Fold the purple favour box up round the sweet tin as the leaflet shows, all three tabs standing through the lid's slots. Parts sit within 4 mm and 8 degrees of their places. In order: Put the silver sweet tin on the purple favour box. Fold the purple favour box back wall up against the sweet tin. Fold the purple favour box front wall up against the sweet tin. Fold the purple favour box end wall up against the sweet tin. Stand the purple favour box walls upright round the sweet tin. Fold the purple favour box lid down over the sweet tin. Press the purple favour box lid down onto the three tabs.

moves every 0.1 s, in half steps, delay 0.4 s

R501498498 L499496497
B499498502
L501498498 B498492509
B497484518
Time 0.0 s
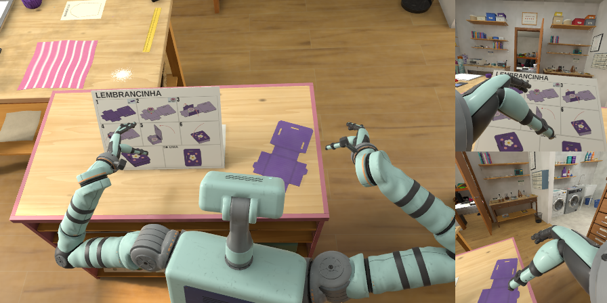C558 R557731403444565552570503572080t513490603i518589604m503590605e616729316 L412744417567555550542528413081t513510603i518411604m503411605e358785342

B495475526
B494467534
B493461542
B491454549
B490448555
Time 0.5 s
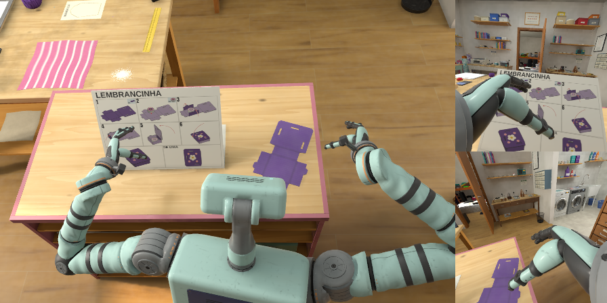C558 R557731404443566549567503574080t513490603i518589604m503590605e619729318 L411744412565555552545528415081t513510603i518411604m503411605e360785337

B490443561
B490439565
B490436569
R503498499 B490433571
B489432573
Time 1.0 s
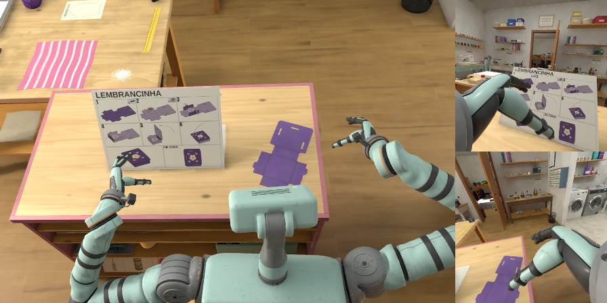C558 R560730407435565538552503585080t513490603i518589604m503590605e635729332 L416744388554555564560528425081t513510603i518411604m503411605e377785307

B489432573
B489433571
B489434569
B490437567
B490442563
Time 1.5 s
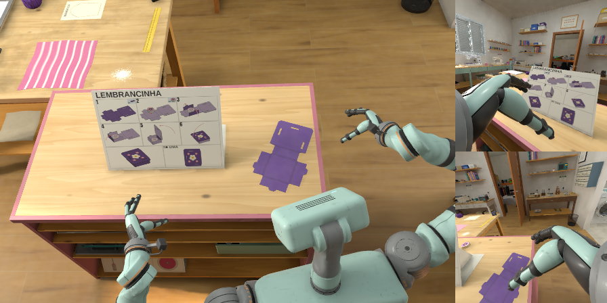C558 R563731412427565521530503595080t513490603i518589604m503590605e655729360 L427744358537555575576528442081t513510603i518411604m503411605e413785268

B491446557
B492451551
B492458545
B493466538
B495473530
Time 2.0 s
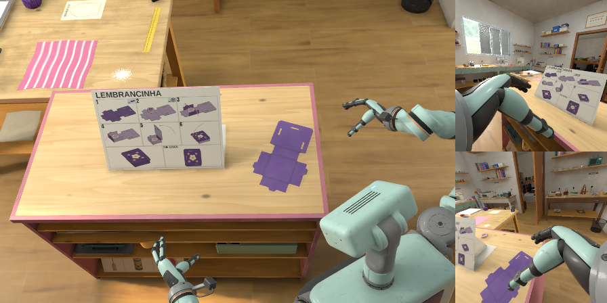C558 R566731418424565499502503600080t513490603i518589604m503590605e667729392 L450744328515555582590528465081t513510603i518411604m503411605e457785239

B496480521
B497488512
B499495505
B501495505
B501489512
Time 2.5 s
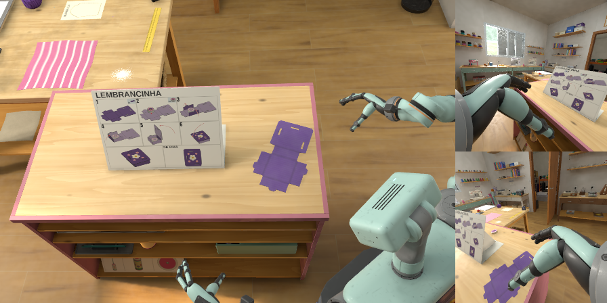C558 R566731421425565489488503599080t513490603i518589604m503590605e670729412 L464744316503555583594528478081t513510603i518411604m503411605e488785228

B502482521
B503474528
B503467535
B504461543
L503496499 B505455550
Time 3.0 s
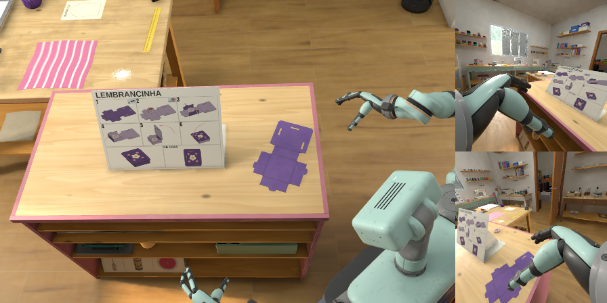C558 R563730422426566485483503599080t513490603i518589604m503590605e670729418 L467744313499555584595527483081t513510603i518411604m503411605e495785226

B506450555
B507445560
B508441565
B508437569
B508434572
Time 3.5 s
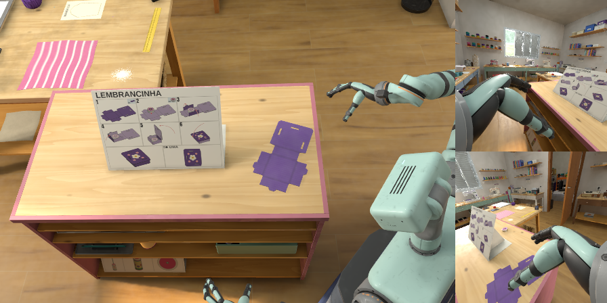C558 R560730430429565475469503595080t513490603i518589604m503590605e665729441 L480744307487555583596528496081t513510603i518411604m503411605e520785225

B509432575
B510431576
B510430577
B510430577
R502498501 B510431575
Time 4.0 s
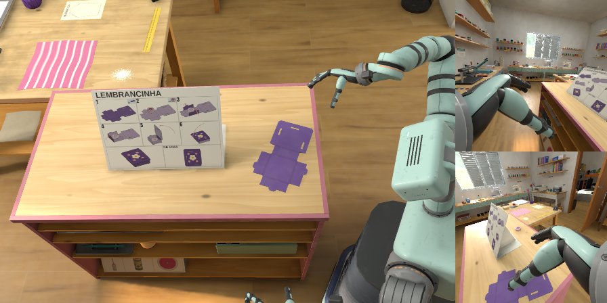C558 R549730442438565456444503583080t513490603i518589604m503590605e648729478 L506744302464555576593528523081t513510603i518411604m503411605e563785233

B509433573
B508436571
B508439568
B508442563
B507447558
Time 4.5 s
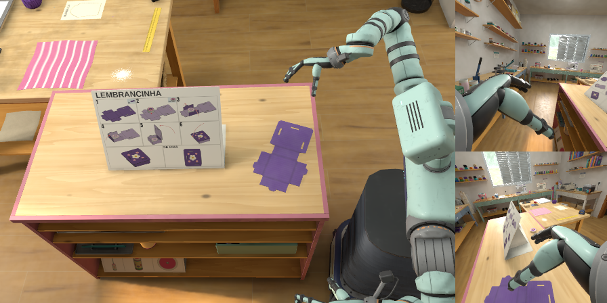C558 R535731450452565441424503565080t513490603i518589604m503590605e617729514 L531744304446555564584528547081t513510603i518411604m503411605e608785255

B506452553
B505457547
B504464540
B503470533
B502477525
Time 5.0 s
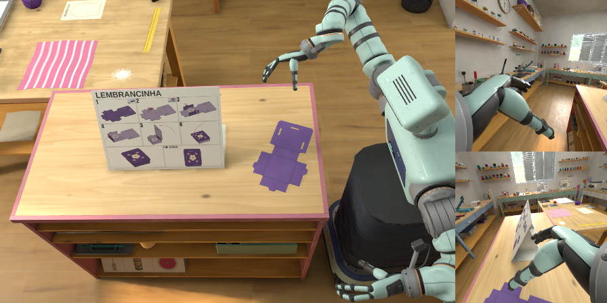C558 R519731454470565430409503542080t513490603i518589604m503590605e584729537 L554744313431555546568528568081t513510603i518411604m503411605e640785283

B501484517
B501491509
hold
hold
hold
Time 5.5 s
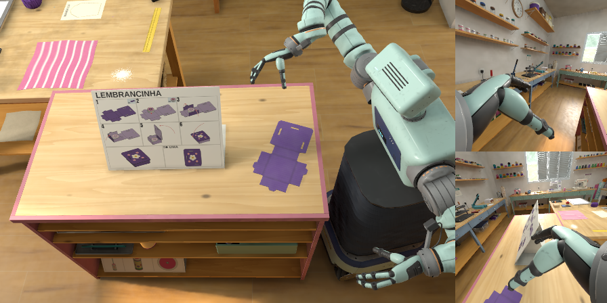C558 R511731455479565427405503530080t513490603i518589604m503590605e563729545 L564744319425555537559528576081t513510603i518411604m503411605e655785303

hold
hold
hold
R503498499498500499500
R503498495492500494500
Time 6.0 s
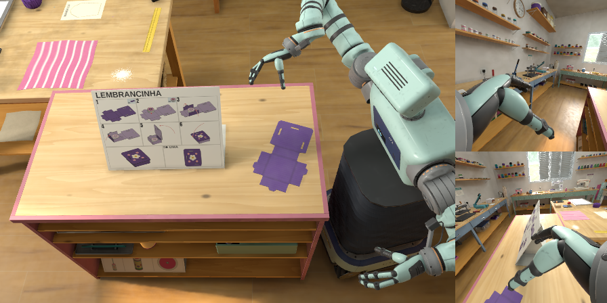C558 R510731454480565427404503529080t513490603i518589604m503590605e560729547 L566744319425555536557528577081t513510603i518411604m503411605e656785305

R504498488483498484500
R506496480476496476500
R507494474468496467500
R507488470456498459500
R506480467447500450500e488510496
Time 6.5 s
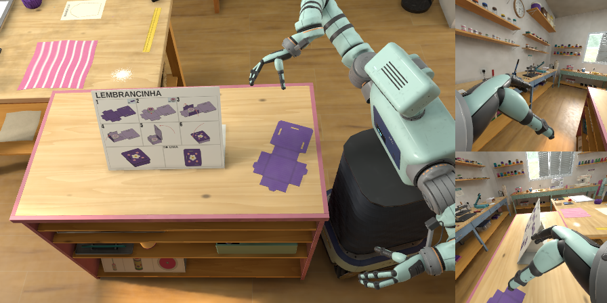C558 R510731453483563424404508528080t513490603i518589604m503590605e560729546 L566744319425555536557528577081t513510603i518411604m503411605e656785305

R504470466440500439500e487510495
R498458470431502430500e484518496
R485444476425506420500e482520495
R470432489419510410500e480524494
R451424503413512400500e479528493
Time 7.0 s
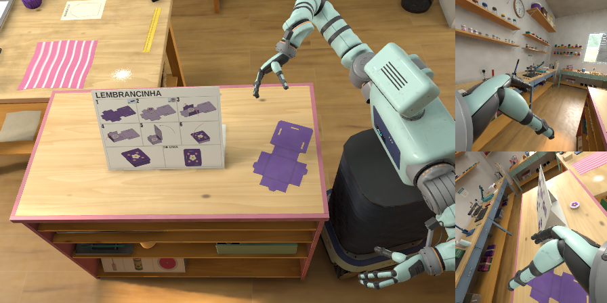C558 R512727444503530405416553514080t513490603i518589604m503590605e557731545 L566744319425555536557528577081t513510603i518411604m503411605e656785305

R430424522407512393500e482530495
R404430545402514385500e480534494
R381446568399516379500e480538494
R364472591396516375500e486542497
R353506608393516376500e483542493
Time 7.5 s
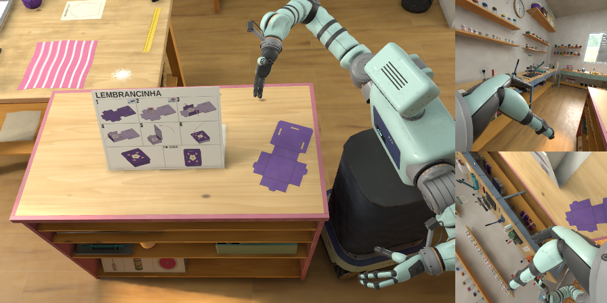C558 R503707440487455412483589457080t513490603i518589604m503590605e552737544 L566744319425555536557528577081t513510603i518411604m503411605e656785305

R354540620391518377500
R361574628390518379500
R374602628388518382500
R394620620387520389500
R417628610387522398500
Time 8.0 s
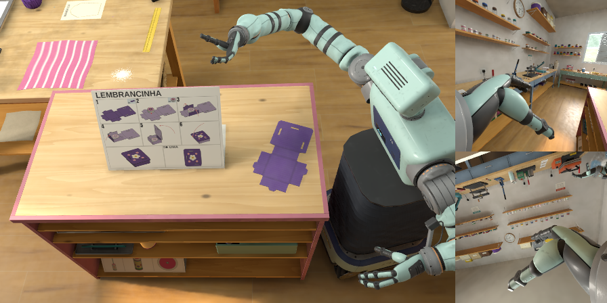C558 R469699462419451467534507406080t513490603i518589604m503590605e548746542 L566744319425555536557528577081t513510603i518411604m503411605e656785305

R439628594389522406500e485548485
R458624575393522415500
R475620557401522421500
R488608541411520428500
R497594528422518438500
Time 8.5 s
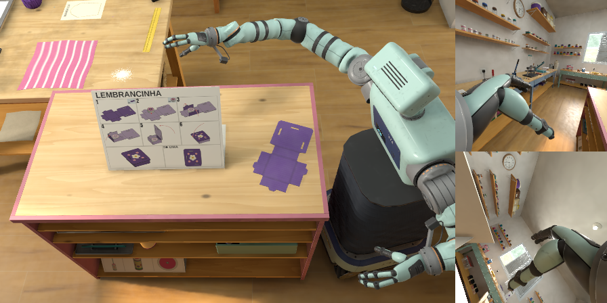C558 R434735499412546486460414469080t513490603i518589604m503590605e546756541 L566744319425555536557528577081t513510603i518411604m503411605e656785306

R505580516435516448500e491526486
R509564509447512459500e493524487
R511546506460510468500e494516490
R510530503472506476500
R506516501484504487500
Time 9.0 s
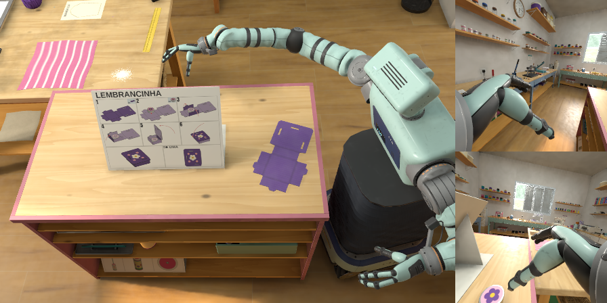C558 R430764509446566448416460537080t513490603i518589604m503590605e543765538 L566744319425555536557528577081t513510603i518411604m503411605e656785305

hold
R502498501500500500500
hold
R503496499500500500500
Rt500502501i500498501m500498500
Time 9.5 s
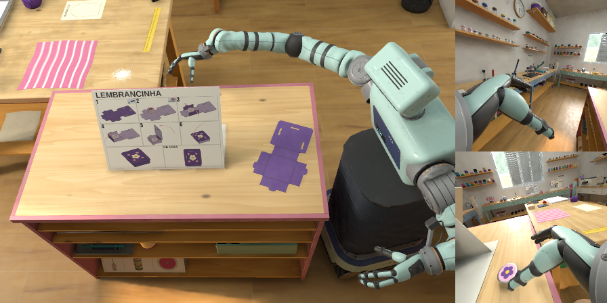C558 R432777510458557430414500551080t513490603i518589604m503590605e543769536 L566744319425555536557528577081t513510603i518411604m503411605e656785306

R496506491t500504501
R491520479t500516504i500490503m500494501
R482538466t500502501i500498501m500497500
R473550452
R471554448
R473554452
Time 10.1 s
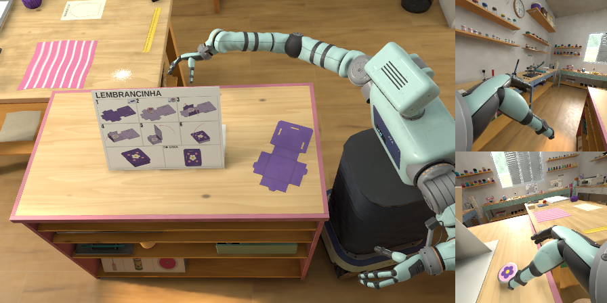C558 R431778509458557429414500551080t513491604i518588605m503588605e542770536 L566744319425555536557528577081t513510603i518411604m503411605e656785306

R481546463
R490538477t500499500
R494530486
R497524492
R500514496
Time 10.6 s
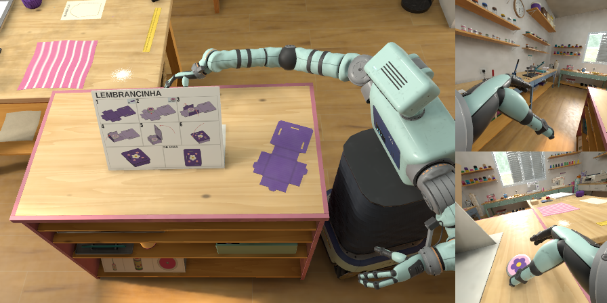C558 R424792497459557429414500551078t513494605i518584606m503585605e536776525 L565744319425555536557528577081t513510603i518411604m503411605e656785306

hold
hold
hold
hold
hold
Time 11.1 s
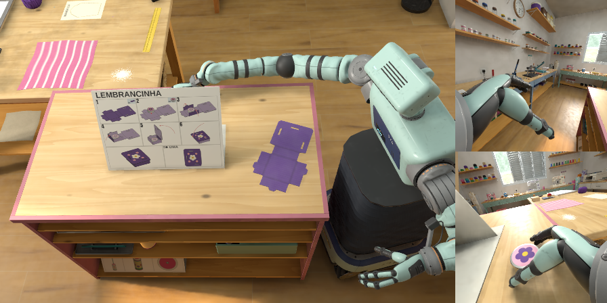C558 R422800493458557429414500551079t513493604i518584606m503585605e534780520 L566744319425555536557528577081t513510603i518411604m503411605e656785306

R504494502
R504492500
R504494500
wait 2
Rt500504500i500499500m500496500
Rt500505500i500498500m500495500
Rt500505500i500499499m500495500
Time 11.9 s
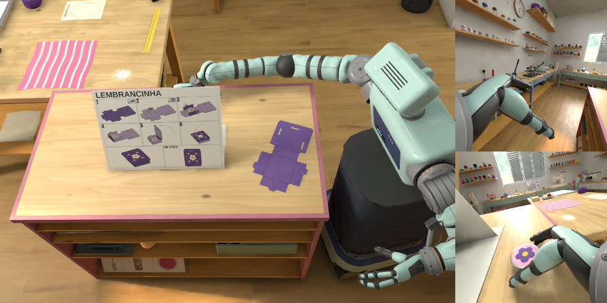C558 R422800493458557430414500551079t513493604i518584606m503585605e534780520 L566744319425555536557528577081t513510603i518411604m503411605e656785306

Rt500504500i500501499m500495500
Rt500505500i500503498m500495500
Ri500503498m500495500
Rt500504500i500508498m500495500
Rt500504500m500495500
Rt500505500m500495500
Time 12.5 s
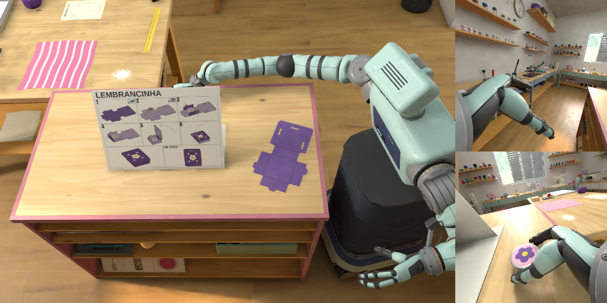C558 R422800493458557430414500551069t513498605i518580607m504580605e534780520 L566744319425555536557528577081t513510603i518411604m503411605e656785306

Rm500495500
Rt500499500m500495500
Rt500504500i500498501m500499500
Rt500510500i500494502m500498500
Rt501516499i500491502m500497499
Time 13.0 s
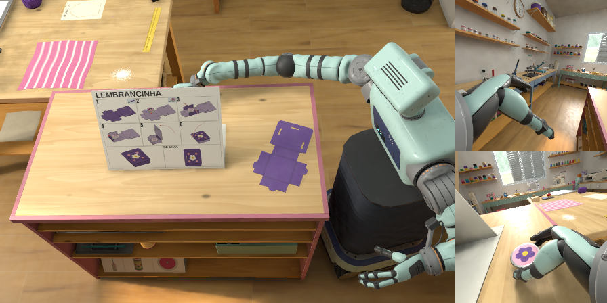C558 R422800493458557430414500551062t513505605i518586605m504572605e534780520 L566744319425555536557528577081t513510603i518411604m503411605e656785306

Rt501514499m500495499
Rt500511499i500494501m500492499
Ri500496500m500489498
hold
Rt499510499m500488498
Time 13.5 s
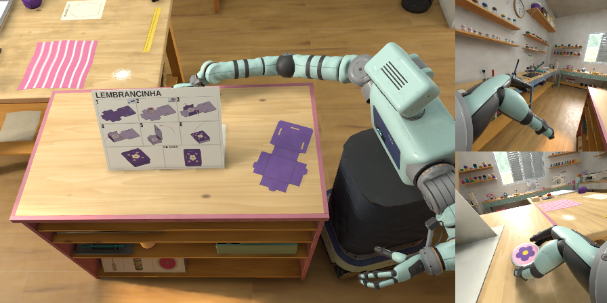C558 R422800493458557430414500551058t513507605i518583606m504572606e534780520 L566744319425555536557528577081t513510603i518411604m503411605e656785306

R504490502
R506470505
R520456508500498500500
R553460507500496500500
R581472504500492500500
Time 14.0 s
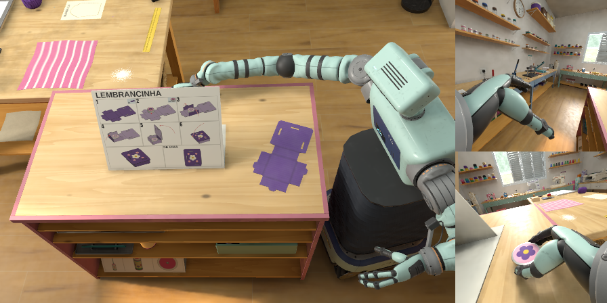C558 R422800493458557430414500551052t514510604i517575607m503573605e534780520 L566744319425555536557528577081t513510603i518411604m503411605e656785306

R600486498500490500500
R607496495498488499500
R608500496498488499500
R607500495498488499500t499512499i500498500m501489499
R599498493498488499500
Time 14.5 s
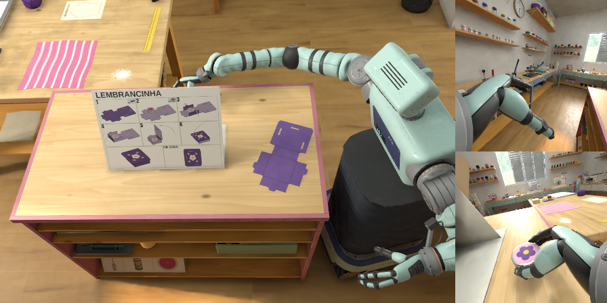C558 R432792495460558429413499549052t513509604i517576607m503573605e542778532 L566744319425555536557528577081t513510603i518411604m503411605e656785306

R587500494501488498500e556466540
R564500495501490498500e540472528
R539498495498494499500e524484515
R517498498
hold
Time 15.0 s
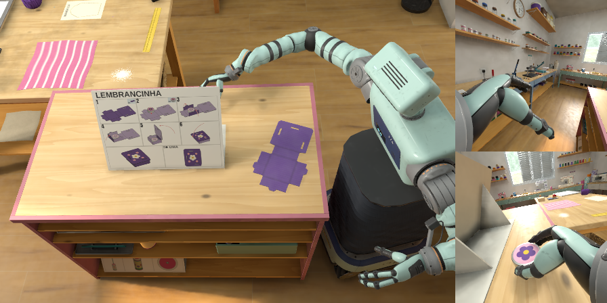C558 R460792493466557425409499541052t513509605i517575607m503573605e562774550 L566744319425555536557528577081t513510603i518411604m503411605e656785306

R504498500
hold
hold
R502494501 L504494500
R502482501e498490499 L504484500e524470501
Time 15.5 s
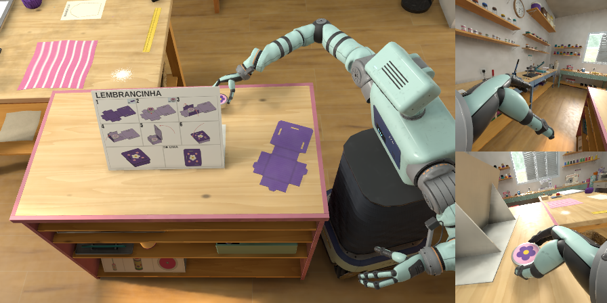C558 R469792492470557424407500537052t513509605i518575607m503573605e569770555 L566744319425555536557528577081t513510603i518411604m503411605e656785306

R504466502e501476498 L506468501499500502500e543442504
R506450501501500503500e504466497 L510454503e543426504
R506444501e502460496 L508446502e536420501
R504448502e501462494 L504450502e525424500
R500454500e501466494 L500456500e520434501
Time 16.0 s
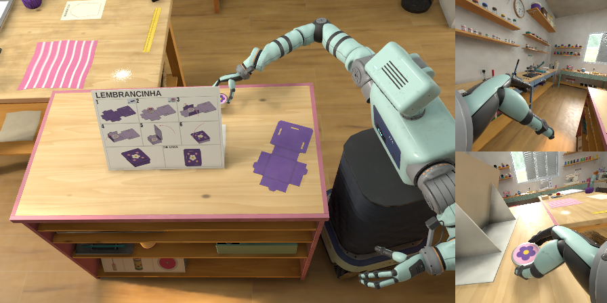C558 R470792492470557424407500537052t513509605i518575607m503573605e569769555 L566743319425555536557528577081t513510603i518411604m503411605e659782306

R500460500e502466492 L501458498e518440500
R502458501t498512499m501489499e502466492 L501458498e516440499
R502456501e502466492 L502458501e514440499
R503460499e500466491 L502458501e512442499
R502460501e502464492 L500458500e512440499
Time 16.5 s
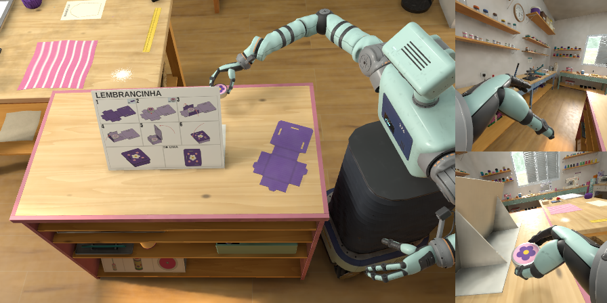C558 R470777493469557424407499537052t513509605i518575607m503573605e570758554 L567729319424554536557529577081t513510603i518411604m503411605e668761306

R500462500e500464491 L498460499e512440499
R500468500e500470491 L500468500e511446501
R500482500501500498500e500482491 L500482500501500498500e509462500
R502496501 Le504484500
Rt501512499i499499500m501489498
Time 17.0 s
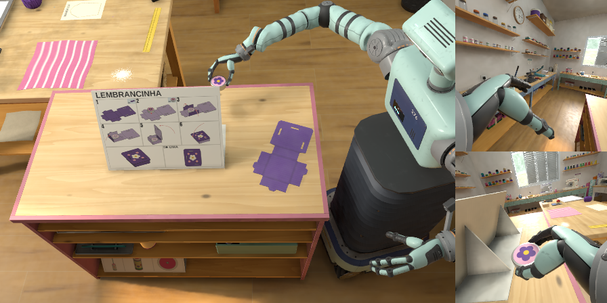C558 R470766492469557424407499537052t511509604i518575607m503573606e571748552 L566718319424554536557529577081t513510603i518411604m503411605e672745306

R500498500 L500498500
hold
hold
L504494500i500499500
Lt500505498i500494497m500497498
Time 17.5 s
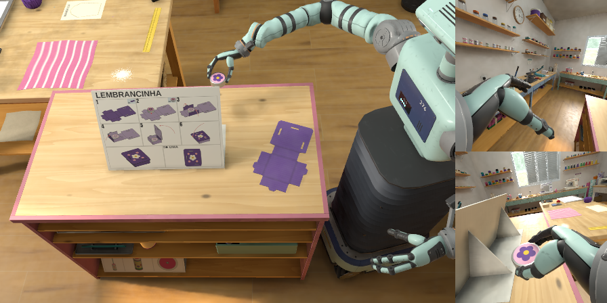C558 R470763492470558424407500537052t511509604i518575607m504573606e571744550 L566714319425555536558528577081t513510603i518411604m503411605e674737306

Lt500512494i500488494m500490495
Lt498516490i500483489m500484490
Lt499516489i500482487m500483488
Lt500510491
Lt501505495m500493494
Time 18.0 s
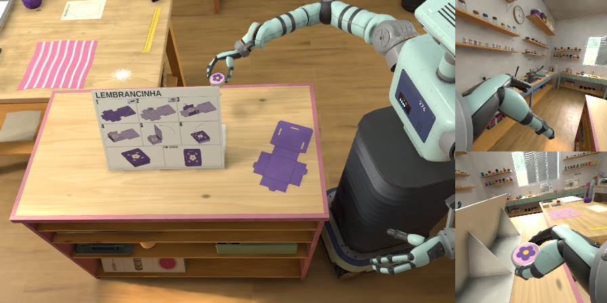C558 R470763492470558424407500537052t512509605i517575607m504573606e571744550 L566714319425555536557528577081t513510603i518411604m503410605e673737306

Lt501503496
Lt501501498
R508498497 L502502505497502501500t500497503i500506505m500505504
R524504488498498499500 L496512516494510503500t500491508i500512509m500511508
R543514475498496499500 L489524530490518506500t500489509i500513509m500512509
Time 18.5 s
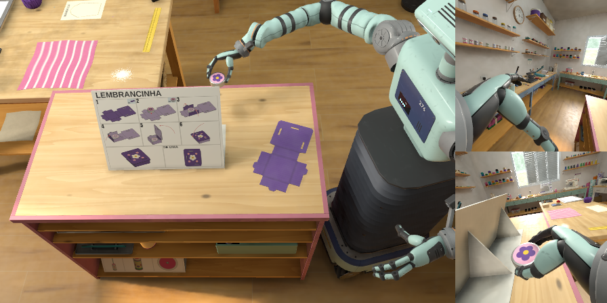C558 R470763492470558424407500537052t512509605i517575607m504573606e571744550 L565714319425555536557528577081t512529591i518392592m503391592e673737306

R563522461500492500500 L485534542486524509500t500491507i500514509m500512508
R577528452500490500500 L481540549484528510500t500494504i500513507m500511507
R582532448500490500500 L482544552482530509500t500496502i500513505m500512505
R582532446499490502500 L482546552482530509500t500495502i500513503m500512503
R582532444498490499500 L480546551482530509500t500494503i500509501m500511501
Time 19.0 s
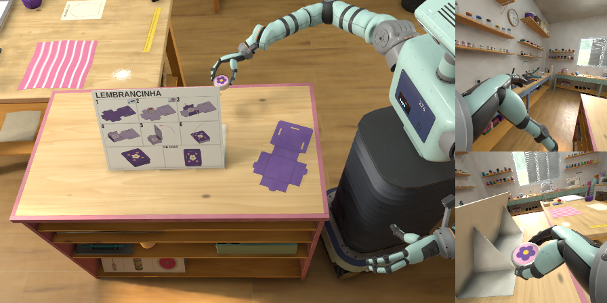C558 R473764490471557423407500536052t512509605i517575607m504573606e573745551 L564716322426555538561531573081t513526594i518398596m503396596e673740307

R578532437498490499500 L477544551481530510500t500492504i500510501m500511501
R569532428500490500500 L477544551481530510500t500492503i500512500m500513500
R560528421500490500500 L480544551484530510500t500488502i500512500m500512500
R547526414500490500500 L480544551482532509500t500490501i500510500m500512500
R539524408500490500500 L479544552482532509500t500489500i500511500m500512500
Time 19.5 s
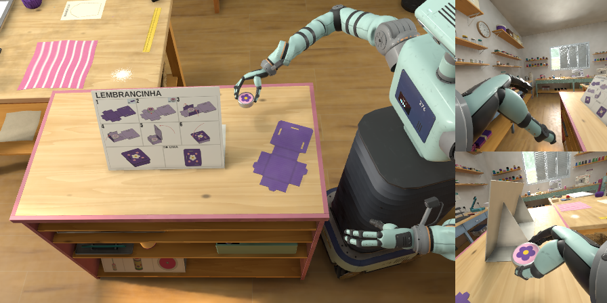C558 R494773477477557421404500528052t512509605i517575607m504573606e584756552 L559729336433556548574547548081t513516601i518418605m503414605e669749308

R534522405498492499500 L478544554482530509500t500488500i500512500m500512500
R532522404498492499500 L477544551482530509500t500487500i500512500m500512500e448462475
R532522404500492500500 L478544550482530509500t500487500i500506500m500507500e443488484
R531522410500492500500 L478544550482530509500t500488500i500504500m500505500e443538502
R529522423500492500500 L479544552481530510500t500489500m500503500
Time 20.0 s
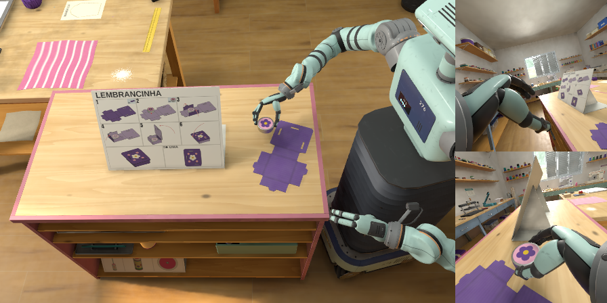C558 R511783452484557420402500519052t512509605i517575607m504573606e586773540 L552744352444560557578561513053t513500604i518435606m503434605e662747305

R522524441500494500500t501512499i500499501m500489498 L480542555481530510500t500489500
R512528473 L479542557482530509500t500494499i500506498m500503499
R505526496e505502498 L479542557480532508500t500499500i500501500m500501500
R503514504 L479542557480532508500t500498500
L478542554481530510500t501486497i500507498m500504499
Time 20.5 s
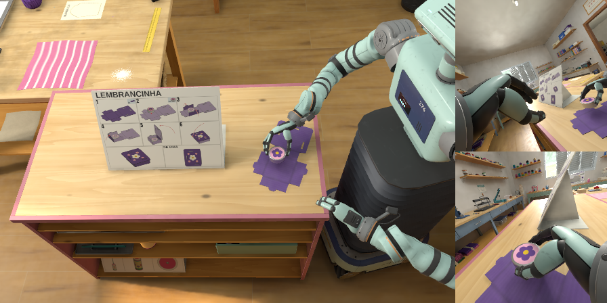C558 R519789428490557419401500513052t512509605i517575607m504573606e584787521 L547756364454565561572567484026t513484604i518446606m503445605e647752304

L479542552481530510500t500499500i500499500m500499500
L481542553482530509500t500500501m500499500
L479542552482528509500t499505501
L482536547484524510500
L489524535488518505500
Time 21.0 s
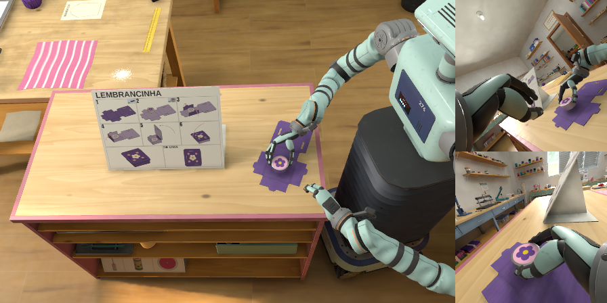C558 R521796423491557418401500511052t513509605i517575608m504573605e585788518 L540770381466572560554567449013t513474604i518449605m503448605e631767312

R502496501 L494512520492510503500
L498504508
hold
L503496499500500500500
hold
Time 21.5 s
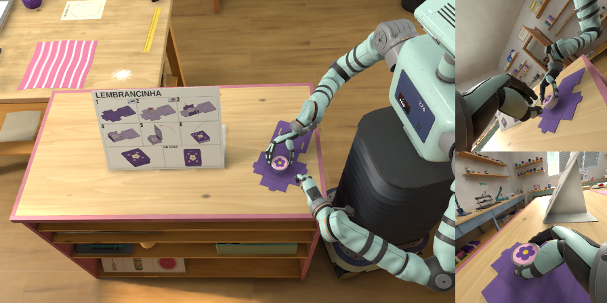C558 R521796423491557418401500511052t513509605i517575608m504573605e585788518 L535782394475579556534562429014t513474604i518448605m503447605e616772320

L502498501
hold
hold
L504494502
R500498500
hold
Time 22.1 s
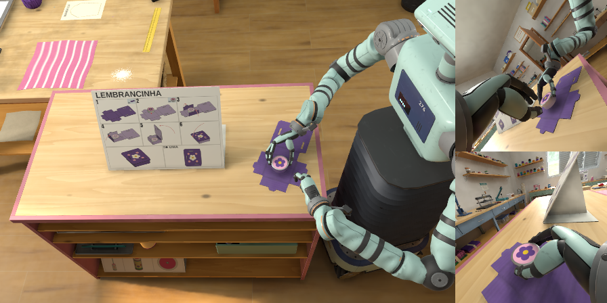C558 R521795423491557418401500511052t513509605i517575608m504573605e585788518 L534783395476580555532561427014t513474604i518448605m503447605e614772321

hold
R504506502
R507516504
R505516503
R504510502t499513499i501498500
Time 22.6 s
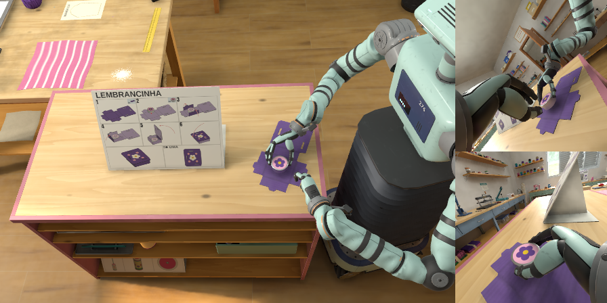C558 R521796422491557418401500511052t513509605i517575608m504573605e585788518 L535782395476580555532561427014t513474604i518448605m503447605e615772320

R502504501
R502500501
hold
hold
Rt499509499i500501500m500492499
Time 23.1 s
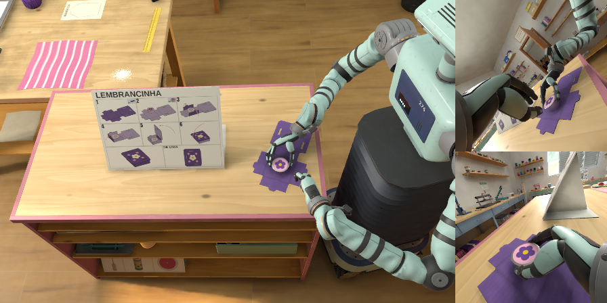C558 R521799423491557418401500511052t513509605i517575608m504573605e587789518 L535782395476580555532561427014t513474604i518448605m503447605e615772320

Rt500503500i500501500m500497500
Rt500499500m500501500
Rt500499500i500501500m500501500
Rt500498500i500502500m500502500
Rt500498500i500503500m500502500
Rt500493500i500505499m500507500
Rt500491500i500508498
Ri500508498
hold
Ri500504499
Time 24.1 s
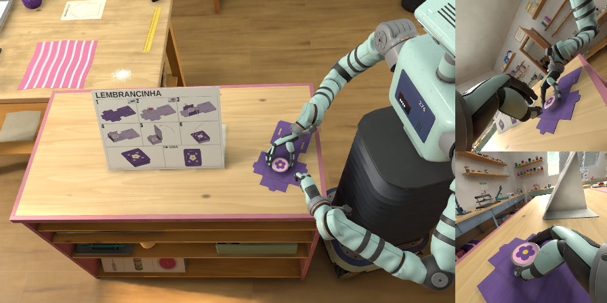C558 R521800423491557418401500511058t513506605i518578607m504576605e587789518 L535782395476580555532561427014t513474604i518448605m503447605e615772321

Ri500500499
Ri500498500
Ri500497500
R502496501
R502486501
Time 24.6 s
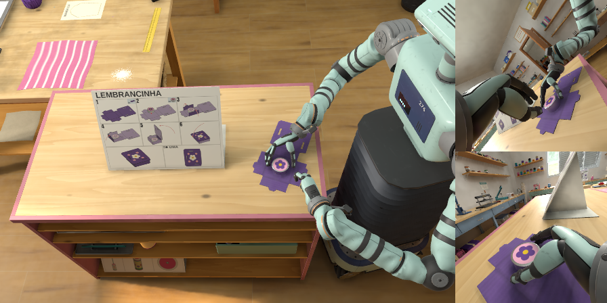C558 R521800423491557418401500511073t513497605i518586605m504581605e587789518 L535782395476580555532561427014t513474604i518448605m503447605e615772320

R502472501
R502462501
R503458499
R501464498
R500476500
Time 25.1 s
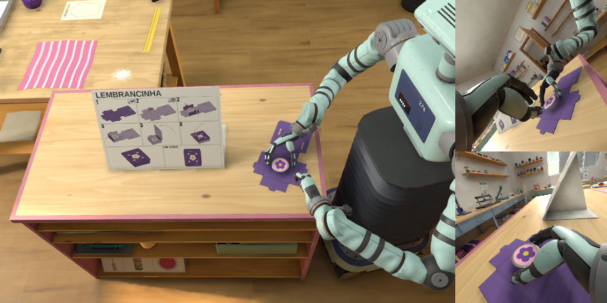C558 R521798423491557418401500511072t513497605i518582606m504581605e587789518 L535782395476580555532561427014t513474604i518448605m503447605e615772320

R502486501
hold
hold
hold
R499498502500496504500t500505500i500496500m500495500
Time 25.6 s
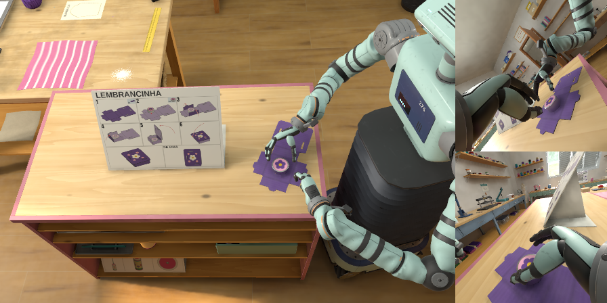C558 R521790423491557418401500511072t513497605i518582606m504581605e584788517 L535782395476580555532561427014t513474604i518448605m503447605e615772321

R495496502502490510500t500511500i500490500m500489500
R489496503501482514500t500511500i500489500m500488500
R485496503501476519500t500511500i500490500m500488500e463462537
R483494502502474522500t500511500i500490500m500488500e458456537
R483494502504474522500t499510500i500489500m500488500e458454532
R485494503504474522500t500510500i500488500m500487500
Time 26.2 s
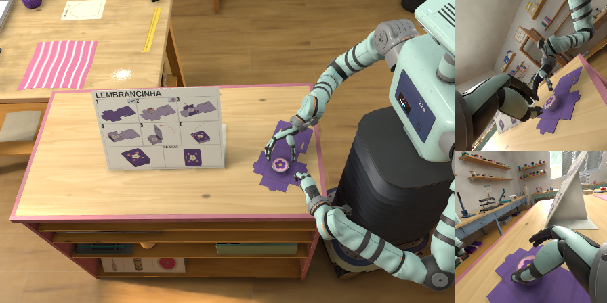C558 R521790423492557418400498509067t513500605i518579606m504579605e583787519 L535782395476580555532561427014t513474604i518448605m503447605e615772320

R485494503502474522500t500510500i500488500m500494500
R482494504502472522500t500509500i500493500m500494500
R482494504502472522500t500504500i500495500
R483494502502474522500t500502499i500496499m500498499
R483494502503474524500t500502500i500499500
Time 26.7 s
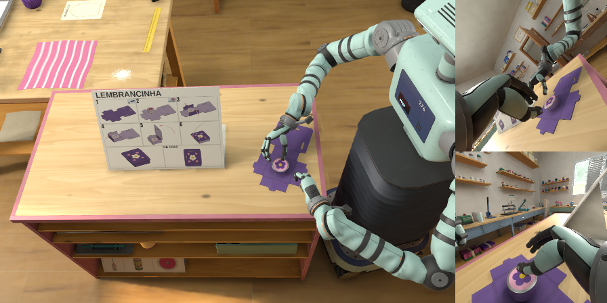C558 R516789423500559419404477483030t513517605i518561606m504558606e572775528 L535782395476580555532561427014t513474604i518448605m503447605e615772321

R485494503503472524500
R485494503504472522500i500501500
R483492502504474522500
R483492502504474522500
R485494503505474521500
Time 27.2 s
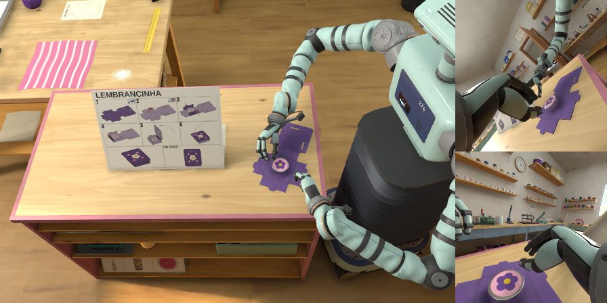C558 R512788424507562421417460462015t513525604i518552605m504553605e559759532 L535782395476580555532560427014t513474604i518448605m503447605e615772321

R486494501503472520500
R484492501502472522500
R484492501504474522500
R486494501504474522500
R486494501504472522500 L501498503
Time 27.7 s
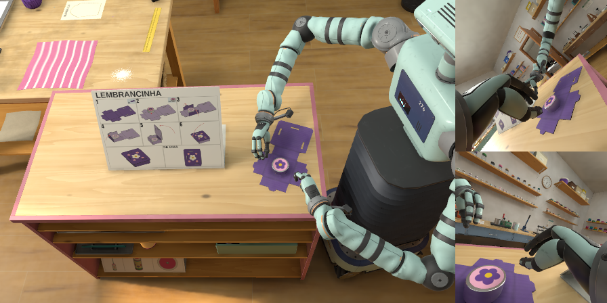C558 R507788425512566426440445441014t513526605i518552605m504553605e548743528 L535782395476580555532560427014t513474604i518448605m503447605e615772320

R486494501504474522500 L496498516500496500500
R486494501504474522500 L489500535500490500500
R486494501504474522500 L479504557500486500500
R484494501504474522500 L473506574500480500500
R484500501504474522500 L468508583499476502500e462528555
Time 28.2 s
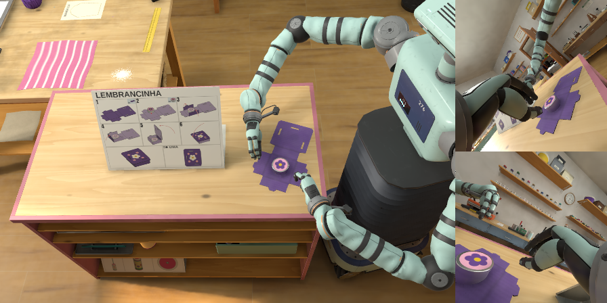C558 R501787425516572433473437427014t513526605i518553605m504553605e541736519 L534782395476580555532561427014t513474604i518448605m503447605e615772321

R486510501502474522500 L469508585499476502500e469540572
R490530502502482517500 L476518567499482502500e483540570
R496546500502490510500 L485530542499488502500
R501544498 L494534520
R503534499 L502528505
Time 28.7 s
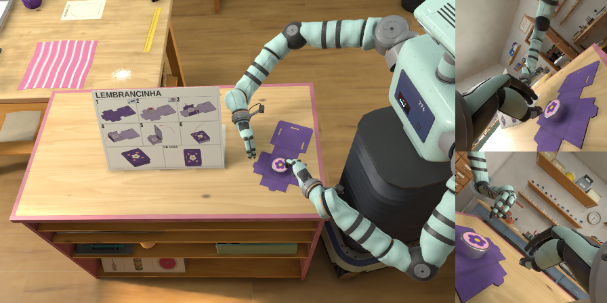C558 R497787426516578439507438422014t513526605i518553605m504553605e537735509 L527785411468580551543560433014t512474604i518448605m503447605e607776329

R504524500 L503522499500498500500
R504514500 L503516499
R503506499 L503508499
Lt500502501
Lt500504502
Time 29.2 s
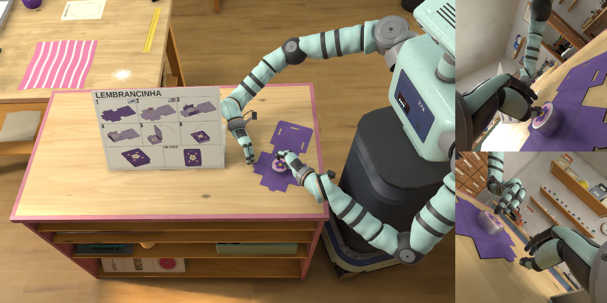C558 R495798426516579441519439423014t513526605i518553605m504553605e537742499 L523793422463580547549560437015t512474604i518448605m503447605e606783341

Lt500505502
R504498500 Lt500507502
R514496496t499499500 Lt500508502
R521496491 Lt500509502
R523496492t500498500 Lt500510502
R519494494 L502502501t500510502
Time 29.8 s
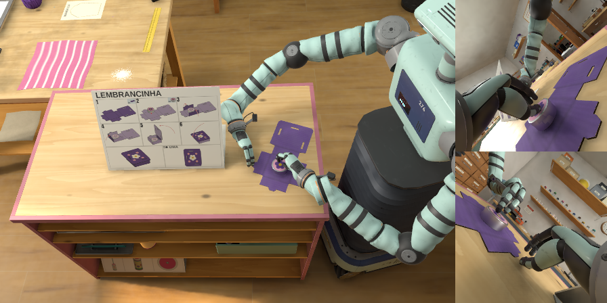C558 R495800426516580442519439423013t513527605i518553605m504553605e537744497 L523795421463580547550560437010t513470603i518448605m503447605e607784341

Lt500511502
R506494497t504500500 Lt500512502
R505490498t506501500
R505484498 Lt500513502
R505482498t508503499 Lt499514502
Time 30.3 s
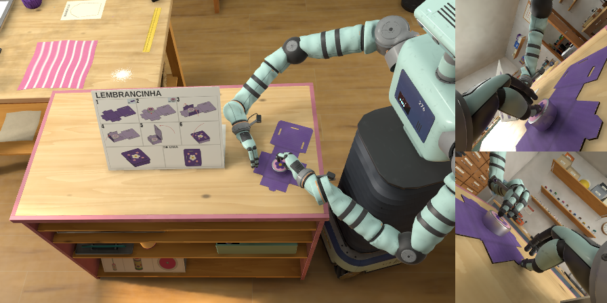C558 R498800425515580442519440423015t509525605i518553605m504553605e537743502 L523795421462580547550560437011t513470604i518448605m503447605e607784341

R507482499t508504499
R508480497t508505499 Lt499514502
R511480497t508505499 Lt499515502
R512480495t509506499 Lt498515503
R512480495t509506499
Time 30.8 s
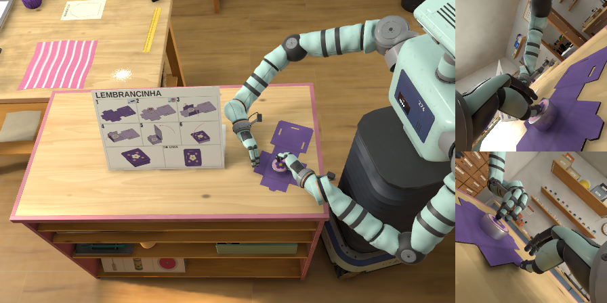C558 R499797424515580442519440423017t509523605i518553605m504553605e537741503 L523795421462580547550560438012t514471604i518448605m503447605e607784341

R503486499 Lt498515503
R492496503t507504500
R483508507t500500501 Lt498516502
R480518508t495498501
R486524504t494497501 Lt497517501
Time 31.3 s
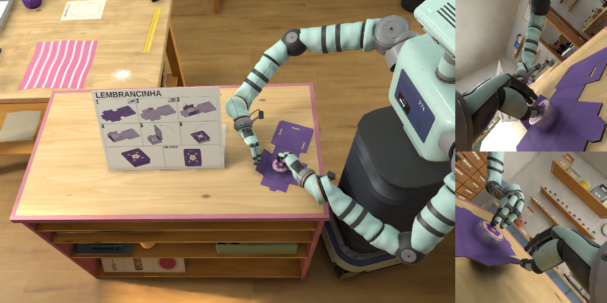C558 R500793424515580442519440423014t512526604i518553605m504553605e537738506 L523794421463580547549560438013t514472604i518448605m503447605e607784341

R496522503 Lt497518501
R500512500
Lt497518502
Lt497518502
hold
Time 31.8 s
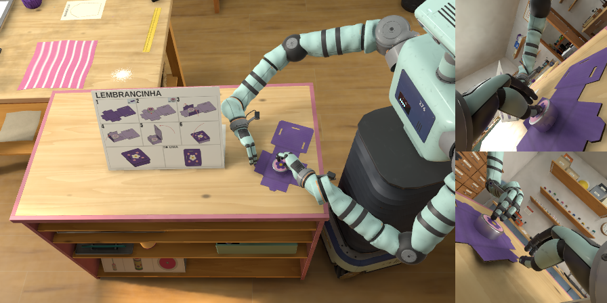C558 R497796425516580441519439423012t515527604i518553605m504553605e537741501 L523794421462580547550560438012t513472605i518448605m503447605e607784341

Lt497518502
hold
Lt497519502
R501498498
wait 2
R505500498
R510502498 Lt496520502
R511498497
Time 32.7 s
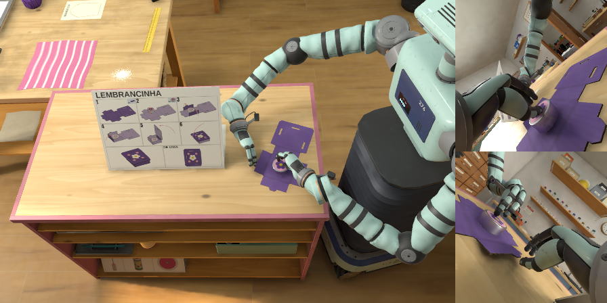C558 R496798425516580441519439423014t513526605i518553605m504553605e537743500 L523794422462580547549561438013t513473604i518448605m503447605e607784341

R511494497
R509490496
R509486496
R512480495
R516478495t503501500 Lt497519501
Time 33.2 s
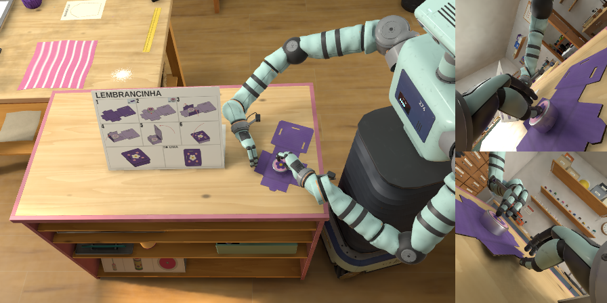C558 R498799425515580441519439423014t512526605i518553605m504553605e537743501 L523794422462580548549561438014t513473605i518448605m503447605e607784341

R518478491t503502499
R520480492500500500500t504502499
R521482491t504502499
R521484491t504501500 Lt496519501
R523488492
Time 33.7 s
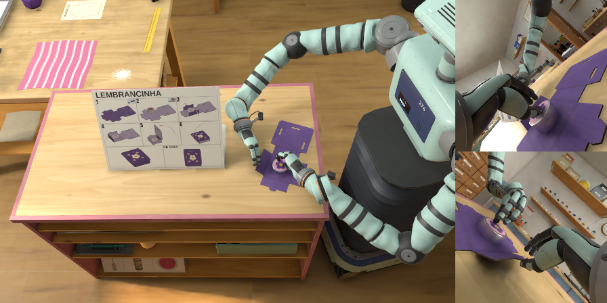C558 R500795424515580442519440423015t510525605i518553605m504553605e537740505 L523794422463580548549561438014t513474605i518448605m503447605e607784341

R523490490
R523492490
R525496491
R525500491
R523500492
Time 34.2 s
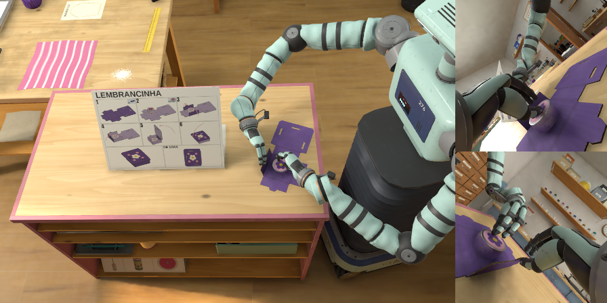C558 R506791422515580442519440423014t513526604i518553605m504553605e537736509 L523794422463580548549561438014t513473604i518448605m503447605e607784341

R514500494
R504496497
R495480502
R489466503t501501500
R500476504500506500500
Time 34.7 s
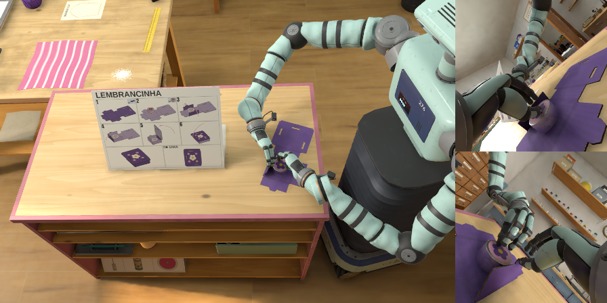C558 R512791419515580442519440423014t513526604i518553605m504553605e538736512 L523794422462580547549561438014t513474604i518448605m503447605e607784341

R512492507500512500500t499500500 L501502498
R519498508500514500500t498499500 L501480498
R521498507500516500500 L503458499t497517501
R523498508500516500500 L516460499500496500500t499509500
R525500509500516500500 L536478496500490500500t502491500
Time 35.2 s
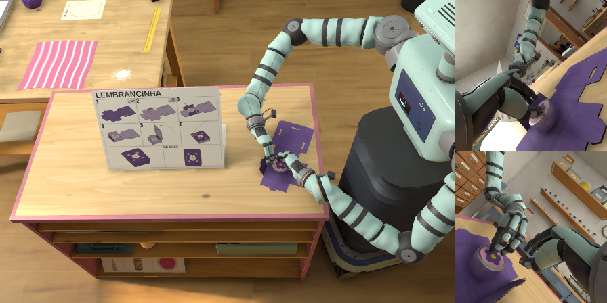C558 R511787420515580441519440423013t514527604i518553605m504553605e538733514 L523794422462580548549561438014t513474604i518448605m503447605e607784341

R526498507500516500500 L564498495501482503500t503485499
R524500506500514500500 L583514492501478503500t503485499
R521508507500512500500 L582528486500482500500
R518516505500510500500 L568542482500490500500
R508524502500506500500 L546540486e564506498
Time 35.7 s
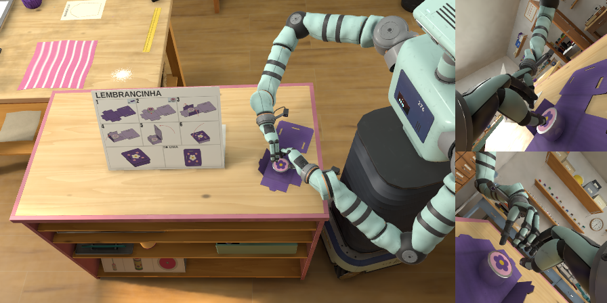C558 R515787422506580440507440420014t513526604i518553605m504553605e543734523 L525788421462580546551560439031t509491605i518448605m503447605e609786342

R503528499 L525530491
R501524498 L512522495
R502518501 L506516497
R502510501 L503508499
hold
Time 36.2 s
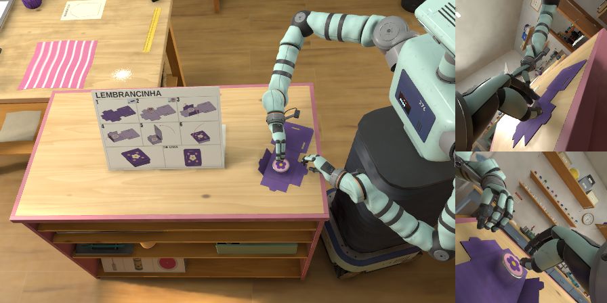C558 R521791424499580440497440420014t513526604i518553605m504553605e547739528 L545796417454579541559561447015t512475604i518448605m503447605e635794346

Rt500494502
Rt500493502
Rt500492503
Rt499491503
Rt499490503
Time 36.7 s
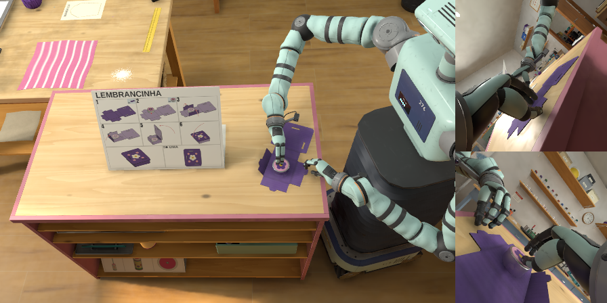C558 R520795424499580440497440420009t513531603i518553605m504553605e547742527 L547800417455579541559561447015t513475604i518448605m503447605e638794345

Rt499488503 L502498496
Rt499487502
Rt499486502
Rt499486502 L500496500
Rt499485502
Rt499484502 L500498500
L502502501
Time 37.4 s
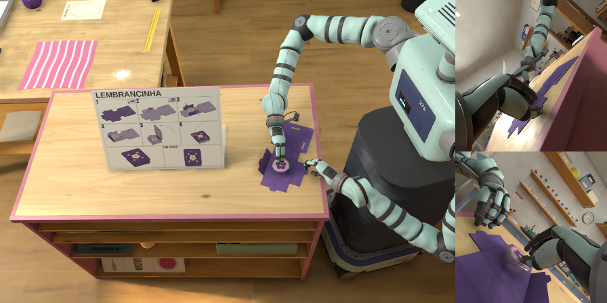C558 R520795424499580440497440420009t513531604i518553605m504553605e547741527 L547800416455579541559561447015t513475604i518448605m503447605e638793345

Rt499483503
hold
Rt499482503
hold
Rt500481502
L500500500
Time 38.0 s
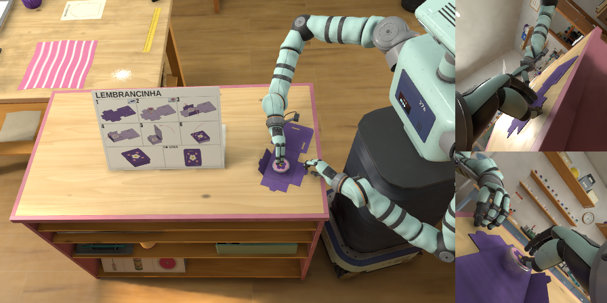C558 R520794423499580440497440420011t513529604i518553605m504553605e547741527 L547800417455579541559561447014t513474604i518448605m503447605e638793345

Rt500480502
L500502500
Rt499479502
Lt500502501
Rt500479502 Lt500503501
Rt500478502
R501506503 L496496503t500504501
R501502503 L487494507t500505501
Rt500477502 L482492509t499504501
L483494507
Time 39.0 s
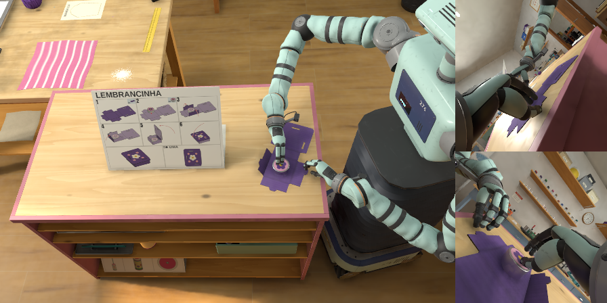C558 R520794423499580440497440420012t513528604i518553605m504553605e547741527 L547800416455579541559561447012t513472604i518448605m503447605e638793345

L488496505
Rt499479502 L496498503t499498499
L497494501
Rt500480501 L497488501t499496499
Rt500481501 L499484502500500500500t498495499
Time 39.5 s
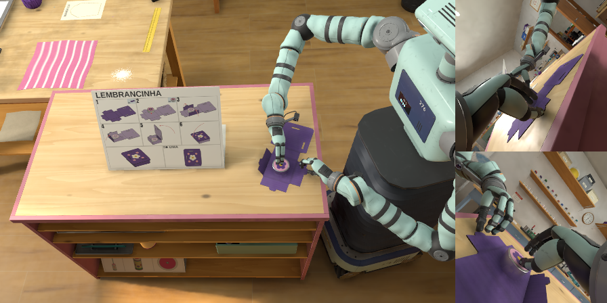C558 R520794423499580440497440420015t513525604i518553605m504553605e547741527 L543799418455579541559561447018t514478605i518448605m503447605e634794346

L498484504t498494499
R502506501 L496482503t498493499
Rt500482501 L494480503
L491480504
Rt500483501 L491480504t501500500
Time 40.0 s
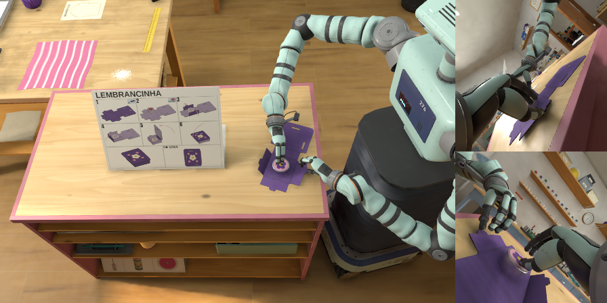C558 R520794423499580440497440420015t513525605i518553605m504553605e547741527 L543798418455580540559560447018t514478605i518448605m503447605e633794346

L499484502t501502500
Rt499484502 L511490497
L519500494
Rt499485502 L523514492
L520524492
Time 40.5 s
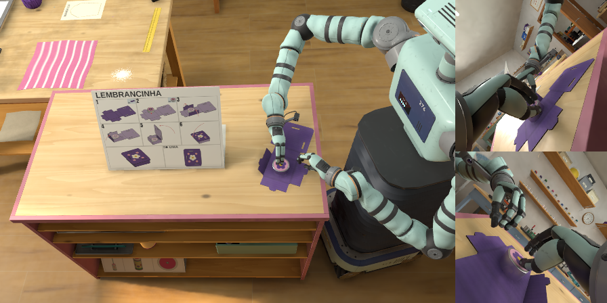C558 R520794423499580440497440420015t513525604i518553605m504553605e547741527 L541793419455580540559561447012t512472604i518448605m503447605e630794347

L511526497
Rt500485502 L503518499
Rt500486502 L501506498
hold
hold
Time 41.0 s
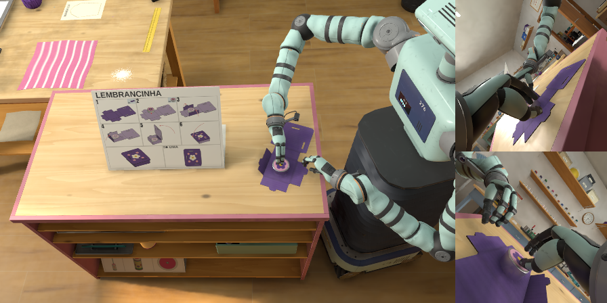C558 R521794423499580440497440420015t512525604i518553605m504553605e547741527 L545795417455579541559561447014t513474604i518448605m503447605e635794345

L505504498
Rt500486502 L511510497
hold
Rt500487501
L502500501
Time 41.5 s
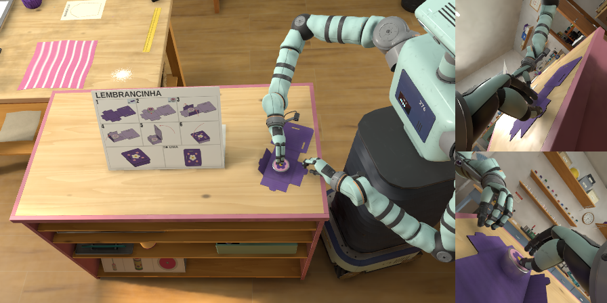C558 R521794423499580440497440420014t513526605i518553605m504553605e547741527 L546798417455580541559561447014t513474604i518448605m503447605e636793345

hold
hold
hold
L500500500
hold
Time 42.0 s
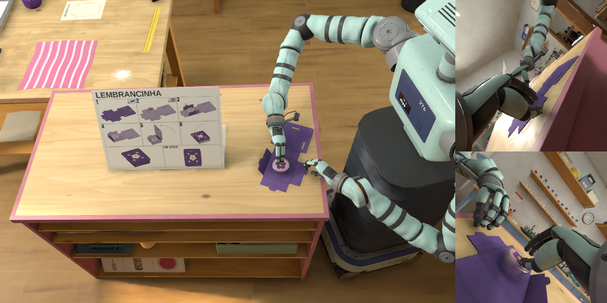C558 R520794423499580440497440420014t513526604i518553605m504553605e547741527 L547800416455580540559561447014t513474604i518448605m503447605e637793344

Rt500488502
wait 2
L503500499
Rt500488502 L503502499
Rt500489502 Lt500501501
Lt500502501
Lt500503501
Lt500504501
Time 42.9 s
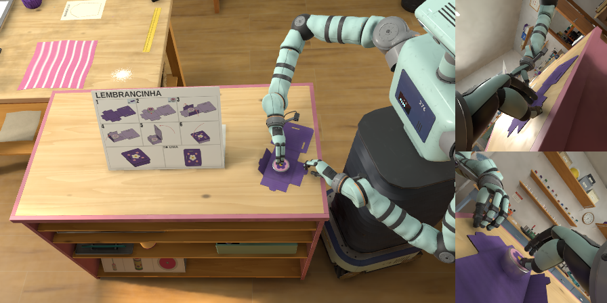C558 R521794423499580440497440420014t513526604i518553605m504553605e547741527 L547800416455580541559561447014t513474604i518448605m503447605e638793344

L497500501
R500506500 L488496505t500505501
R500508500 L479494509t500505501
L480494508
L486496506
hold
L496498503
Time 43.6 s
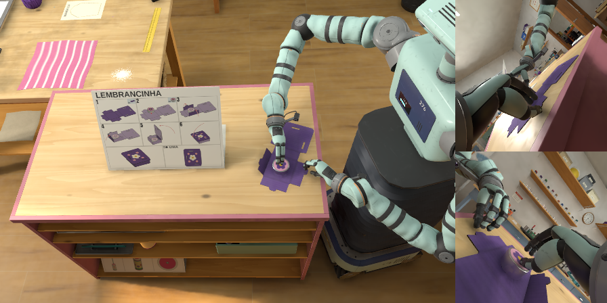C558 R520794424499580440497440420013t513527604i518553605m504553605e547741527 L546800417455580541559561447013t513473605i518448605m503447605e636793344

L496492503t499498499
L497488501t499497499
L497484501t498495499
L497482501t498493498
Rt500487503 L495482502t498492498e492502507
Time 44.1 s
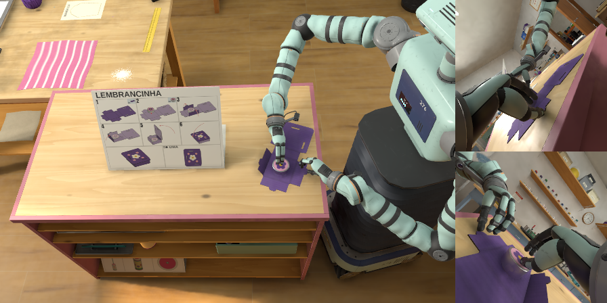C558 R520794424499580440497440420012t513528604i518553605m504553605e547741527 L543799418455580540559560447019t514478605i518448605m503447605e633794346

L492480503t498491498e491502509
Rt500486503 L492480503t498490498
Rt500486502 L491482504t498490498
L500488500t498491498
Rt500485501 L509494496t498492498
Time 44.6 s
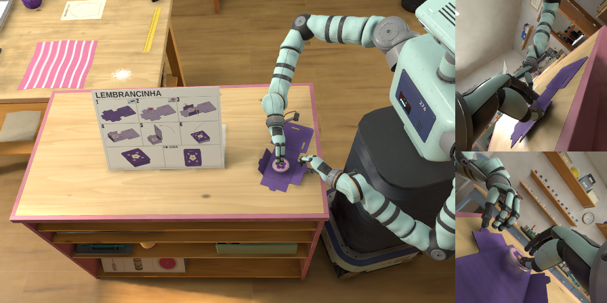C558 R520794424499580440497440420012t513528604i518553605m504553605e547741527 L542796418455580540559560447020t514480605i518448605m503447605e632794347

L518506491t500500501
L523518492t501504501
Rt498484502 L517524493
Rt498484502 L509524496t501504501
L503512499
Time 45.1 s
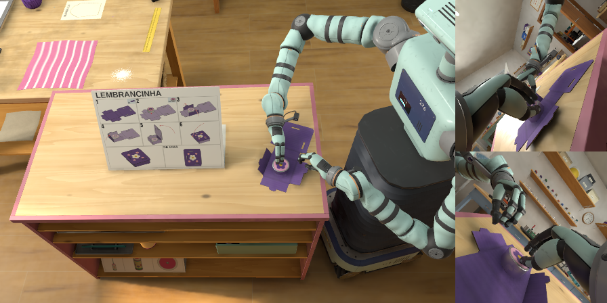C558 R520794424499580440497440420012t514528605i518553605m504553605e547741527 L542793418455580540559560447010t511469603i518448605m503447605e631794347

L500502500
hold
Rt498484502
Rt498483502
L497502501
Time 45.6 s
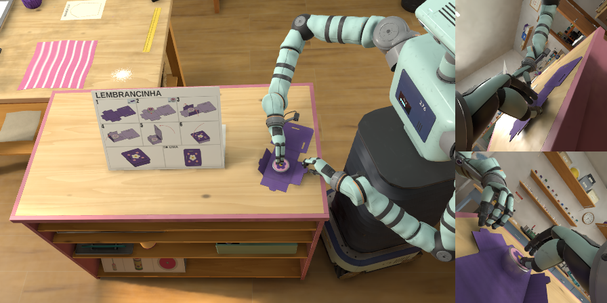C558 R520794424499580440497440420013t513527604i518553605m504553605e547741527 L545798417455579541559561447014t512474604i518448605m503447605e636794345

L496504503
L495500502
L494494503
L494490503
L495486502
L492482503t500499499
L488478505t500498499
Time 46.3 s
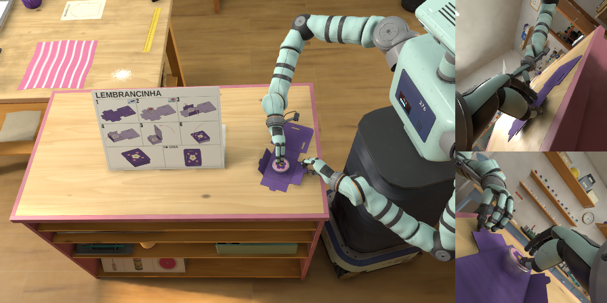C558 R520794424499580440497440420013t513527604i518553605m504553605e547741527 L544799417455580540559561447015t512475605i518448605m503447605e635794346

Rt499483502 L486478506
L483480507t500497499
L479482509t499496499
L477486510
Rt499483502 L477492510t499497500
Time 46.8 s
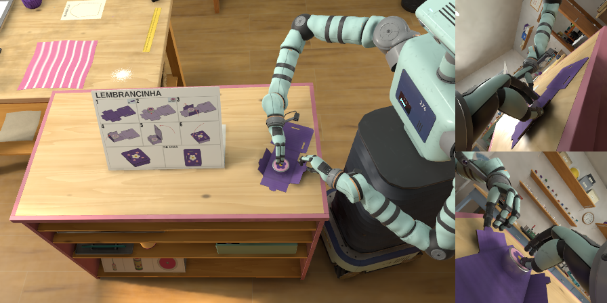C558 R520794424499580440497440420013t513527604i518553605m504553605e547741527 L542795418455580540559561447017t513476605i518448605m503447605e631794347

L477494508
L477494508
Rt499482502 L477496508t500501501
L479500509
L479502509t500502501
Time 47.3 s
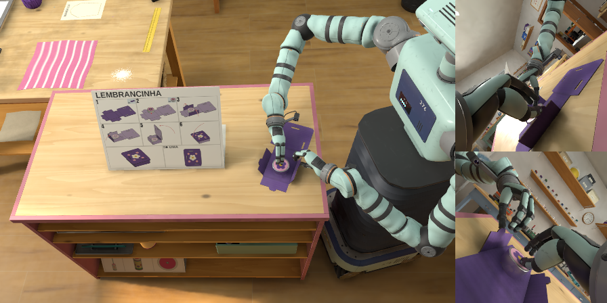C558 R520794424499580440497440420013t513527604i518553605m504553605e547741527 L537791421455580540559560447013t513472604i518448605m503447605e625793349

hold
L497496501
L506480497
L513468493500502500500e499500497
Rt498482502 L503476486500510500500t500500499
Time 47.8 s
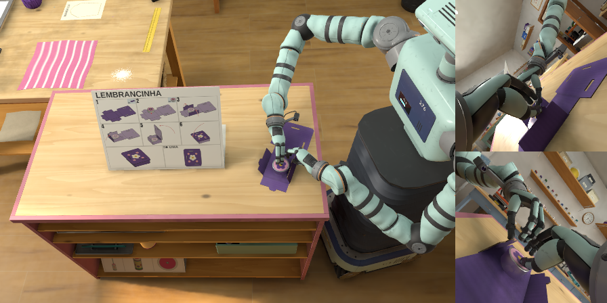C558 R520794424499580440497440420013t513527604i518553605m504553605e547741527 L530791423455580541559561447013t513473605i518448605m503447605e619793351

L490492477500518500500
L479500466500528500500
L473502457500534500500
L467502451501534498500e440414421
L465500450501534498500
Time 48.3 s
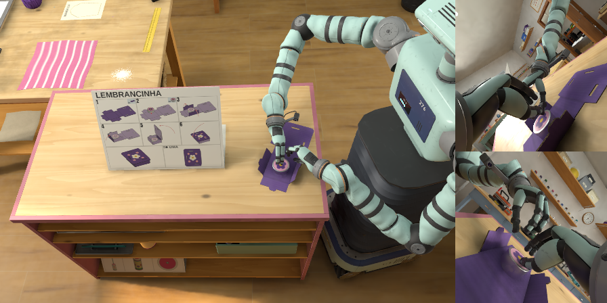C558 R520794424499580440497440420013t513527604i518553605m504553605e547741527 L531787422456580541558561446014t513474605i518448605m503447605e617791349

L466500453500536500500
L467504455500536500500
L468512463500536500500
L467522469501536498500
L467530473501534498500
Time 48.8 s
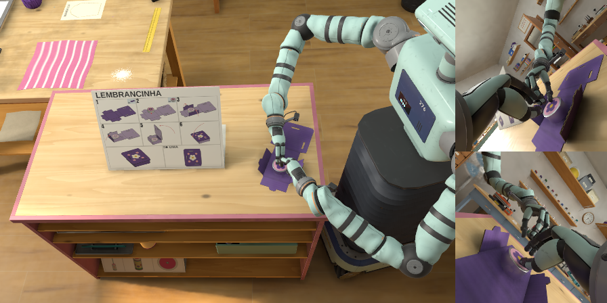C558 R520794423499580440497440420014t513526604i518553605m504553605e547741527 L524788411471580552539560430015t513474604i518448605m503447605e603773329

L468534479500530500500
L478528486500520500500
L490520493498512499500
L497518496
L501516498e496508516
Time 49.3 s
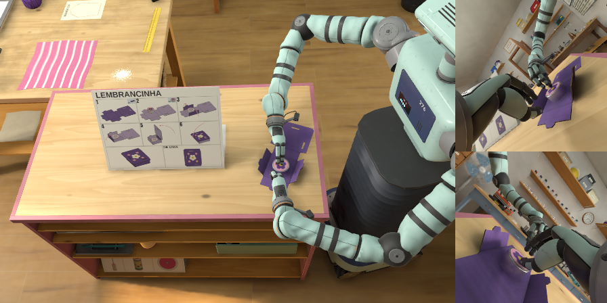C558 R520794424499580440497440420013t513526604i518553605m504553605e547741527 L515793401490579560513561422015t513474604i518448605m503447605e589768337

hold
Rt499483502
hold
hold
L500500500
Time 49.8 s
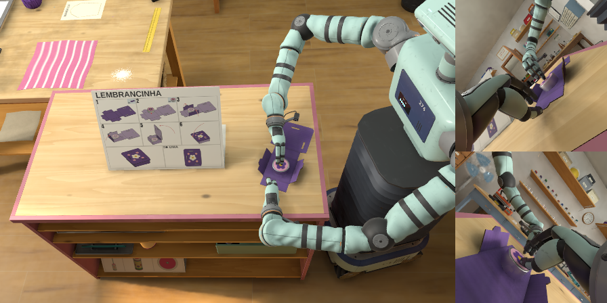C558 R520794424499580440497440420013t513527604i518553605m504553605e547741527 L512799399497579561504561421015t513474604i518448605m503447605e582766345

L500502500
hold
hold
R502504501 L506496510
R502502501 L510492519
L509494518
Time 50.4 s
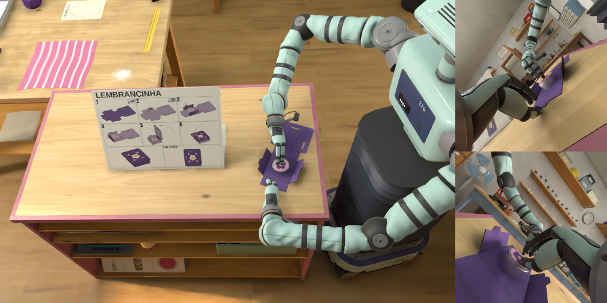C558 R520794424499580440497440420013t513527604i518553605m504553605e547741527 L512800399497580561504561421014t513474604i518448605m503447605e581766346

L506496514
R502504501t499484501 L506496510
Rt499485501 L503494506t502497500
L503490504t503495500
Rt499486501 L503486504t503494499
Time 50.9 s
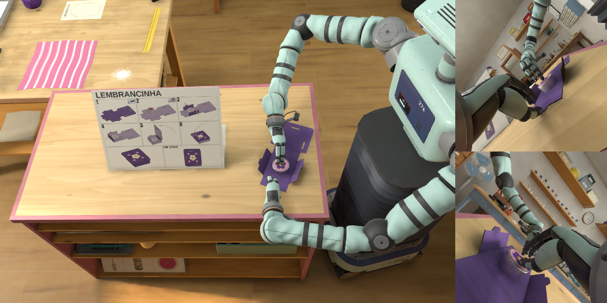C558 R520794423499580440497440420015t513525605i518553605m504553605e547741528 L513799401497580560504560420016t512475604i518448605m503447605e583767345

Rt499487501 L503484504t504492499
L502482505t504492499
Rt499488502 L503482506t504491499
Rt499489502 L504482509
L507480513t504491498
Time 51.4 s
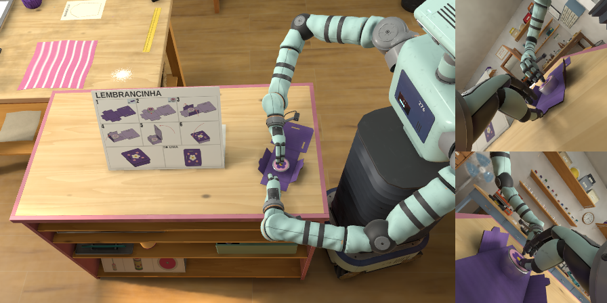C558 R521794423499580440497440420016t513524604i518553605m504553605e547741528 L513798402497580560504560420019t511479605i518448605m503447605e583767345

Rt499490502 L507482513
Rt499490501 L501490503
Rt499490501 L496496491t504496499
Rt499490501 L494508481t500501500
L493520478t498505501
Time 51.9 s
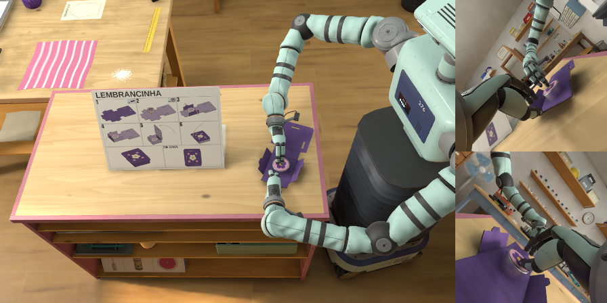C558 R521793424499580440497440420016t513524605i518553605m504553605e547741528 L514793403497580560504560420015t512475605i518448605m503447605e584767343

L497524485
Rt499490502 L499522493t498504501
L501512498
Rt499491502
R501504498t499491501
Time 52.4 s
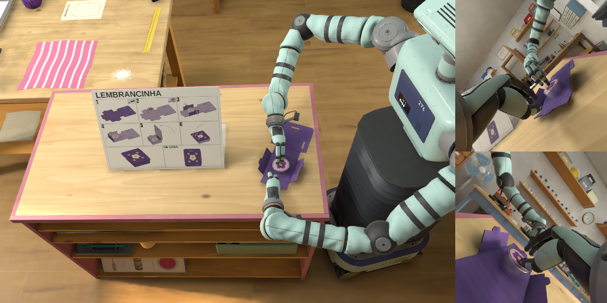C558 R521794424499580440497440420014t513526604i518553605m504553605e547741528 L513795401497580561504561421010t515470604i518448605m503447605e583766343

hold
hold
R501504498 L503498504
R501506498 L504496509
L506496510
L505494507
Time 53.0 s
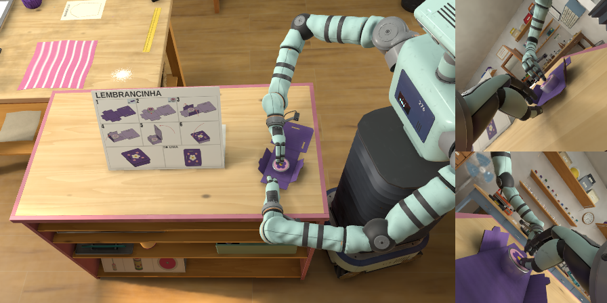C558 R521794424499580440497440420014t513526604i518553605m504553605e547741528 L512798400497580560504561421014t513474605i518448605m503447605e582767345

Rt498491502 L505490507
L504488509
L505484512
L508482515t502497499
L510482516
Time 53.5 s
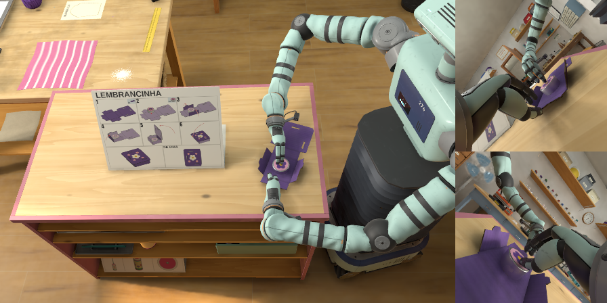C558 R520794424499580440497440420014t513526604i518553605m504553605e547741528 L513797402497580560504560420015t512475605i518448605m503447605e583767345

L510484519t503496499
L509488521
L509490521t503498500
L509490521
L509490521t502501501
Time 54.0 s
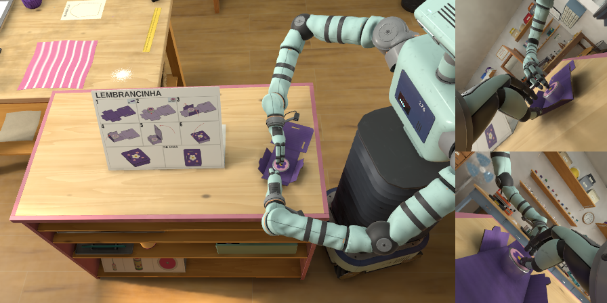C558 R521794424499580440497440420013t513527604i518553605m504553605e547741527 L514793405497580560504560420015t511475604i518448605m503447605e584767343

L509492521
Rt499489502 L509496521
L510498519t501501500
L509500518
Rt499488501m500501501 L507500513t501501500
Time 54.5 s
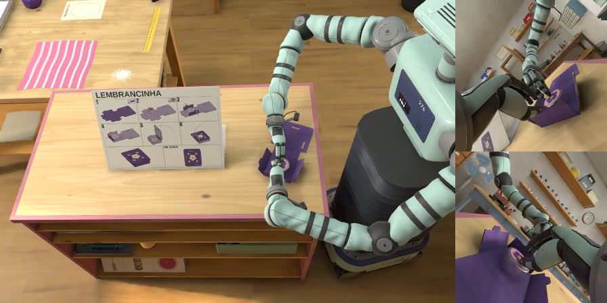C558 R520794424499580440497440420012t513527604i518553605m504553605e547741527 L516790411497580560504560420013t513473604i518448605m503447605e585768343

Rm499503502 L504496505i500495501
Rt499487501m499505503 L501482498
Rm499506503 L502468496i501493502m500499501e494484486
Rm499505502 L504474500500494500500t500500501i501493502
R501500498m500504501 L504490505500488500500t499500500i501493502m500498501
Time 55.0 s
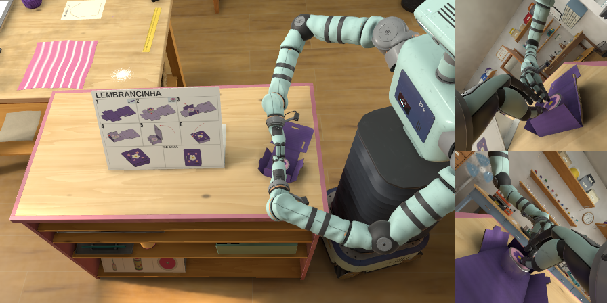C558 R521794424499580440497440420010t513528604i518553605m504549604e547741528 L518790415497580560504560420012t514474604i517452604m503448605e585770344

R501476498 L509498509499480502500m500499500
R502454501t499488502m500504500 L513500514500472500500i500492502
R508452506500500500500t500499501 L517500516500468500500t499500500
R515468519500502500500t501507500m500509502 L519502519500468500500i500492502
R527488543500504500500t501509499m500511503 L518502521499466502500i500492502
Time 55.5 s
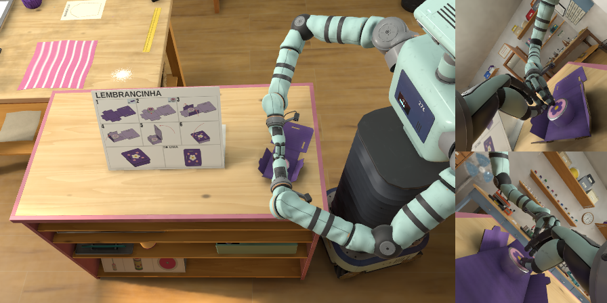C558 R520794424499580440497440420013t513526604i518553605m503552606e547741528 L518786414494580560508560421014t514475605i518450605m503447605e586769341

R537502567500506500500t500507499m500509502 L518500518499466502500m501500500
R540508582500508500500t500504499m500506501 L516498517500468500500
R540510587500508500500m500498500 L515500515502470501500i500504499
R541512585500508500500m500495499 L512510511501474503500i500505499
R541512585500508500500 L508520506500482500500i500505499
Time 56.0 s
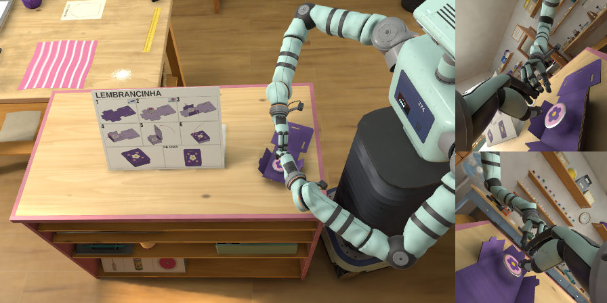C558 R523787430497580440495440420018t513522605i518553605m503553605e551735535 L521787418477580555531560426017t513475605i518444606m503447605e596774335

R541514585500506500500 L504526502500492500500
R539518581500506500500 L503526499
R530524563 L504522497
R521528545e518492509 L503518499
R513526527 L501510498
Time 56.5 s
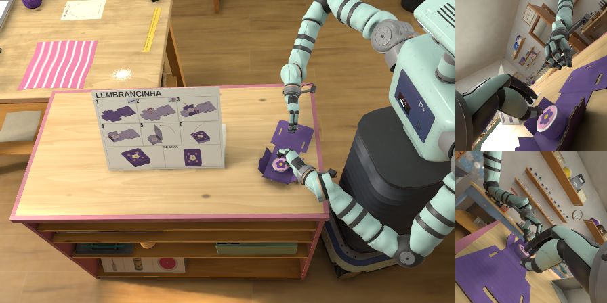C558 R535790456491580440488440421015t513526604i518553605m503554605e569733552 L524790422463580548549560437016t513475605i518446606m504447605e604781338

R506518510
R502514501 Lt500504501
R503512499 Lt500506501
R503506499
Lt499508501
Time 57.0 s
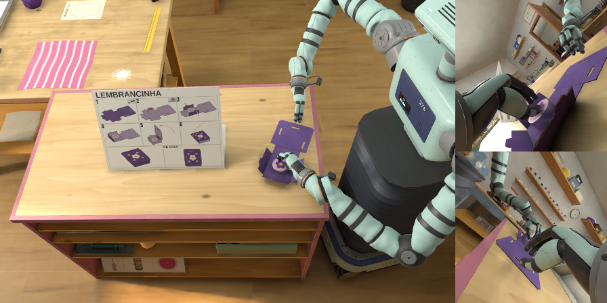C558 R541797469490580440486439422015t513526604i518553605m503553605e579730558 L524795421463580548549560437011t513470604i518447606m504447605e606782338

R500498500 Lt499508502
Lt499509502
R502498496 Lt499509502
R498498490 Lt499510502
R493496483 Lt499511502
R493496483
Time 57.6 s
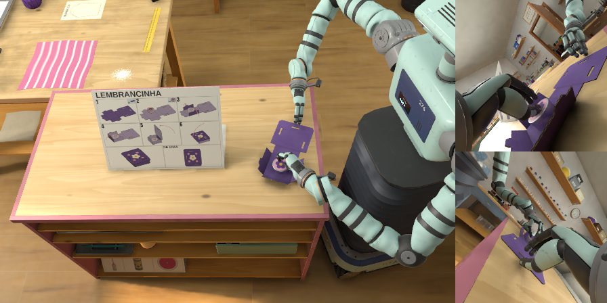C558 R541800469490580440486440421014t513526604i518553605m503553605e579732558 L524795421463580548549560437011t513471603i518447606m504447605e605782338

R496496486 Lt499512502
R498496490
R499494493 Lt500512503
R501488494t499503500 Lt500512503
R501478494t499505500 Lt500513503
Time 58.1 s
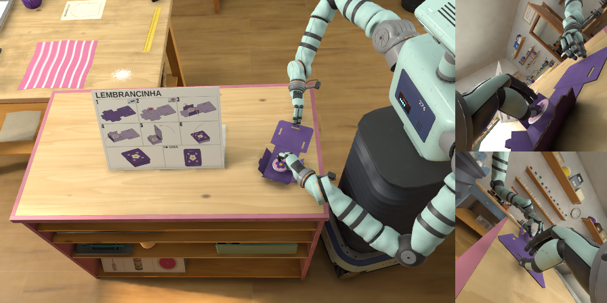C558 R539800467490580441486440421015t513525604i518553605m503553605e578733557 L524794422463580548549560437012t513472603i518447606m504447605e605782338

R500472496t500507499
R499468493 Lt501514502
R498462490t500508498
R497456485t500508498
R494456481t500509498 Lt501514501
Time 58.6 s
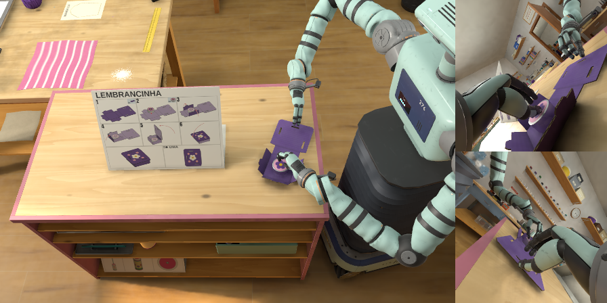C558 R539797466490580441486440421019t513522606i518553605m503553605e577732557 L524794422463580548549561437013t512472605i518447606m504447605e605782338

R495460479 Lt501515501
R495466479 Lt502515501
R497476485t500506498
R505488503 Lt502515502
R512500524t500502499
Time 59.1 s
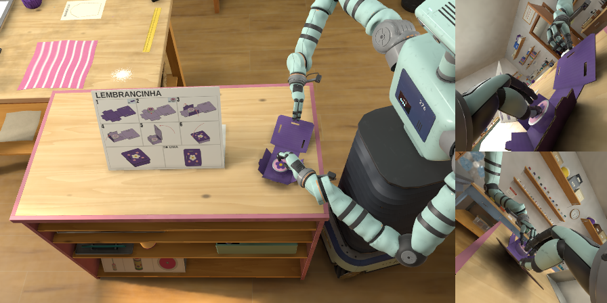C558 R538786464490580441486440421015t513525605i518553605m503553605e577725557 L524794422463580548549561437014t512473604i518447606m504447605e605781338

R517524536t500498501
R517542536t500495502
R511530522
Rt500496501 Lt500515502
R503498499
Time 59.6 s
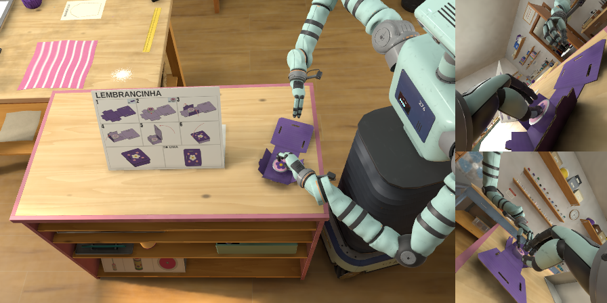C558 R538783464490580441486440421008t513532603i518553605m503553605e578721558 L524794421463580548549561437014t514473604i518447606m504447605e605782338

Lt500516503
Lt499516503
R501500498498500499500t500496500i500504500m500503500
R501508498491500500500t500491500i500509500m500509500 L503508499t499516502
R501516498485500503500t500486500i500514500m500514500 L501510498
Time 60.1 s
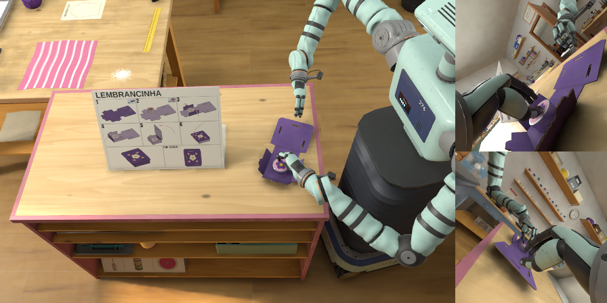C558 R540789469490580440486440421014t512526605i518553605m503553605e580723559 L524794421463580548549561437015t514474604i518447606m504447605e605782338

R500520496482500504500t500486500i500513500m500514500
R499520493482500504500i500509500m500509500 Lt499517501
R498516490485500503500
R497510485490500502500
R495502479495500502500
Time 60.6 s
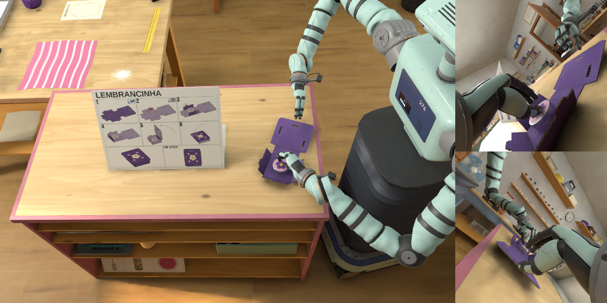C558 R541792469490574434487433427034t512516605i518563606m503563605e580727559 L524794421463579548549561437014t513473605i518447606m504447605e605782338

R493496478 Lt498517502
R492492480
R494486481
R493474478
R492464476
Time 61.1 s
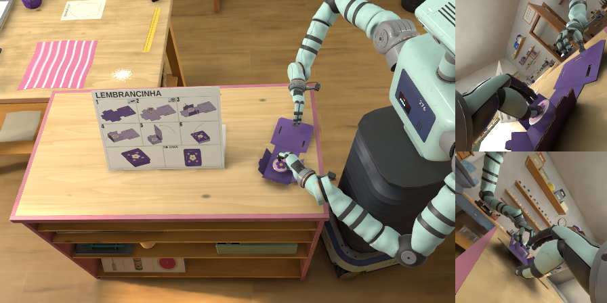C558 R539795465488567426489425434047t512509605i518569605m503570605e580738557 L524794421463580548549561437014t514473604i518447606m504447605e605781338

R492460473 Lt498518502
R490458468
R485454456 Lt497518502
R480454447
R480458444
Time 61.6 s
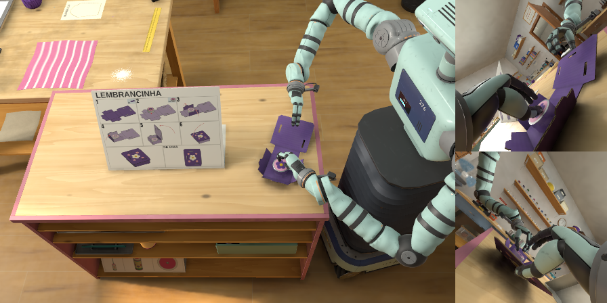C558 R537789459488567427489426434048t512509605i518569605m503570605e577737556 L524794421463580548549561437014t513473604i518447606m504447605e605782338

R481464445t501501500
R485472456500500500500
R496478482503500499500
R513478527507500499500
R524480558513500498500 L502498501t497518501
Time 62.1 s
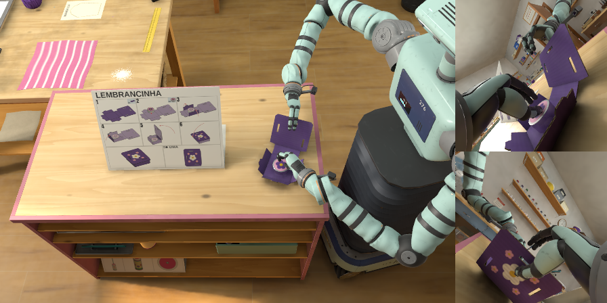C558 R532778446488567427489426434048t512509605i518569605m503570605e571737552 L524794421463580548549561437014t513473604i518447606m504447605e605782338

R526482561517500498500 L502474501
R521486545517500498500 L501460498
R513492523 L502470496t500502500
Lt502489500
R503498499 L503496499t502486499
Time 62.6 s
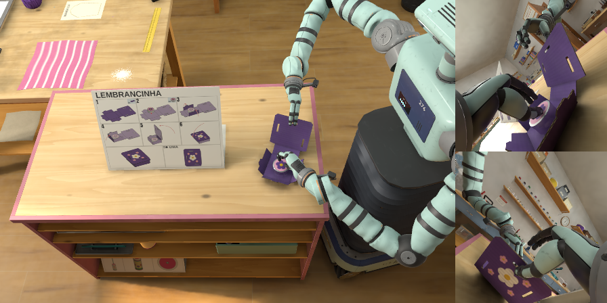C558 R534773451489572432488431429048t513509605i518569605m503570605e571729554 L524793422463580548549560437020t512479605i518447606m504447605e605782338

Lt502488499
hold
hold
R505498498
hold
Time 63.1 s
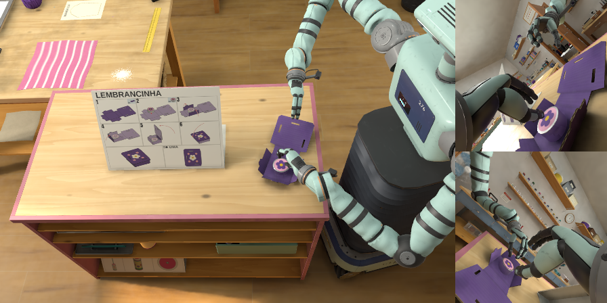C558 R535772455490576436487435425047t513509605i518569605m503570605e575720556 L524789421463580548549560437020t512479605i518447606m504447605e604781338

hold
L501486494503498495500t500502500i500498499m500498500
L499476488507498488500t500507500i500493499m500493500
L496482486512500481500t500513500i500487500m500487500
L491494482517500473500t500517500i500483500m500484500
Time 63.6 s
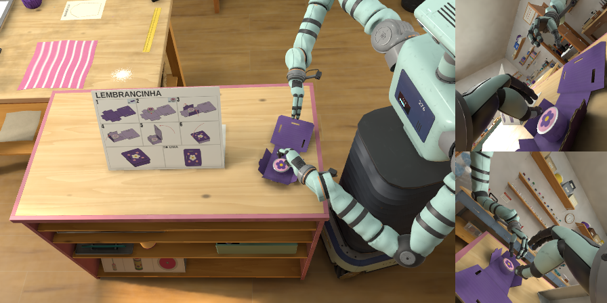C558 R536772455490576436487435425047t513509605i518569605m503570605e575720556 L524789421463580548549560437015t513475604i518447606m504447605e604781338

L491500479519498469500t500518500i500482500m500482500
L491500479519498469500t500519500i500482500m500482500
L491500482519500469500t500519499i500483499m500482500
R502498496503500499500 L491502482519500469500t500519496i500483496m500482497
R497502480505500498500 L492502480519498469500t500517493i500483493m500482494
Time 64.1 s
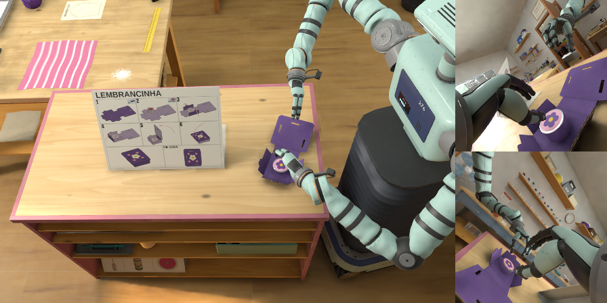C558 R536772456490576436487435425047t513509605i518569605m503570605e575720556 L523786419475580554558557442038t513485605i518435605m504435605e601777335

R490508459509500500500 L491500479519498469500t501517491i500482490m500485492
R480516435514504499500 L490500481519500469500t499517488i500482487m500483488
R475520419517508498500 L491502482519500469500t500512491
R478524418515518497500 L492502480518500471500i500493494m500491493
R483526425514530496500 L492502480518500471500t500503496
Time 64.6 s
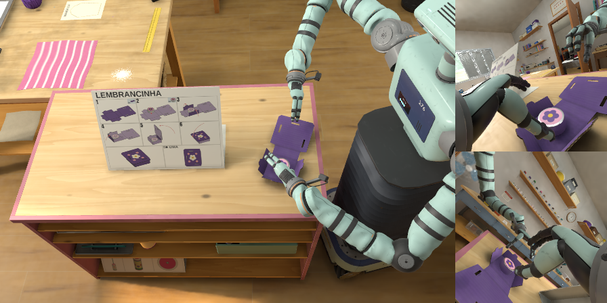C558 R535773453490578438487437423047t513509605i518569605m503570605e573721555 L520787414500572569576545453081t513516601i518405601m504405602e599773333

R489524435513534498500 L493502483519498469500t500502498
R490526445510534498500 L493502483519498469500
R493532458505528498500 L491502482519500469500
R495540470504520500500 L491502482518500471500
R499546486 L493504483516498470500
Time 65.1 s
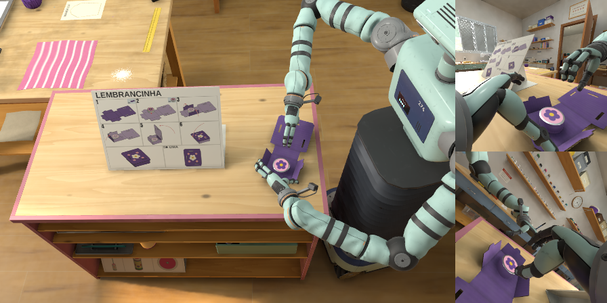C558 R528780434486585450474448419047t513509605i518569605m503570605e557731542 L518787409517558579586530459081t513530590i518390590m504390591e596772334

R502546496500504500500 L495508484516498470500
R502534501 L495522488517500473500
R502522501 L497538494514500478500
R502516501 L501542503507500488500
R502514501 L506536510
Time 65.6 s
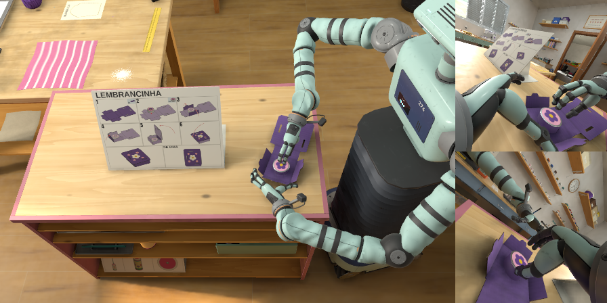C558 R526792424478588459457453423047t513509605i518569605m503570605e554749532 L515788404532534589593507464081t513531589i518390590m504389591e593771336

L511524517
R503502499 L510512519
Rt500498500 L507504513
hold
R501500498t500497500
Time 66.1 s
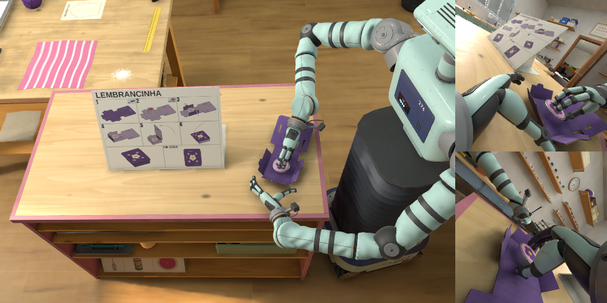C558 R526798424478588459456453424047t513510605i518569605m503570605e556755532 L515797404536521591593497464081t513531589i518390590m504389591e591774342

hold
Rt500496500 L502496501
L504496509
L508498515
Rt500496500 L509498518
L508496515
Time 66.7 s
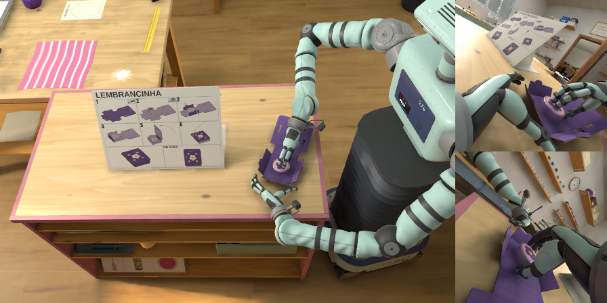C558 R526798424478588459456453423046t513511604i518569605m503570605e556755532 L516799407536522591593497464081t513531589i518390590m504389591e592775343

Rt500495500 L507498513501498498500
L507498513
L507496513
L507496513t499499500
hold
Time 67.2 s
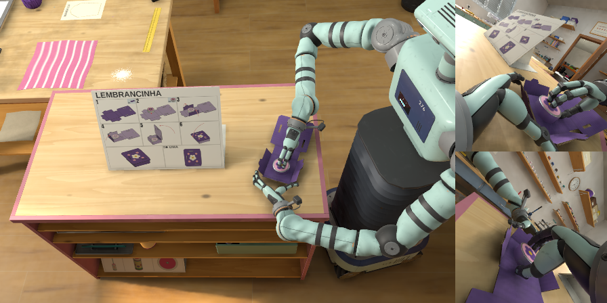C558 R526798424478588459456453423046t513510604i518569605m503570605e556755532 L518799411535522591593497464081t513532589i518390590m504389591e593776344

Rt500496500 L503498506t500499500
Li500502502
hold
Lt501497503i500505504m500503502
Lt501492508i500510508m500508507
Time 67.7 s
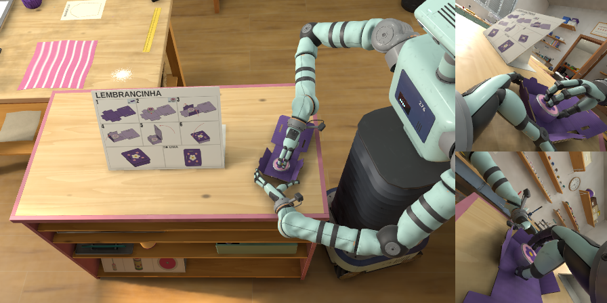C558 R526798424478588459456453423048t512509604i518569605m503570605e556754532 L519799413535521591594497465081t512531588i518388588m504389591e594777344

Lt501488510i500513510m500511509
Li500500499m500510508
Lt500495504i500501499m500499498
Lt500502498i500500499
Rt501497501 Lt500504496
Rt501498501 Lt500500499i500505504m500501500
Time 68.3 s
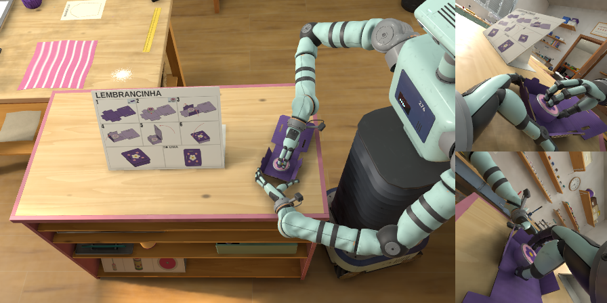C558 R526798424478589459456453423048t512508604i518569605m503570605e556754532 L519799413535521591594497465081t512527593i518395594m504396596e594777344

hold
Lt501497502i500504503
Rt500497500
hold
Li500503502m500500501
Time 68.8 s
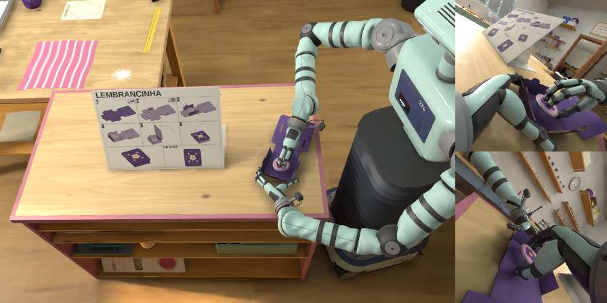C558 R526798424478588459456453423048t513509605i518569605m503570605e556754532 L519799413535521591594497465081t512527593i518395593m504395595e594777344

hold
hold
Rt500497499 Li500504502m500501500
Lt500498501
Lm500501500
Rt500498500
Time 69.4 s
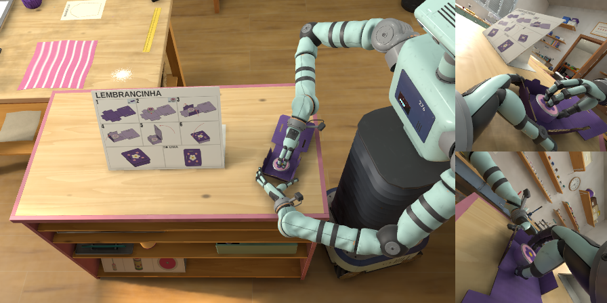C558 R526798424478589459456453423048t513509605i518569605m503570605e556754532 L519799413535521591594497465081t512525594i517397595m504397596e594777344

hold
hold
hold
hold
hold
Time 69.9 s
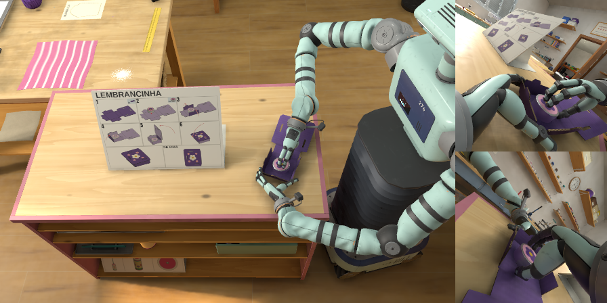C558 R526798424478588459456453423048t513509604i518569605m503570605e556754532 L519799413535521591594497465081t512525594i517398596m504398597e594777344

Rt500498501
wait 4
Lt501499501
hold
hold
Rt500498500 Li501504502
hold
hold
Li500503502
hold
Lt500499501
hold
Li500504502m500501501
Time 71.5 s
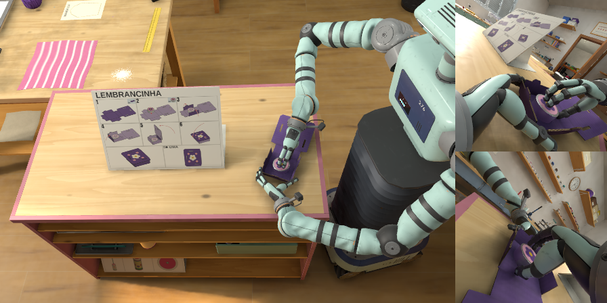C558 R526798424478589459456453423048t513509605i518569605m503570605e556754532 L519799413535521591594497465081t512525595i518399596m504398597e594777344

Lt500498501
Lt500497502i500505503m500502502
Lt500496502i500506503m500502502
Lt500495502i500507503m500503501
Lt501495502i500507503m500503501
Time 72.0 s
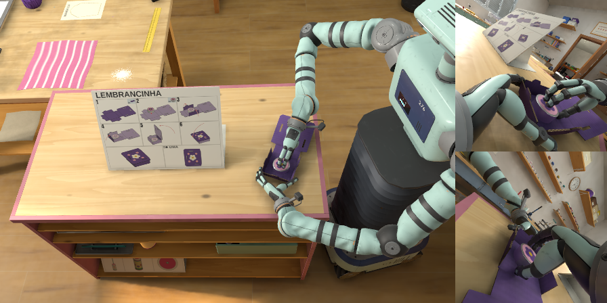C558 R526798424478589459456453423048t513509605i518569605m503570605e556754532 L519799413535521591594497465081t512524595i518399596m504398597e594777344

Lt500494502i500507503m500503501
Lt500495502m500503501
Lt500494503i500507503m500503501
Lt500494503i500508504
Lt500494503i500508504m500503502
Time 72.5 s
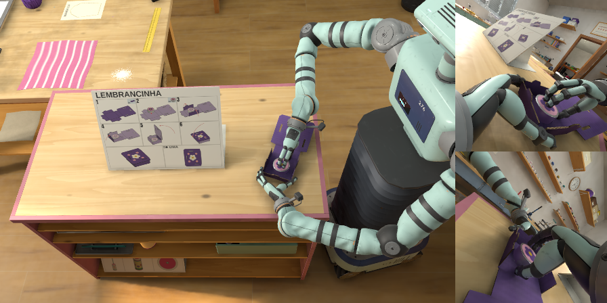C558 R526798424478588459456453423047t513509605i518569605m503570605e556754532 L519799413535521591594496465081t512520597i518403598m504402599e594777344

Lt500492503i500510504m500504502
Lt500491503i500511504m500505502
Lt500490503i500512504m500506502
Lt500492502i500510503m500505502
Lt501496501i499505502m500503502
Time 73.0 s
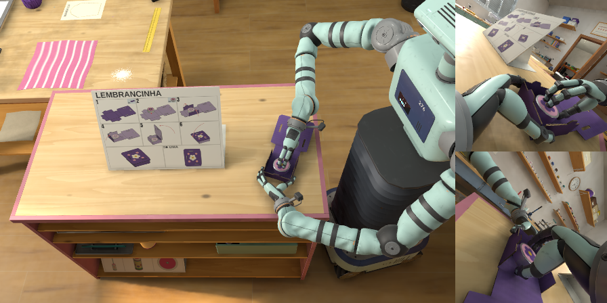C558 R526798424478588459456453423047t513509605i518569605m503570605e556754532 L519799413535521591594497465081t512514600i518405600m504405600e594777344

Rt498498500 Lt501500500i499502501m500501501
Rt498498499 Lt501502500i499501501m500500501
Lt501503499i500501501
R501494498t498493500i500504500m500504500 Lt501503499i500500501m500499500
R501468498t498486500i500510500m500510500 Lt501503499i500501500m500499499
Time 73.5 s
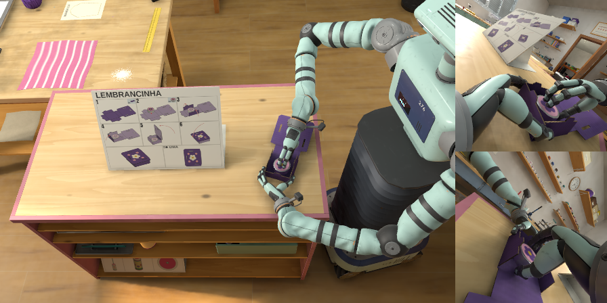C558 R526798424478588459456453423047t513509605i518569605m503570605e556754532 L519799413535521591594497465081t512511601i518408602m504408602e594777344

R502446501t499482500i500515500m500514500 Lm500498499
R503444504t501485499i500514500m500516500
R507452513497496501500t501492499i500510499 Lt500501499
R515458540492486503500i500505499 Li500500501
R524462567488476505500 L502496501
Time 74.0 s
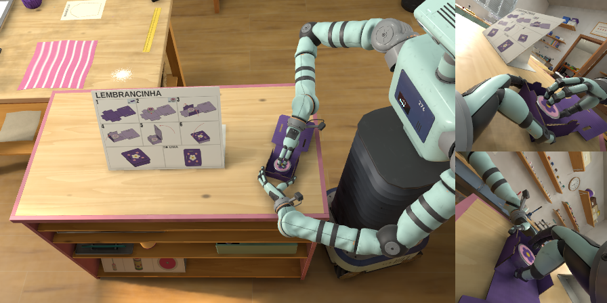C558 R526795424478588459456453423057t512503604i518573606m503573606e555753532 L519799414535521591594497465081t512516600i518404601m504406603e594777344

R530464581484472505500
R530468586481472506500 Li500501500
R530470588483470507500
R530480588484472505500
R532500585479482505500
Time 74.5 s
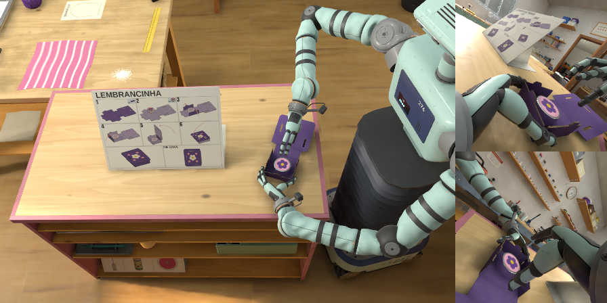C558 R529783432480586452465448422080t512489603i518588605m503589606e559740542 L519799413535521591594497465081t513518599i518404601m504405602e594777344

R529520578478490504500
R521534559478496502500
R514540534483498502500
R507538513487500502500
R503528499493500501500
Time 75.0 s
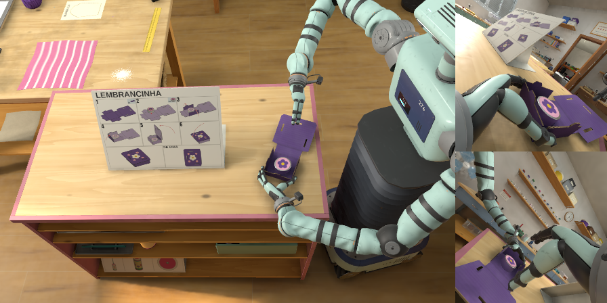C558 R537777456488575435486434426080t512489603i518587605m503589606e579729558 L519799414535521591594497465081t513518599i518404600m504405602e594777344

R501514498
R503502499
hold
hold
R499494484500502500500
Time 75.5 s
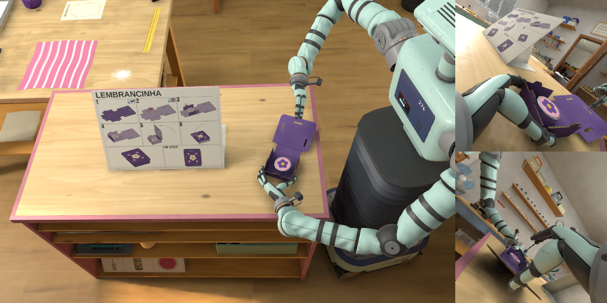C558 R540786464488564424489423437080t512489603i518587605m503589606e586738559 L519799414535522591594496465081t513518599i518404600m504405602e594777344

R497490467500504500500
R495482459
R493470458500502500500
R489456456
R486450454
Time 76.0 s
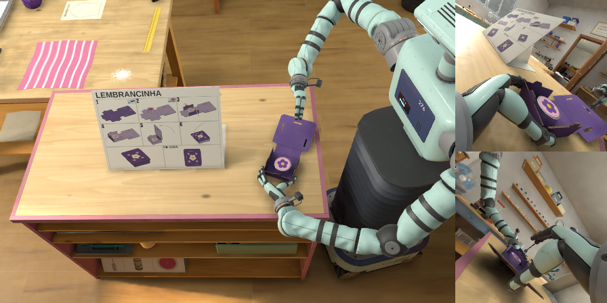C558 R540786463488564424489423437080t512489603i518587605m503589606e585740559 L519799414535522591594496465081t513518599i518404600m504405602e594777344

R480450444
R475456432
R472470424502500501500
R471482422506500501500
R472492424510500498500t501501500
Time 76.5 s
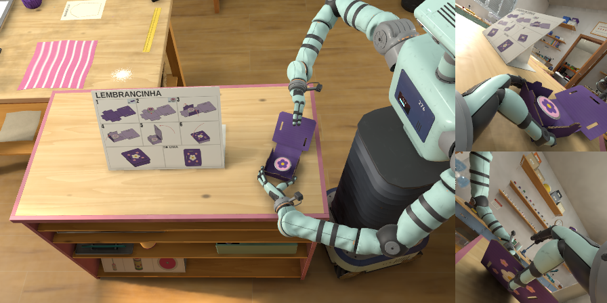C558 R536778451487564425487423437080t512489603i518587605m503589606e579741556 L519799414535522591594496465081t513518599i518404600m504405602e594777344

R475500431510502498500
R481506445512502499500
R486510459512500499500
R490510468512500499500
R492510476512500499500
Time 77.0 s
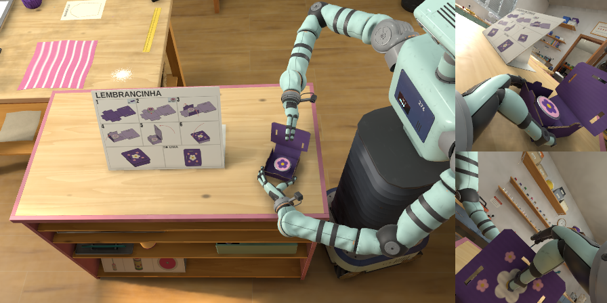C558 R528772431488567427487426434080t512489603i518587605m503589606e562743544 L519799414535521591594496465081t512518599i518404600m504405602e594777344

R498504487507500499500
R500498496
hold
hold
Rt499500499
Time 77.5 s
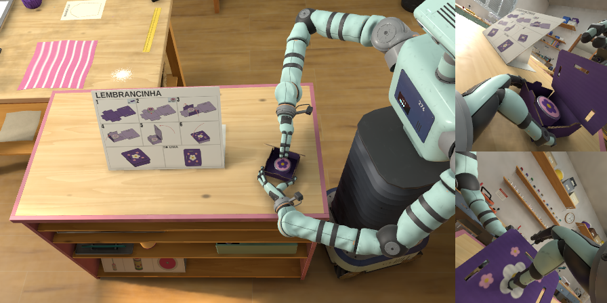C558 R524775420488575435486434426080t513490603i518588605m503589606e551740533 L519799414535521591594497465081t512518599i518404600m504405602e594777344

R503498499
hold
Rt500501500
Rt500503501
Rt500504501
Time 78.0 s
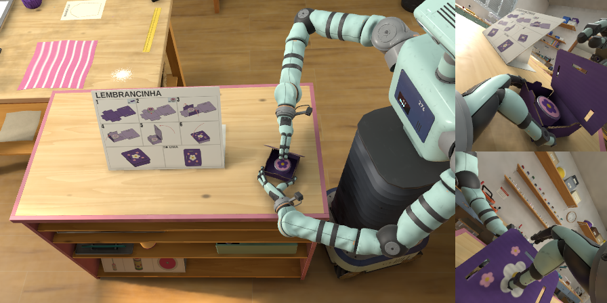C558 R523775419488575435486434426080t513490603i518588605m503589606e550739533 L519799414535521591594496465081t512518599i518404600m504405602e594777344

hold
hold
hold
hold
hold
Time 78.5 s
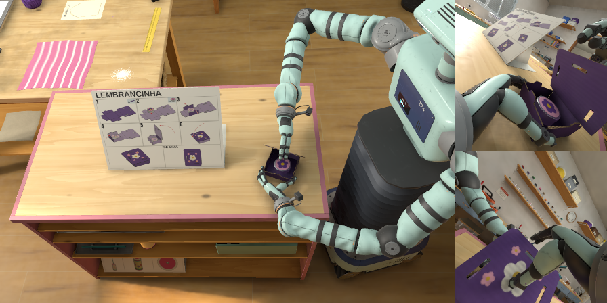C558 R523776419488575435486434426080t513492603i518588605m503589606e550740533 L519799414535521591594497465081t512518599i518404600m504405602e594777344

hold
Rt500501500
hold
Rt501501500
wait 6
Lt500498501i499503501m500501500
Lt500489504i499507503m500504501
Lt500479506i499513504m500508501
Lt501473506i500517505m500510502
Lt501477505i500514504
Lt500480504i500512503
Lt500483504i499510503
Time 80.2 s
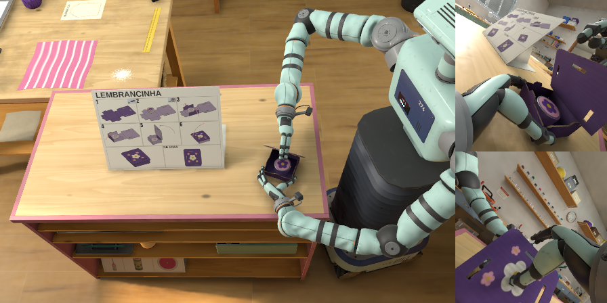C558 R523776419488575435486434426080t514494603i518588605m503589606e550739533 L519799414535521591594497465081t512517599i518405601m504406602e594777344

Lt500488503i500507503m500506502
Lt500493502i500504502m500505502
Lt500496501i500503501m500504501
Rt499500500 Lt500499500i500503501m500503500
Lt500500499i500502501m500502500
Lt500501499i500501500m500501500
Lt500501499i500501500
R501500494 Lt500501500
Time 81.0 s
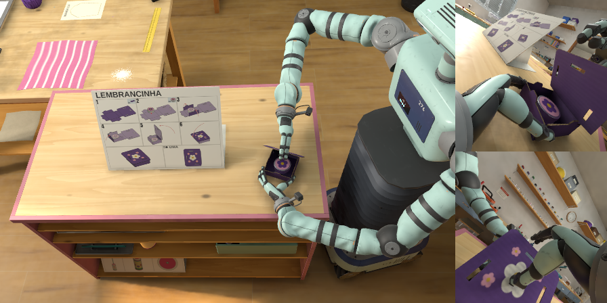C558 R523775419488575435486434426080t514494603i518588605m503589606e550739533 L519799414535521591594497465081t512513601i518406601m504407603e594777344

R499504486503500499500 Lt500498501
R494506481507500499500 Lt500495502i500504502m500504501
R495508479507500499500 Lt500492502i500505502m500505501
R494510481t501500500 Lt500493502
R497512485503500499500 Lm500505502
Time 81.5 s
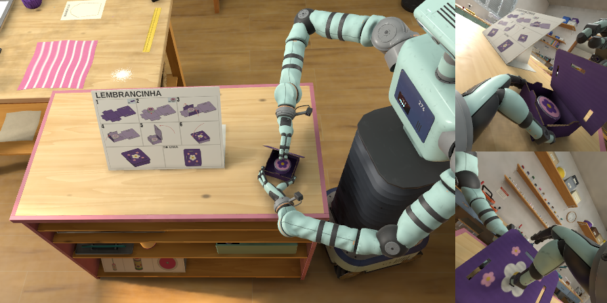C558 R523776419488575435486434426080t513494603i518588605m503589606e550740532 L519799414535521591594497465081t512516600i518406601m504407603e594777344

R498514487 Lt500496501
R498514490 Lt500497501i500503501m499504501
R499512493 Lt500498500i500502501m499503500
Lt500499500m500502500
Lt501500500i500501501
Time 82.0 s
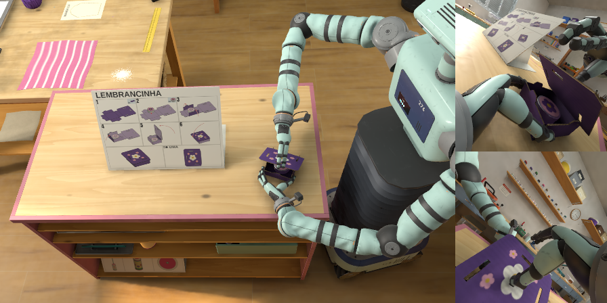C558 R521779414489578439485438423080t513494603i518588605m503589606e546739527 L519799414535521591594497465081t512513601i518406601m504407603e594777344

Li500502501
Lt500499501
R503500499t499501500 Lt500499500
R502504496 Lm500501500
R502508496 Lt501500500
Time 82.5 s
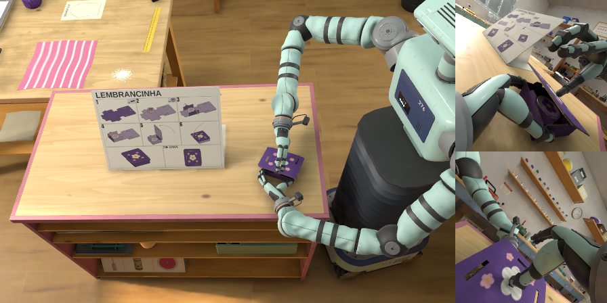C558 R521782413489579440485439422080t514493603i518588605m503589606e545740525 L519799414535521591594497465081t512514600i518405601m504406603e594777344

R502510496
R500508496 Lt500499501m500502501
Lt500498501
Lm500502501
R503498499
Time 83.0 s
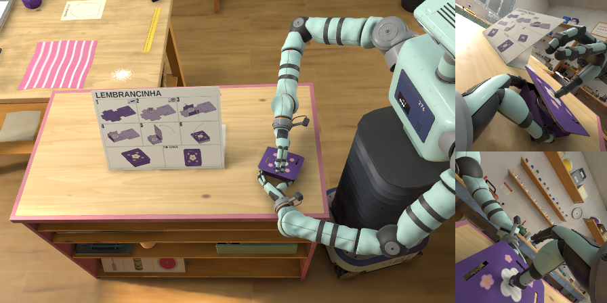C558 R521783413490579439485439423080t514494603i518588605m503589606e545742525 L519799414535521591594497465081t512515600i518405601m504406603e594777344

Lt500499500m500501500
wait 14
Rt501500500
hold
hold
hold
hold
hold
hold
hold
hold
R505498507500502500500
R509498514
R510498516
R508500515
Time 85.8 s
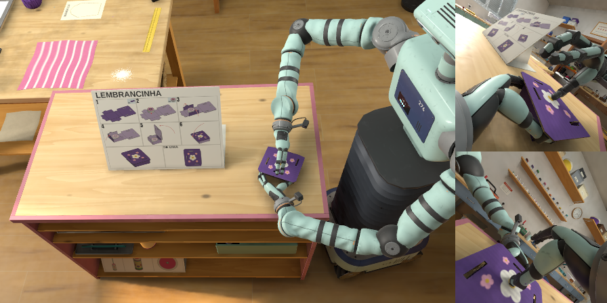C558 R520784412489579439485438423080t513494603i518588605m503589606e546743524 L519799414535521591594497465081t512515600i518405601m504407603e594777344

R508502515
R508504515
R506504510t500499500
R504504505
hold
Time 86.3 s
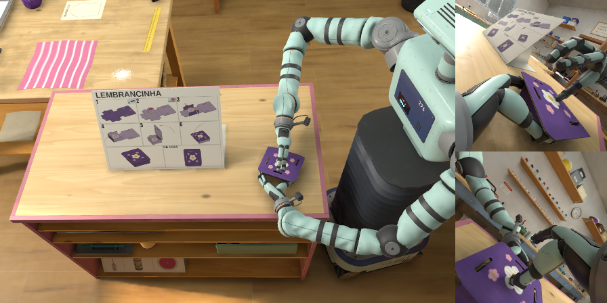C558 R522785415489579439485438423080t514495603i518588605m503589606e548743527 L519799414535521591594497465081t512515600i518405601m504407603e594777344

hold
R501502498
hold
hold
R501506498 L504498502500502500500
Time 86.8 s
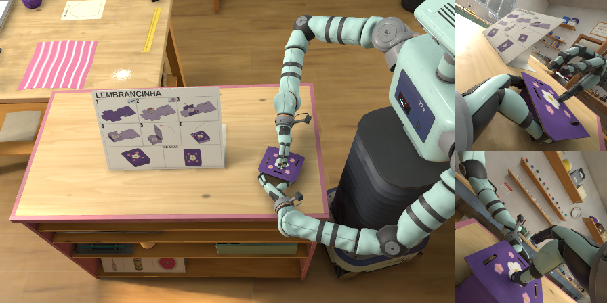C558 R523785418489579439485438423076t513499604i518588605m503589606e549744529 L519799414535521591594497465081t512515600i518405601m504407603e594777344

R501508498 L506498505i500501500
R500508496 L507496508499502502500t500501500i500499500m500499500
R497508492 L506496510500504500500i500501500m500501500
R498508490 L506498510500504500500i500501501m500501500
R498508490 L508498511t501499500m500501500
R497508489
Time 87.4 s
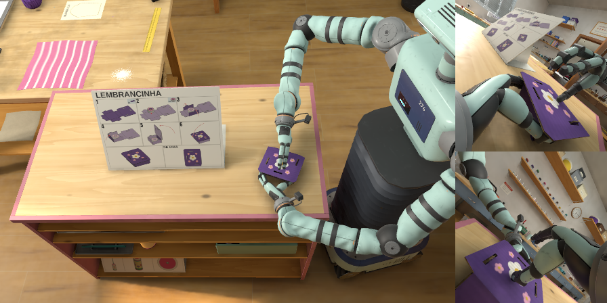C558 R523786418489579440485439422076t514500604i518588605m503589606e549743529 L519799414536521591593497464081t512515600i518405601m504406603e594777344

R498508490 Li501504501
R500508491 Li501505502
Rt498499500 Li502505502
Rt498499500 Li502505502
Rt497499500 Lm500502501
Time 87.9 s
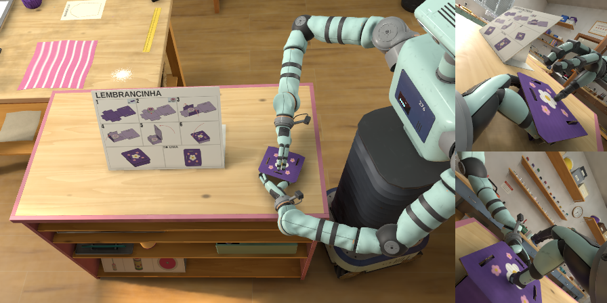C558 R522786417489580441484440422080t515496603i518588605m503589606e548742528 L520799415537522590593497463081t512516600i517401599m504405603e594777345

Lt500501500i502503501
L505496507t500494502i501504502m500503501
R499508493t496500500 L506496510t501488504i500508503m500505501
Lt501483505i500510504m500507501
R499508493 Lt501487504
Rt495500500 L506496510499502502500t501489503
Lt501490503i501508503m500506501
Lt501493502i501507503m499504501
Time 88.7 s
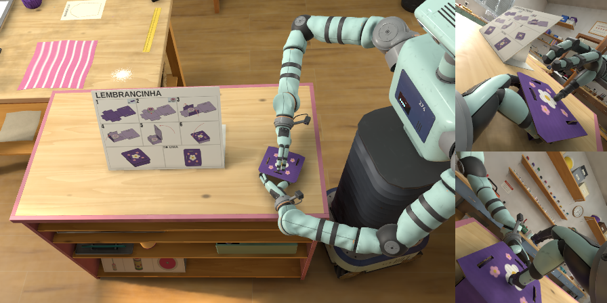C558 R522785416490580441484440422080t515494603i518588605m503589606e547742527 L520799415537521590593496463081t512515600i517404600m504406603e594777345

Rt494500500 Lt501495502i501505503
Rt494500499 Lt501497501i501504502m500503501
Lt501499501i501504502m500502501
Rt493501499 Lt501500500
Lt501501499i501504501m500502500
R498506495 L505496512i501503501
L507496513t501500500m500501500
Lt501497501i501504502m500503500
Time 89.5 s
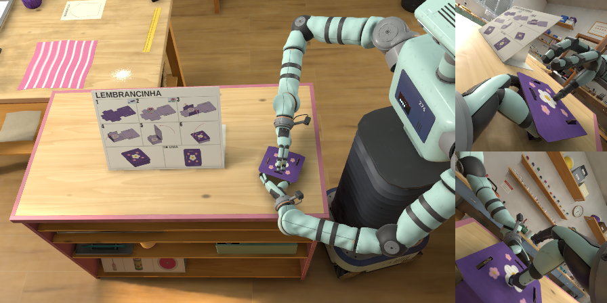C558 R522785416490580441484440422080t515494602i518588605m503589606e547742527 L520799415537521590593497463081t512514601i517403600m504406603e594777345

R500506496 Lt501491503i501509504m500505501
Lt501485504i500513505m500508502
Lt501484504i500514505m500508502
Rt496499500 Lt501486504i501512505
Rt497499500 Lt501488503i501510504m500506501
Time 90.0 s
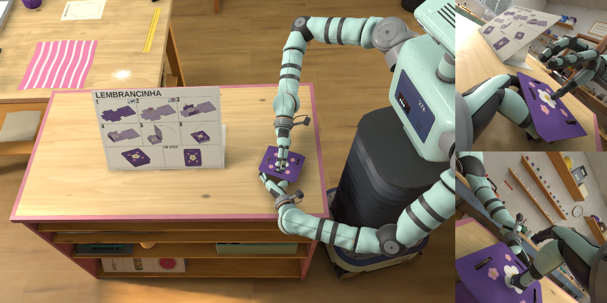C558 R522786415490580441484440422080t513495602i518588605m503589606e547743527 L520799416537521590593497463081t512515600i517403599m504406603e594778345

Lt501491503i501509503
Lt501494502i501508503m500504501
Rt498498500 Lt501498501i501506502m500503501
R500508496 L506496510t501498501i501505502
L505496512t501499500i501504502m500503500
Rt498499500
Rt499499500 Lt502499500
Lt501496501i501507503m500504501
Lt501492503i501511504m500506502
R500508496t499499500 Lt501489503i501512504
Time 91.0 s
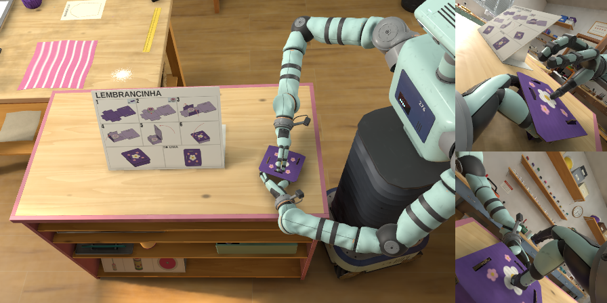C558 R522786415489580441484440422080t512495602i518588605m503589606e547743527 L520799416537521590593497462081t512514601i517403600m504406603e594778345

Lm500506501
Rt499499500 Li501509504
Lt501491503
hold
R501510494 L505496512t501493502i501509503m499505501
R499508493t500499501 L507496513t502495502i501508503m499504501
Lt502497501i501506502m499503501
L507496513t502498501
Rt499500500
Lt501497501i501506503m500504501
Lt501496501
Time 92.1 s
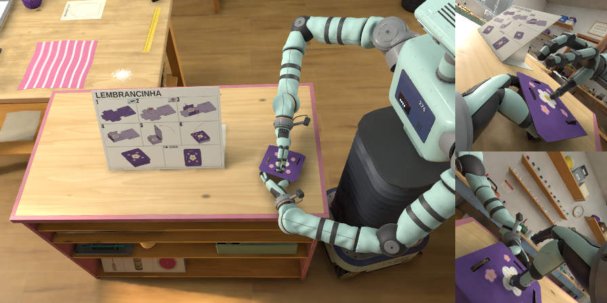C558 R521785415489580441484440421080t514494602i518588605m503589606e547742526 L521799416537521590593497462081t512514601i517404600m503406603e594778345

R501510494 Li501507503
Rt498500500 Lt501497501i501507503
hold
Lt501496501i501508503m500505501
L502498501500500500500
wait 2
Rt498500500
L501498498500500500500
hold
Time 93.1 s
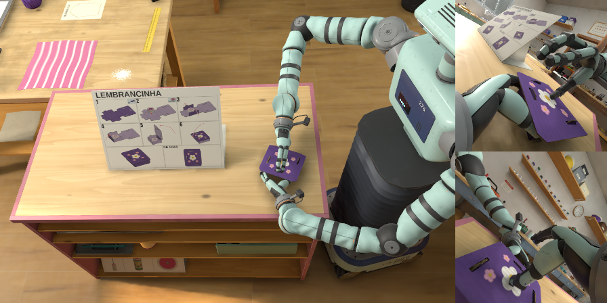C558 R522786415490580441484440421080t514494602i518588605m503589606e546742526 L521800416537520591593497463081t512513601i517404600m504406603e594778346

Rt497500500
hold
L501498498500500500500
hold
hold
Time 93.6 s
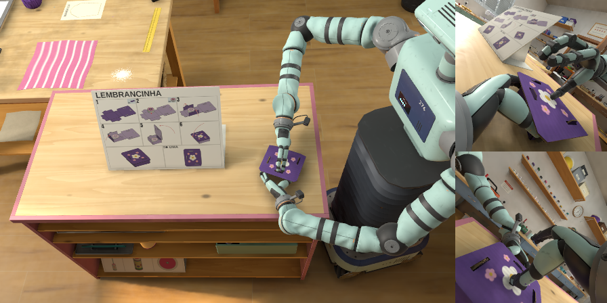C558 R522786415489580441484440422080t514495602i518588605m503589606e547742526 L521800416537520591593497463081t513513601i518405600m504406603e594778346

hold
R498508490 Lt500497501i500506502m499504501
R498508487 Lt500499500i500502501m500501500
R496508486 Lt500501500i500499500m500499500
R496508486 Lt500501499i500498499m500499499
R498508490 L498494495496502503500t499502499i500499499m500498499
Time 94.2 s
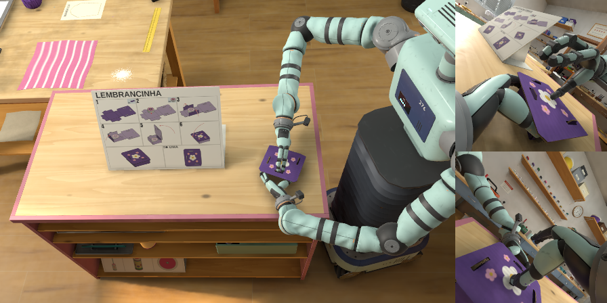C558 R522786415489580441484440422080t514495602i518588605m503589606e547742526 L521800416537519591593497463081t513513601i518405600m504406603e594778346

R500508496 L496492491t500503499i500498498m500498498
R502508496t498498500 L492494485497500501500t501505497i501495496m500494495
L492494477t502512493i501488491m499489492
R503504499t500495500 L491494475t499512491i502487490
R503504499t501495499 L493496478t499507494i502488490
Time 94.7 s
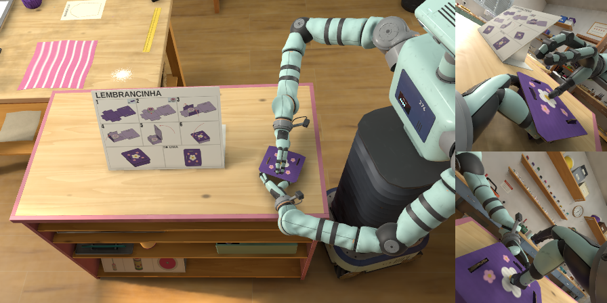C558 R521786414489580441484440422079t513497603i518588605m503589606e546743525 L520800415538521590592497462081t512515600i517402599m504404602e594778346

L498498487t499503497i502492493
Rt502495499 Li500500501
Li499506505
Rt503495500 Li499507506
hold
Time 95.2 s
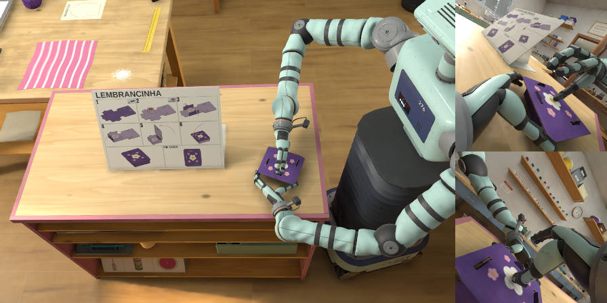C558 R521786414489579440485439422077t511499603i518588605m503589606e547744525 L518799410538521590592497462081t512528592i518389589m503393594e592776344

Rt504494500
Rt504494499
hold
R502500496t505494499 L502492492
R503496495 L504486480
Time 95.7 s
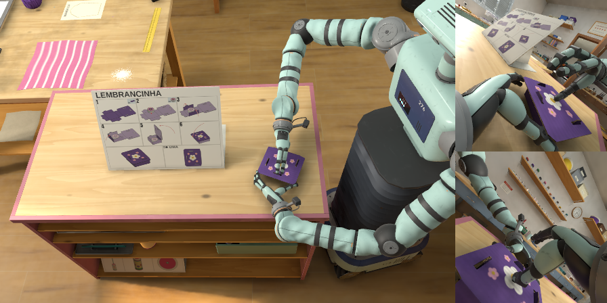C558 R521786414489579440485439422076t512499603i518588605m503589606e547744525 L518799410538522590592497462081t512529591i518393592m503393594e592776344

R502492492 L508476472
R502490492 L516462474
R501488494t500497500 L522454475
R500488496t497496501 L526452477
R502474496t496496501 L522458484
R503452499t497497500 L515470490
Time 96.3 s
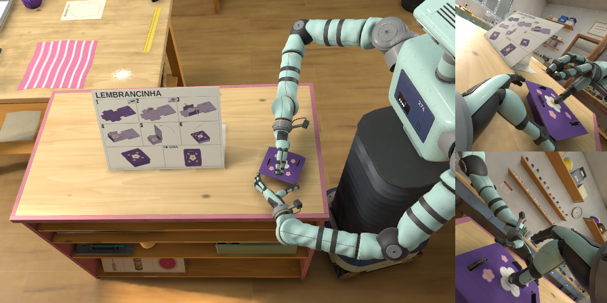C558 R521786413489579440485439423080t516495603i518588605m503589606e546744525 L518796406538522590593497462081t512529591i518393592m503393594e593775341

R504450509 L508484493
R508464520497500501500 L505492498
R515468535495500502500
R524460553495500502500
R527456560493498501500 L502498501
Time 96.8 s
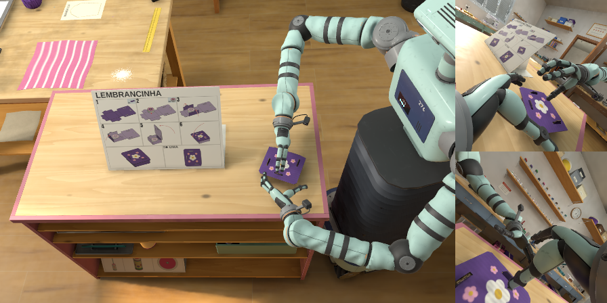C558 R521778412489579439485438423080t513490603i518588605m503589606e545740525 L523786401537522590593497462081t512529591i518393592m503393594e598773332

R525460556493498501500
R521468542
R513478527497500501500
R507488513
R504494505
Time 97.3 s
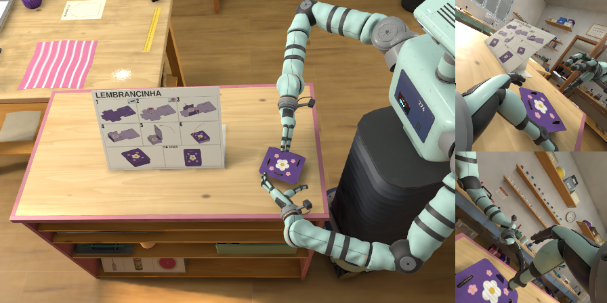C558 R525769423488576436485435425080t513489603i518588605m503589606e551733536 L523785401538522590592497462081t512529591i518393592m503393594e599772332

hold
hold
hold
hold
hold
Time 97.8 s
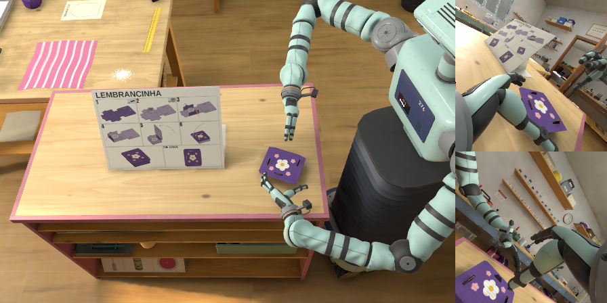C558 R528764430487575435486433427080t513489603i518588605m503589606e557730543 L523786401538522590592497462081t512529591i518393592m503393594e598772332

hold
hold
hold
hold
hold
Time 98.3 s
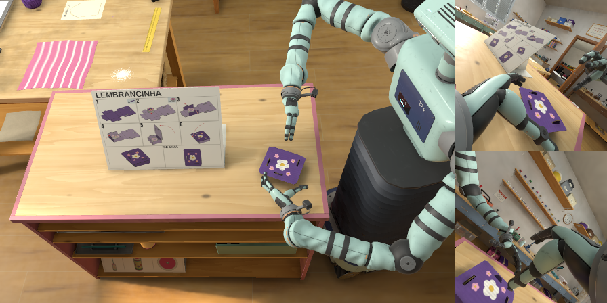C558 R528764430488575434486433427080t513489603i518588605m503589606e557730543 L523786401538522590592497462081t512529591i518393592m503393594e599772332

hold
hold
hold
hold
hold
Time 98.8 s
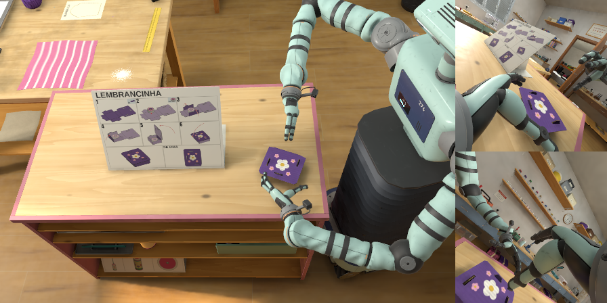C558 R528764430488575434486433427080t513489603i518588605m503589606e557730543 L523786401538522590592497462081t512529591i518393592m503393594e599772332

done
